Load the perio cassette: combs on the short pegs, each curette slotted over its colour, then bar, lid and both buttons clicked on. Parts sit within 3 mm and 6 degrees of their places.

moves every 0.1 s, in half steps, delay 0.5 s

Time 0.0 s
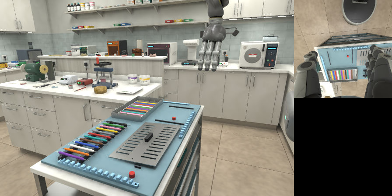C517 R577530484500600500447500415153t500408676i530590678m500590678r470590678e609424398

hold
B501500496
B503500485
B505500471
R501500503 B508500457
B510500446
B511499437
R502500501 B512499431
B513499429
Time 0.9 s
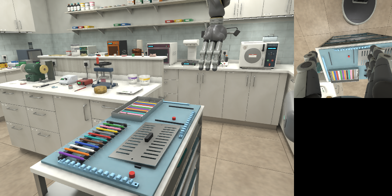C517 R580530486500600500444500417153t500408676i530590678m500590678r470590678e609424399

B513499430
B513499433
B512499439
B510499447
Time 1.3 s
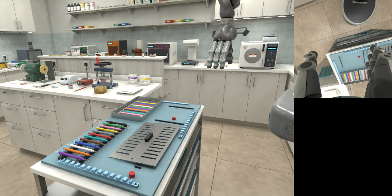C517 R598530498500600500431500428153t500408676i530590678m500590678r470590678e611424406

B507500458
R498500499 B505500472
B503500486
R496500499 B506500494
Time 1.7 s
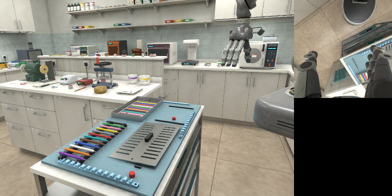C517 R622530508500600500417500445153t500408676i530590678m500590678r470590678e615424415

B517500493
B532499487
B544499481
B551499480
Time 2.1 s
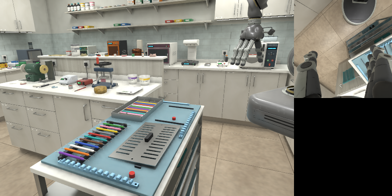C517 R635530511500600500411500454153t500408676i530590678m500590678r470590678e618424420

B551499480
B545499481
B534499485
B518500492
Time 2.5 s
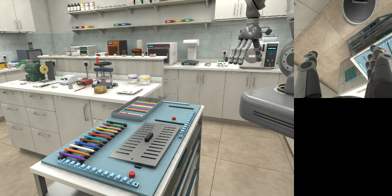C517 R635530519500600500410500457153t500408676i530590678m500590678r470590678e616424427

hold
hold
hold
hold
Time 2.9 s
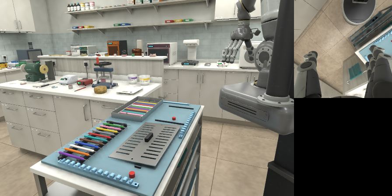C517 R634531538500600500407500463153t500408676i530590678m500590678r470590678e610424448

hold
hold
R489508490500504500500t500504500i500496500m500496500r500496500
R474520483500508500500t500512500i500488500m500488500r500488500
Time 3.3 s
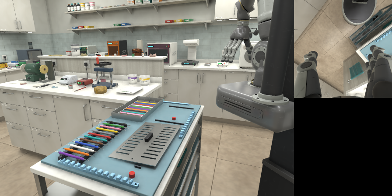C517 R634530540500600500407500464153t500408676i530590678m500590678r470590678e609424452

R460530474500510500500
R448536466500514500500t500510499i500490499m500490499r500490499
R438544459500516500500t500508499i500490499m500490499r500490499
R433550455500518500500t500507500i500489500m500489500r500489500
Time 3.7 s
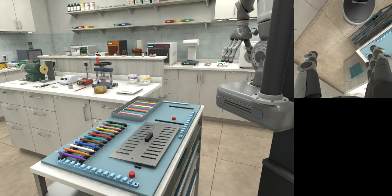C517 R634531540500600500407500464153t500408676i530590678m500590678r470590678e609424452

R429552454500520500500t500506500i500488500m500488500r500488500
R427552453500520500500t500507500i500487500m500487500r500487500
R429552454499520502500t500507500i500488500m500488500r500488500
R429552454499520502500t500508499i500488500m500488500r500488500
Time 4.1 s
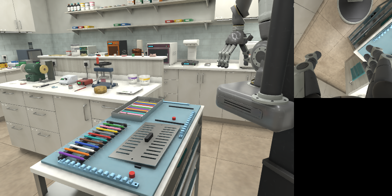C517 R624538534500600500404500473133t500420676i530576678m500576678r470576678e608423448

R429552454500520500500t500509499i500488500m500488500r500488500
R427552453500520500500t500510499i500488500m500488500r500488500
R427552453499518502500t500510500i500488500m500488500r500488500
R429552454501518503500t500511500i500488500m500488500r500488500
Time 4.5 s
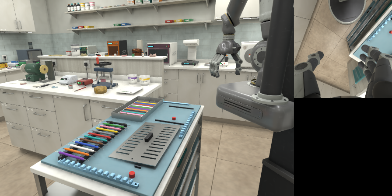C517 R608550523501600500401501488111t500428676i530562678m500562678r470562678e607422444

R429552454501520503500t500511500i500488500m500488500r500488500
R429552452499520502500t500511500i500488500m500488500r500488500
R429552452499520502500t500512500i500488500m500488500r500488500
R429552454500520500500t500512500i500488500m500488500r500488500
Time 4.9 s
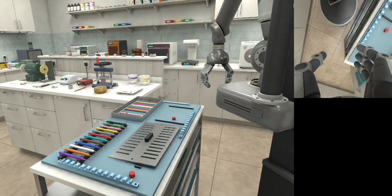C517 R592562513501600500400501504088t500437676i530548678m500548678r470548678e603422444

R429552454500520500500t500512500i500495500m500495500r500495500
R430552456501518503500t500512500i500495500m500495500r500495500e437522513
R439550461501516503500t500512500i500497500m500497500r500497500
R450546467499514502500t500512500
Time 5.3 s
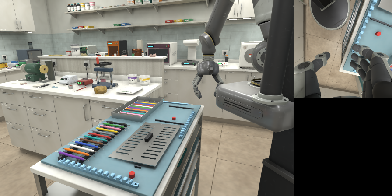C517 R576574502501600500402501519062t500449676i530534678m500534678r470534678e596424448

R465538478499510502500t500502500
R479530487499506502500t500510497i500493498m500493498r500493498
R492516493t500505500i500499500m500499500r500499500
Rt500510498i500496499m500496499r500496499
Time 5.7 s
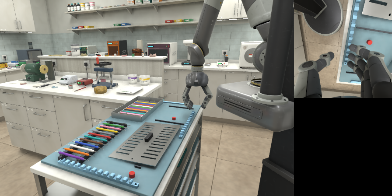C517 R560586492501600500406501533041t500462676i530526678m500526678r470526678e583428451

Rt500500501i500503501m500503501r500503501
Rt500500501
R500502500
R498514499
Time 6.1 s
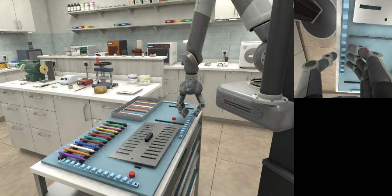C517 R553594488501600500408501540027t500471675i530521677m500521677r470521677e573433454

R496526501
R497528501
R500522500t500504500i500496500m500496500r500496500
R501514498t500505500i500495500m500495500r500495500
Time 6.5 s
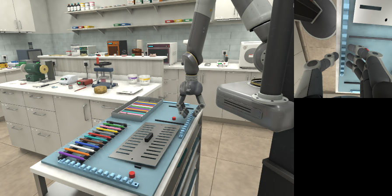C517 R553594488500600500408500540025t500475675i530522678m500522678r470522678e573433455

R500508500i500495500m500495500r500495500
Rt500505500i500495500m500495500r500495500
Rt500505500i500495500m500495500r500495500
Rt500505500i500495500m500495500r500495500
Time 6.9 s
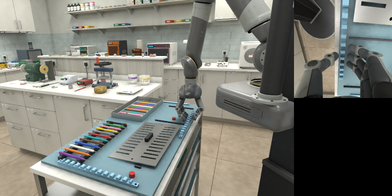C517 R553599488500600500408501540026t500474676i530523678m500523678r470523678e570436459

Rt500505500i500495500m500495500r500495500
Rt500501500i500499500m500499500r500499500
Rt500511495i500494497m500495497r500494497
Rt500522489i500489495m500489495r500489495
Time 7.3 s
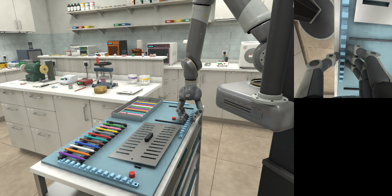C517 R553601488500600500408500540015t500480676i530517678m500517678r470517678e569438461

R500494500t500530484i500484493m500485493r500484493
R500486500t500528485
R501478498m500485494
R500472500i500484493
R500472500500502500500
R502474501
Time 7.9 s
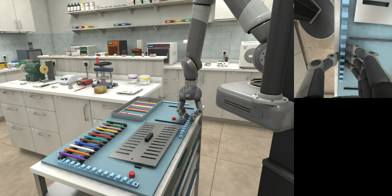C517 R553601488500600500408500540008t500483676i530514678m500514678r470514678e569438461

R500484500
hold
R500500500
hold
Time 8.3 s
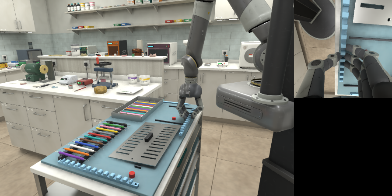C517 R553596488500600500408500540006t500484675i530514678m500513677r470514678e571435457

R500498500
R496484505
R488470511
R472466527
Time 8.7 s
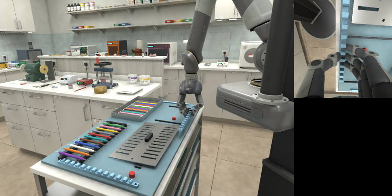C517 R553593488500600500409500540006t500484675i530514678m500513677r470514678e573433454

R455470542
R437480557
R428490567499500502500
R427496569e458532526
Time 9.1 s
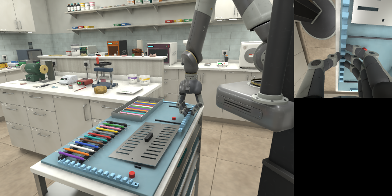C517 R552591488500600500408500540006t500484675i530514678m500513677r470514678e574432453

R427500569501500503500
R425500568
R425500570501500503500
R427500571
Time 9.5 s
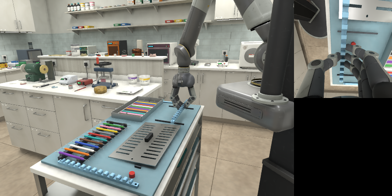C517 R543585497500600500409500540006t500484675i530514678m500513677r470514678e572433453

R427500569501500503500
R425500568501500504500
R428500567
R436504561
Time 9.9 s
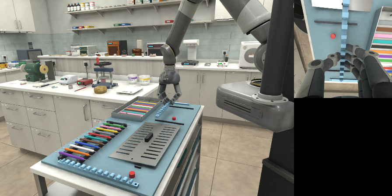C517 R526585513499600500409499540006t500484675i530514678m500513677r470514678e563441459

R445508552
R460514538
R476516524
R488510511501500503500
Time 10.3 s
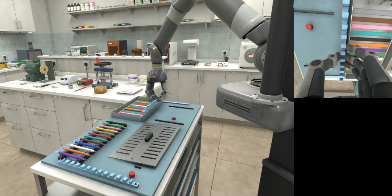C517 R509585528498600500408498540006t500484675i530514678m500513677r470514678e555451467

hold
hold
hold
R503514499
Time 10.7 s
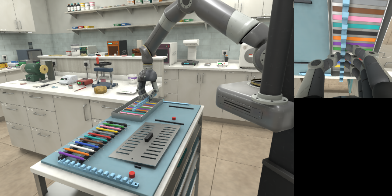C517 R497587540498600500408498540006t500484675i530514678m500513677r470514678e548463474

R505530497501502503500
R507534498e491512501
R506528500
R503516499
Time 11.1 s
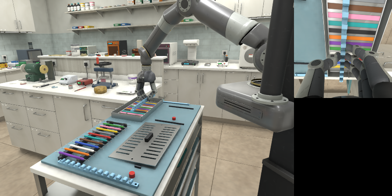C517 R496588541497600500409497540006t500484675i530514678m500513677r470514678e548464476

R501504498
hold
hold
hold
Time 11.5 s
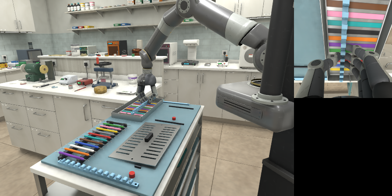C517 R497593541496600501409496541006t500484675i530514678m500513677r470514678e547466476

hold
R500502500
R501504498500498500500
R501506498t500526487i500483493r500484493
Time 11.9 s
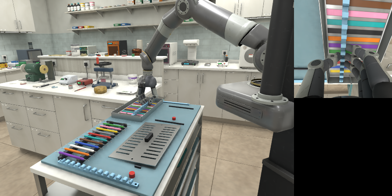C517 R497595541496600501409496541006t500484675i530514678m500513677r470514678e546467476

R500506500
R500508500
R500510500
R500512500
R500510500
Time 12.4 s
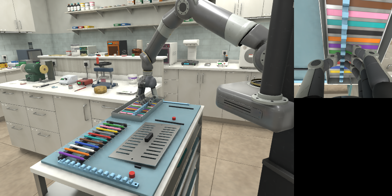C517 R497596540496600501409496540006t500484675i530514678m500513677r470514678e546467476

hold
hold
R502500501
hold
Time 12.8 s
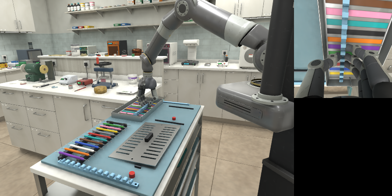C517 R497598540496600501409496540006t500484675i530514678m500513677r470514678e546468477

Rt500520491i500487495m500489496r500488495
Rt500507498i500496499m500496499r500496499
Rt500499500i500501500m500501500r500501500
Rt500498500i500502500m500502500r500502500
Rt500497499i500503499m500503499r500503499
Rt500497499i500503499m500503499r500503499
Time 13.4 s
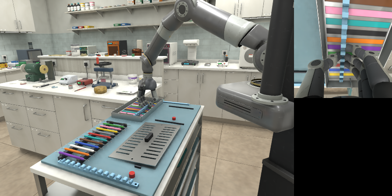C517 R497599541496600501409496540006t500484675i530514678m500513677r470514678e545469477

Rm500503500r500503500
Ri500503500m500503500r500503500
Rt500499501m500503501r500503501
Rt500499501
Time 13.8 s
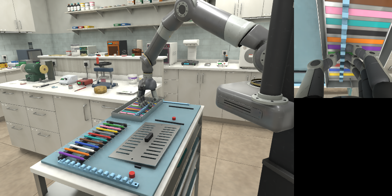C517 R497599541496600501409496540011t500481676i530516678m500515678r470516678e546469477

Rt500499501
hold
Rm500501500
R501498498t500496500i500504500m500504500r500503500
R499482496
R495466488500496500500t500497500r500503500
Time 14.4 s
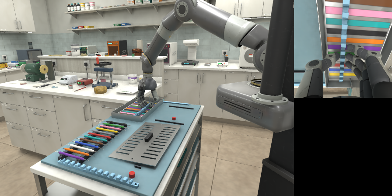C517 R497599541496600501409496540019t500478676i530520678m500520678r470520678e546469477

R490458465500490500500
R483460442500484500500
R477470421501476498500
R473484407501472498500
R471496400501472498500
R472500398499472497500
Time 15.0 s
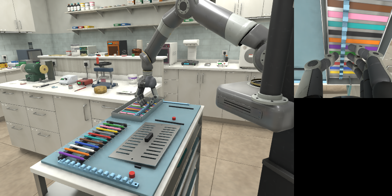C517 R496594538496600501408496538026t500475676i530524678m500523678r470523678e546466476

R472500398499470497500
R471498400500470500500
R473500401500472500500
R471500400498472499500e489490455
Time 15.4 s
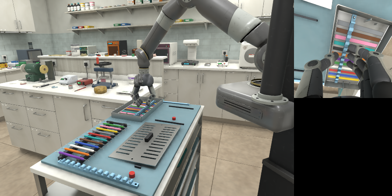C517 R491589520496600501402496520026t500475676i530524678m500524678r470524678e547458467

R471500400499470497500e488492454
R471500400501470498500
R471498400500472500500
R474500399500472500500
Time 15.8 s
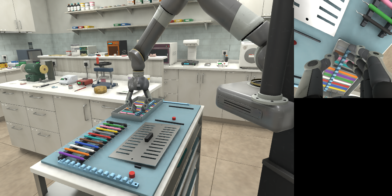C517 R484589497497600500400497498026t500475676i530524678m500524678r470524678e546453457

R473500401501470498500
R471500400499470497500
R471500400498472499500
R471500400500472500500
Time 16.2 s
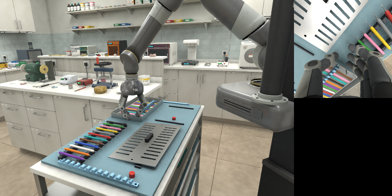C517 R478589475498600499403498475026t500475676i530524678m500524678r470524678e544451447

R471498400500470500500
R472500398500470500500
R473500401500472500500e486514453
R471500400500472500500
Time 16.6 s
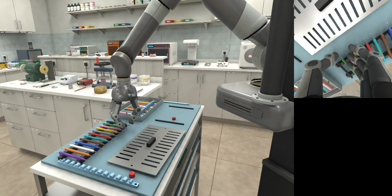C517 R472589452499600499411499454026t500475676i530524678m500524678r470524678e542451438

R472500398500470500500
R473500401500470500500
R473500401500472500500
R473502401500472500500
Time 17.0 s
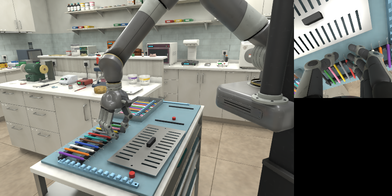C517 R465589430500600499424499435026t500475676i530524678m500524678r470524678e539453430

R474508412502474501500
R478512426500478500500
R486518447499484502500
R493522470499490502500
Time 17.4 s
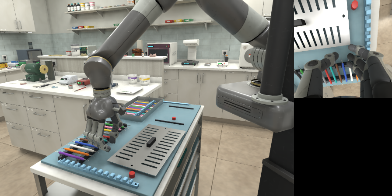C517 R459589408500600500441500420026t500475676i530524678m500524678r470524678e535457420

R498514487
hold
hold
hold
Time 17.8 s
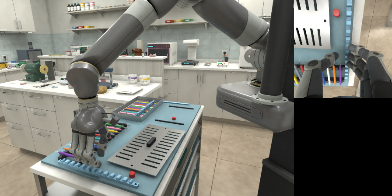C517 R453591389501600500456501410026t500475676i530524678m500524678r470524678e531464411

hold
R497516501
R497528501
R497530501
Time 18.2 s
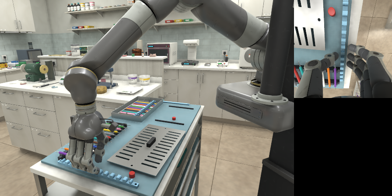C517 R453594386500600500459500409026t500475676i530524678m500524678r470524678e530467409

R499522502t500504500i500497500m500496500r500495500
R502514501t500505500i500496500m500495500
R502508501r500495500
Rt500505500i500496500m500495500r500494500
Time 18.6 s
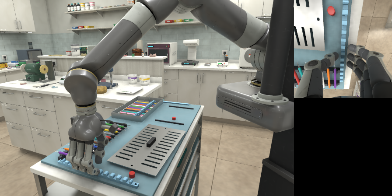C517 R453596386500600500459500409026t500475676i530524678m500524678r470524678e529468409

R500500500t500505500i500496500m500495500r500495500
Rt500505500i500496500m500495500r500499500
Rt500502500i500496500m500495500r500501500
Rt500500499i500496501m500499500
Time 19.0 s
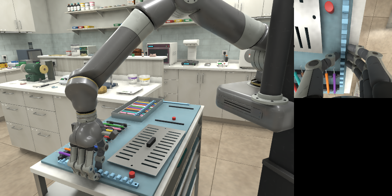C517 R452600387500600500459500409020t500478676i530521678m500520678r470520678e527471409

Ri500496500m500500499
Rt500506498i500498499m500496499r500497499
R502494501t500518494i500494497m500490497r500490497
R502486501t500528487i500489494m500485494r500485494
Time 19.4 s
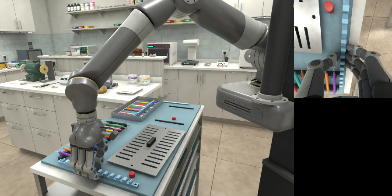C517 R452601387500600500459500409012t500481676i530517678m500516678r470517679e527471409

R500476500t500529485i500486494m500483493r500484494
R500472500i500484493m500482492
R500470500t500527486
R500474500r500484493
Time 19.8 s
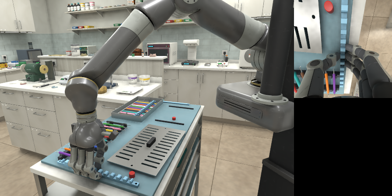C517 R452601387500600500459500409011t500481676i530515678m500515678r470517678e527471409

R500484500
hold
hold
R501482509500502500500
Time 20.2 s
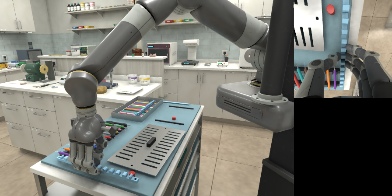C517 R452596387500600500459500409008t500484675i530515678m500515678r470515678e529468410

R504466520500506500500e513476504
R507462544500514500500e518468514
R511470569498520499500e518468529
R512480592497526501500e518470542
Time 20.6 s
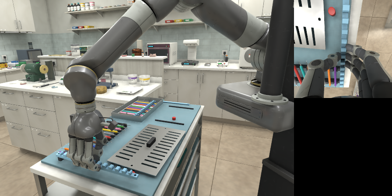C517 R452593386500600500459500409008t500484675i530515678m500515678r470515678e530467410

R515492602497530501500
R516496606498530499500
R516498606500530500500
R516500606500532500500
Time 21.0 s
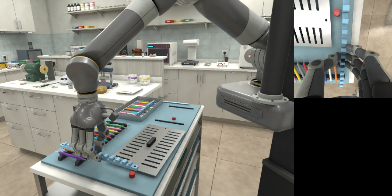C517 R453586393500600500452500412008t500484675i530515678m500515678r470515678e532462411

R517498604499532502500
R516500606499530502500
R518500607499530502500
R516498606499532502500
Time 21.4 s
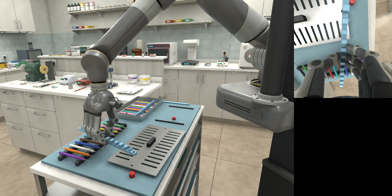C517 R457585416499600498434498425008t500484675i530515678m500515678r470515678e536456422

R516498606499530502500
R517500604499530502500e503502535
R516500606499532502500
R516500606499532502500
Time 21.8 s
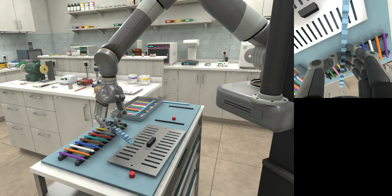C517 R460585440497600498418497443008t500484675i530515678m500515678r470515678e538454431

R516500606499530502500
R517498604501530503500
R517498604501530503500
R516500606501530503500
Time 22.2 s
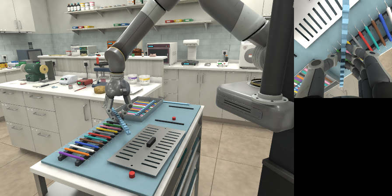C517 R464585464495600498407495465008t500484675i530515678m500515678r470515678e540453440

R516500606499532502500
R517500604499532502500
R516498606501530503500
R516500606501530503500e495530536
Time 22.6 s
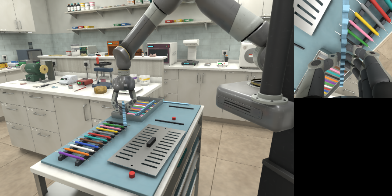C517 R467585487494600499401493488008t500484675i530515678m500515678r470515678e541455450

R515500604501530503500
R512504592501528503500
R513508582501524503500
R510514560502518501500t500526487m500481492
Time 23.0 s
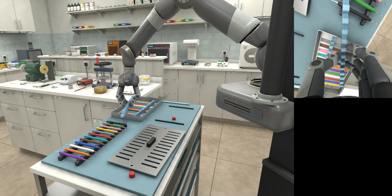C517 R471585511492600501401492513008t500484675i530515678m500515678r470515678e542460460

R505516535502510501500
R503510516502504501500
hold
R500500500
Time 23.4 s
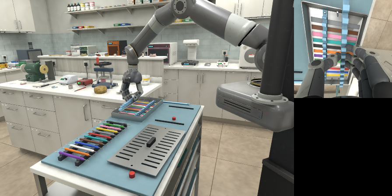C517 R474585533491600503407491534008t500484675i530515678m500515678r470515678e541467469

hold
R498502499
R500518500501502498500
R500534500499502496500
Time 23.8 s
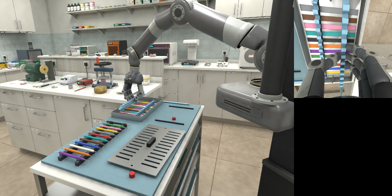C517 R475588540491600504409491541008t500484675i530515678m500515678r470515678e540472473

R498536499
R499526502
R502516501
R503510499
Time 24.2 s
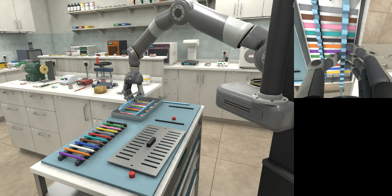C517 R475589540491600504409490541008t500484675i530515678m500515678r470515678e540473473

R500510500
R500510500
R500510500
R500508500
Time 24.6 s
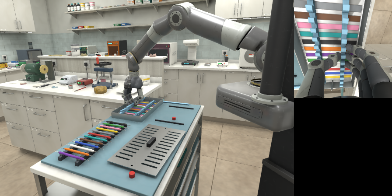C517 R475596540494600504409492541008t500484675i530515678m500515678r470515678e538478475

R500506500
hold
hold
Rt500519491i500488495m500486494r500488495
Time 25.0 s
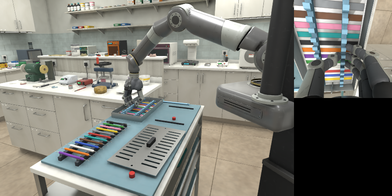C517 R475598540493600504409492541008t500484675i530515678m500515678r470515678e538479475

Rt500507497i500496498m500495498r500496498
Rt500499500i500501500m500501500r500501500
Rt500498500i500502500m500502500r500502500
Rt500497500i500503500m500503500r500503500
Rt500497500i500503500m500503500r500503500
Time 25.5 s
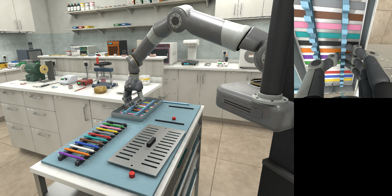C517 R475599540493600504409492541008t500484675i530515678m500515678r470515678e537480475

hold
Rt500498500i500501500
Rt500498500
hold
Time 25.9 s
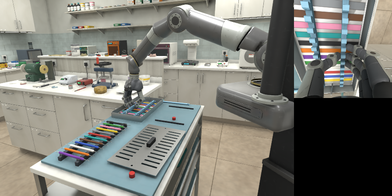C517 R475599540493600504409492541012t500482675i530517678m500517679r470517678e537480475

hold
R500484500
R500466500t500499500
R500456500i500501500m500501500
R501460498
R500478500t500499501
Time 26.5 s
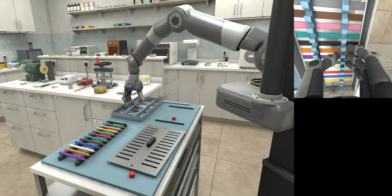C517 R475599540493600504409492541018t500479675i530519678m500520679r470520678e537480475

hold
R502500501
Rr500501500
hold
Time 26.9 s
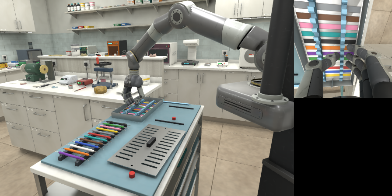C517 R475592540493600504409492541019t500478675i530519678m500520679r470520678e539476474

hold
Rt500497502i500506502m500504501r500506502
Rt500480506i500522505m500520505r500521505
Rt500460507i500570499m500545505r500570499
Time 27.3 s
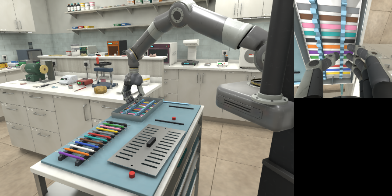C517 R475590540493600504409492541020t500477676i530520678m500520679r470520678e539475474

Rt500443501i500583489m500560500r500582488
Rt500448496i500572481m500552495r500571481
Rt500464493
Rt500480494i500517489r500518489
Rt500488496i500513489m500504498r500514489
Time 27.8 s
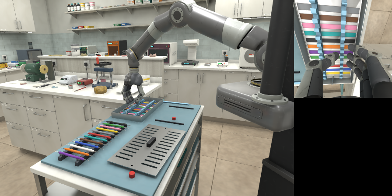C517 R475590540493600504409492541029t500474678i530526680m500525680r470527680e539475474

Rt500494498i500510491r500511491
R501496498500498500500t500505499m500492499
R499486496t500512500i500504497m500489500
R497478491500494500500m500489499
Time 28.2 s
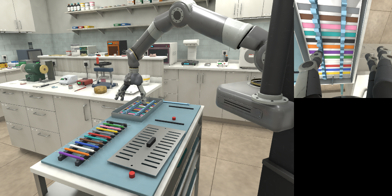C517 R475590540493600504409492541146t500418680i530611668m500586680r470610668e539475474

R495472482499486502500t500509499m500489499
R492474472501480503500t500507499m500489499
R491480461501474503500t500507499m500488500
R488486452499468502500t500507499m500487500
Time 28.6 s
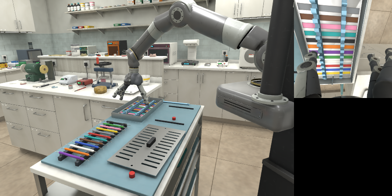C517 R475590540493600504409492541153t500409676i530623658m500588679r470623658e539474474

R487490450499464502500t500507500m500487501
R486494447499462502500t500508500m500487500
R486496447499460502500t500508500m500488500
R486498445499460502500t500509500m500488499
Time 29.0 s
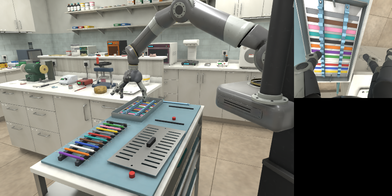C517 R474585536492600504406491532128t500422676i530625657m500572678r470624657e541469472

R486500445499462504500t500509500m500488493
R486500445499462504500t500510500m500488488e504488489
R486500445499462504500t500510500m500487484
R484500444497462501500t500510500m500489488
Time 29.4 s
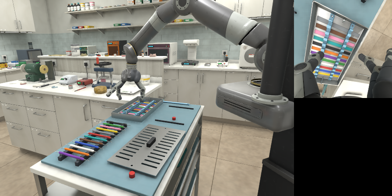C517 R471582525489599501401489505105t500429676i530625657m500558678r470624657e543464469

R486500447497462501500t500510499m500489493
R486500447497462503500t500512493m500490498
R486500445497462503500t500512489m500487500
R484500444497462501500t500512485m500488500
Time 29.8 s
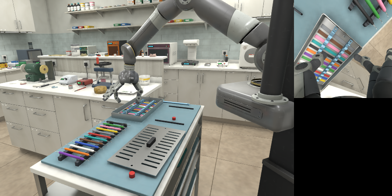C517 R468582514487599498403487478083t500438676i530625657m500544674r470624657e545461467

R484502444497462501500t500512487m500495500
R484506446497462501500t500510491m500495499
R486510447497462503500t500508496
R487518450497464503500t500506500
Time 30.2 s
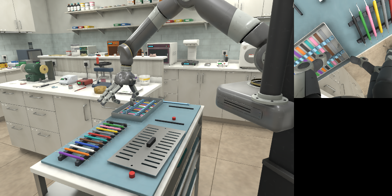C517 R464582500487599492416485447055t500451675i530625657m500528660r470624657e545459466

R487528456497468501500t500505501m500499500
R490532465498476499500t500507501
R495534477498486499500t500506500
R497532489499492502500t500506500
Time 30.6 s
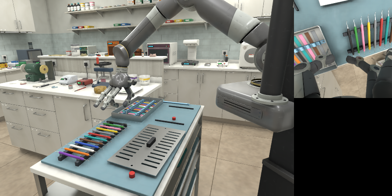C517 R461583488489599487436483425029t500466658i530625657m500519660r470624657e544460465

R499526496499496502500t500505499
R501516498t500505500
Rt500501499i500499501m500498499
R500500500t500504498i500495504m500492497r500496504
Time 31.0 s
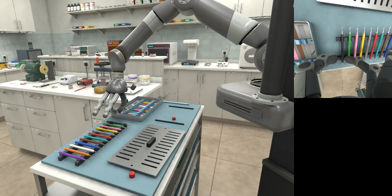C517 R458589478492598483456481412021t500473658i530625657m500516660r470624657e541464466

Rt500501499i500499500m500498499r500500501
Rt500504498i500496503m500494497r500496504
R499508502t500501501i500503497m500504502r500502498
R499520502i500503498
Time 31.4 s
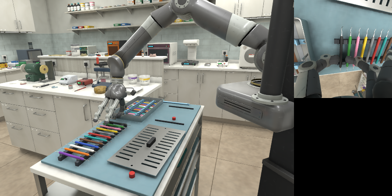C517 R457594476492598482460480411015t500479658i530625657m500516660r470624657e539468467

R499526502r500503497
R500524500r500503497
R501518498t500505500m500495500
R500510500m500495500r500503497
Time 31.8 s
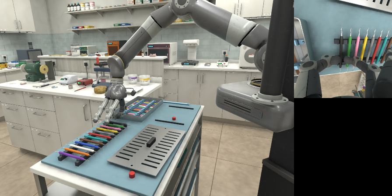C517 R457595476492598482460480411008t500481657i530622659m500512658r470623658e539468467

R500504500t500505500m500495500
Rt500504500m500495500
Rt500500499i500499501m500499499r500503497
Ri500496503m500498499r500501499
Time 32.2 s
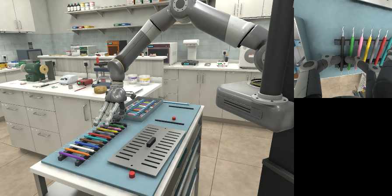C517 R457600476492598482460480411011t500482658i530625656m500515660r470622660e538471468

Ri500495504r500500499
Ri500495504m500499499r500499500
Rt500502499i500495504
R501492503
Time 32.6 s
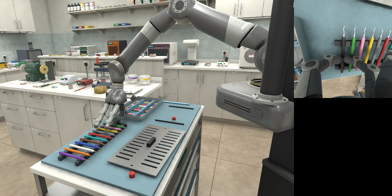C517 R457601476492598482460480411002t500486659i530625657m500511661r470621660e537472468

R503476505i500496503
R507460517r500505496e512476495
R517450537
R527456559t500501500
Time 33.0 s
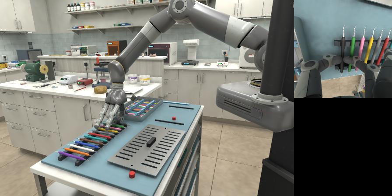C517 R457601476492598482460480411003t500485658i530620661m500510660r470616664e537472468

R536470583501500498500
R543486596
R543494600501500498500
R546500599m500498499
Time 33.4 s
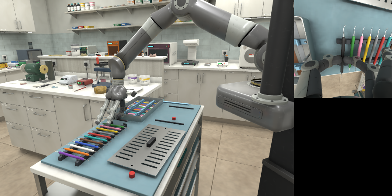C517 R458595479492598482460480410003t500485658i530616664m500511660r470615665e539469467

R544500598503500499500
R541504593
R536506583
R529512566t500501499
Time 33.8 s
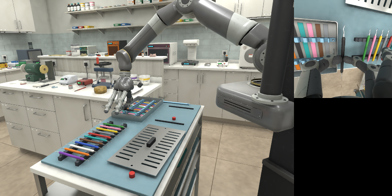C517 R467589498492598483460481410003t500485658i530616664m500511660r470617664e545465474

R521518547
R511514525
R506506508
R500500500503500499500
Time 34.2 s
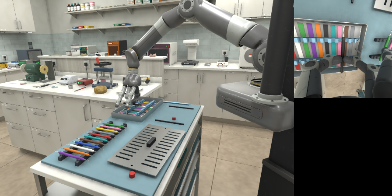C517 R476590519493598483460482410003t500485658i530616664m500511660r470617664e551469483

hold
hold
hold
R502520501
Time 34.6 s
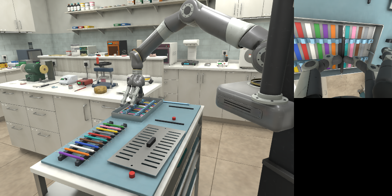C517 R480593528493598483460482410003t500485658i530616664m500511660r470617664e553473489

R501540503
R501540503
R502526501m500499500r500502498
R501514498r500501499
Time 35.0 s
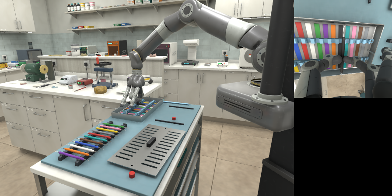C517 R480593528494599484460483410003t500485658i530616664m500511660r470617664e552473488

R500508500t500499500m500501500r500501500
Rt500497500m500502500
R500500500t500496500m500504500
Rt500497500i500502499m500504500r500503498
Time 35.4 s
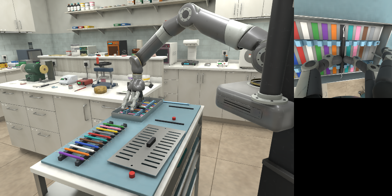C517 R480600528494599484460483410003t500485658i530616664m500511660r470617664e551477490

Ri500505496r500505496
Ri500507495m500502500r500506495
Ri500506495r500505496
R500498500r500504496
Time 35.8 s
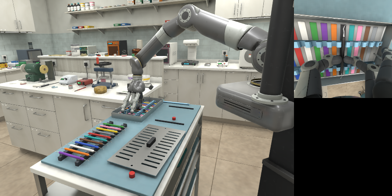C517 R480601528494599484460483410005t500484658i530616664m500512660r470616664e551479490

R501484498i500502498
R498468493
R490458474i500501499r500505496e499468477
R479460449r500505496e492464468
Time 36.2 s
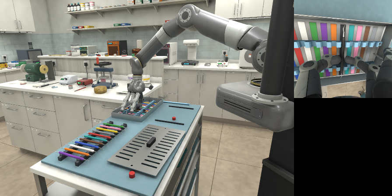C517 R480601528494599484460483410011t500482658i530621660m500515660r470621660e551478490

R468472429497500501500e486468464
R463484414e483474461
R460494409
R461498407
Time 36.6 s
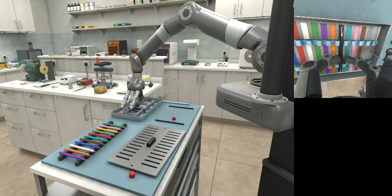C517 R480597527494599484460483410011t500482658i530624658m500516660r470620661e552476489

R461498407
R460500409
R460500409497500501500
R462502410
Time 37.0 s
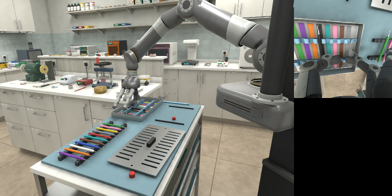C517 R472591510493598483460482410011t500482658i530624657m500516660r470625657e549469481

R467504420
R470508431
R477514453
R486518470
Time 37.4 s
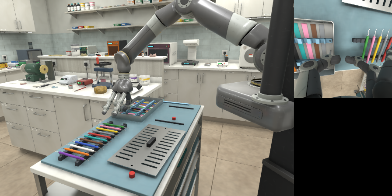C517 R463591489493598483460482410011t500482658i530624657m500516660r470625657e544466472

R496512486
R499502496
R500498500499500502500
hold
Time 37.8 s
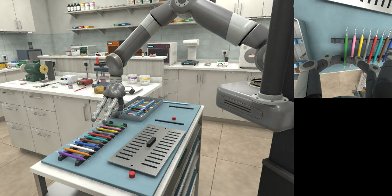C517 R456593472493598483460481410011t500482658i530624657m500516660r470625657e539466465

hold
hold
hold
hold
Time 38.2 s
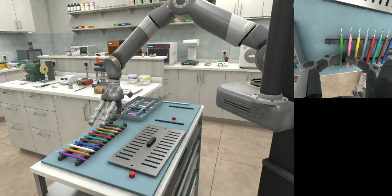C517 R455595470492598482460481411011t500482658i530624657m500516660r470625657e537468463

hold
R501498498
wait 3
R499514502
R499526502
R499528502
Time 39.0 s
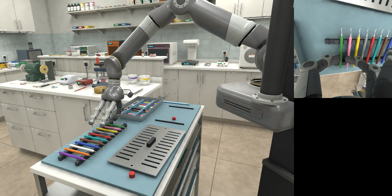C517 R455595470492598482460480411011t500482658i530624657m500516660r470625657e537468463

R500522500t500504500m500496500
R500514500t500505500m500495500
R500506500m500495500
Rt500504500m500495500
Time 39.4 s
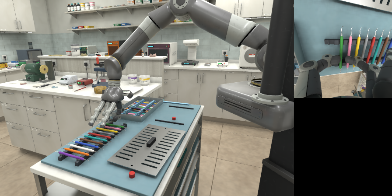C517 R455597470492598482460480411011t500482658i530624657m500516660r470625657e537468463

Rt500499500m500495500
R501500498t500500499i500499501m500498499r500499501
Ri500496504r500497503
Ri500494505r500496503
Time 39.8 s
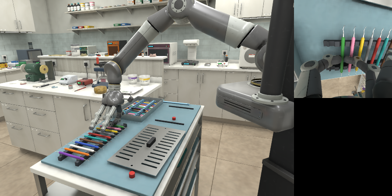C517 R454601470492598482460480411007t500484658i530624657m500513660r470625657e535471464

Rm500500499r500496503
R502498501i500498502r500497502
R501484503t500502499i500497502m500499499r500495504
R503466509
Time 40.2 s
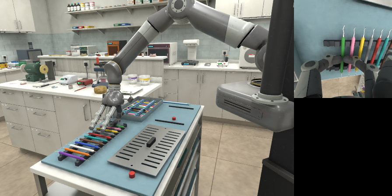C517 R454601470492598482460480411003t500484658i530624658m500510661r470625657e535472464

R512452527i500498501
R524450550t500501500i500499501
R535464574m500498499
R540480591e527492534
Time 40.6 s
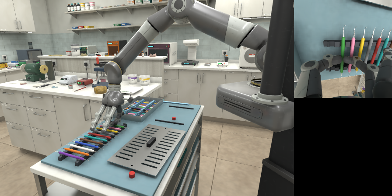C517 R455601470492598482460480411003t500485658i530619662m500511660r470620661e535471464

R541492600501500498500
R543496600
R545500601
R545500601
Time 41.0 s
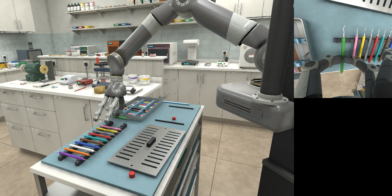C517 R458591478492598482460481410003t500485658i530617664m500511660r470616664e540466466

R546500599503500499500
R546502599
R544500598
R544500598
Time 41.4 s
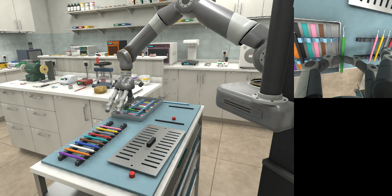C517 R468589500492598483460481410003t500485658i530616665m500511660r470616664e546465475

R541504589
R534508576
R524516556503500499500
R515518537
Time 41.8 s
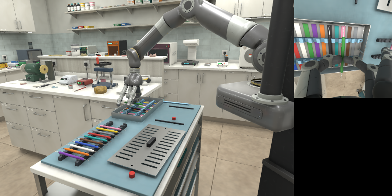C517 R478589522493598483460482410003t500485658i530616665m500511660r470616664e552469484

R505512516
R503504503
hold
hold
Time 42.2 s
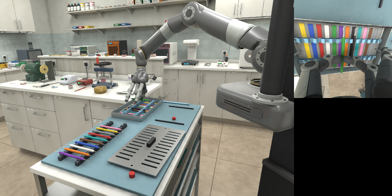C517 R486590541493598483460482410003t500485658i530616665m500511660r470616664e556476493

R500520500
R499540502
R497538501
R498524499m500499500
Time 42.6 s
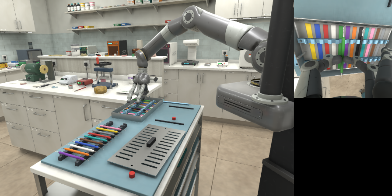C517 R488593544493598484460483410003t500485658i530616665m500511660r470616664e556479495

R501514498
R503510499t500499500m500501500
Rt500497500m500502500
R500500500t500496500m500504500
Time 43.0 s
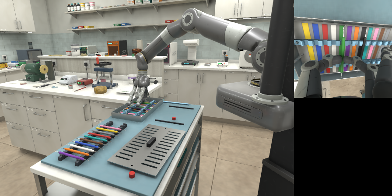C517 R488598544494599484460483410003t500485658i530616665m500511660r470616664e556482496

Rt500497500i500501499m500505500r500501499
Rt500499500i500505496r500505496
Ri500507494r500507495
Ri500507494r500507495
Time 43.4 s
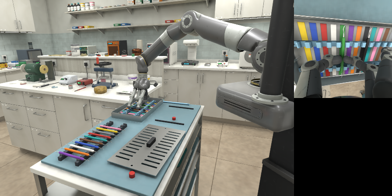C517 R488601544493599484460483410003t500485658i530616665m500511660r470616664e555484497

R500496500i500505496r500505496
R499482497
R496466492
R488456473r500501499
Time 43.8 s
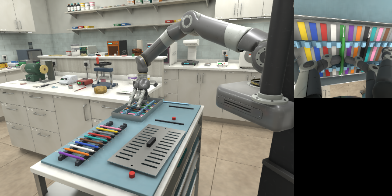C517 R488601544493599484460483410011t500482658i530617664m500515660r470617663e555484497

R478454451e492454468
R469466427498500499500i500500499e486456460
R463482412
R459494405i500501499r500502498
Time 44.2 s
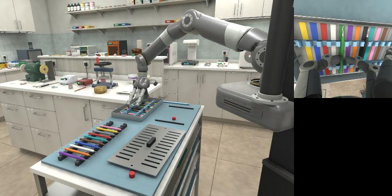C517 R487599544493599484460483410011t500482658i530624657m500516660r470624658e555483496

R457498404i500505496
R459500405499500502500i500505496
R459500405i500503497
R459498407
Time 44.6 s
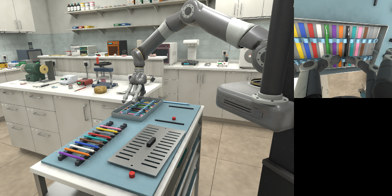C517 R482590531493598484460482410011t500482658i530623659m500516660r470623658e554474490

R457500404498500499500
R457500404i500503497
R459498407497498501500
R459500407
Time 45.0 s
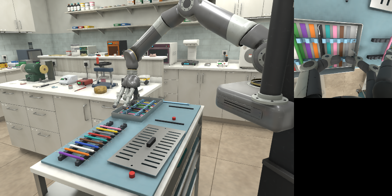C517 R473590510493598484459482410011t500482658i530625657m500516660r470623659e550468481

R461502407
R463506414e474502456
R468512429e474508462
R478518451
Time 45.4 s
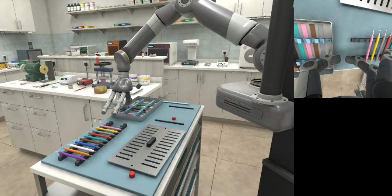C517 R463590488493598483460481410011t500482658i530622659m500516660r470623659e544466472

R488522473
R495516488
hold
R502498501499500502500
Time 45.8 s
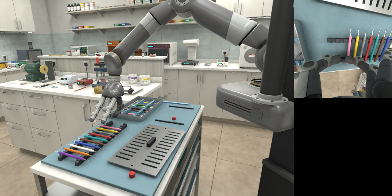C517 R454591469492598482460481410011t500482658i530622659m500516660r470623659e539466463

R502498501
hold
R500502500
R500514500
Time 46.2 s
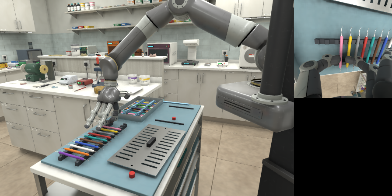C517 R452595463493598482460481410011t500482658i530622659m500516660r470623659e535468460

R499524502
R499526502
R500522500500502500500t500504500i500502498m500496500r500502498
R500514500t500505500m500495500
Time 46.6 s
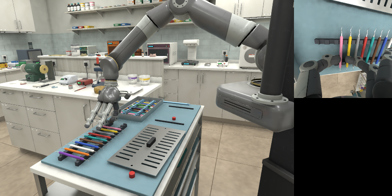C517 R452595463492598482460480410011t500482658i530622659m500516660r470623659e535468460

R500506500t500505500m500495500
Rt500499500m500495500
Rm500495500
Rt500500499m500499499
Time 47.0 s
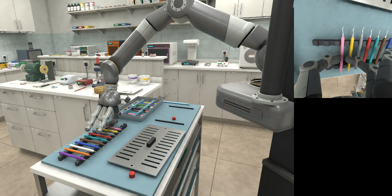C517 R452600463492598482460480410011t500482658i530622659m500516660r470623659e534471461

Rt500502499i500501499r500500499
R502502501t500503499i500499500m500500499r500499501
Rr500499501
Ri500500499
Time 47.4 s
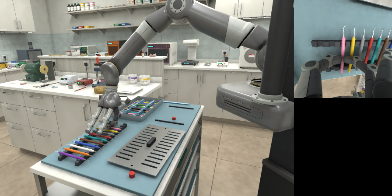C517 R451601463492598482459480411003t500485658i530621660m500511660r470622659e533472461

Ri500502498
R500492500
R501478503m500498499r500499500
R506464513
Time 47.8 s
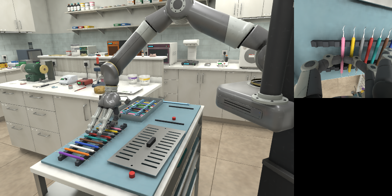C517 R451601463492598482459480411003t500485658i530619662m500511660r470619662e533472461

R512454527
R520458549503500499500r500497502
R530468569505500497500
R537480581506500496500
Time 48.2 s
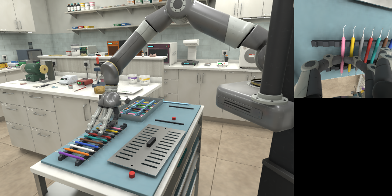C517 R451600463492598482460480411003t500485658i530614666m500511660r470620661e534472461

R539490586505500497500
R538498590505500497500
R539500588506500496500
R539502586e512504523
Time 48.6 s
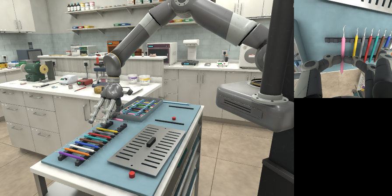C517 R455591471492598484459482410003t500485658i530614666m500511660r470618662e538466462

R539502586505500497500e513506525
R537504581505500497500e514508528
R532506571505500497500
R524510556505500497500
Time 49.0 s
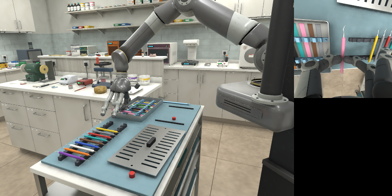C517 R464589491494599488459486410003t500485658i530614666m500511660r470616664e543464469

R517516537
R508514520
R504506508
R500500500
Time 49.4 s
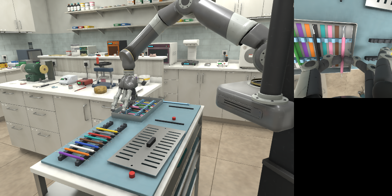C517 R472590510496599491459490409003t500485658i530614666m500511660r470616664e546466475

hold
hold
R502518501
R503532499
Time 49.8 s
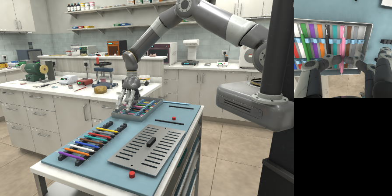C517 R475593517497600492459492409003t500485658i530614666m500511660r470616664e547468479

R501532498
R500524500t500501500i500504497m500498499
R500514500i500502499m500499500
R500510500t500499500i500501500m500501500
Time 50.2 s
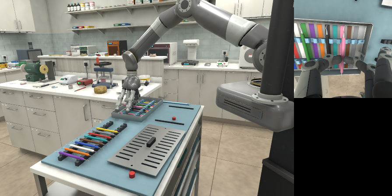C517 R475593517497600492459492409003t500485658i530614666m500511660r470616664e547468478

Rt500498500i500499501m500503500
Rt500496500m500504500
Rt500497500i500503497m500505500r500504497
Ri500507494m500503500r500506495
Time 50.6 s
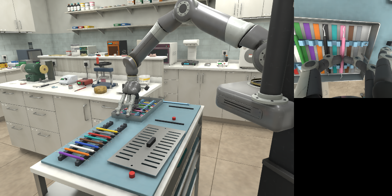C517 R475600517497600492459492409003t500485658i530615665m500511660r470616664e545472480

Ri500508493r500507495
Ri500507494r500505496
R500496500r500503497
R499484496
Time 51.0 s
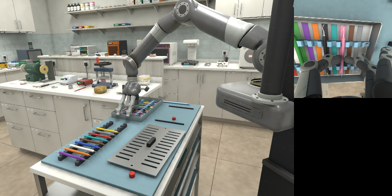C517 R475600517497600492459492409008t500483658i530615665m500513660r470616664e545473480

R496468486r500504496
R488462465i500501499r500505496
R481464443497500501500
R472476424495500503500r500505496
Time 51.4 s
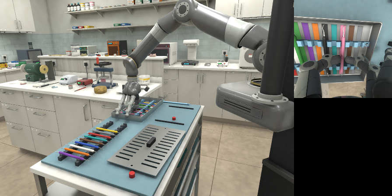C517 R475600517497600492459492409011t500482658i530623659m500516660r470624658e545473480

R467486414495500503500r500501499
R466494405496500501500
R466498405495500503500r500500499
R468502405495500503500
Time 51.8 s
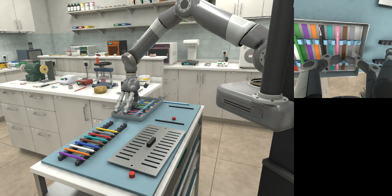C517 R473594511497600492459491409011t500482658i530624657m500516660r470622659e546469477

R468500405495500503500r500503497
R466500405495498503500e481498462
R465502407495498503500e481502462
R470504417495500503500e483504469
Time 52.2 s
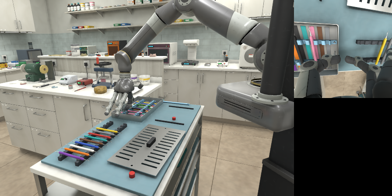C517 R466591491495599489459488410011t500482658i530624657m500516660r470623659e544464470

R476508431495500503500r500504496
R483514450
R490516467497500501500
R495512484r500503497
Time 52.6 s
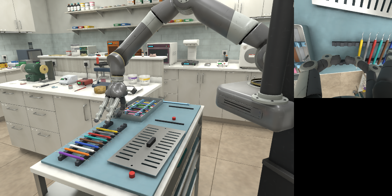C517 R458591470493599485460484410011t500482658i530624657m500516660r470622660e540463462

hold
Rr500503497
hold
hold
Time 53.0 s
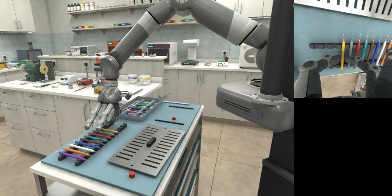C517 R453594456492598483460481410011t500482658i530624657m500516660r470622659e536465456

R499512502r500503497
R499524502
R499526502
R502522501t500504500m500496500r500504496
R502514501t500505500m500495500
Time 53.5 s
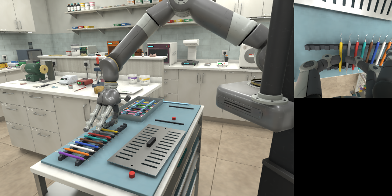C517 R453595455492598482460480411011t500482658i530624657m500516660r470621660e535466456

R500508500t500505500m500495500
Rt500504500m500495500
Rt500499500m500495500r500505495
Rt500500499i500498502m500498499r500504497
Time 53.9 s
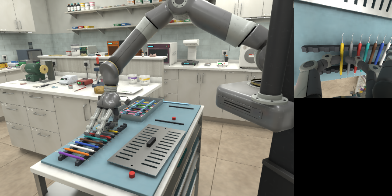C517 R453599455492598482460480411011t500482658i530624657m500516660r470620661e534468457

Ri500495504r500502498
Ri500494505m500500498r500501499
Ri500494505r500499501
R502496501i500496504r500496503
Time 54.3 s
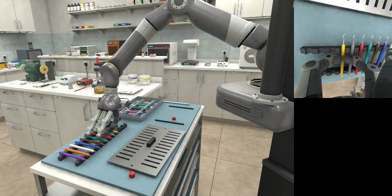C517 R453601455492598482460480411002t500486658i530624657m500511661r470619662e533469457

R501482503
R503466509i500497502r500498501
R514454530i500502498r500498501
R525452552503500499500
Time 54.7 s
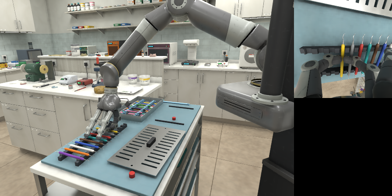C517 R453601455492598482460480411003t500485658i530620661m500511660r470621660e533469457

R534464576503500497500i500499500
R540480591503500497500i500497502r500499501
R544492598505500497500
R545498601505500497500m500498500
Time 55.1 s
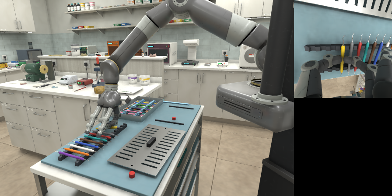C517 R453596457492598482460480410003t500485658i530616665m500511660r470617663e535467457

R545500601505500497500e517500531
R545500601505500497500
R544500598505500497500
R545500601505502497500t500505500i500510492m500497500r500509492
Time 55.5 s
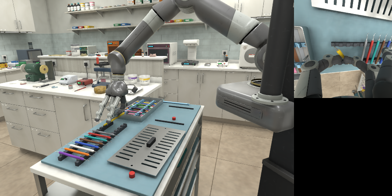C517 R461589474493599485460483410004t500484658i530616664m500511659r470616664e541462463

R545500601505502497500m500497501
R544500598505500497500
R544500598505500497500t500500499i500503498m500499500r500503498
R544500598505500497500t500501499i500497503m500497498r500499501
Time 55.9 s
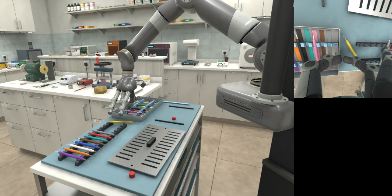C517 R471589497495599488460487409002t500485658i530615664m500510659r470615664e546461470

R530500564i500495504r500497503
R510500522r500494505
hold
R501500498500500500500i500496503r500495504
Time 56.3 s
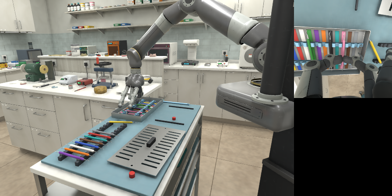C517 R481589519496600492459491409000t500488658i530624657m500508661r470624657e551464479

R496500492499496502500t500501499i500497502m500499499r500498502
R488500477501492503500t500498500i500501499m500503500r500502499
R476500457501486504500t500495500i500506495m500507500r500506495
R466500443500480506500t500494500i500508494m500508500r500506495
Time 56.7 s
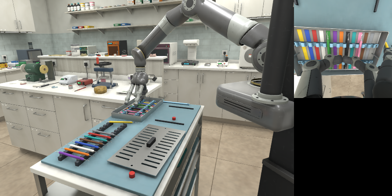C517 R487589531497600493459493409000t500488658i530620661m500508660r470621660e554466484

R461500433502474507500m500506500
R456502421501470509500r500504496
R451502413501470511500t500499500r500502498
R451502413501468511500
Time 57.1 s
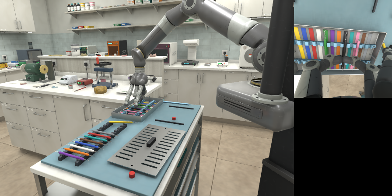C517 R485589527496600493463492407000t500487658i530618662m500509660r470620661e554466484

R452502415499468508500r500503497
R452502415497468510500
R454506420497472510500
R461512431498476508500
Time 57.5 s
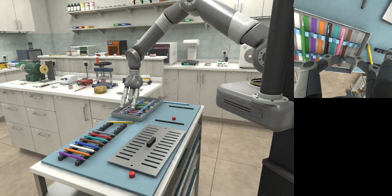C517 R475590511491599493484491402011t500482658i530625656m500516660r470623658e552463480

R472518449498482506500
R483524469499488504500
R490518484499494504500
hold
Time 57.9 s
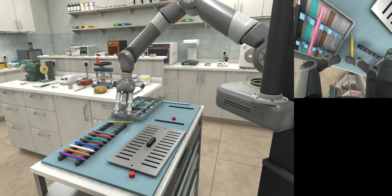C517 R464590492487599489509490401012t500482658i530625657m500516660r470622659e549463476

hold
hold
hold
hold
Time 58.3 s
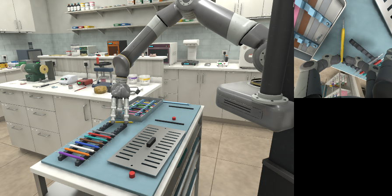C517 R458595482485598487522490403012t500482658i530625657m500516660r470622659e546466475

hold
R501500503
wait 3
R498514499
R498528499498502499500
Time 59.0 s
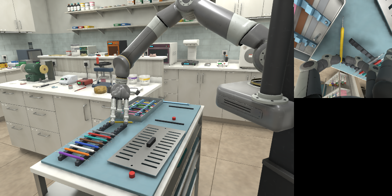C517 R458595481484598486522490403012t500482658i530625657m500516660r470622659e546466475

R497528501
R499520502t500504500m500496500r500502498
R502512501t500505500m500495500
R500506500t500505500m500495500
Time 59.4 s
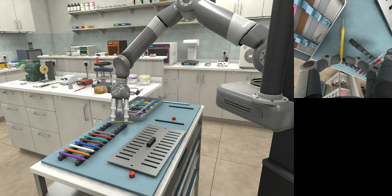C517 R458595482484598486522490403012t500482658i530625657m500516660r470622659e546466475

R500504500t500504500m500495500r500503497
Rt500504500m500495500
Rt500500499i500499501m500498499r500503497
Ri500497503m500498498r500501499
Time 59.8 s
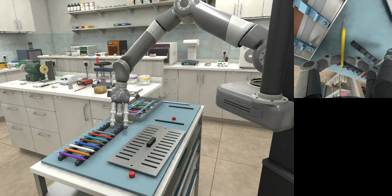C517 R458601482484598486521489403011t500482658i530625657m500516660r470622659e544470476

R500500500i500496504r500500499
Rr500500499e497496491
hold
Rt500502499i500499501m500498499r500503498
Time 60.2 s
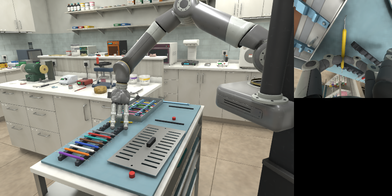C517 R458602482484598486521489403003t500486658i530625657m500512661r470621660e543471477

R500496500
R500484500
R501470503
R505454510502502501500
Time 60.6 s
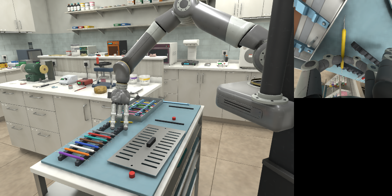C517 R458602482484598486521489403003t500485658i530621660m500511660r470617664e543471476

R512448523503506499500
R523460552501512496500
R534478578502516494500
R537490594502518494500
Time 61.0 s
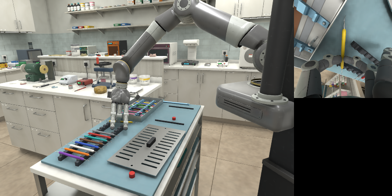C517 R458600482484598486521489403003t500485658i530620661m500511660r470618663e543470475

R537496594504518495500
R539500593504520495500
R539500593504520495500
R539500595504520495500
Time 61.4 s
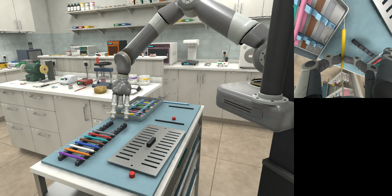C517 R460590488484598488516491402003t500485658i530620661m500511660r470618663e548464475

R537500592504518495500
R539500595504518493500
R537500592502520492500
R539500595502520494500
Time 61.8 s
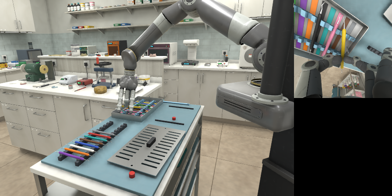C517 R469589508486599492501492400003t500485658i530620661m500511660r470618663e552464480

R537500594502520494500
R539500593504520495500
R536502590504518495500
R534504583502516494500
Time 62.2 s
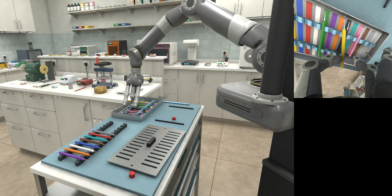C517 R478589530490599496486495401003t500485658i530620661m500511660r470618663e554468486

R528510570501514496500
R519516550501510496500
R513516532501508496500
R506510514503504499500
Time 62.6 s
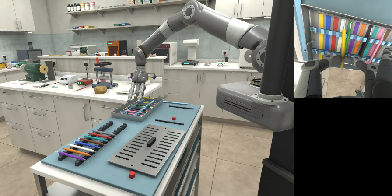C517 R486589551494600499470497405003t500485658i530620661m500511660r470618663e556475492

hold
R500498500
hold
R500502500
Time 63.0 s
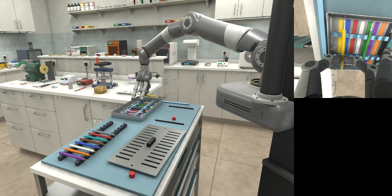C517 R493591566498600499460498408003t500485658i530620661m500511660r470618663e556486498

R500510500
R503518499
R501522498
R500522500t500501500r500501499
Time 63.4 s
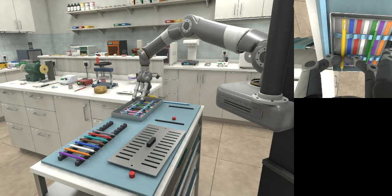C517 R494593568498600500459500409003t500485658i530620661m500511660r470618663e556488499

R500516500m500499500
R500508500t500499500m500501500r500501500
Rt500498500m500503500r500501499
Rt500496500m500504500
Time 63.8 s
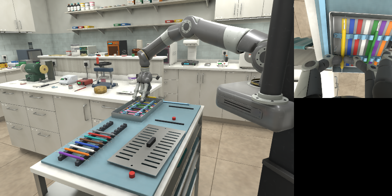C517 R494595568498600500459500409003t500485658i530620661m500511660r470618663e556489499

Rm500504500r500502499
Rt500498500i500502498m500503500r500503497
Rr500503498
hold
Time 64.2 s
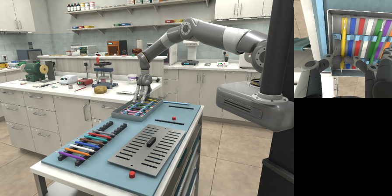C517 R494598568498600500459500409003t500485658i530620661m500511660r470617664e555491499

R500498500i500504497r500505496
R498486493
R495472482497500501500r500504496
R486468460i500503497r500503497
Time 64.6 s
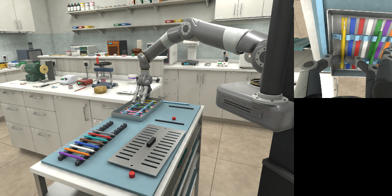C517 R493598568498600500459500409010t500482658i530620661m500515660r470619662e555491499

R478474438497500501500r500503497
R468482416496500501500e485450463
R466490405496498501500
R464498402496498501500r500505496
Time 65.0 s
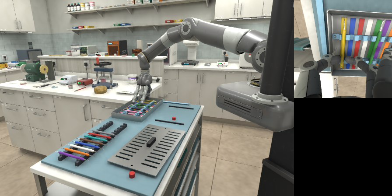C517 R493597567498600500459500409011t500482658i530621660m500516660r470621661e555490499

R466500405496500501500
R466500405494500500500
R464498402493500502500
R464500402
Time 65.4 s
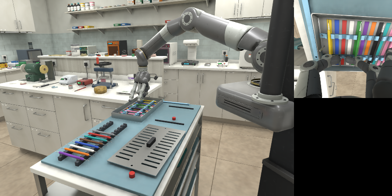C517 R489592554497600498459497409011t500482658i530624658m500516660r470620661e554479493

R466498405496500501500
R464500402494500500500
R464500402495500503500
R466500403495500503500
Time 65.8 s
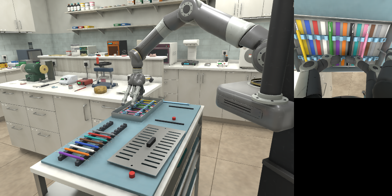C517 R482591536496600496459495409011t500482658i530624657m500516660r470624658e551471485

R466498405496500501500
R464500404496498501500
R464502402495498503500e479494462
R466500403495500503500
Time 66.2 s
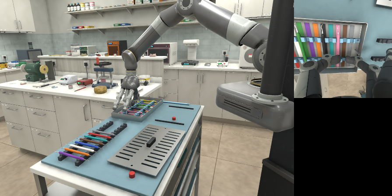C517 R472591511495600492459490409011t500482658i530624657m500516660r470625657e547467477

R466498405495500503500
R466500405496500501500
R467502407496500501500
R469504414495500503500
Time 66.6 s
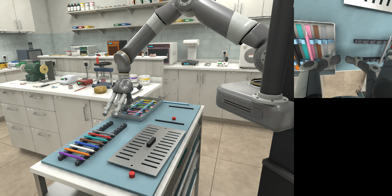C517 R464591489494599489460487409011t500482658i530624657m500516660r470625657e543464470

R473508426495500503500
R481514448
R488516467
R495510484
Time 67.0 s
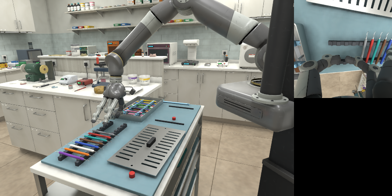C517 R457591467493599485460484410011t500482658i530624657m500516660r470625657e539464461

hold
hold
hold
R500514500
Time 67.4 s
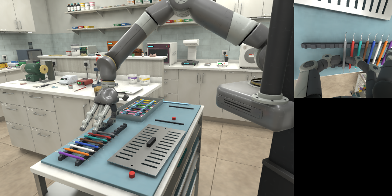C517 R451593451492598483460481410011t500482658i530624657m500516660r470625657e534466455

R500526500
R500526500
R500520500t500504500m500496500
R501514498t500505500m500495500
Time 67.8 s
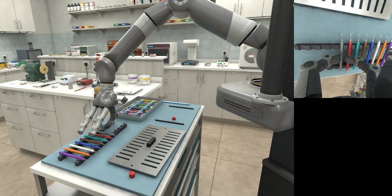C517 R450595449492598482460481410011t500482658i530624657m500516660r470625657e534467454

R500508500t500505500m500495500
Rt500504500m500495500
Rt500499500m500495500
Rt500500499i500498501m500498498r500498502
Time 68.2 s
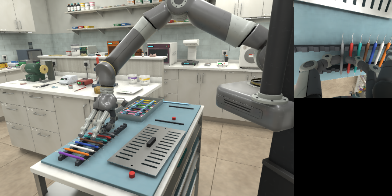C517 R450599449492598482460481410011t500482658i530624657m500516660r470625657e532469455

Ri500496504r500496503
Ri500494505m500500498r500496504
Rr500496503
R500498500m500499500r500495504
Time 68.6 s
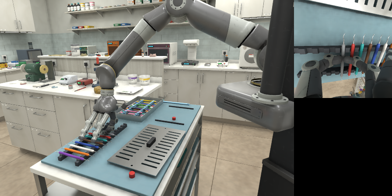C517 R450601449492598482460481410003t500486658i530624657m500512660r470625657e532471455

R501484503i500497502r500496503
R504470508r500496503
R510458520
R519454538501500498500i500499501
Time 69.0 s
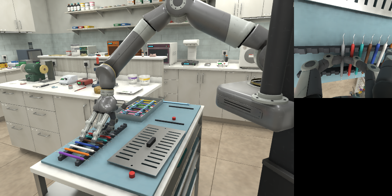C517 R450601449492598482460481410003t500485657i530621660m500511659r470622660e532471455

R526460561e525472514
R535474579503500497500e524480523
R539488588e525490533
R538496590503500497500
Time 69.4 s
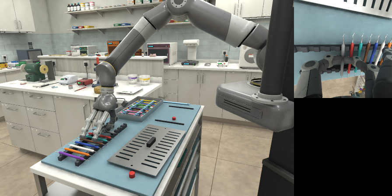C517 R450598450492598483460481410003t500485657i530616664m500511660r470617663e533468455

R540500591503500497500
R540500591503500497500
R540500591505500497500
R539502588505500497500
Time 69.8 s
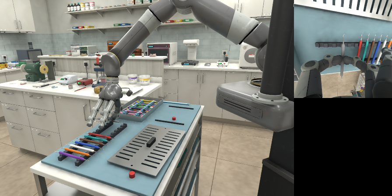C517 R456590462493598484460482410003t500485657i530616664m500511660r470616664e539462459

R535506579
R531510567503500499500
R523514547503500499500
R512514529503500499500
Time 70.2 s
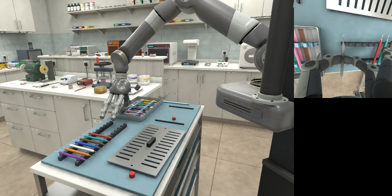C517 R465589483495599486460485410003t500485657i530615664m500511660r470616664e544462467

R504510514
R501504503
hold
hold
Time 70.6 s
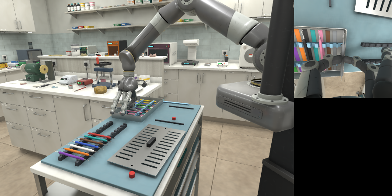C517 R473591500496599488460488409003t500485657i530615664m500511660r470616664e547463474

R500514500
R500528500
R501530498
R501522498
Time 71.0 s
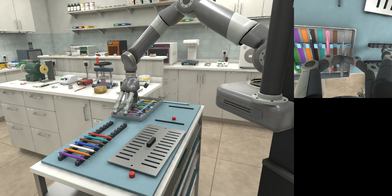C517 R474593504497599489460489409003t500485657i530615664m500511660r470616664e548465476

R501514498
R499508502t500499500m500501500
R500504500t500497500m500502500
Rt500496500m500504500
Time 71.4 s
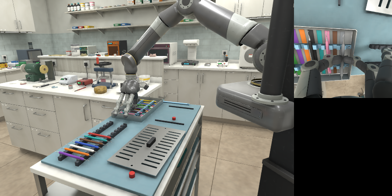C517 R474596504497599489460489409003t500485657i530615664m500511660r470616664e547467477

Rt500498500
Rt500499500
Rm500503501
Rm500503501
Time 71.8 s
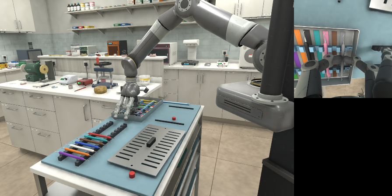C517 R474600504497599489460489409003t500485657i530615664m500511660r470616664e546469477

R500498500
R499484497
R494468492m500502501
R485462470i500504497r500504497
R472468445497500501500i500507495r500506495
R460480424i500507494r500507494
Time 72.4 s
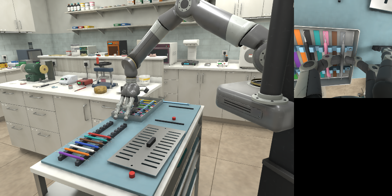C517 R474600504496599489460489409009t500482657i530615664m500514659r470616664e546469477

R455492412496500501500i500505495r500506495e476494458
R454498407495500503500i500503497
R452500409i500503498
R454500409497500501500
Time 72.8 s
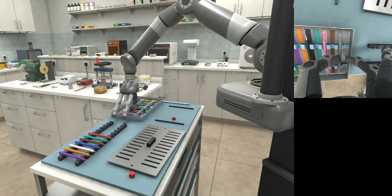C517 R473594501496599489460489409011t500482657i530616664m500516660r470616664e546465475

R452500409497500503500
R452500407495500503500
R456500410495500503500
R459504419
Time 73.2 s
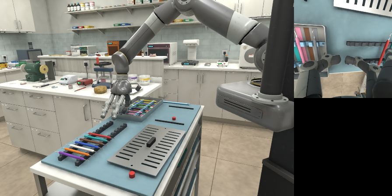C517 R463591482495599486460486410012t500482657i530623658m500516660r470624657e542464467

R464508429
R474514450497500503500
R485516470
R494512487
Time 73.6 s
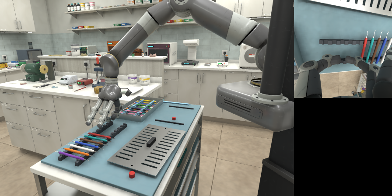C517 R452591462494599484460483410012t500482657i530625657m500516660r470624657e536466458

hold
hold
hold
hold
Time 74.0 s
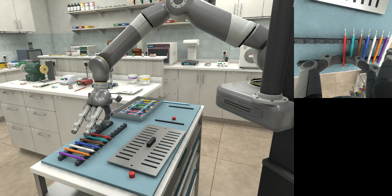C517 R444593446493598482460481410012t500482657i530625657m500517660r470624657e531470452

hold
R500512500
R498524499
R498528499
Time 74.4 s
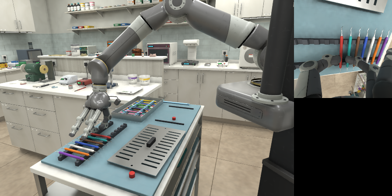C517 R443595444492598482460480411012t500482657i530625657m500517660r470624657e530471451

R500520500t500504501m500496500
R502512501m500495500
R502508501t500505500m500495500
R500504500t500504500m500495500
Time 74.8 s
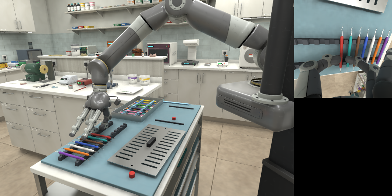C517 R443596444492598482460480411012t500482657i530625657m500517660r470624657e530472451

Rt500499500m500495500
Rt500500499m500498498
Ri500498502r500496503
Ri500496503m500499498r500494505
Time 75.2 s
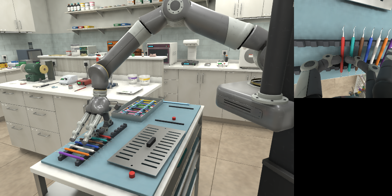C517 R443601444492598482460480411007t500484658i530625657m500514660r470624657e528475452

Ri500496504r500493505
R500498500m500499500r500495504
R501484503i500495504
R504468508i500497502r500498502
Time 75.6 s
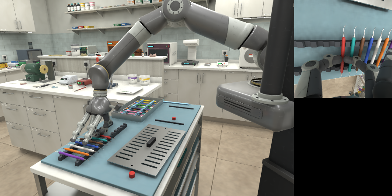C517 R443601444492598482460480411003t500485658i530625657m500511661r470624657e528475452

R511456525
R520452542503500499500i500498501
R531464567
R537478586503500499500e526478530
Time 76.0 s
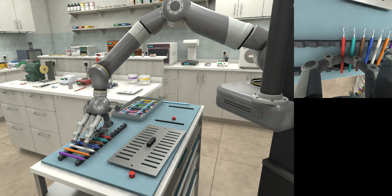C517 R443601444492598482460480411003t500485658i530621660m500511660r470617662e528475452

R541490593i500499501
R542496591503500497500
R542498591
R541500593
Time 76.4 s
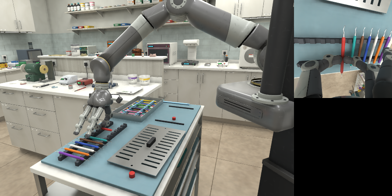C517 R445592449492598483460481410003t500485658i530617663m500511660r470616664e532469454

R543500596503500497500
R543500594
R540500591503500499500
R541500593504500499500
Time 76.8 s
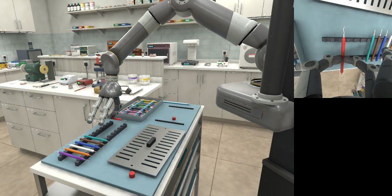C517 R454589469493599484460483410003t500485658i530616664m500511660r470616664e538465461

R543500596503500497500
R543498594503500497500
R541500593
R541500593504500499500
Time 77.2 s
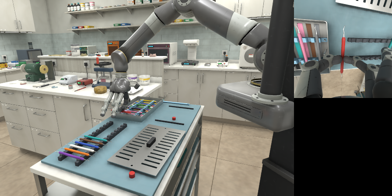C517 R463589490494599486460485410003t500485658i530615664m500511660r470616664e544465471

R543500594
R541500593503500499500e514520530
R542502591503500497500
R540502591
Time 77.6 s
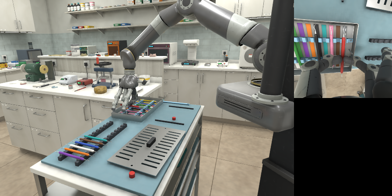C517 R473589511496599488460487409003t500485658i530615664m500511660r470616664e548467479

R538504584504502499500
R532508571
R522514549503500499500
R513518532
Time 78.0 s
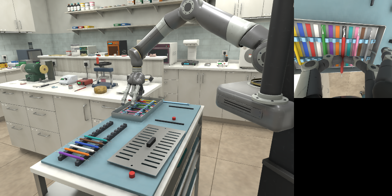C517 R483589532496599490460489409003t500485658i530615664m500511660r470616664e553471487

R506510514
R503502503
R500498500
hold
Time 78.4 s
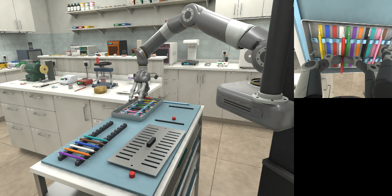C517 R491590551497600492459492409003t500485658i530615664m500511660r470616664e556478494

hold
hold
R500516500
R500532500
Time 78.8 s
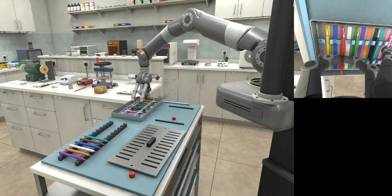C517 R493593555498600492459492409003t500485658i530615664m500511660r470616664e556481496

R500534500
R500524500
R500514500m500499500
R500508500t500499500m500501500
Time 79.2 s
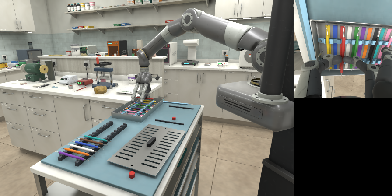C517 R493593555498600493459492409003t500485658i530615664m500511660r470616664e556481496

Rt500497500m500502500
Rt500496500m500504500
Rt500497500i500503497m500504500r500503497
Ri500506495r500506495
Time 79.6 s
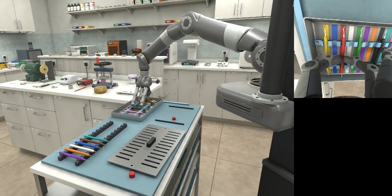C517 R493599555498600493459492409003t500485658i530615664m500511660r470616664e555485497

Ri500507494m500502500r500507494
Ri500506495r500506495
R501498498i500504497r500504497
R497482495i500503498
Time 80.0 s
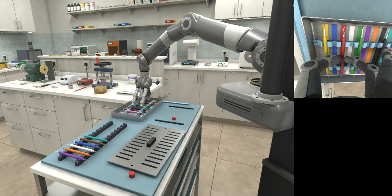C517 R493600555498600493459492409007t500483658i530615664m500513660r470616664e555486497

R494466487
R485460463
R475466439497500501500
R465476421
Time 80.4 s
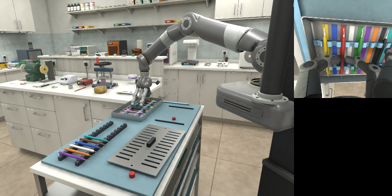C517 R493600555498600493459492409011t500482657i530621659m500516660r470622659e555486497

R459488411497500501500
R457496404496500501500
R458498402
R457498404497500501500
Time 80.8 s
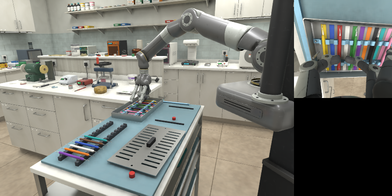C517 R491595551498600493459492409011t500482658i530625657m500516660r470624657e555480495

R457500404497500501500
R459500405496500501500
R458500402
R458498402497498503500e476488457
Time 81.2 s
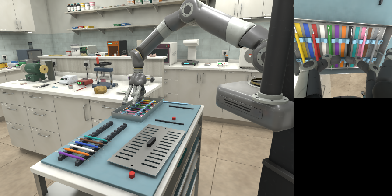C517 R482591532497599491459490409011t500482658i530625657m500516660r470624657e552472487

R457498404497498503500
R457500404
R457500404497500501500
R457500404495500503500
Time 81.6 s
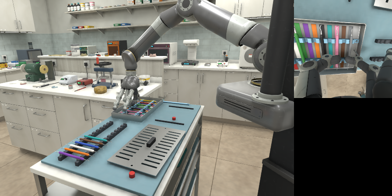C517 R473591510496599489459488410011t500482658i530625657m500516660r470624657e547468479

R457498404
R459500405497500501500
R457500404497500501500
R457500404497500503500
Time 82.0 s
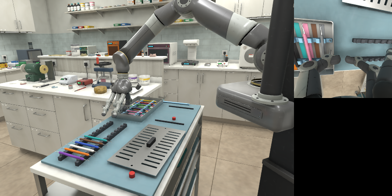C517 R463591489495599487460486409012t500482658i530625657m500516660r470624657e542466469

R459502407
R463504414497500501500
R467508426497500501500
R477514446
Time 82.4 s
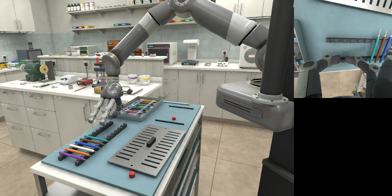C517 R453591467494599485460484410012t500482658i530625657m500516660r470624657e537466460

R487518468
R494510486
R499504496497500501500
hold
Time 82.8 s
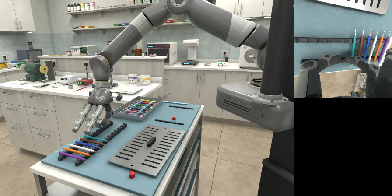C517 R444592446493598483460482410012t500482658i530625657m500516660r470624657e531469451

hold
R499512502
R497524501
R499526502
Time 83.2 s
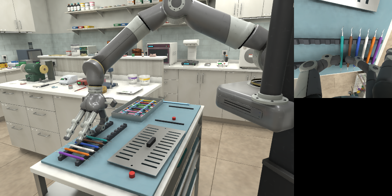C517 R440595438492598483460481410012t500482658i530625657m500516660r470624657e528473447

R500520500t500504500m500496500
R502514501t500505500m500495500
R500508500m500495500
Rt500504500m500495500
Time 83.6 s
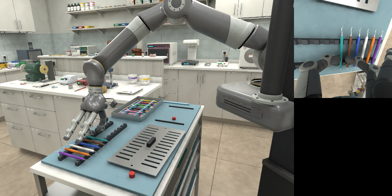C517 R440596438492598482460480411012t500482658i530625657m500516660r470624657e528473448

Rt500499500m500498500
Ri500498502m500498499r500498502
Rt500500499i500496503r500496504
Rt500502499
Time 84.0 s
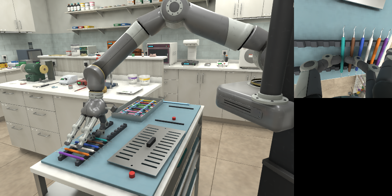C517 R440601438492598482460480411007t500484658i530625657m500513660r470624657e527476448

Ri500497503m500498499
R499498502i500495504
R501484503t500501500
R506466508i500497503
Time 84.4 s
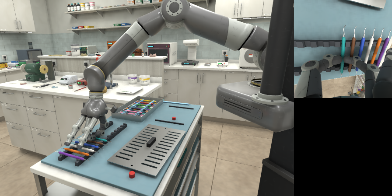C517 R440601438492598482460480411003t500485658i530624657m500511660r470624658e526476448

R514452528i500498501r500499501
R524452550503500499500e524462512
R531464573e526468523
R539480588501500498500e528478538
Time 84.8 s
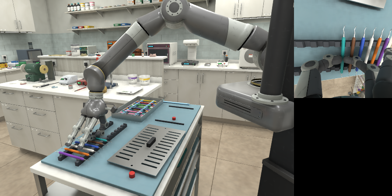C517 R440601438492598482460480411003t500485658i530620661m500511660r470620661e526476448

R544492596501500498500
R546496599
R544500598503500497500
R544500598
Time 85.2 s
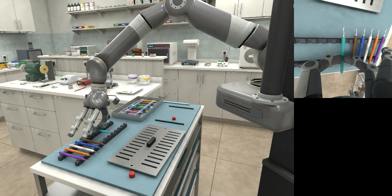C517 R443592444492598483460481410003t500485658i530615664m500511660r470620661e531469450

R544500598
R544500598503500499500
R544500598503500497500
R543500596
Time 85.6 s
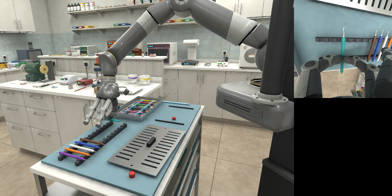C517 R452589465492598483460482410003t500485658i530615664m500511660r470619662e537465460

R544500598503500499500
R544500598503500499500
R541504587
R534510576503500499500
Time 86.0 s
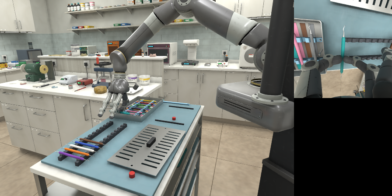C517 R462589487494599485460484410003t500485658i530615664m500511660r470619662e543465470

R524514556
R516516535
R508512515503500499500
hold
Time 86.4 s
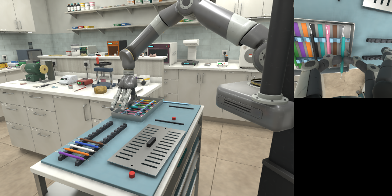C517 R472589509495599486460486410003t500485658i530615664m500511660r470619662e548467479

hold
hold
R500514500
R500526500
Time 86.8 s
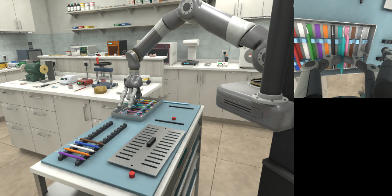C517 R478592522496599487460486409003t500485658i530615664m500511660r470619662e551471485

R501528498
R500520500m500499500
R500514500
R500510500t500499500m500501500
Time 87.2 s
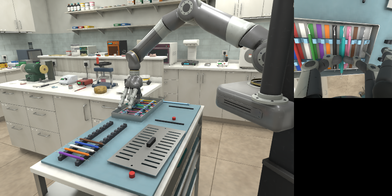C517 R478593522496599488460488409003t500485658i530615664m500511660r470619662e550471485

Rt500497500m500502500
Rt500496500m500504500
Rt500496500
hold
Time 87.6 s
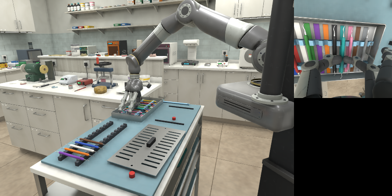C517 R478598522496599488460488409003t500485658i530615664m500511660r470619662e549474486

Rt500498500
hold
R501498498t500498501
R500484494
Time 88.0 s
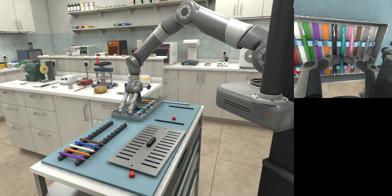C517 R478599522496599488460488409006t500483658i530615664m500512660r470619662e549475486

R494470486t500500501i500502499m500501500r500501499e499478485
R486464466497502501500t500501500i500505496r500503497e495472475
R477468442i500507495r500504496e495472471
R472480424i500506495e490474465
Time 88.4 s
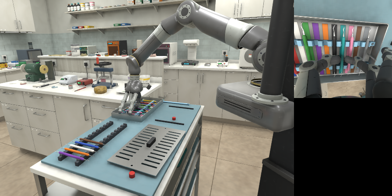C517 R478599522496599488460488409011t500481657i530615664m500515660r470619662e549475486

R466488411t500501500i500504496e483480461
R463496406497498501500e481484462
R463500406i500505496
R464500409497500501500i500505496
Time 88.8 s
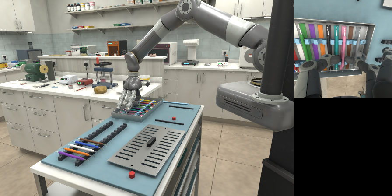C517 R476593517495599487459486410012t500481658i530618662m500515660r470619662e549471483

R463500406
R463498406497500501500i500503497
R465500407
R465500407497500501500
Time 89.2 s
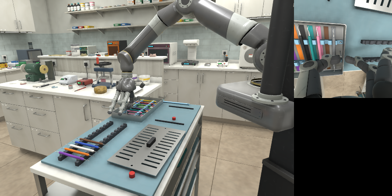C517 R468591497495599486460485410011t500481658i530619662m500516660r470619662e546466475

R465500407
R463500406497500503500
R463500406
R464500409
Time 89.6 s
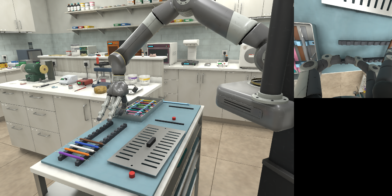C517 R460591476494599485460484410011t500481658i530624658m500516660r470619662e541464466

R466500409499500502500
R468504418
R474508431497500501500
R482514452e485516474
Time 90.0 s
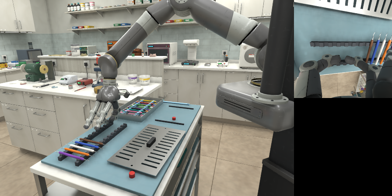C517 R451591455493598483460482410011t500481658i530625657m500516660r470619662e536465457

R489516469e487514481
R494510486e494508492
hold
hold
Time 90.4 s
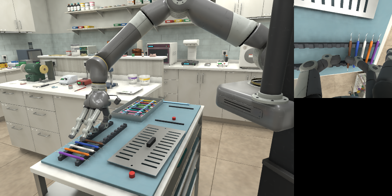C517 R444592435493598483460482410011t500482658i530625657m500516660r470619662e531467447

R502500501
R500502500
R498512499
R498524499
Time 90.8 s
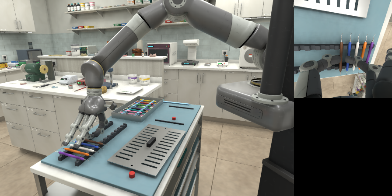C517 R441595430492598482460481411011t500482658i530625657m500516660r470619662e528470443

R500526500
R500522500t500504500m500495500r500506495
R502512501t500505500
R502506501t500505500m500495500
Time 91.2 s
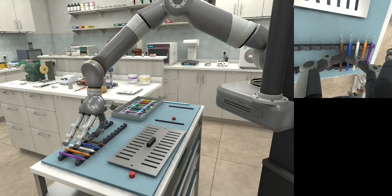C517 R441595430492598482460481411011t500482658i530625657m500516660r470619662e528471443

R500504500t500505500m500494500
R500502500t500500499m500499499
Ri500496503m500498498r500499501
Ri500494505r500497503
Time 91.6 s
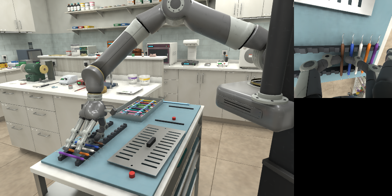C517 R441601430492598482460481411008t500483658i530625657m500514660r470620661e526474443

Ri500494505m500498499r500496503
Ri500495504
R500498500i500496503m500499500r500498502
R501484503t500501500r500496503
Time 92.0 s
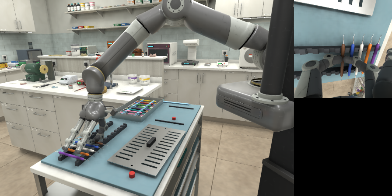C517 R441601430492598482460480411003t500485658i530625657m500511661r470624657e526474444

R504468508
R511456525i500499501r500497502
R520452542503500499500m500498499r500498501
R529462566
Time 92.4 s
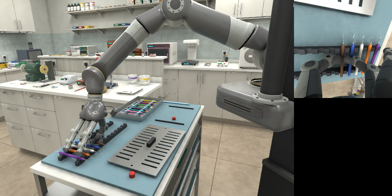C517 R441601430492598482460481411003t500485657i530618662m500510660r470620661e526474443

R538476584503500497500
R541490593503500497500
R541496595505500497500
R543500594506500496500
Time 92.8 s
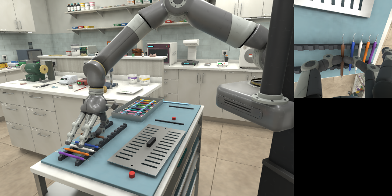C517 R443594433492598483460481410003t500485658i530616664m500511660r470616664e529470445

R543500594
R543500594503500497500
R541500595506500496500e519494525
R541500593506500496500e515496524
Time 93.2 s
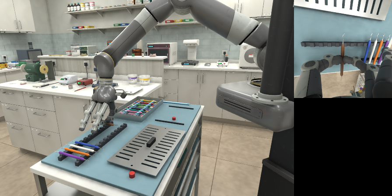C517 R451589452493599485460484410003t500485658i530616664m500510660r470615664e535464452

R542500591505500497500
R543500596505500497500
R541500593505500497500
R536504583505500497500
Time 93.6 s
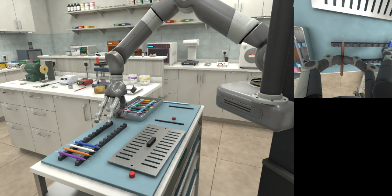C517 R461589473496599488459487409003t500485658i530616664m500510660r470615664e540462461

R530510569505500497500
R523514552
R514516534
R508512515
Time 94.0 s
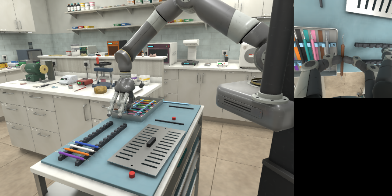C517 R470589494498600492459492409003t500485658i530616664m500510660r470615664e544461468

hold
hold
hold
R500512500
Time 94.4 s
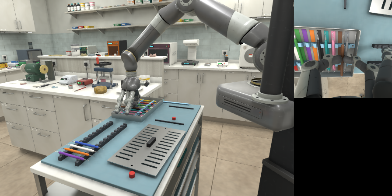C517 R476592509499600494459494409003t500485658i530616664m500510660r470615664e547463474

R500526500
R500528500
R500522500
R500516500m500499500
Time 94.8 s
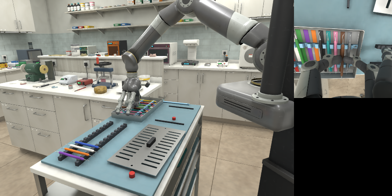C517 R477593509499600495459495409003t500485658i530616664m500510660r470615664e547464475

R500508500t500499500m500501500
R500502500t500497500m500502500
Rt500496500m500504500
Rt500498500i500504497m500505500r500504497
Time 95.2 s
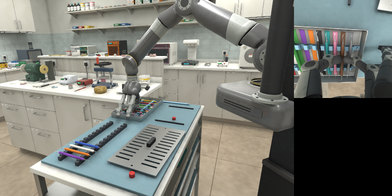C517 R477598510499600495459495409003t500485658i530616664m500510660r470615664e546467476

Rt500499500i500506495r500507495
R500500500i500507494r500508494
Ri500505495
R501498498i500504497r500503497
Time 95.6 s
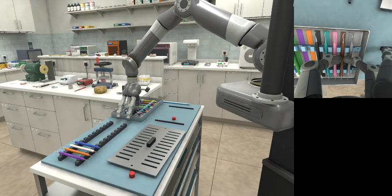C517 R477600510499600495459495409005t500483658i530616664m500511660r470615664e545468477

R498484493
R493468483
R483462461r500501499
R474468439497500501500
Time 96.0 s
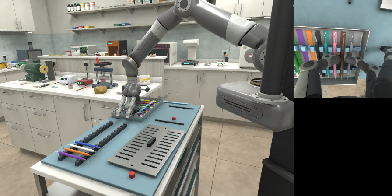C517 R477600510499600495459495409011t500482658i530622659m500516660r470622659e545468477

R463480419495500503500
R461492407
R458496402496500501500
R456498402495500503500e478500459
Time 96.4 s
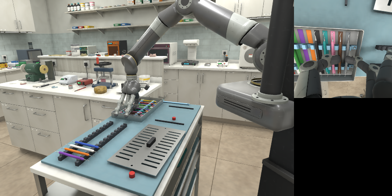C517 R476595507499600495459495409011t500482658i530625657m500516660r470624657e546466475

R457500404495500503500e476502457
R457500404495500503500
R457500404495500503500
R457500404495500503500
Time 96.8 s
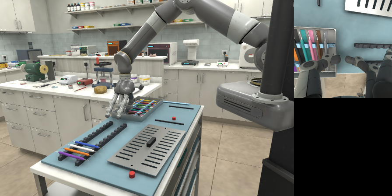C517 R467591488498600492459492409011t500482658i530625657m500516660r470624657e544462468

R458500402495500503500
R458500402496498505500
R458500402496498505500
R459500405495500503500
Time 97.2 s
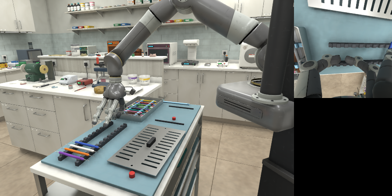C517 R458591466496599488459488410011t500482658i530625657m500516660r470624657e538463459

R463504414495500503500
R467510426
R477514446497500503500
R486516466
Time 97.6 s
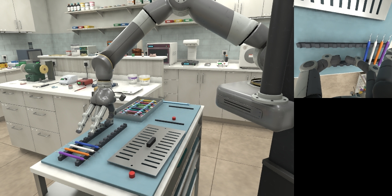C517 R448591444494599485460484410011t500482658i530625657m500516660r470624657e533465450

R492510485
hold
hold
hold
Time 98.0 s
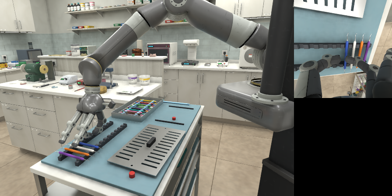C517 R440593426493598483460481410011t500482658i530625657m500516660r470624657e528470442

R499512502
R499524502
R500526500
R500520500t500504500m500496500
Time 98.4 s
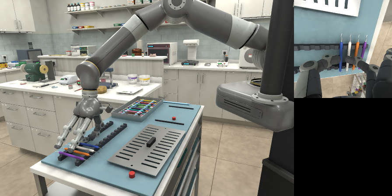C517 R438595423492598482460480410011t500482658i530625657m500516660r470624657e526472440

R502514501t500505500m500495500
R500508500t500505500m500495500
Rt500504500m500495500
R500500500t500499500m500498500
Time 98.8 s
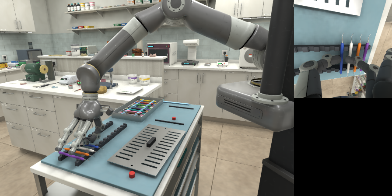C517 R438598423492598482460480410011t500482658i530625657m500516660r470624657e526474440

Rt500500499i500499501m500498498r500498502
Ri500497503r500496504
Rt500502499i500496503m500498499r500495504
Ri500496503r500494505
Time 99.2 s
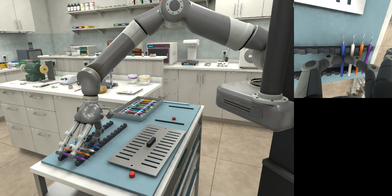C517 R438601423492598482460480410003t500486658i530625657m500512660r470624657e525476440

R500498500
R501484503i500496503r500497503
R504468508
R513454525
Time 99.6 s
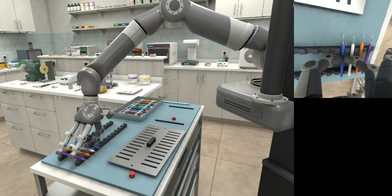C517 R438601423492598482460480410003t500485658i530623658m500511660r470622659e525476440

R523452547501500498500i500498502r500501499
R530464571503502499500e526464523
R539480586503500499500
R543490594503500497500r500499500
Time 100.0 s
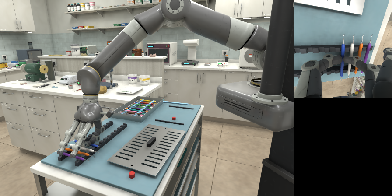C517 R438599424492598482460480410003t500485658i530619662m500511660r470618663e525475441

R542496598
R543500596r500498502
R543500594503500497500
R543498596
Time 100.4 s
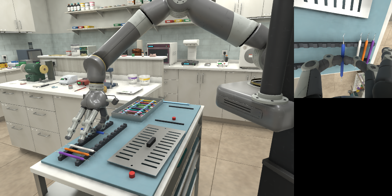C517 R444590436492598483460482410003t500485658i530616664m500511660r470618663e530467445

R543500596503500497500i500500499r500502499
R544500596
R543500596503500499500
R543500596504500499500
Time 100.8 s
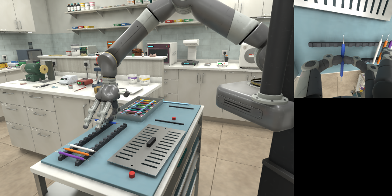C517 R454589457493599485459483410003t500485658i530616664m500511660r470617663e537463455

R543500596505500497500e518500529
R543500596e517504531
R543500596503500499500
R544500596504500499500
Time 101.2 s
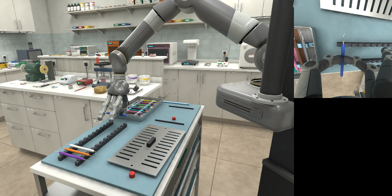C517 R463589479495599487459486410003t500485658i530615664m500511660r470617664e542462464

R544498596505500497500
R543498596
R541500595503500499500
R543502596503500499500
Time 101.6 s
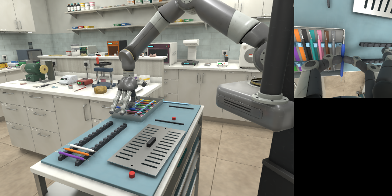C517 R473589500496599489459488409003t500485658i530616663m500511660r470617664e547462472

R543500596503500499500
R543500594504500499500
R541500593504500499500
R538504584
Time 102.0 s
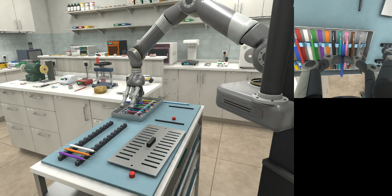C517 R483589522497600491459491409003t500485658i530616663m500511660r470617664e552464481

R533510574503500499500
R523516554
R514516534503502499500
R508510515
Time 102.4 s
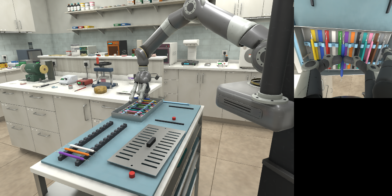C517 R492589543498600493460493409003t500485658i530616663m500511660r470617664e557470489

hold
R500498500
hold
R498502499
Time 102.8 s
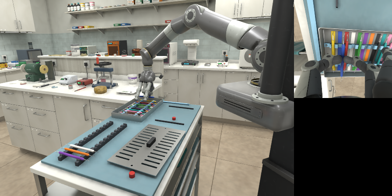C517 R499592558498600494460494409003t500485658i530616663m500511660r470617664e559477496

R498514499500498500500
R499526502
R499530502
R500524500t500501500i500500501
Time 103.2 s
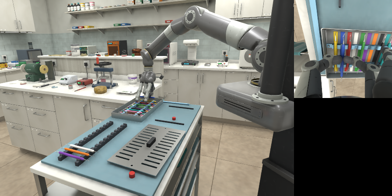C517 R499593559499600495459495409003t500485658i530616663m500511660r470617664e559479497

R500514500m500499500r500501499
R500508500t500499500i500499500m500501500r500501500
Rt500498500i500499500m500503500
Rt500496500m500504500r500501499
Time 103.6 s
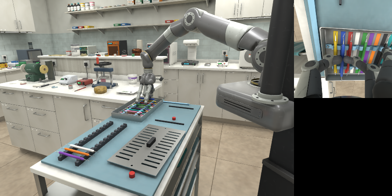C517 R499597559499600495460495409003t500485658i530616663m500511660r470617664e559481498

Rt500496500m500504500
Rr500499501
Rt500497500r500499501
Rr500500501
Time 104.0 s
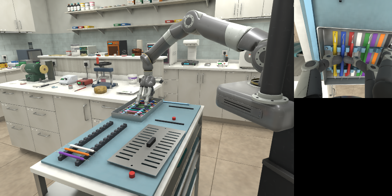C517 R499600559499600495460495409003t500485658i530615664m500511660r470616664e558483499

R501498498
R498484493t500498500
R492468485
R481462462t500501500i500503498r500503498
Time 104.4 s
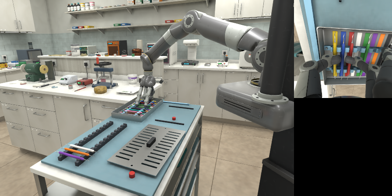C517 R499600559499600495460495409010t500482658i530615664m500515660r470617664e558483499

R470466438497500501500i500506496r500506495
R461480418t500502500i500507495r500506495e483458461
R459490407497500501500i500506496r500505495e478464459
R454496401496500501500i500503497r500503497e478472459
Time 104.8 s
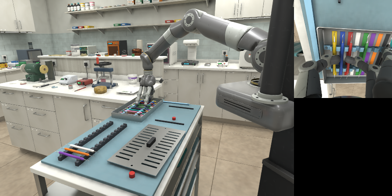C517 R498597558499600495460495409013t500480658i530615664m500516660r470617664e558482498

R454498403r500503497
R455500406497500501500i500502498r500503497
R454500403497500501500
R454500403496500501500i500505496
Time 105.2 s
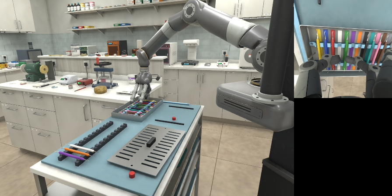C517 R491592543498600494460494409012t500481658i530622659m500516660r470622660e557473492

R454500403496500501500i500504496r500503497
R456500404497500503500i500502498r500503497
R456500404497500503500
R456498404r500503497
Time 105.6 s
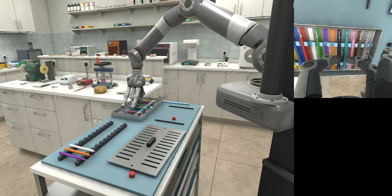C517 R481591522497600492460492409011t500482658i530621661m500516660r470620661e552467483

R454500403497500501500r500503497
R454500403496500501500r500503497
R456500404496500501500r500504496
R456500404
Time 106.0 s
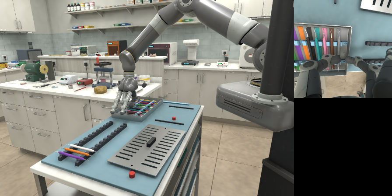C517 R471591500495599490460489409011t500482658i530625657m500516660r470618663e547464474

R456500404497500503500r500506495e473506453
R454500403
R456498404497500501500
R456498404497500501500r500505496
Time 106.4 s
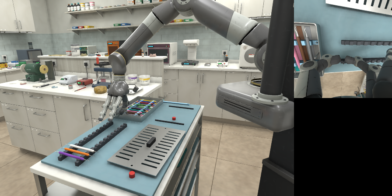C517 R460591478495599487459487410011t500482658i530625657m500516660r470616665e541464466

R454500403497500503500r500505496
R454500403497498503500r500505496
R455500406497500503500r500505496
R461504414497500501500
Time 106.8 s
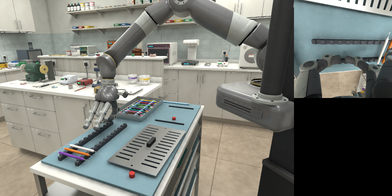C517 R450591456494599486460485410011t500482658i530625657m500516660r470617663e535466455

R465508426497500501500
R475514448r500502498
R485518468497500501500
R492512485
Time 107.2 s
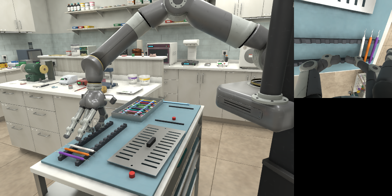C517 R439591434493598484460482410011t500482658i530625657m500516660r470622659e529470445

hold
hold
R502498501
hold
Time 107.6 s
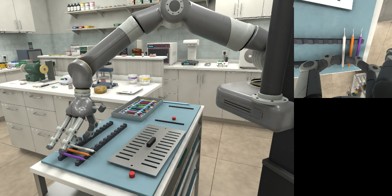C517 R432594420493598483460481410011t500482658i530625657m500516660r470623659e524477437

R498502499
R497508501
R497514501
R499518502
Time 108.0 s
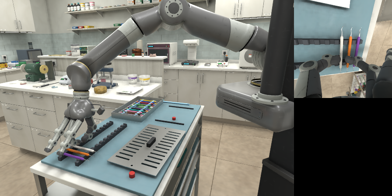C517 R432595419492598482460480411011t500482658i530625657m500516660r470623659e523478436

R502520501
R502520501t500504500m500495500r500502498
R500514500t500505500
R500508500m500495500
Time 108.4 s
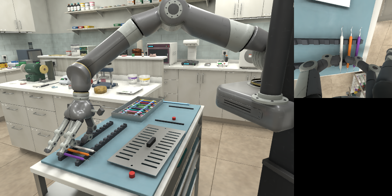C517 R431596419492598482460480411011t500482658i530625657m500516660r470623659e523479436

Rt500504500m500494500
Rt500499500m500499499
Rt500500499i500497503m500498498r500501499
Ri500494505r500499500
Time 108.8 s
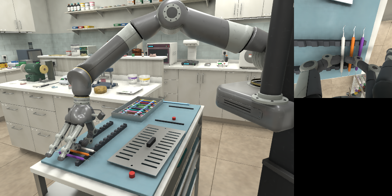C517 R431600419492598482460480411008t500483658i530625657m500514660r470623659e522482437

Rt500502499m500498499r500499501
Ri500497503r500499500
R500498500i500496503r500501499
R501484503
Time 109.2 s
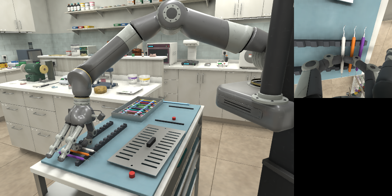C517 R431601419492598482460480411003t500485658i530625657m500511661r470622659e521482437

R504466508i500498502r500497502
R514452528i500499501
R523450552502500501500
R532462576503500499500t500501499i500501499
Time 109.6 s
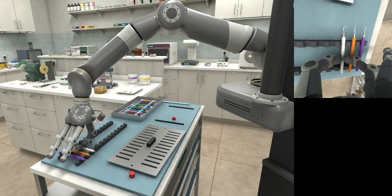C517 R431601419492598482460480411003t500485658i530620661m500511660r470619662e521482437

R542480591
R543492600503500497500i500501499e526472542
R545498601e523478539
R546500599503500497500i500498501
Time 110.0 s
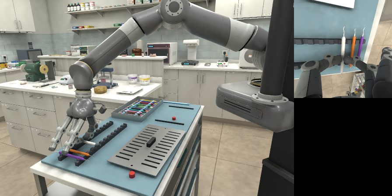C517 R433593423492598482460481410003t500485658i530617664m500511660r470616664e524477438

R545500603
R545500601503500497500
R546500599503500497500
R544498598503500497500
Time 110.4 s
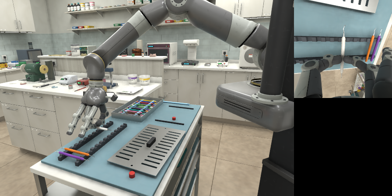C517 R442589444493599484460483410003t500485658i530617663m500511660r470616664e530469447

R543500600503500497500
R545500601
R544500598504500499500
R544500598505500497500
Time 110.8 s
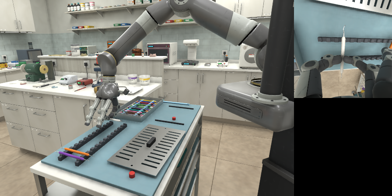C517 R453589466494599486460485410003t500485658i530616664m500511660r470616664e536466457

R544500598
R545500601503500499500
R545498601504500499500
R546500599505500497500e515514532
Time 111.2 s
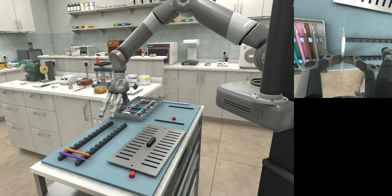C517 R463589489496599488460487409003t500485658i530616664m500511660r470616664e541465467

R543500600e515520532
R543500600503500499500
R545500601505500497500
R541504589
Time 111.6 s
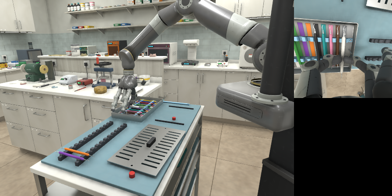C517 R473589511497600491460490409003t500485658i530616664m500511660r470616664e547466476

R534508576
R526516557503500499500
R515518537
R505512516
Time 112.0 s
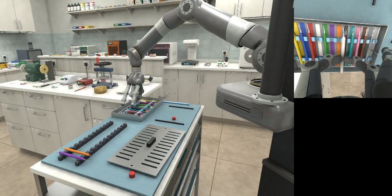C517 R483589533498600493460493409003t500485658i530616664m500511660r470616664e551470484

hold
R500498500
hold
hold
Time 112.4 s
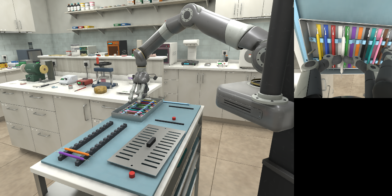C517 R490592549499600494460495409003t500485658i530616664m500511660r470616664e554477492

hold
R500514500500502500500
R503530499
R501532498
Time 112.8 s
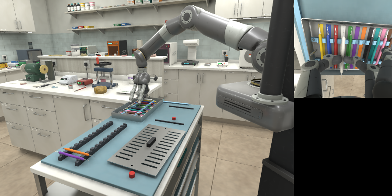C517 R490593550499600495460495409003t500485658i530616664m500511660r470616664e554479493

R500522500m500499500
R500514500t500501500
R500508500t500499500m500501500
R500504500t500497500m500502500
Rt500496500m500504500
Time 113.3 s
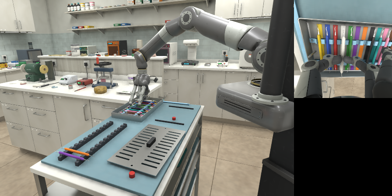C517 R490596550500600495459495409003t500485658i530616664m500511660r470616664e553480493

hold
Rt500497500
Rt500497500
hold
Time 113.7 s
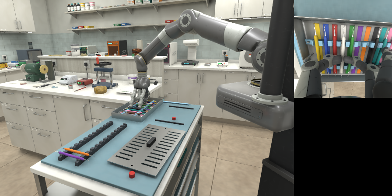C517 R490600550499600495459495409003t500485658i530616664m500511660r470616664e553483494

hold
Rt500498501
R501496498
R498480493
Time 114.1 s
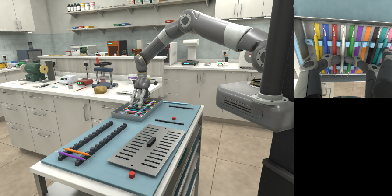C517 R490600550499600495459495409010t500482657i530616664m500514660r470616664e553482494

R491466482t500501501i500502499m500501500r500502499
R482462458499500502500t500502500i500505496r500505496
R472470436497500501500i500507495r500507495
R465480419i500506495r500506495
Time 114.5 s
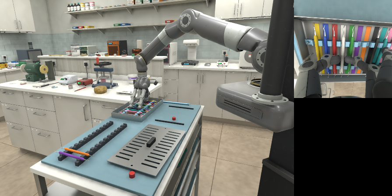C517 R490600550499600495459495409011t500481657i530616664m500515660r470616664e553482494

R461490407497500501500
R457496404497500501500i500501499r500502498
R459500405496500501500i500504497
R457500404r500501499
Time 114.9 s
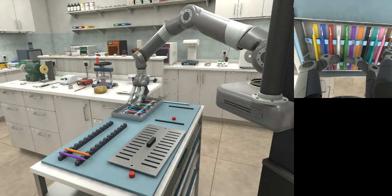C517 R488594545499600495459495409012t500480658i530618663m500515660r470618663e553477491

R457500404497500501500i500503497e476484458
R457498404497500503500i500501499e476486458
R459500405
R459500405496498501500
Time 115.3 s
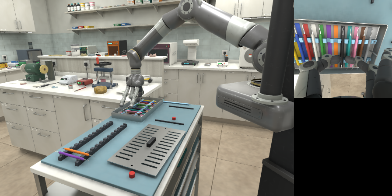C517 R479591525498600493459493409012t500481658i530621660m500516661r470623658e550470483

R457498406
R459500407497500501500
R459500405497500503500
R459500405497500503500
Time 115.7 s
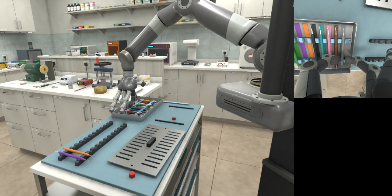C517 R469591504496600491459490409012t500481658i530625657m500516661r470624657e545466474

R459500405497500501500
R457500404497500501500
R457500404497500503500
R459500407497500503500
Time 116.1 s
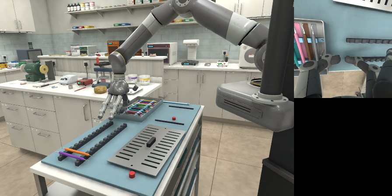C517 R460591483496599489459488409012t500481658i530625657m500516661r470624657e540466465

R459500407497500501500
R457498406497498501500
R459500405495498503500
R461500405e478522451
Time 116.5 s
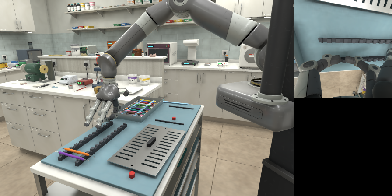C517 R451591461495599487459486410012t500481658i530625657m500516661r470624657e534467456

R460500409
R464504417497500501500
R470510431497500503500
R479516453
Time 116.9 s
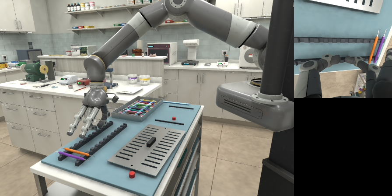C517 R441591440494599485460484410012t500481658i530625657m500516661r470624657e529470447

R488516471
R494510487
R499502497
hold
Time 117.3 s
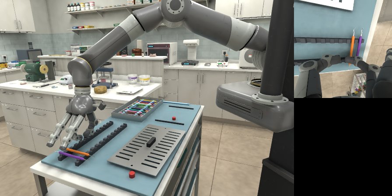C517 R432592420493598483460482410012t500481658i530625657m500516661r470624657e524477436

hold
R499512502
R497526501500502500500
R497528501
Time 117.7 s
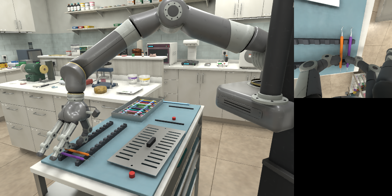C517 R429595412492598482460481410012t500481658i530625657m500516661r470624657e521481432

R500520500t500504500m500495500
R503512499t500505500
R502506501t500505500m500494500
R500504500t500504500m500494499
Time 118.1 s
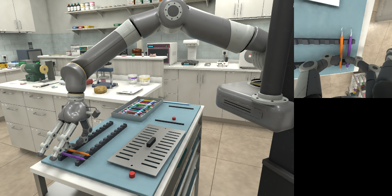C517 R429596412492598482460481410012t500481658i530625657m500516661r470624657e521482432

Rt500499500m500499499
Rt500500499i500497503m500498498r500497502
Ri500494505r500495504
Rt500501499m500498499r500494505
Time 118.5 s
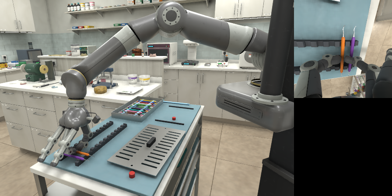C517 R429601412492598482460481411006t500484658i530625657m500513661r470624657e520485432

Ri500497503
R500496500i500496503r500496503
R501484503
R504468508i500498502r500498502
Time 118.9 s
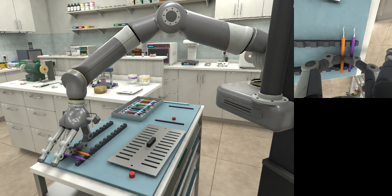C517 R429601412492598482460481411003t500485658i530625657m500511660r470624658e520485432

R511456525i500499501
R520454542
R531462567501500498500i500501499
R538476584
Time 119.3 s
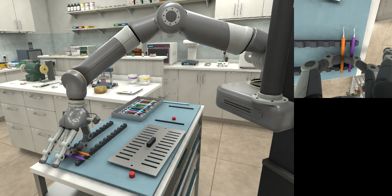C517 R428601412492598482460481411003t500485658i530619662m500510660r470618662e520485432

R541488593503500499500i500501499
R541496593503500497500
R542500591i500498501
R541500593503500499500
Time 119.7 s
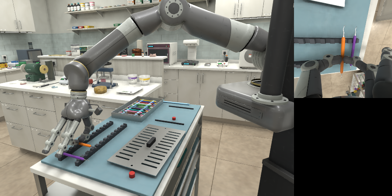C517 R431593417492598483460481411003t500485658i530616664m500510660r470616664e523477435

R543500594503500499500e522482536
R541498593503500497500
R541500593
R543502594
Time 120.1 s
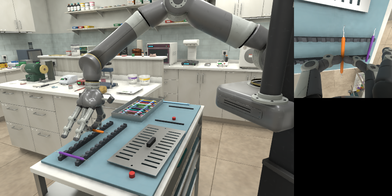C517 R440589437493598484460482410003t500485658i530617663m500510660r470616664e529470446

R543500594503500499500
R541498593503500497500
R540498591503502497500
R541500593
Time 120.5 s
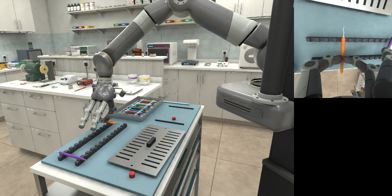C517 R449589458494599486460484410003t500485658i530616664m500510660r470616664e534466455

R543500594503500499500
R543500594
R542500591503500499500
R541500593505500497500
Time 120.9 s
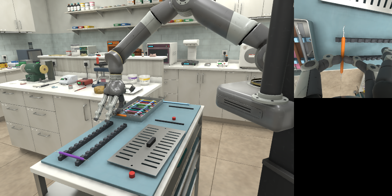C517 R459589479495599487460486410003t500485658i530616664m500510660r470616664e540465464

R541500593
R540502591
R536504583503500499500
R532508571
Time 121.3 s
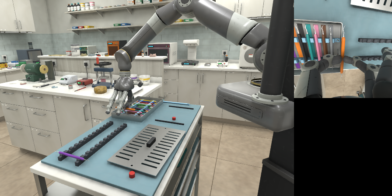C517 R468589500496599488459488410003t500485658i530616664m500510660r470616664e545465474

R522514549
R515518532e499516510
R508512515
hold
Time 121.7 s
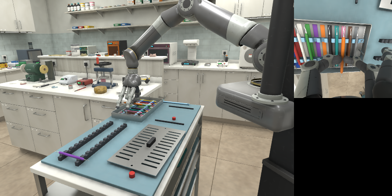C517 R477590521497599490459490409003t500485658i530616664m500510660r470616664e550468482

hold
R500498500
R500502500
R500516500
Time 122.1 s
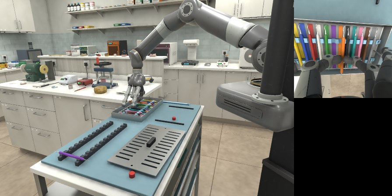C517 R483592533497600491459491409003t500485658i530616664m500510660r470616664e551473487

R500528500
R500528500
R500524500m500499500
R500516500
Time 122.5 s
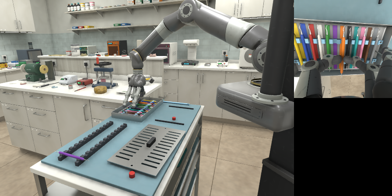C517 R483593533497600491459491409003t500485658i530616664m500510660r470616664e551473487

R500508500t500499500m500501500
Rt500497500m500502500
Rt500496500m500504500
Rt500498500i500502498m500505500r500502498
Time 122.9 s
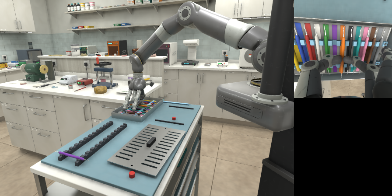C517 R483598533498600491459491409003t500485658i530616664m500510660r470616664e550476488

Rt500499500i500506496r500505496
Ri500507495r500507494
Ri500506495r500506495
R500498500r500504496
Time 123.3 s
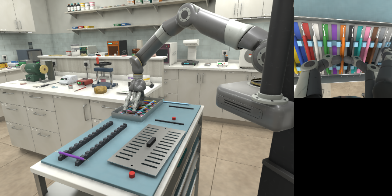C517 R483600533497600491459491409005t500483658i530616664m500512660r470616664e550477488

R499482496i500502498r500503498
R495466488i500505496
R486458466i500505496
R475460441i500504496
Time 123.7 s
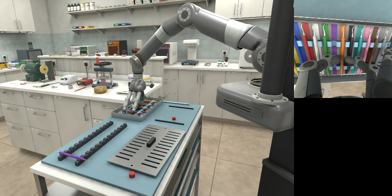C517 R483600533497600491459491409011t500482658i530622659m500516660r470621660e550477488

R465472421497500501500i500501499
R460486409i500501499
R459496405i500503497
R456498402497500501500i500503497
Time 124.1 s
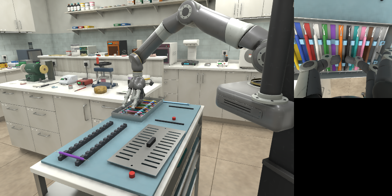C517 R482595531497600492459491409011t500482658i530623659m500516660r470625657e550474487

R458500402
R459500407497500501500i500503497
R457498404
R458500402497498501500
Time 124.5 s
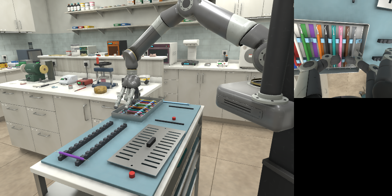C517 R474590513496599491459490409012t500482658i530623659m500516660r470625657e548467479

R456500402497498501500
R457500404496500501500e474504456
R457498404
R457500404497500503500
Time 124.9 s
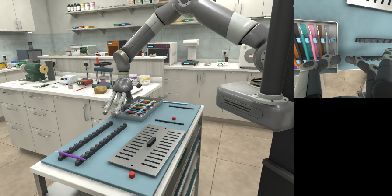C517 R464590492496599489459488410012t500482658i530622659m500516660r470625657e543465471

R457500404
R459500405497500501500
R458500402497500501500
R458500402
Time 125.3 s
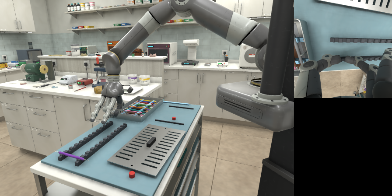C517 R454590470495599487459486410012t500482658i530622659m500516660r470625657e538465461

R457498404497500503500
R459500405
R459500405497498501500
R459502405497498501500
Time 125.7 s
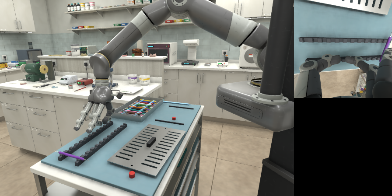C517 R445590448494599485459484410012t500482658i530622659m500516660r470625657e532468451

R461506414497500503500
R467512426
R478520451
R486522470
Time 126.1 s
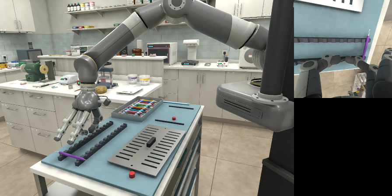C517 R435590426493598484459482410012t500482658i530622659m500516660r470625657e527472441

R494514487
hold
hold
hold
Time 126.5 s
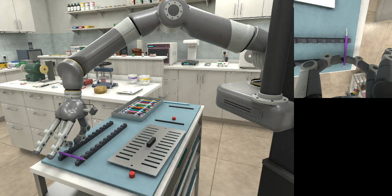C517 R427592408493598482460481410012t500482658i530622659m500516660r470625657e521481431

R499512502
R499524502
R499528502
R500522500t500504500i500502498m500496500
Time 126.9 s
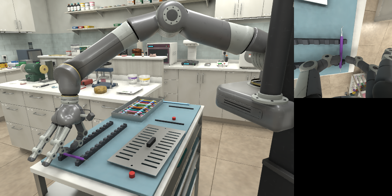C517 R426595406492598482460481410012t500482658i530622659m500516660r470625657e520485429

R500514500t500505500m500495500
R500506500m500495500
Rt500504500i500503497m500495500
Rt500499500m500495500
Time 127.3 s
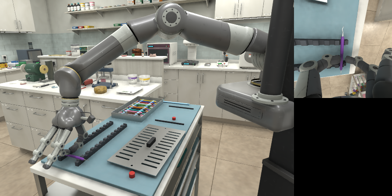C517 R426598406492598482460481410012t500482658i530622659m500516660r470625657e519486429

Rt500500499i500503498m500498498r500498501
Ri500501499r500496503
Ri500499500m500500498r500495504
Rt500502499i500497502m500499499r500495504
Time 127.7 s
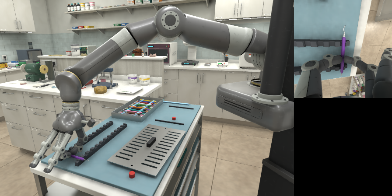C517 R426601406492598482460481410003t500485658i530621660m500512660r470625657e519488429

R500498500i500495504m500498500r500496504
R501484503r500496503
R504468508i500496503
R511454525r500499501
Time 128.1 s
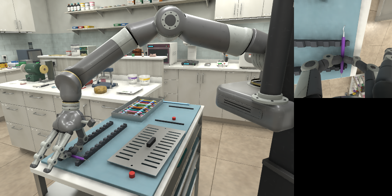C517 R426601406492598482460481410003t500485658i530622659m500511660r470622659e519488429

R519452544r500499500e522450518
R530462569503500499500e522450528
R538476584e524456542
R542490591
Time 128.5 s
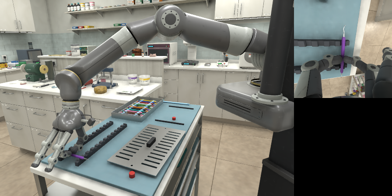C517 R426599406492598482460481410003t500485658i530617663m500511660r470617664e519487429

R543496596503500497500
R543500596
R541500593503500497500
R541500593
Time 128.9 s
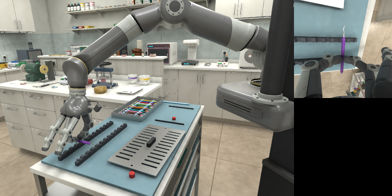C517 R431590418492598483460482410003t500485658i530615664m500511660r470615665e523477433

R543500594503502497500
R543498596
R543498596503500497500
R543500594
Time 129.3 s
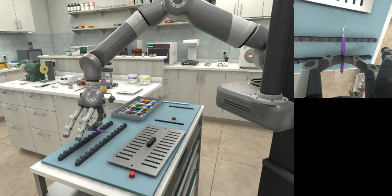C517 R441589439493599485460483410003t500485658i530615664m500511660r470615664e529470444

R541500593504500499500
R541500593504500499500
R543500594503500497500
R543500594503500497500e517500531
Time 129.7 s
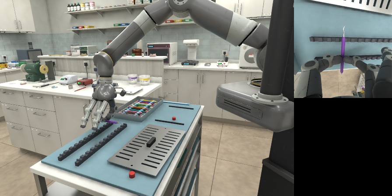C517 R450589460494599487459486410003t500485658i530615664m500511660r470615664e534466454

R541500593503500497500
R541498593
R543500594503500499500
R541500595504500499500
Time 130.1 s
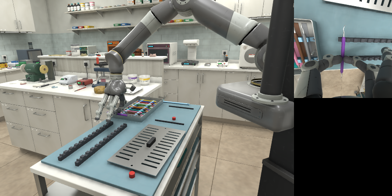C517 R459589481495599489459488409003t500485658i530615664m500511660r470615664e540464464

R541500593505500497500
R541500593
R541502593503500499500
R537504586503500499500
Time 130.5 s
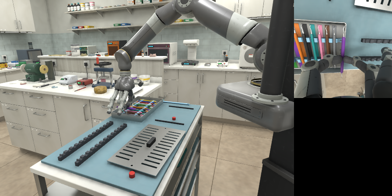C517 R469589502497600491459490409003t500485658i530615664m500511660r470615664e544465472

R532508571503500499500
R524514550
R515518532
R508512515503500499500
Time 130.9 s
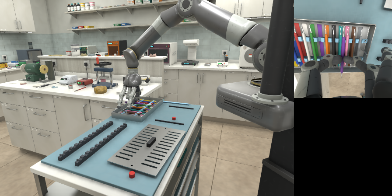C517 R478589524498600493459493409003t500485658i530615664m500511660r470615664e549468480

hold
hold
hold
R498514499
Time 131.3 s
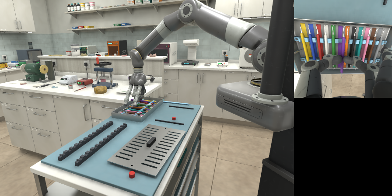C517 R485592538499600494459494409003t500485658i530615664m500511660r470615664e552473487

R498528499
R498530499
R500522500499500502500t500501500
R501514498m500499500
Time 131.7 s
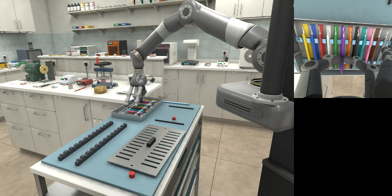C517 R485593539500600495459495409003t500485658i530615664m500511660r470615664e551474488

R502508501t500499500m500501500
R500504500t500498500m500503500
Rt500496500m500504500
Rt500497500i500502498m500505500r500502499
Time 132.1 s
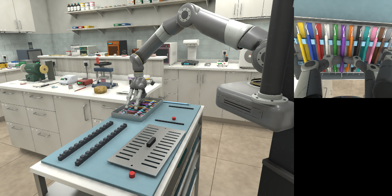C517 R485598539500600495459495409003t500485658i530615664m500511660r470615664e550477489

hold
Rm500502500r500502499
hold
hold
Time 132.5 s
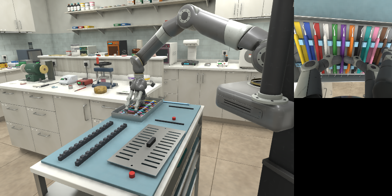C517 R485600539499600495459495409005t500484658i530615664m500512660r470615664e550478490

R500484500
R500466500
R502458501i500504498r500503497
R502460501i500504497r500505496
R500476500i500505496r500506495
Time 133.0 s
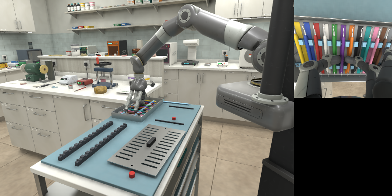C517 R485600539499600495459495409011t500482658i530617663m500516660r470617663e550478489

Ri500503497
Rr500503498
Ri500505496
hold
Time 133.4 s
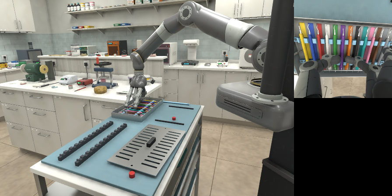C517 R485594539499600495459495409011t500482658i530618662m500516660r470618663e552475488

Rt500492508m500509507
Rt500471519m500531519
Rt500443521i500501499m500551520
Rt500436512i500501499m500559511
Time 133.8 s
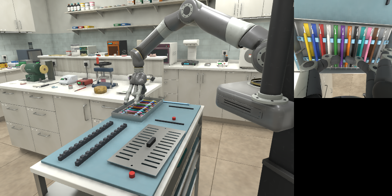C517 R485591539499600495459495409011t500482658i530620661m500516660r470624658e552473488

Rm500542501
Ri500501499m500528496
Rt500487496
hold
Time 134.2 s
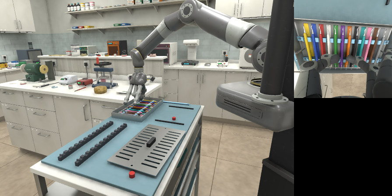C517 R485591539499600495459495409028t500475665i530623658m500525668r470625657e552473488

Rt500500499m500496500
R500496500t500510499m500488500
R502492501m500488500
R501490503t500510499m500489499
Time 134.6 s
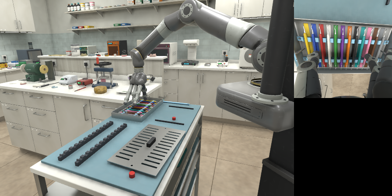C517 R485591539499600495459495409147t500414678i530624657m500584680r470624657e552473488

R501492503t500508499m500489499
R503492505t500507500m500488500
R504490508t500507500m500488500
R505490510t500507500m500487501
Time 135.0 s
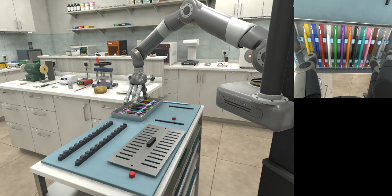C517 R485591539499600495459495409149t500412677i530625657m500584679r470624657e552473488

R506492513t500507499m500488500
R508492515t500508499m500488500
R508494515t500508500m500489500
R509494518t500509500m500488500
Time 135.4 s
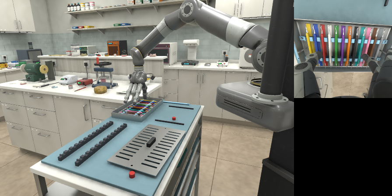C517 R485589539499600495459495409122t500424676i530625657m500569678r470624657e553472488

R508496520t500510500m500488500
R510496520t500510500m500488500
R512498523t500510500m500488500
R511498525t500510500m500488500
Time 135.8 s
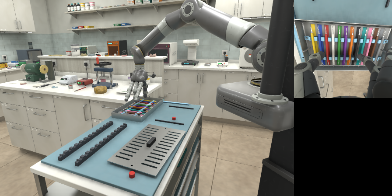C517 R487587542499600495459495409100t500432676i530625657m500555678r470624657e554472489

R511500525501500503500t500511500m500488500
R512502523t500512500m500488500
R512502523t500512500m500488500
R511504525t500512500m500489500
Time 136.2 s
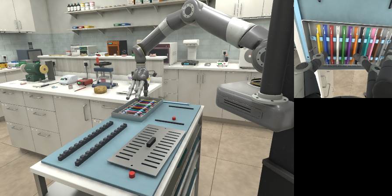C517 R488586546499600495459495409080t500440676i530625657m500543678r470624657e555473490

R510506522t500512500m500494500
R511506518t500512500m500496500
R509508518t500512500
R507510517t500513500
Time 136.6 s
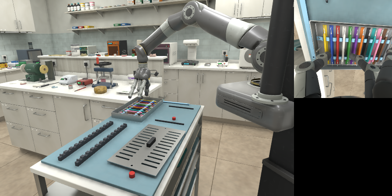C517 R491586552498600495459495409052t500453676i530625657m500528678r470624657e556475493

R506512514t500509500m500499500
R505512510t500506498i500497502m500488496r500499501
R504512506t500503500i500500499m500499500r500500499
R503512505t500506498i500499501m500493497r500499500
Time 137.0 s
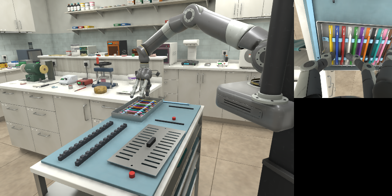C517 R493587556498600495459495409029t500466676i530625657m500518678r470624657e557477495

R501512504t500512496i500496504m500487494r500497503e495506496
R501510503t500501500i500501500m500501500r500503497
R500508500t500499502i500501499m500508503
R501508503t500497502
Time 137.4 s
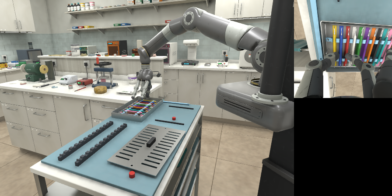C517 R495589560498600495459495409015t500477676i530624657m500515678r470624657e558480497

R501508503i500501499
R500504500i500504497
hold
Ri500502498
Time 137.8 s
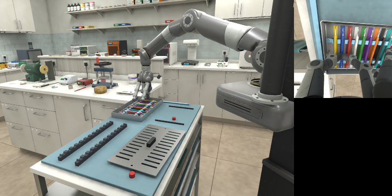C517 R495592560498600495459495409000t500484674i530622660m500505674r470620661e557482497

hold
R500502500t500504500m500496500
R500506500m500495500
R500512500500502500500t500504500m500495500
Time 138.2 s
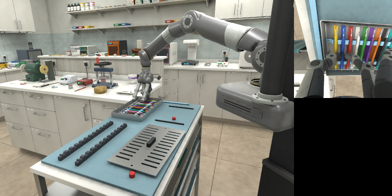C517 R495594561498600495459495409012t500481676i530622659m500516678r470624657e557483497

R500512500t500504500m500495500
R500508500t500504500m500495500
R499506502t500504500m500495500
R500506500t500504500m500497500
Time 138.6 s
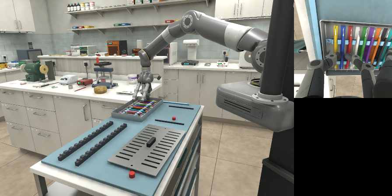C517 R495594561498600495459495409009t500483676i530625657m500515678r470624657e557483497

Rt500501499i500499501m500496498r500499501
Rt500502499i500494505m500495498r500495505
Rt500503499i500493506m500494498r500493506
R503502499i500493506r500493506
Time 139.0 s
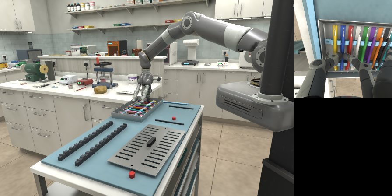C517 R495596561498600495459495409000t500487676i530625657m500509678r470624657e556485498

Ri500493505
Rr500495504
R502502501
Ri500497502
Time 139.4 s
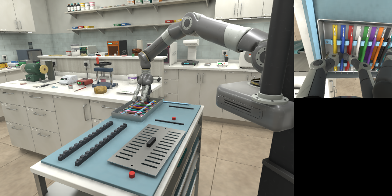C517 R495597561498600495459495409000t500488676i530622659m500508678r470623659e556485498

R502498501
R502492501
R502488501
R500484500i500499501
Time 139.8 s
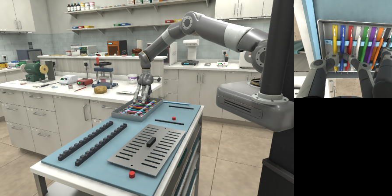C517 R495597561498600495459495409000t500488676i530614666m500507678r470616665e556485498

hold
R501496498
hold
hold
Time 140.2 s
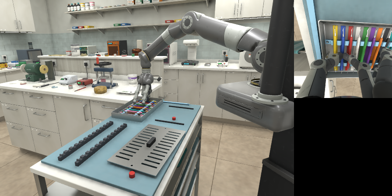C517 R495595561498600495459495409000t500488676i530611667m500507678r470614666e556484498

R500484500
R500470500
R500462500
R502464501
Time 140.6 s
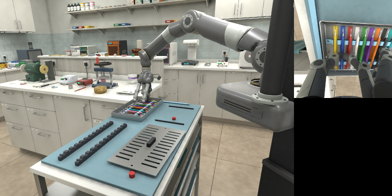C517 R495594560498600495459495409000t500488676i530611668m500507679r470614666e557483497

R500478500
hold
R500500500
Rt500502499m500496498
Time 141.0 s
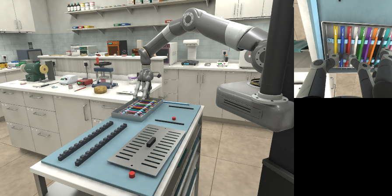C517 R495589560498600495459495409000t500488676i530611668m500507679r470614666e557481497

hold
Rt500492503i500502498m500508503r500502498
Rt500466508i500507495m500524506r500505496
Rt500441507i500511491m500558506r500509493
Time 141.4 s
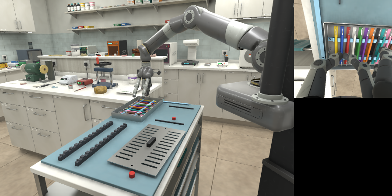C517 R495585560498600495459495409000t500488676i530611668m500507679r470614666e558478496

Rt500434501i500512491m500576498r500510492
Rt500448494m500560494
Rt500468492m500534492
Rt500480493i500501499
Rm500504498
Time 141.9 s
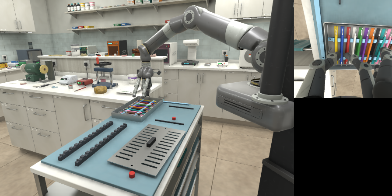C517 R495585561498600495459495409011t500481679i530612666m500514681r470615665e558479496

R500498500t500499498m500497499
R498488506500508500500t500511499m500488499
R498480512499518502500
R496482518497532503500t500509498m500490499
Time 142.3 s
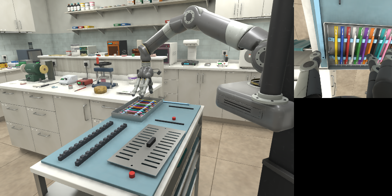C517 R495585560498600495459495409151t500415679i530625657m500588680r470624657e558479496

R495488523495544503500t500507499m500489500
R493494529495552503500t500507499m500488500
R491498533496558505500t500507500m500488500
R491498533496560505500t500507500m500488500
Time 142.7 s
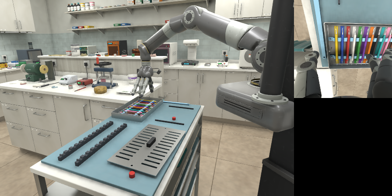C517 R495584561498600495455495411144t500415677i530623659m500582679r470625657e558479496

R493500534498560506500t500507500m500488500
R491500533498558506500t500508500m500488500
R491500533498558506500t500509500m500488500
R491500533500560506500t500509500m500495500
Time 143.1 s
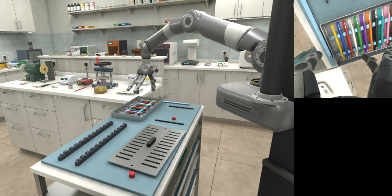C517 R494581567493600493426491433122t500424676i530623659m500569678r470625657e557482497

R491500533502560507500t500509500m500495500
R490500530502560507500t500509500m500497500
R490500530502560507500t500510500
R491500533502560507500t500510500
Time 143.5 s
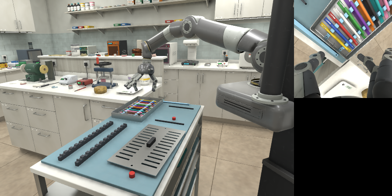C517 R492581575487599496405486474100t500432676i530623659m500555678r470625657e557488500

R491498533504560508500t500501500i500502498m500493500
R490500532504560506500t500511499i500499501m500479497r500497503
R488500530504558506500t500501500i500502498m500499500r500500499
R488504532505558504500t500511499i500500499m500490498r500498502
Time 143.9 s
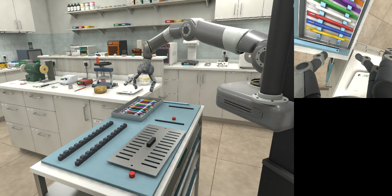C517 R489581582482598504404482520085t500441676i530623659m500549678r470625657e556490500

R490508532507558504500t500499500i500503497m500512501r500502498
R491524529507554504500t500499500i500505496
R492534525506546502500t500497500i500503497
R495540515504530501500i500505496r500502498
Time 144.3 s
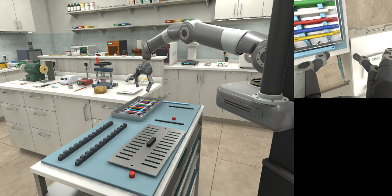C517 R487581589482597514424477561065t500449676i530622660m500537677r470624658e554493499

R496538507502514501500i500502498
R499520504
hold
hold
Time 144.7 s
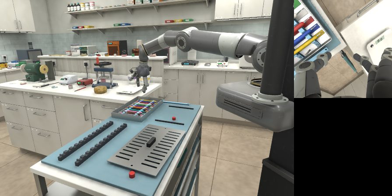C517 R485585596487596525457472586071t500451676i530622659m500545678r470623659e550502499

hold
R501484498500506500500t500496500m500504500
R504470495500516500500t500488500m500512500
R508468490498530499500t500480500m500520500
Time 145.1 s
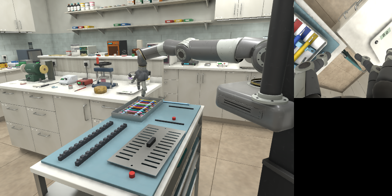C517 R485591598490596527466471590074t500450676i530625657m500547678r470622659e550515500

R513480487496544499500t500477500m500525500
R515492486496552501500t500482500
R516496482496554501500t500487500e503530503
R511496485496534499500e511538506
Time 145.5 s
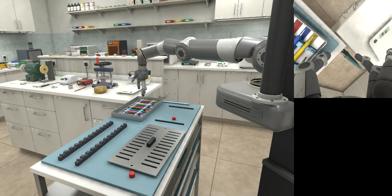C517 R485589598491596527469471591077t500449676i530625657m500549678r470622659e550514500

hold
R503500499t500499499
hold
hold
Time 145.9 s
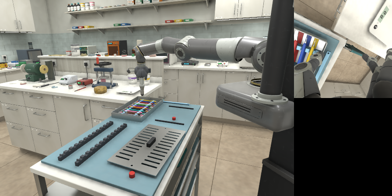C517 R488585595500596526502474596124t500427676i530625657m500574678r470622659e549513499

R500500500500500500500
R501500503
R504498506501504503500e493474496
R509498511502510507500e487442487
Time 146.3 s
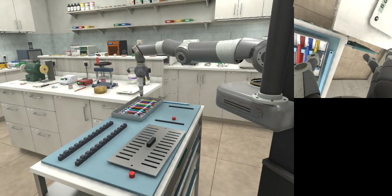C517 R489585593503597525512475596130t500423676i530625657m500575678r470622659e550517500

R514496515503514509500
R518498516505518512500
R522500522506522514500
R523502526506524514500
R521508526506522514500
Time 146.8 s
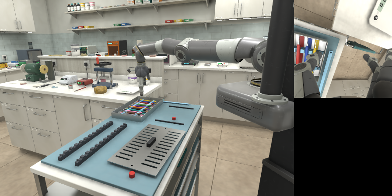C517 R490585594502597526514474596130t500423675i530625657m500575678r470622659e549515499

R519516521506518513500
R513524513504512508500
R506526508503508505500
R503530505
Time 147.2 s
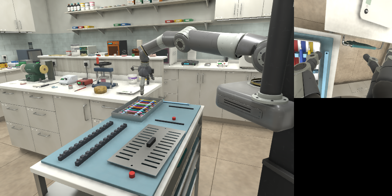C517 R494584599497596529531473591130t500423675i530625657m500575678r470622659e548502497

R502530501
R500526500
R500520500
R500512500
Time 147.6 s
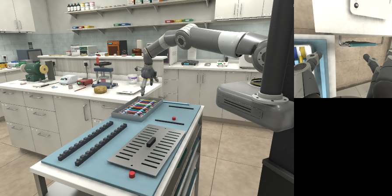C517 R497589603493594533544474586130t500423675i530625657m500575678r470622659e549499497

R501506498
R505504497
R510504495
R515502492t500499501
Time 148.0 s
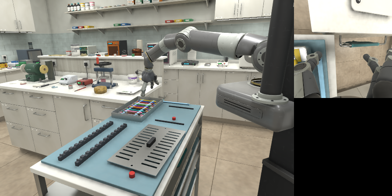C517 R497595603493594533545473585130t500423675i530625657m500575678r470622659e549502498

R517502493
R516502495
R514502494
R508498496
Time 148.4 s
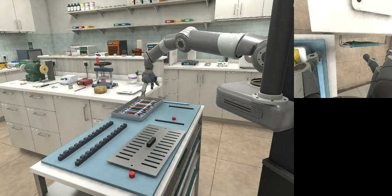C517 R498596603493594533546474585130t500423675i530625657m500575678r470622659e549502498

R500494500
R497492501
hold
hold
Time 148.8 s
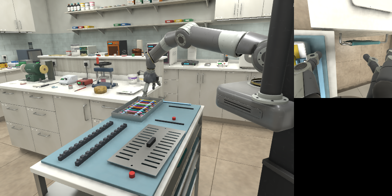C517 R501596602492594533546474585131t500422676i530625657m500575678r470622659e549497497

hold
R500494500t500504499m500496500r500502498
R500488500t500512499m500488500
R503484499m500488500
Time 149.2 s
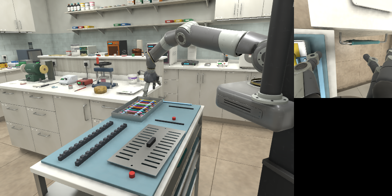C517 R501595601493594533545473585131t500422676i530625657m500575678r470622659e549496496

R503482497t500509500m500488500
R504478495t500506500m500488500
R505476491499500497500t500505500m500488500
R508476488497500497500t500506500m500488500
R512478483494500498500t500508500m500488496
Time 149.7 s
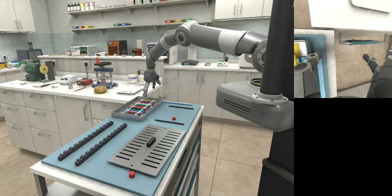C517 R501593601493594533545473585123t500426676i530625657m500572678r470622660e549495496

R515476480492498498500t500509500m500488491
R519480473493498496500t500510500m500487486
R522486471493500496500t500509500m500487486
R523490468490500497500t500509499m500489490
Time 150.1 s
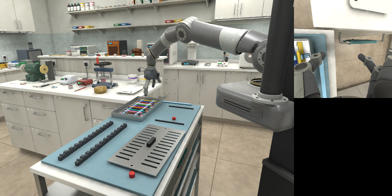C517 R502588600494594533545473585099t500435676i530625657m500556678r470621660e549491495

R524492466489500496500t500512491m500490495
R526494466489500494500t500512488m500491499
R524500466491498495500t500513484m500495500
R524502466491498495500t500511488m500495500
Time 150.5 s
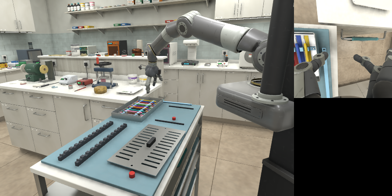C517 R505584595495596529544476587074t500443676i530625657m500540670r470621660e550484492

R525506468491500495500t500509493
R524510470490500497500t500506498
R523518469490500497500t500505500
R522520471491500495500t500505501
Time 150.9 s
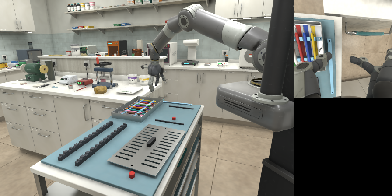C517 R511582588498598522543481588048t500457670i530625657m500527660r470621660e551477490

R518524476493498496500t500504500m500499500
R515530480494498498500t500505499i500497503m500494498r500501499
R511532485494500498500t500501499i500499500m500498499r500503497
R508530490t500504498i500496504m500494497r500501499
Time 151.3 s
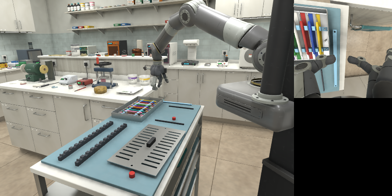C517 R516584580500599516542486590032t500468657i530625657m500523660r470621660e553473488

R504526493t500501500i500500499m500503501r500505496
R504524495498500499500t500501501i500504496
R503522499i500504496
R500520500r500502498
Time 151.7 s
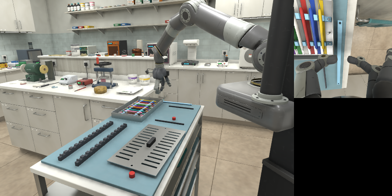C517 R520588575503599511541489591027t500473658i530625657m500522660r470621660e553473488

R501516498
R501518498
hold
Rt500498503
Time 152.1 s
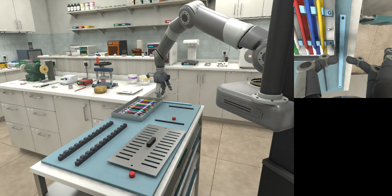C517 R521595573504600508541491591022t500475657i530622659m500520659r470623659e552475489

Rt500497504
Rt500497505
R504514499t500496505
R519518494t500496505
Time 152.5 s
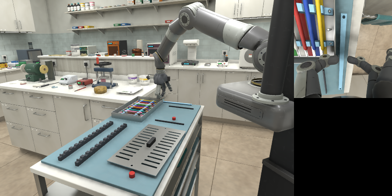C517 R521597572503600508541491591022t500477655i530625657m500522660r470625657e552477490

R538522485t500496506
R554528477t500495506
R556536476t500493507
R540546481
R510530495t500503501m500496500
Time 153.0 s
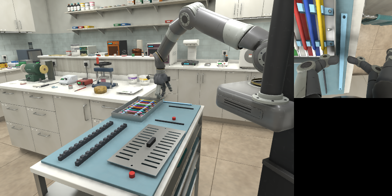C517 R521597572503600508541492591022t500477656i530625657m500522660r470625657e552476490

R499512497t500509497m500495500
R500508500
Rm500495500
Rm500495500
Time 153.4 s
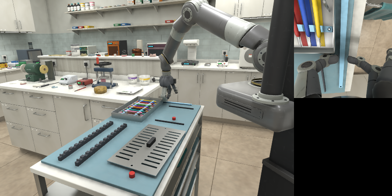C517 R532602568503600507541492591025t500474660i530625657m500522660r470625657e555472490

Rt500502500
Rt500503500m500501500
Rt500499499i500498502m500498499r500498502
Ri500495504r500495504
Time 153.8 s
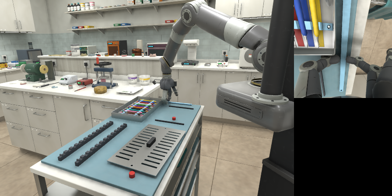C517 R531605567503600508541492591015t500480658i530625657m500518660r470625657e555473490

Rt500499499i500494505m500497499r500494505
R500496500t500500499i500492506m500497499r500494505
R500488500t500502499i500493505m500496499r500492506
R500482500i500493505m500497499r500492506
R500480500i500494504m500497499r500492506
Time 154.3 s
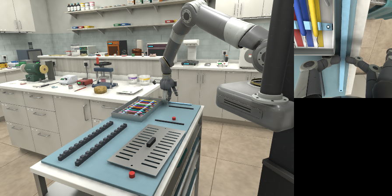C517 R532605568503600508541491591012t500481658i530624657m500516660r470624657e555473490

R500476500t500502500i500495504r500493505
R500474500i500495504
R500482500t500504501i500513490m500497501r500514489
Rt500504501m500497502
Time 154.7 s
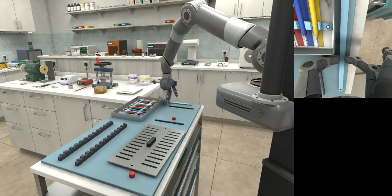C517 R532604568504600508541491591009t500481657i530615664m500513659r470616664e555473490

Rt500504501
Rt500505501m500497501
Rt500505500m500498500
Rt500502500m500499500
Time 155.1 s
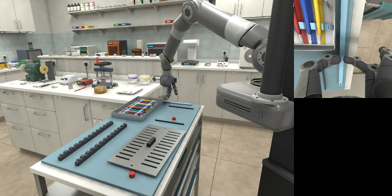C517 R532599568503600508541491591005t500483657i530610668m500511658r470609669e555470488

Rt500499499m500501499
R503504499t500494499m500506499
R503508497t500489501m500512499
R501508498t500488500m500513500
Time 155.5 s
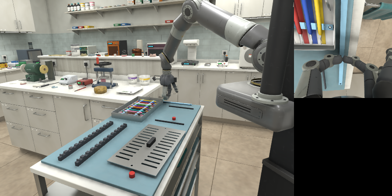C517 R532598568504600508541491591000t500487658i530624657m500508661r470624658e555469488

R500508500
R500508500t500495499
R500510500
R500510500
R500510500
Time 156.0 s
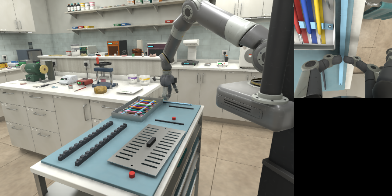C517 R532599567504600508541491591006t500484658i530624657m500513660r470624657e555470488

R500510500
R502512501
R502512501
R500510500
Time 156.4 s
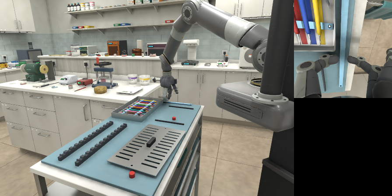C517 R532601567504600508541491591024t500476658i530624657m500522660r470624657e555471489

R500508500
hold
R500502500
Rt500505501m500495500
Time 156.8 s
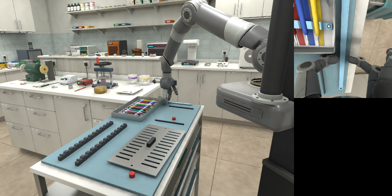C517 R532604567504600508541491591025t500475658i530624657m500523660r470624657e555472490

hold
Rm500495500
Rt500504500m500494499
Rt500503500m500495500
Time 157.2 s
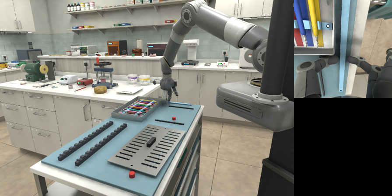C517 R532605567503600508541491591024t500475657i530624657m500523660r470624657e555473490

Rt500503500m500495500
Rt500500501m500500499
Rt500500499i500499502m500497498r500499501
Rt500501499i500496504m500496498r500494505
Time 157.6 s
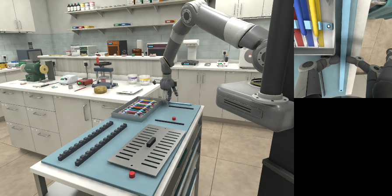C517 R532605567503600508541491591016t500479658i530624657m500518660r470624657e555473490

Rt500502499i500493506r500493506
Ri500493506r500493506
Ri500492506r500492506
Ri500492506
Ri500493505r500496503
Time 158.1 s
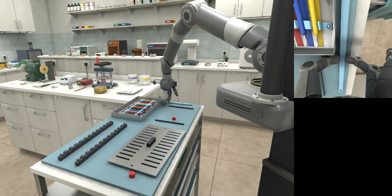C517 R532605567503600508541491591012t500480658i530624657m500515660r470624658e555473490

Ri500493504r500496503
hold
R500500500i500496502r500498501
R500498500i500497502
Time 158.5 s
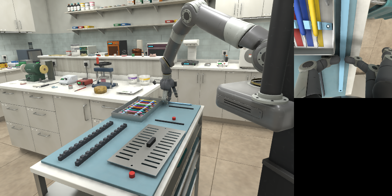C517 R532605567503600508541491591011t500480658i530616664m500514660r470615665e555473490

R502494501
R502490501t500503499m500496499r500497501
R500486500r500496502
R500484500r500496502
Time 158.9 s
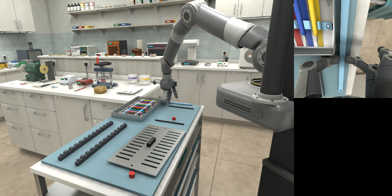C517 R532605567503600508541491591011t500480658i530607669m500514660r470610668e555473490

R500482500t500503499
R501482498m500496498
R500482500r500499501
R500484500
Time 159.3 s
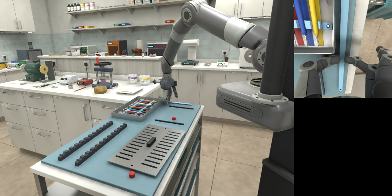C517 R532604568504600508541491591009t500481658i530605671m500513660r470608669e555473490

hold
R500498500
hold
hold
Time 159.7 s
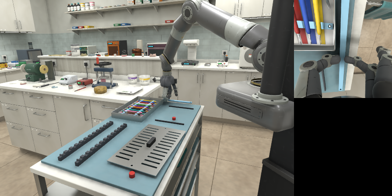C517 R532600567504600508541491591009t500481658i530605671m500513660r470606670e555470489

R497482497500496500500
R492464493500492500500
R483458488500484500500
R474464483500474500500
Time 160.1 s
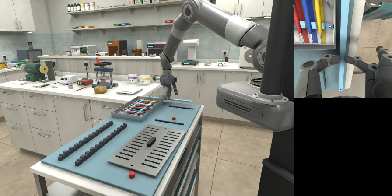C517 R532598567504600508541491591009t500481658i530605671m500513660r470605671e556469488

R467474479498468499500
R464484476498466499500
R460490474498464499500
R462494475500464500500
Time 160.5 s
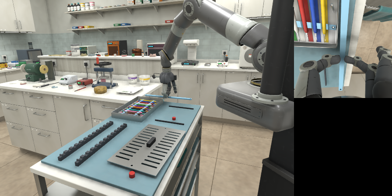C517 R531593566503600508537491593009t500481658i530605671m500513660r470605671e556467487

R462498475499464502500
R464500476497464501500
R462500475498466499500
R462500475500466500500
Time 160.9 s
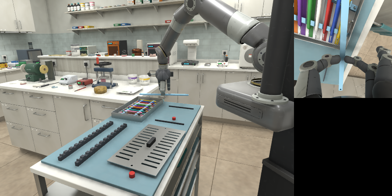C517 R523588562501600508512492599009t500481658i530605671m500513660r470605671e557462484

R462500475499464502500
R464498476500464500500
R464500476498464499500
R460500474498464499500
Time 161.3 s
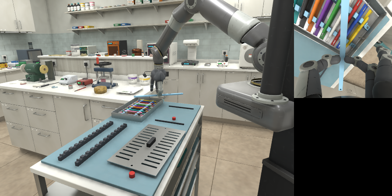C517 R514588556499600507484492598009t500481658i530605671m500513660r470605671e557461483

R461500477500464500500
R462498475499464502500
R462500475499464502500
R462500475500464500500
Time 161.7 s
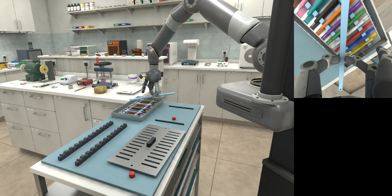C517 R506588551497600507457493590009t500481658i530605671m500513660r470605671e556461482

R462502475500464500500
R462502475500466500500
R467506479498470499500
R472508483498472499500
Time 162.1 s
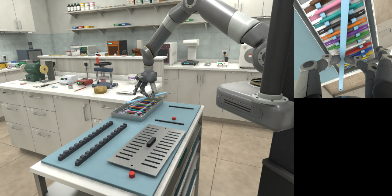C517 R497588545495600505434493575009t500481658i530605671m500513660r470605671e555462482

R479512487500478500500
R484514491500486500500
R492510493500494500500
hold
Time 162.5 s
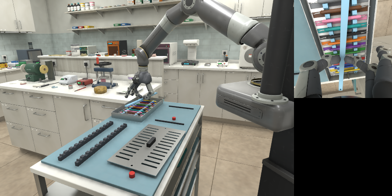C517 R488588539494600503416493554009t500481658i530605671m500513660r470605671e553464482

hold
hold
R500504500
R500508500
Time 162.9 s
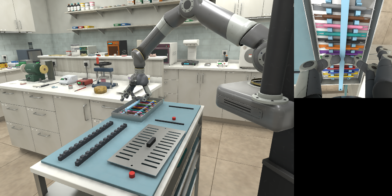C517 R484591537495600502409494541009t500481658i530605671m500513660r470605671e551467483

R501510498
R502510501
R502512501
R500510500
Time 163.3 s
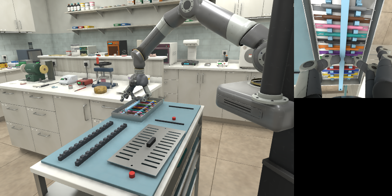C517 R484592537494600502409494541009t500481658i530605671m500513660r470605671e551468483

R500506500
hold
hold
R500502500
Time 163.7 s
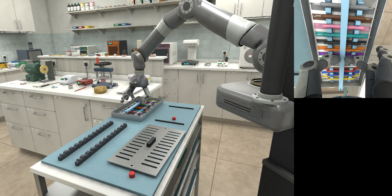C517 R484594536494600502409494541009t500481658i530605671m500513660r470605671e551469483

hold
R501504498i500502499r500501499
R501506498r500502499
R502506501i500503498r500503498
R500506500
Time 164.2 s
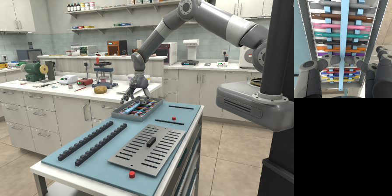C517 R484595537494600502409494541009t500481658i530605671m500513660r470605671e550470483

R500506500i500502498m500497499r500502499
R500504500t500502499i500501499
Rt500501500i500500501m500499500r500499500
Rt500499500i500499501m500501500
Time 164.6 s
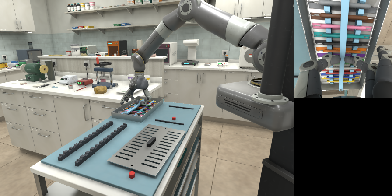C517 R484597536494600502409494541009t500481658i530607670m500513660r470607670e550470484

R500500500t500497500m500502500
Rt500496500m500504500
Rt500496500i500507495m500507500r500507496
Ri500512491r500510494
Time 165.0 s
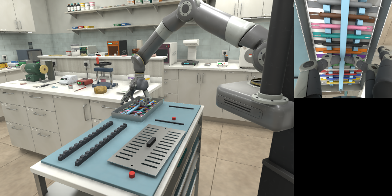C517 R484598536494600502409494541009t500481658i530608669m500513661r470609669e550471484

Ri500514490r500511492
Ri500511492r500511492
Ri500507495r500508493
Ri500503497m500500499r500506495
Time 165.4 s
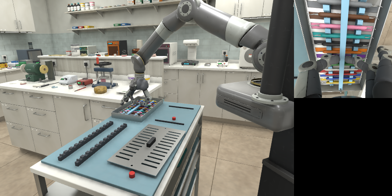C517 R484598536494600502409494541014t500479658i530607670m500516661r470607669e550471484

hold
Ri500501498
Ri500505496r500503497
Ri500505496
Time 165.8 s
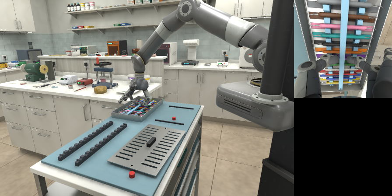C517 R484598536494600502409494541020t500477658i530622659m500521661r470621660e550471484

R502496501
R502484501r500503497
R500468500
R500460500r500503497
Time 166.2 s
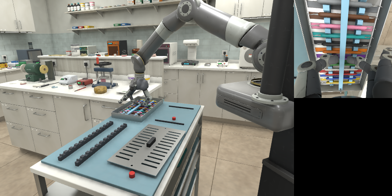C517 R484598536494600502409494541021t500477658i530620661m500520660r470621661e550471484

R501462498r500503497
R500476500r500503497
Rr500503497
R500500500r500504496
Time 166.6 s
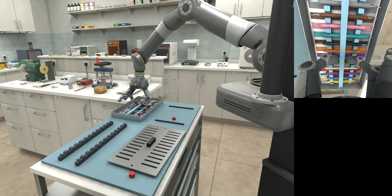C517 R484595537494600502409494541021t500477658i530624657m500520660r470619662e550470484

hold
Rm500501500r500511490
Rt500493508i500495504m500508508r500506495
Rt500474518i500485511m500530518r500495503
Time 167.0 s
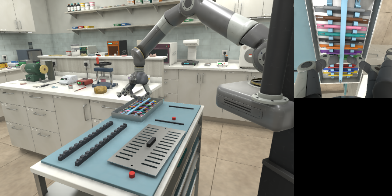C517 R484589536494600502409494541021t500477658i530625657m500520660r470616664e552466482

Rt500447521i500474518m500548520r500479513
Rt500443513i500472517m500555512r500479513
Rt500452501i500478511m500539502
hold
Rt500487496m500512497
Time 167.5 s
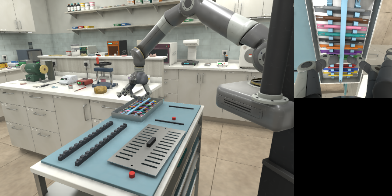C517 R484589536494600502409494541023t500476659i530624658m500522661r470619662e552466482

hold
R501498498t500502499i500495500m500498499r500496498
R503498484t500512500i500487501m500489500r500489498
R506496468i500488500
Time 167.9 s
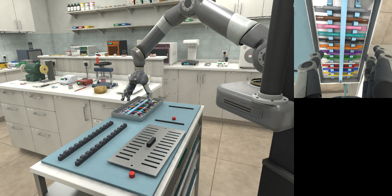C517 R484589536494600502409494541136t500420680i530595676m500579681r470593679e552466482

R508494450t500511499i500489499m500490499
R510496432501500498500t500508499i500490499m500490499r500492498
R512498418t500507500i500488500m500490500r500490500
R514500410499502497500t500506500i500487501m500488500r500489500
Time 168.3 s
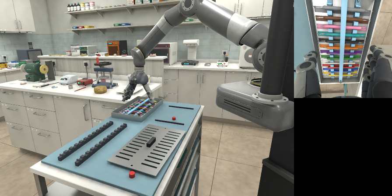C517 R484589536494600502409494541153t500408676i530589678m500589678r470590680e552466482

R516500404t500507500i500487500m500488500r500488500
R516498404t500507500i500488500m500489500r500489500
R516498404499500497500t500508500i500489500m500488500r500489500
R516500404t500508500i500488500m500488500r500489500
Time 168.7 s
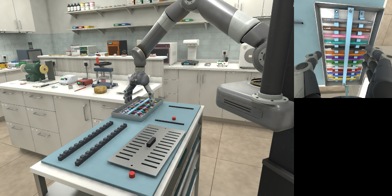C517 R486588525495600502409494541128t500422676i530573678m500574678r470577679e553460477

R516500404499502497500t500509500i500488500m500488500r500489500
R516500404499502497500t500510500i500488500m500488500r500489500
R514500404499502497500t500511500i500488500m500488500r500488500
R514500404t500511500i500488500m500488500r500488500
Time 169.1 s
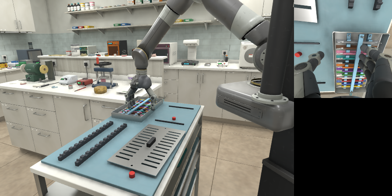C517 R489588505495600502409495542107t500430676i530558678m500560678r470563678e554451466

R516500404499500497500t500510500i500488500m500488500r500488500
R516500404499500497500t500511500i500488500m500488500r500488500
R516500404499502497500t500511500i500489500m500488500r500487500
R516500406499502497500t500512500i500495500m500495500r500488500
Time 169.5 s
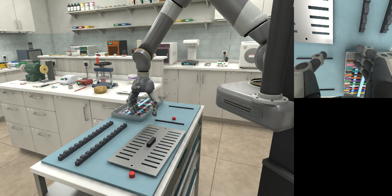C517 R492588483497600502410496543085t500438676i530545678m500546678r470550678e554445456

R516500406t500512500i500496500m500495500r500494500
R515502408499500497500t500513500r500495500
R512504418t500513500
R512508430498502499500t500504498i500498499m500497499r500496499
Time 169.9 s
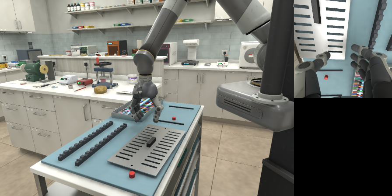C517 R496588462498600502410497544060t500450676i530531678m500532678r470536678e555440445

R508514450t500511496i500494498m500493498r500493498
R506518468498500499500t500503500i500499500m500499500r500499500
R502512486t500511498i500496499m500496499r500496499
Rt500515496i500494498m500494498r500494498
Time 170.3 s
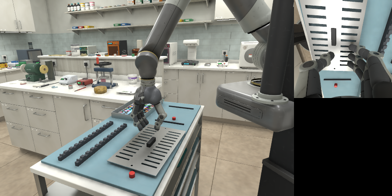C517 R499588440499600501410499544040t500463676i530525678m500525678r470526678e556438434

R502498501t500500501i500502500m500502500r500502500
Ri500505501m500505501r500505501
R500502500i500506502
R498512499
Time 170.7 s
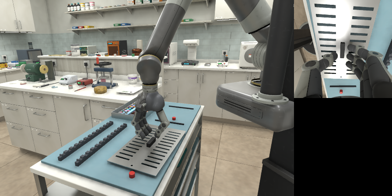C517 R501591429500600501411500545025t500473674i530521677m500520677r470521677e554439429

R498524499
R498526499
R500522500t500504500i500496500m500497500r500496500
R502514501i500495500m500496500
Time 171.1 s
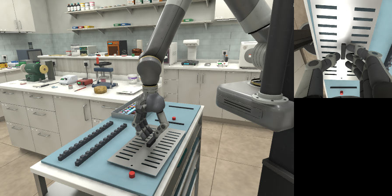C517 R501591428500600500411500545019t500478674i530521677m500520677r470521677e554439429

R502508501t500505500r500496500
R500504500t500505500i500495500m500496500r500496500
Rt500505500i500495500m500496500r500496500
Ri500495500m500496500r500496500
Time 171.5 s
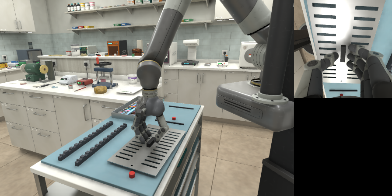C517 R501596428500600500411500545027t500474676i530524678m500524678r470524678e551441429

Rt500501500i500501500m500496500r500495500
Rt500499500i500501500m500496500r500501500
Rt500511496i500494498m500496499r500495498
R500500500t500522490i500487495m500491496r500490495
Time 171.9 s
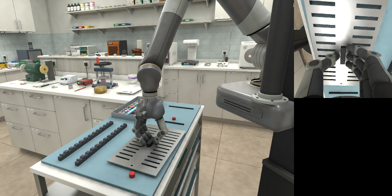C517 R501598428500600500411500545018t500479676i530519678m500520678r470520678e549442429

R500494500t500530485i500483494m500486494r500485494
R500486500r500485494
R500476500i500484494m500485494
R500470500
R502466501
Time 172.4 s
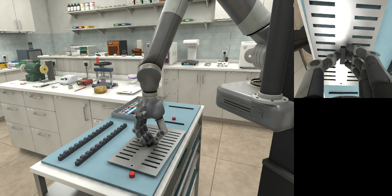C517 R501598428500600500411500545012t500481676i530516678m500516678r470517678e549442429

R500468500
R500482500
hold
R500498500
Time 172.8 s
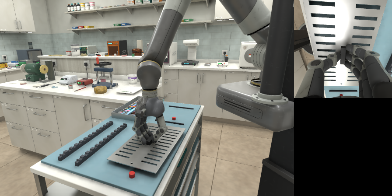C517 R501595428500600500411500545010t500483675i530516678m500516678r470516677e551441429

hold
R501494503
R499482510
R496470524
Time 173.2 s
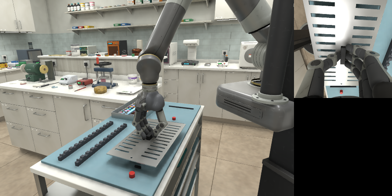C517 R501590428500600500411500545010t500483675i530516678m500516678r470516677e555438429

R493470548
R489476572
R486486594500498500500
R485494604
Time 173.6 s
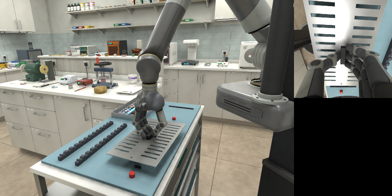C517 R501589428500600500411500545010t500483675i530516678m500516678r470516677e555438429

R484496606e492514544
R484496606499500502500e492516544
R484498606499498502500
R484498606
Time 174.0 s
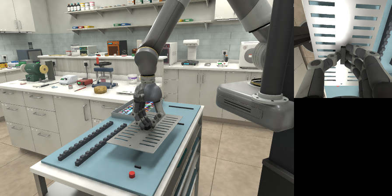C517 R499584441500600500411500545010t500483675i530516678m500516678r470516677e558436434

R484498606
R483496606501500503500
R484496606
R484498606502498501500
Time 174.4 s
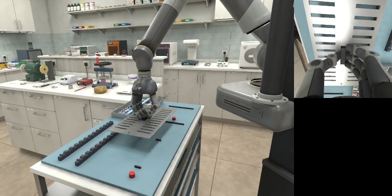C517 R495584465500600500410500544010t500483675i530516678m500516678r470516677e557439444

R484498606
R483496604501500503500i500483493
R484496606
R485498604501498503500
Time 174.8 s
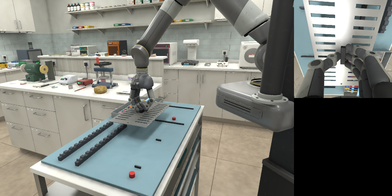C517 R491584489499600499410499543010t500483675i530516678m500516678r470516677e555444456

R486502596
R488506582
R491512560
R495514536
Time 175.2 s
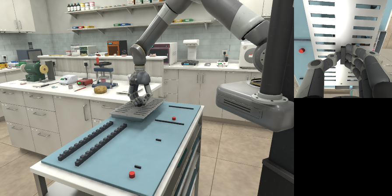C517 R488584513499600500410499543010t500483675i530516678m500516678r470516677e553452468

R497508516
R499500504
hold
hold
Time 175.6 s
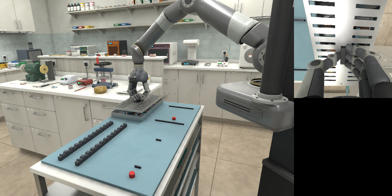C517 R485585533498600500409498542010t500483675i530516678m500516678r470516677e551463479

hold
R501502498
R501508498
R502510501
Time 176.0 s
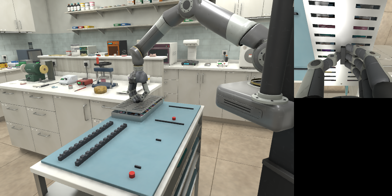C517 R484587536498600500409498542010t500483675i530516678m500516678r470516677e550467482

R502508501
R500508500
R500508500
R500504500
hold
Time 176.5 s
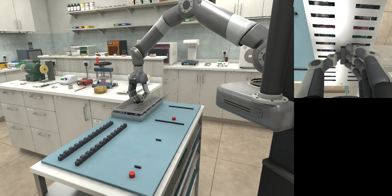C517 R484589536498600500409498542010t500483675i530516678m500516678r470516677e550468482

hold
R501500498t500520491i500487495m500488495r500489496
Rt500507498i500496499m500496499r500496499
Rt500499500i500501500m500501500r500501500
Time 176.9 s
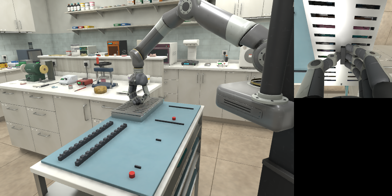C517 R484591536498600500409498542010t500483675i530516678m500516678r470516677e550469482

Rt500498500i500502500m500502500r500502500
Rt500497500i500503500m500503500r500503500
Rt500497500i500503500m500504500r500504500
Rm500503500
Rt500497500r500501500
hold
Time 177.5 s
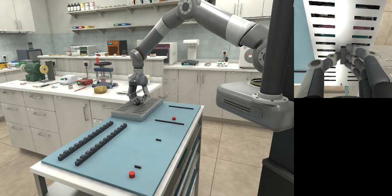C517 R484591536498600500409498542012t500482676i530517679m500517678r470517678e549469482

hold
Rt500498500
Rt500498500
Rt500499500
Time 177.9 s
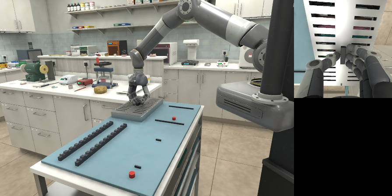C517 R484591536498600500409498542019t500479676i530520679m500521678r470521678e550469482

Rt500499500
Rt500500499
R500498500
R500488500i500501500
R500478500t500500501i500502500r500501500
R502472501m500501500
R502472501t500499501
R500484500
R500496500
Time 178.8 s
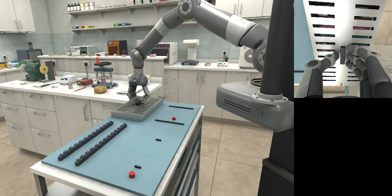C517 R484591536498600500409498542022t500477675i530520679m500521678r470521678e550469482

hold
hold
Ri500501500r500501500
Rt500490504i500515504m500510503r500514504
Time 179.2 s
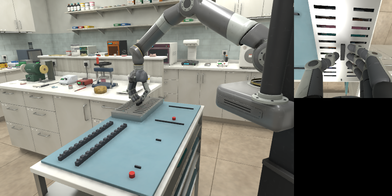C517 R484585536497600500409498542023t500476676i530522679m500522678r470522678e551466481

Rt500470507i500543505m500532506r500547505
Rt500445504i500572495m500549503r500578494
Rt500444499i500577483m500558497r500585478
Rt500454493i500555480m500542494r500561474
Rt500475494i500529485
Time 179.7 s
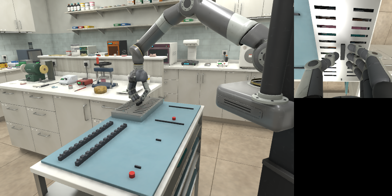C517 R484585536498600500409498542023t500476676i530523679m500522678r470522678e551466481

Rt500487495i500516489r500512490
Ri500511492
R501498498t500502499i500509493m500496500
R499494483500502500500t500510500m500488500
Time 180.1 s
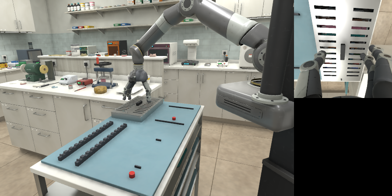C517 R484585536498600500409498542127t500426682i530598675m500576682r470604672e551466481

R500492462500506500500t500511500
R501492439500512500500t500511499i500501499m500490499
R502494421500516500500t500508499m500490499
R501496406500518500500t500507500m500489500
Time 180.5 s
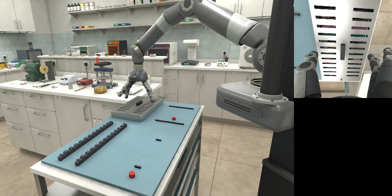C517 R484585536498600500409498542153t500409676i530621660m500590678r470624657e551466481

R500498397500520500500t500506500m500488500
R501500393500520500500t500506500m500488500
R501500393500520500500t500507500m500488500
R501500393501520498500t500508499m500488500
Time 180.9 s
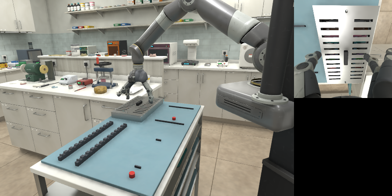C517 R484584526497600500412497548132t500421676i530624657m500576678r470624657e551461477

R501498393499520497500t500508499m500488500
R501500393498520499500t500509500m500488500
R501500393500520500500t500509500m500488500
R501500393500520500500t500510500m500488500
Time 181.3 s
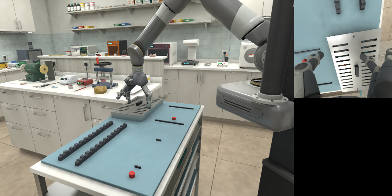C517 R484584503497600501421497561111t500428676i530624657m500562678r470624657e551452464

R501500393500520500500t500510500m500488500
R500500395500520500500t500510500m500488500
R500498395498520499500t500509500m500488500
R501498393498520499500t500512500m500488500
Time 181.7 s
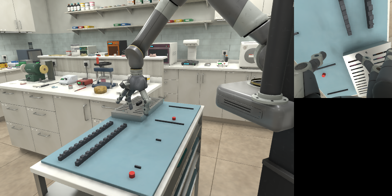C517 R484584482498600502430497571091t500436676i530624657m500550678r470624657e551446451

R501500393501520498500t500512500m500495500
R501500393501520498500t500512500m500495500
R501500393500520500500t500512500m500498500e502500435
R501500393500520500500t500512500e504500436
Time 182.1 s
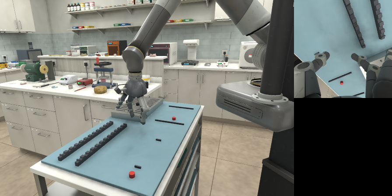C517 R484584455498600503444496583064t500447676i530624657m500534678r470624657e551442437

R501500393500520500500t500512500e505504441
R501500393500520500500t500506498i500498502m500489497r500498502e506506441
R500500395500520500500t500503500i500500499m500499500r500501500e506508443
R500504395500520500500t500506499i500499501m500493498r500499501e502512442
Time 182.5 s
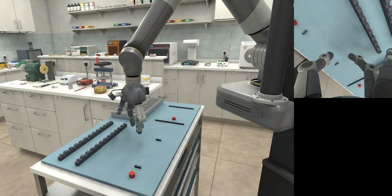C517 R484584431499600503458497591043t500460676i530624657m500526678r470624657e551441424

R502512398498520499500t500502500i500501499m500505501r500501499e500516443
R499526411497516501500t500502500
R501540431500512500500
R500544460500506500500
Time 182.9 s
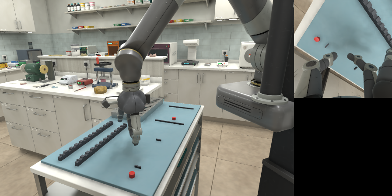C517 R485584407499600504473496596027t500471675i530624658m500521677r470624658e552442409

R499540483499502502500
R501522496
hold
hold
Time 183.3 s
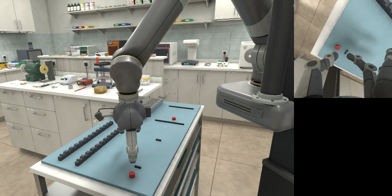C517 R485588386500600504487496599026t500473675i530624657m500523677r470624657e552445397

hold
R496504501
R494508500
R496512499
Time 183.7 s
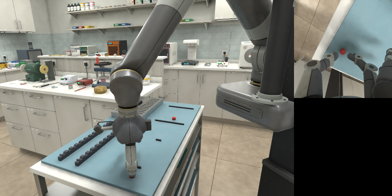C517 R485595382500600504489496599028t500473675i530624657m500524678r470625657e548451392

R500514500
R502518501
R502520501t500503500m500497500
R500514500t500504500m500496500
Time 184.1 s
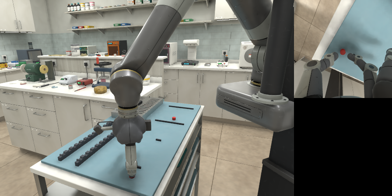C517 R484595382499600504489496599028t500473675i530624657m500524678r470625657e548451392

R500508500
Rt500504500m500496500
Rt500504500m500496500
Rm500496500
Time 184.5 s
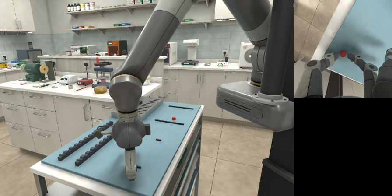C517 R484599382499600504489496599028t500473675i530624657m500524678r470625657e546453391

Rt500504500m500499500
Rt500502500i500499501m500497499r500499501
Rt500504498i500494505m500493497r500494505
Rt500504498i500493506m500491497r500493506
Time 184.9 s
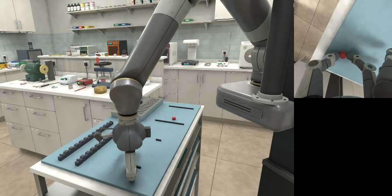C517 R484601382499600504489496599019t500477675i530624657m500520678r470625657e545454391

R499494502t500506498i500493506m500491497r500492506
R500486500i500492506r500492506
R500478500i500492506r500492506
R500472500i500492506r500492505
R500472500i500492505r500492505
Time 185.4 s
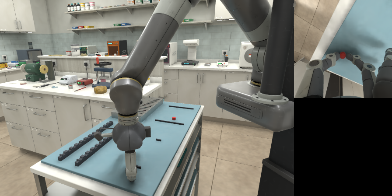C517 R484600382499600503489496599016t500479676i530622660m500518677r470622659e545454391

R502476501i500492505r500492505
R502484501r500492505
Ri500494503r500492505
R500500500r500491504
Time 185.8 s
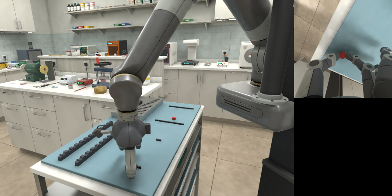C517 R484597382499600504489496599015t500479676i530613667m500517677r470613666e546453391

Ri500495502r500493503
R500496500i500495502r500495502
R499480502500502500500
R499462510i500496502
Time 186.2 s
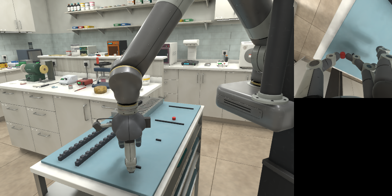C517 R484593382499600504489496599015t500479676i530604672m500517677r470603672e549450392

R496448532500506500500
R492446556500510500500
R490460583498514499500
R487478599501516498500
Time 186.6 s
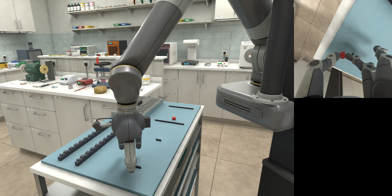C517 R484592382499600504489496599015t500479676i530598675m500517677r470595676e549450392

R486492609501518498500
R484498608500518500500
R486500609500520500500
R486500609500520500500
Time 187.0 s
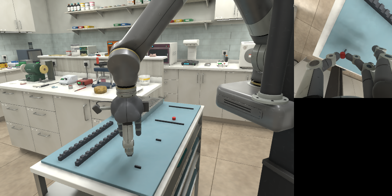C517 R483581391499600503495496600015t500479676i530595676m500517677r470595676e553444397

R486500609502518501500
R486500609502518501500
R486500609500518500500
R486498609500518500500
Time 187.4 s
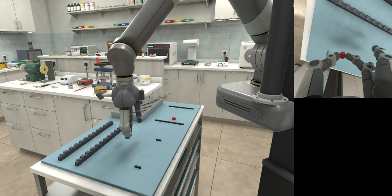C517 R479579415500600503509497600015t500479676i530595676m500517677r470595676e552442407

R486500609502518501500
R484500608502518501500
R484500606500518500500
R486500609499520502500
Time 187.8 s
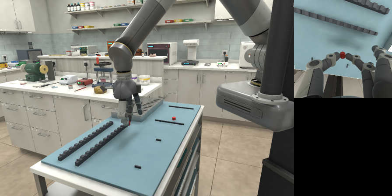C517 R476579440501600503523496597015t500479676i530595676m500517677r470595676e547444416

R488500610501520503500
R486500607502518501500
R486504596502516501500
R489508587502514501500
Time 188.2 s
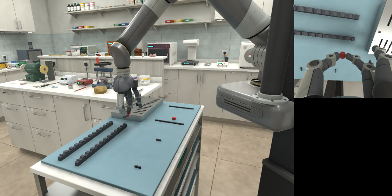C517 R473579464502600504537496593015t500479676i530595676m500517677r470595676e542449427

R492514563500510500500
R496518539499506502500
R498512518
hold
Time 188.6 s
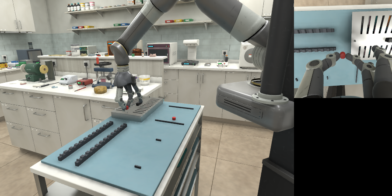C517 R470580488502600503550496586015t500479676i530595676m500517677r470595676e537455438

hold
hold
R498510499
R498520499501502498500
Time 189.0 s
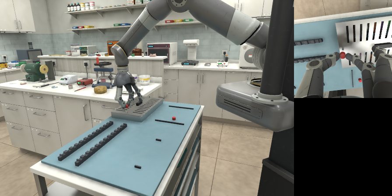C517 R468583501502600503556496583015t500479676i530595676m500517677r470595676e534463446

R500522500
R501520498
R503514499
R502510501
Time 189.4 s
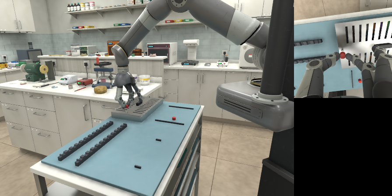C517 R468583501502600503556497583015t500479676i530595676m500517677r470595676e534463447

R500510500
R500510500
R500510500
R500508500
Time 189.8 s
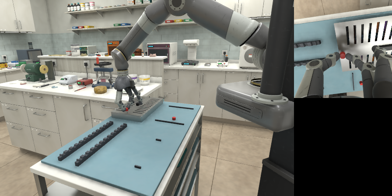C517 R468588500503600503556496582015t500479676i530595676m500517677r470595676e532465447

R500506500
hold
hold
Rt500504499m500494499
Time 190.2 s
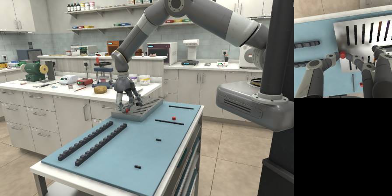C517 R468590501503600503557496582015t500479676i530595676m500517677r470595676e531467447

Rt500501500m500498500
Rt500499500m500501500
Rt500497500m500502499
Rt500496500m500503499
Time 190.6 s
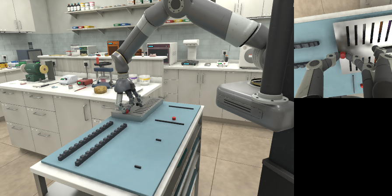C517 R468591501502600503556496582015t500479676i530595676m500517677r470595676e531467447

Rt500495500m500504500
Ri500515492m500505500r500514493
Ri500517491r500517491
R502498501i500521487m500502500r500521488
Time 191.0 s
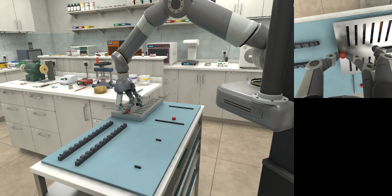C517 R468591501502600503556496582017t500479676i530595676m500519678r470595676e531467447

R502494501t500499500i500516489r500517488
R499488502i500513490r500513490
R499484502i500508493
R500484500i500504496
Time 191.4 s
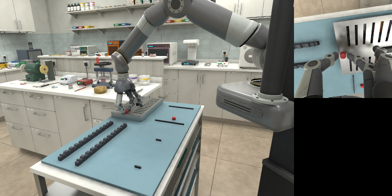C517 R468591501502600503556496582026t500474676i530601673m500523678r470601673e531467447

Ri500503498r500505496
R502496501i500503497r500505496
Rt500504500i500504496m500497500r500503497
R500500500t500505500m500496500
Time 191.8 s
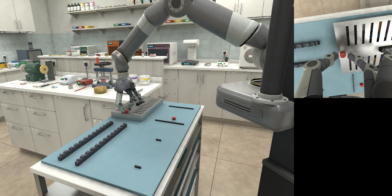C517 R468589501502600503557496582028t500473676i530622660m500525678r470619662e531467447

hold
Rt500505500m500496500
Rt500505500m500496500
Rt500505500
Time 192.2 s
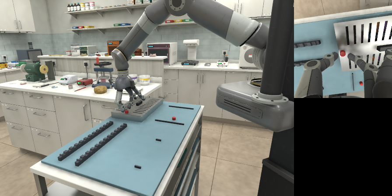C517 R468588501502600503556496582029t500473676i530623658m500525678r470624657e532466447

Rt500505500m500496500
Rt500505500m500496500
Rt500505500
Rt500505500m500496500
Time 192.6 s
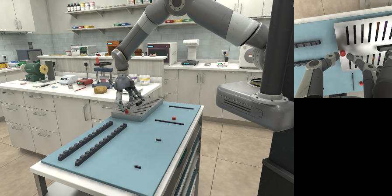C517 R468588501502600503557496582020t500478676i530625657m500521678r470621660e532466447

Rt500505500m500496500
Rt500505500m500496500
Rt500504500m500496500
Rm500496500
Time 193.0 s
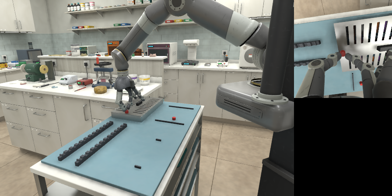C517 R468588501502600503556496582009t500484676i530625657m500516678r470621660e532466447

Rm500496500
R502506501t500502499i500500501m500497499
R502514501t500504499i500495505m500495498r500501499
R500518500i500493506r500499501
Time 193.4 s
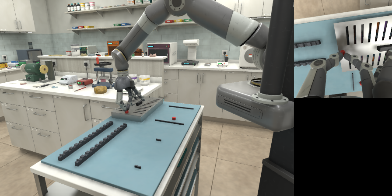C517 R468588501502600503557496582000t500489676i530625657m500512678r470621660e532466447

R501524498t500506498i500494505m500491496r500498502
R503530499t500507497i500496503m500489496r500498502
R503534499t500507497i500495504m500487495r500497502
R502536501t500507497i500493505m500486494r500496503
R502534501t500508497i500493505m500485494r500497502
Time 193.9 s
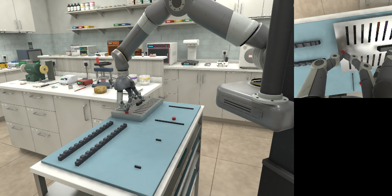C517 R468588501502600503556496582000t500490676i530625657m500511678r470621660e532466447

R504524501t500509497i500495504m500483494
R504514501i500496503m500483494r500503498
R504504501t500502498i500501499m500490496r500505496
R503498499t500491500i500507494m500503499
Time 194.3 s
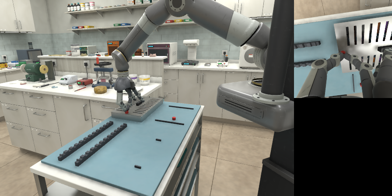C517 R468589501501600504557496582000t500492675i530617663m500512678r470617663e531466447

R503496499t500483501i500515488m500512500r500510492
R501498498t500482501m500514500r500511491
R500506500t500487501
R500514500t500505500m500496500r500507494
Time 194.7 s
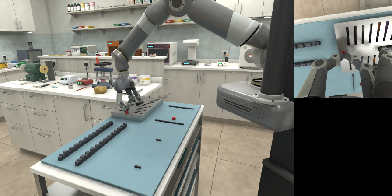C517 R468589501502600503557496582000t500491675i530611668m500512678r470611669e532466447

R500514500t500505500m500496500
R500512500
Rt500503500m500495500
R502504501t500505498i500499501m500493498r500499500
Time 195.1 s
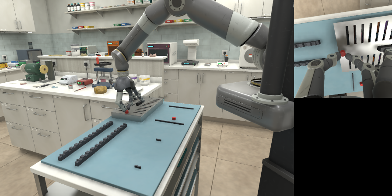C517 R468588501502600503557496582017t500479676i530622660m500520678r470618663e532466447

Rt500510496i500494505m500486494r500496504
R500502500t500514494i500493506m500480491r500492507
Ri500492506r500492506
Ri500492506r500492506
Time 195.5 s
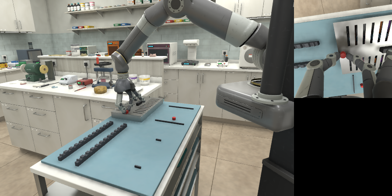C517 R468591501503600503556496582017t500480676i530624657m500520678r470624658e531467447

Ri500492506r500492506
R500498500i500492505r500492505
R500494500i500492505r500492505
Ri500492505r500492505
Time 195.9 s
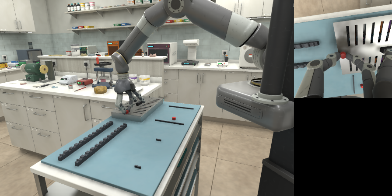C517 R468591501502600503556496582014t500481676i530620661m500518677r470621660e531467447

Ri500492505r500492505
Ri500492505r500492504
hold
Rt500510497i500497501m500485495r500499500
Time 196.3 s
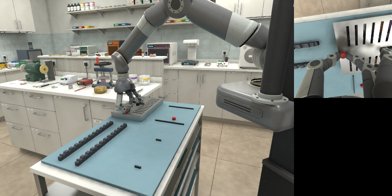C517 R468591501502600503557496582014t500481675i530611668m500518677r470611668e531467447

Rt500503499i500502499m500495498r500503499
Rt500499500i500504498m500501500r500504498
Rt500498500m500502500
Rt500497500m500503500
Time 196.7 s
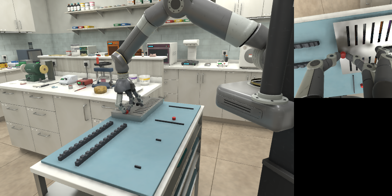C517 R468591501503600503557496582014t500481675i530601673m500518677r470601674e531467447

Rt500496500m500504500
R502500501t500495500i500503498r500503499
Ri500512492r500512493
Rt500497500i500514491r500516489
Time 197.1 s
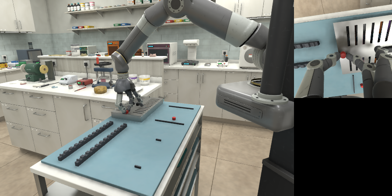C517 R468591501502600503557496582017t500480676i530602674m500519678r470602673e531467447

Ri500514490m500501500r500516488
Ri500512491
Ri500506495r500507494
Rr500504496
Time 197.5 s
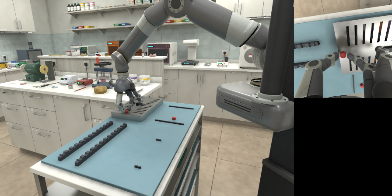C517 R468591501502600503556496582024t500476676i530604672m500523678r470604672e531467447

Ri500505496
Rr500502498
R502498501
R509488499i500503497
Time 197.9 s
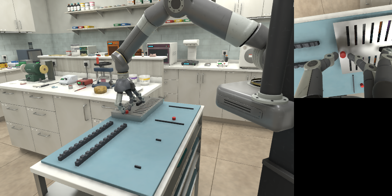C517 R468591501502600503557496582027t500474676i530618663m500524678r470621660e531467447

R521478499500498500500
R547478496500496500500
R571486494500494500500
R587492492500492500500
R597496492500492500500
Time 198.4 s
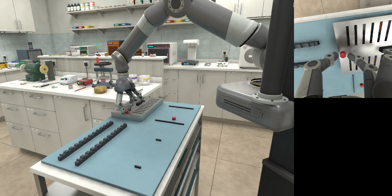C517 R468590501502600503556496582028t500474676i530623659m500524678r470624657e531467447

R602500491498492499500
R604500492498492499500
R601500493500492500500
R602500491501492498500
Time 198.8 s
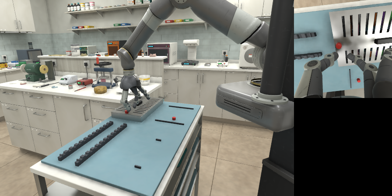C517 R478587500502600504554496584028t500474676i530622659m500524678r470624657e537458446

R602502491499492497500
R599506492499494497500
R586518494499494497500
R567528494
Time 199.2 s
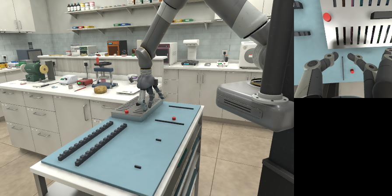C517 R500586498501600503548497587028t500474676i530622659m500524678r470624657e548446446

R541534496500498500500
R521534499500498500500
R509520499
hold
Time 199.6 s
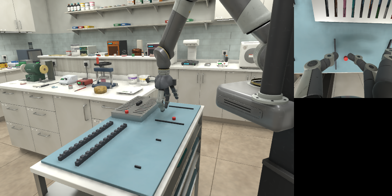C517 R523587496501600503543496590028t500474676i530622659m500524678r470624657e559438448

R500500500
hold
hold
hold
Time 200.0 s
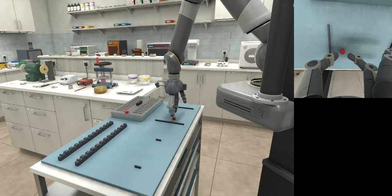C517 R533594495501600503541497591028t500474676i530622659m500524678r470624657e560439452

R499504497
R497508497
R496512499
R498514499
R500518500
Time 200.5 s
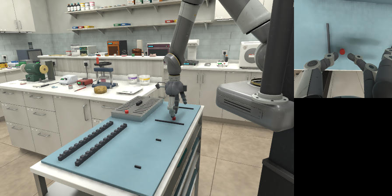C517 R533595495501600503541497591028t500474676i530622659m500524678r470624657e560439453

R502520501t500504500i500502498m500496500
R502516501t500505500m500495500
R500508500t500505500
Rt500505500i500503497m500495500
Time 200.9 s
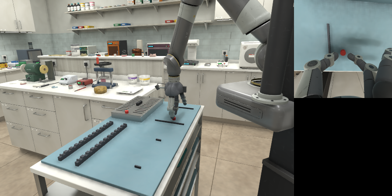C517 R533596495501600503541497591028t500474676i530622659m500524678r470624657e559441453

Rt500505500m500495500
Rt500506500m500495500
Rt500503499i500503497m500497499r500499501
Rt500505498i500500499m500493497r500496504
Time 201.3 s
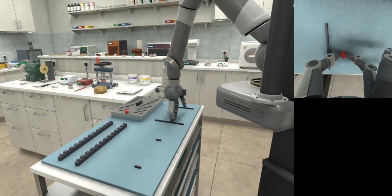C517 R533600495501600503541497591023t500476676i530622660m500522678r470624657e557443455

Rt500506497i500495504m500491496r500493506
Rt500508497i500493506m500490496r500492506
R502496501i500494505m500491497r500492506
R502488501i500495503r500492506
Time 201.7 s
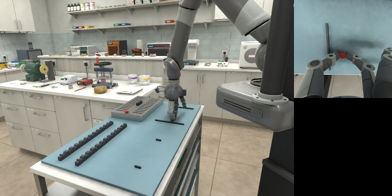C517 R533600494501600503541497591017t500479677i530621660m500518679r470624657e557443456

R500478500t500505498i500497502m500494498r500492505
R500472500t500504499i500502499m500495499r500492505
R500472500i500507495r500494504
R500474500i500508494r500499501
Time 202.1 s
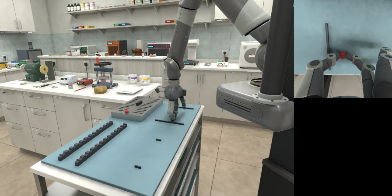C517 R533600495501600503541497591015t500479676i530613666m500517678r470617663e557443456

R500484500m500494498r500501500
Ri500502499r500503499
Ri500499501r500502499
hold
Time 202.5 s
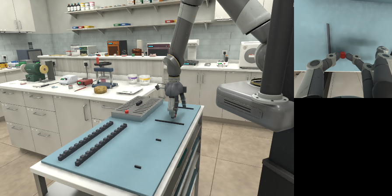C517 R533595495501600503541497591016t500480676i530609670m500518678r470608669e559440453

R499496502i500501499r500502499
R499482504i500502498r500501499
R498466508500498500500
R491454520500496500500i500499500r500503498
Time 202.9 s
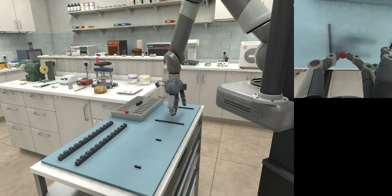C517 R533593495501600503541497591016t500480676i530615665m500518679r470610669e561438451

R483448539500496500500i500497502r500500499
R473460563501492498500i500495503
R465474581501490498500r500501499
R462488591498490499500r500501500
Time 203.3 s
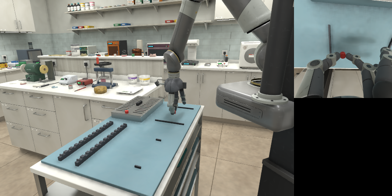C517 R533590495501600503541497591016t500480676i530615665m500518679r470611668e562438450

R462496593500488500500
R462500591502488501500e469540545
R460500590502488501500m500492497r500499500
R460502592501488503500t500503499m500493497r500501499
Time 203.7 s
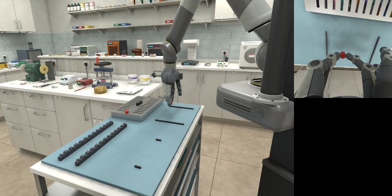C517 R528580506501600504536496593016t500480676i530612667m500518679r470610668e565436450

R462502593501488503500
R462500591502488501500t500504499i500499501r500498501
R460498590502488501500t500505498i500498502m500492497r500496502
R460500590502488501500i500495503r500495503
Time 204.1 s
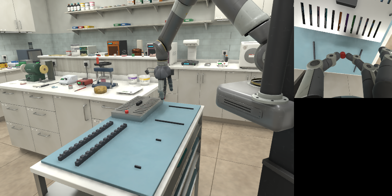C517 R519579527502600504527496596016t500480676i530610668m500518679r470612668e559443460

R462502591501490503500t500506498i500494504m500491497r500493504
R467506582501490503500r500494504
R471508569502492501500i500495503r500494504
R478514548502494501500t500506498i500496502m500490496r500494503
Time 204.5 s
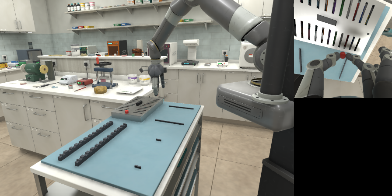C517 R510579547501600504518496598016t500479676i530610668m500518678r470611668e554455472

R486516531501496503500i500496502
R495510515i500496502m500491497r500496502
R499502504t500504499i500499500m500494498r500501499
R499500497502500501500i500504498r500506497
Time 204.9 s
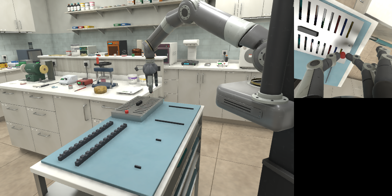C517 R503580566501600504510496599015t500480676i530604672m500518678r470604672e551471485

Ri500508496r500508496
R500502500t500504499i500508495m500494498r500508496
R502510501i500506496r500506497
R500518500
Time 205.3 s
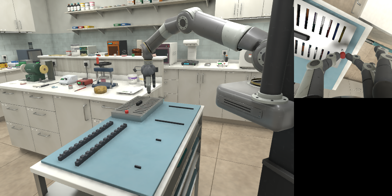C517 R500583572500600504508496600015t500480676i530600674m500518678r470599675e550481491

R500520500
R499518502i500502499r500502498
R500514500
R500512500
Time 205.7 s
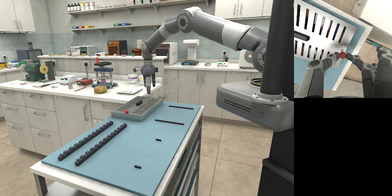C517 R500583572500600505507495600016t500479676i530606670m500518678r470606671e550480490

R500510500
R502510501
R502510501
R500508500
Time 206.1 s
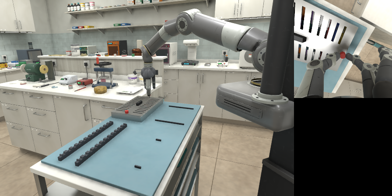C517 R500588572500600504508496600016t500479676i530610668m500518678r470609669e550482491

R500504500
hold
hold
hold
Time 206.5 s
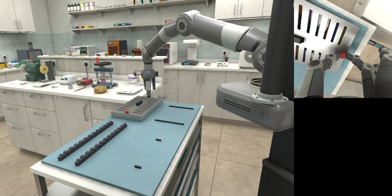C517 R500590572500600504508496600016t500479676i530610668m500518678r470611667e549484492

Rt500502499m500497499
Rt500501500m500499500
Rt500498500m500501500
Rt500497500m500503500
Rt500495500m500504500
Rt500494500i500504497m500506500r500504497
R500500500i500509494r500509494
Rt500498500i500511492r500510492
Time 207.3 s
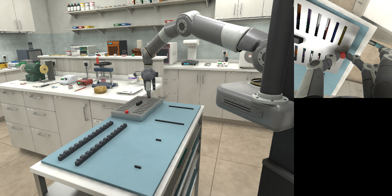C517 R500591572500600504508496600017t500479676i530610668m500519678r470611667e549484492

Ri500509493m500501500r500509493
Ri500505495
R500498500i500504496r500504497
R500492500i500505496r500502498
R500486500i500503497
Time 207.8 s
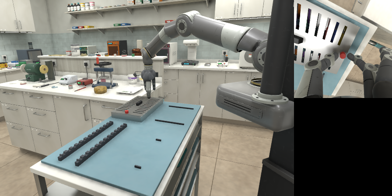C517 R500591572500600504508496600028t500473676i530614666m500524678r470614665e549484492

R500484500i500505496
R500488500i500502498
R500494500
hold
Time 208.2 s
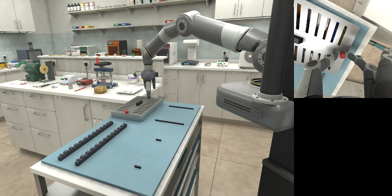C517 R500591572500600504508496600030t500473676i530620661m500525678r470623658e549484492

Rt500506500m500495500
Rm500494500
Rt500507500
Rt500507500m500494500
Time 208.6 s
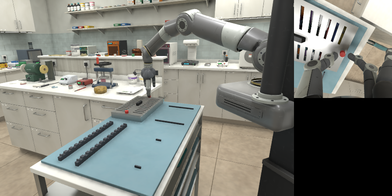C517 R500588572500600505507495600030t500473676i530624657m500525678r470624657e549483491

Rt500507500m500494500
Rt500507500m500494500
Rt500507499m500494499
Rt500507499m500494499
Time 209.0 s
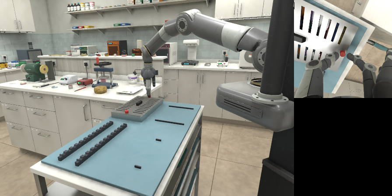C517 R500588572500600505508495600021t500477676i530625657m500521678r470624657e549483491

Rt500506500m500494500
Rt500504500
Rt500501500m500499500
R502506501t500505498i500498502m500493497r500499502
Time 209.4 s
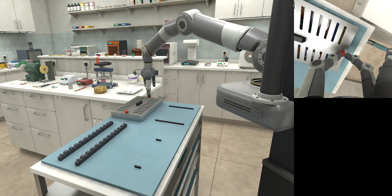C517 R500588572500600504508496600008t500484677i530625657m500515678r470624657e549483491

R500514500i500494505m500494497r500495504
R500518500t500506497i500493506m500491496r500494505
R500524500t500507498i500494505m500490496r500492506
R500530500t500507497i500493505m500488495r500494505
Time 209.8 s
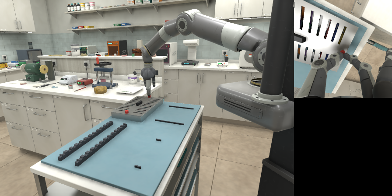C517 R500588572500600504508496600000t500489676i530625657m500510679r470624657e549483491

R502534501t500508497i500494504m500487495r500494505
R502536501t500508497i500494504m500485494r500494505
R500534500t500509497i500493505m500484494r500492505
R500526500t500510496i500492505m500483493
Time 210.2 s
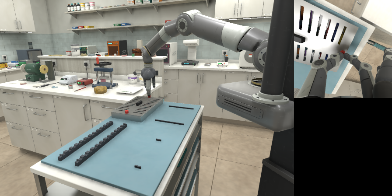C517 R500588572500600505508495600000t500490676i530619662m500511678r470620661e549483492

R500514500
R500506500t500504498i500501499m500490495r500504498
R500498500t500492500i500512492m500503498r500511493
R500496500t500484501i500516489m500512500r500516488
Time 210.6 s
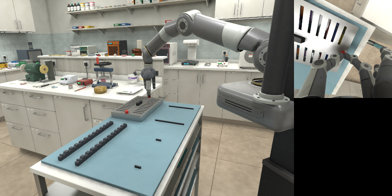C517 R500589572499600505508495600000t500491675i530612666m500511678r470613667e549484492

R501498498t500483501i500514489m500515501
R501506498i500509492m500512501r500508493
R500514500t500505500i500505496m500496500
R499516502t500506500m500495500
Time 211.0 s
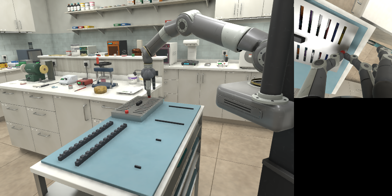C517 R500589572500600504508496600000t500490675i530607670m500511678r470610668e549484492

R501512503t500506500
R502506501t500501500
Rt500506498i500498501m500492497r500498502
Rt500510496i500495504m500484494r500493506
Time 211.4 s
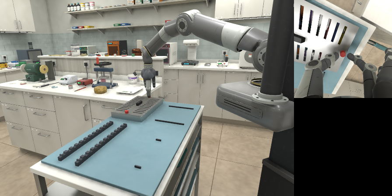C517 R500589572500600504508496600026t500475676i530623658m500524678r470624658e549483491

Rt500514494i500491507m500479491
Ri500492506r500492506
Rt500514495i500494504r500492506
Ri500498502r500492506
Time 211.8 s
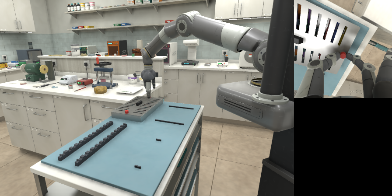C517 R500591572500600504508496600017t500480676i530625657m500519678r470624657e549485492

R502498501i500501500r500492505
R502496501t500513495i500502499r500492505
Rr500492505
Rr500492505
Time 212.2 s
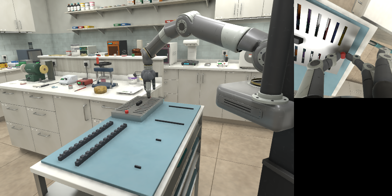C517 R500591572500600504508496600014t500481676i530610669m500518678r470617663e549485492

Rr500492505
hold
Rt500510496m500485494r500497501
Rt500503499m500495498r500502499
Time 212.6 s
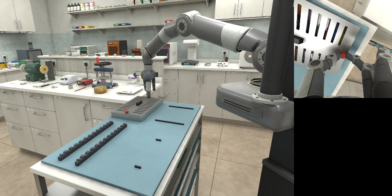C517 R500591572500600504508496600013t500481676i530609670m500518678r470607670e549484492

Rt500499500m500501500r500504498
Rt500498500m500502500
Rt500497500m500503500
R500498500t500496500m500504500
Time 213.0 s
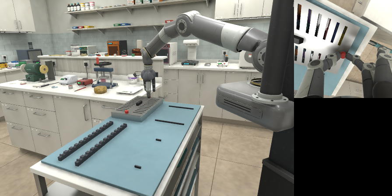C517 R500591572500600504508496600013t500481676i530608670m500518678r470598675e549484492

Rt500494499i500508494m500504500r500511493
Rt500496500m500503500r500514491
Ri500508494m500502500r500518487
Ri500509492
Ri500509493r500509493
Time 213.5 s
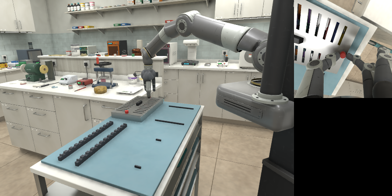C517 R500591572500600505508495600018t500478676i530608670m500520678r470602673e549484492

hold
Rr500503497
Ri500502498
Rr500503497
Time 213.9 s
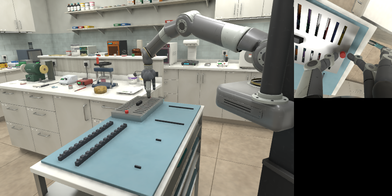C517 R500590572500600505508495600027t500474676i530615665m500523678r470615665e549484492

R502498501t500496500m500504500r500503497
R502484501t500491500m500509500
R500466500
R500448500
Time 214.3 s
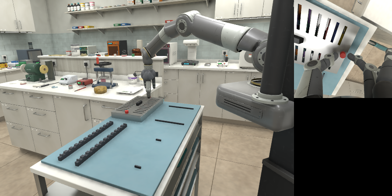C517 R500590572500600504508496600028t500474676i530624658m500524678r470622659e549484492

R501434498r500503497
R505418497
R512410495
R522410490r500503497
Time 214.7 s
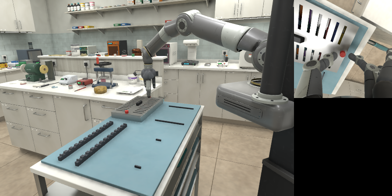C517 R500588572500600505508495600037t500469676i530625657m500529678r470620661e549483492

R535422484
R549452478r500503497
R557480474r500507494
R549496478r500507494
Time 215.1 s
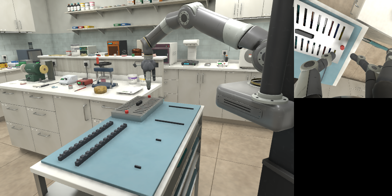C517 R501572572500600505508495600045t500465676i530625657m500533678r470619662e551476489

R536500486
R517500493
R505500497
hold
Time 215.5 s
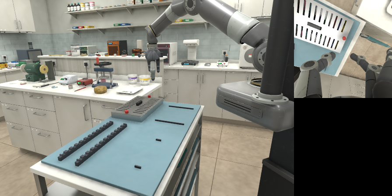C517 R509558568500600505507495600045t500465676i530625657m500533678r470617663e557462483

hold
hold
hold
hold
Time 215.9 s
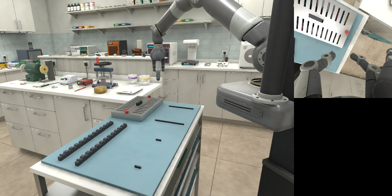C517 R516558565500600505507495600045t500465676i530625657m500533678r470624657e561455480

hold
hold
hold
hold
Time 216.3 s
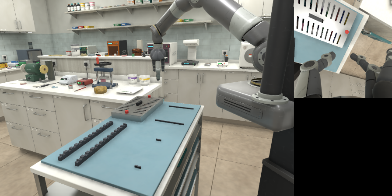C517 R516558565500600505508496600045t500465676i530625657m500533678r470625657e561455480

hold
hold
hold
hold
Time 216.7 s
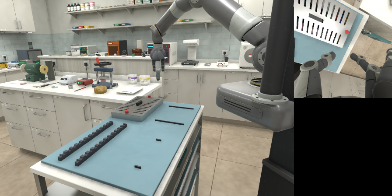C517 R516558565500600504508496600045t500465676i530625657m500533678r470625657e561455480

done
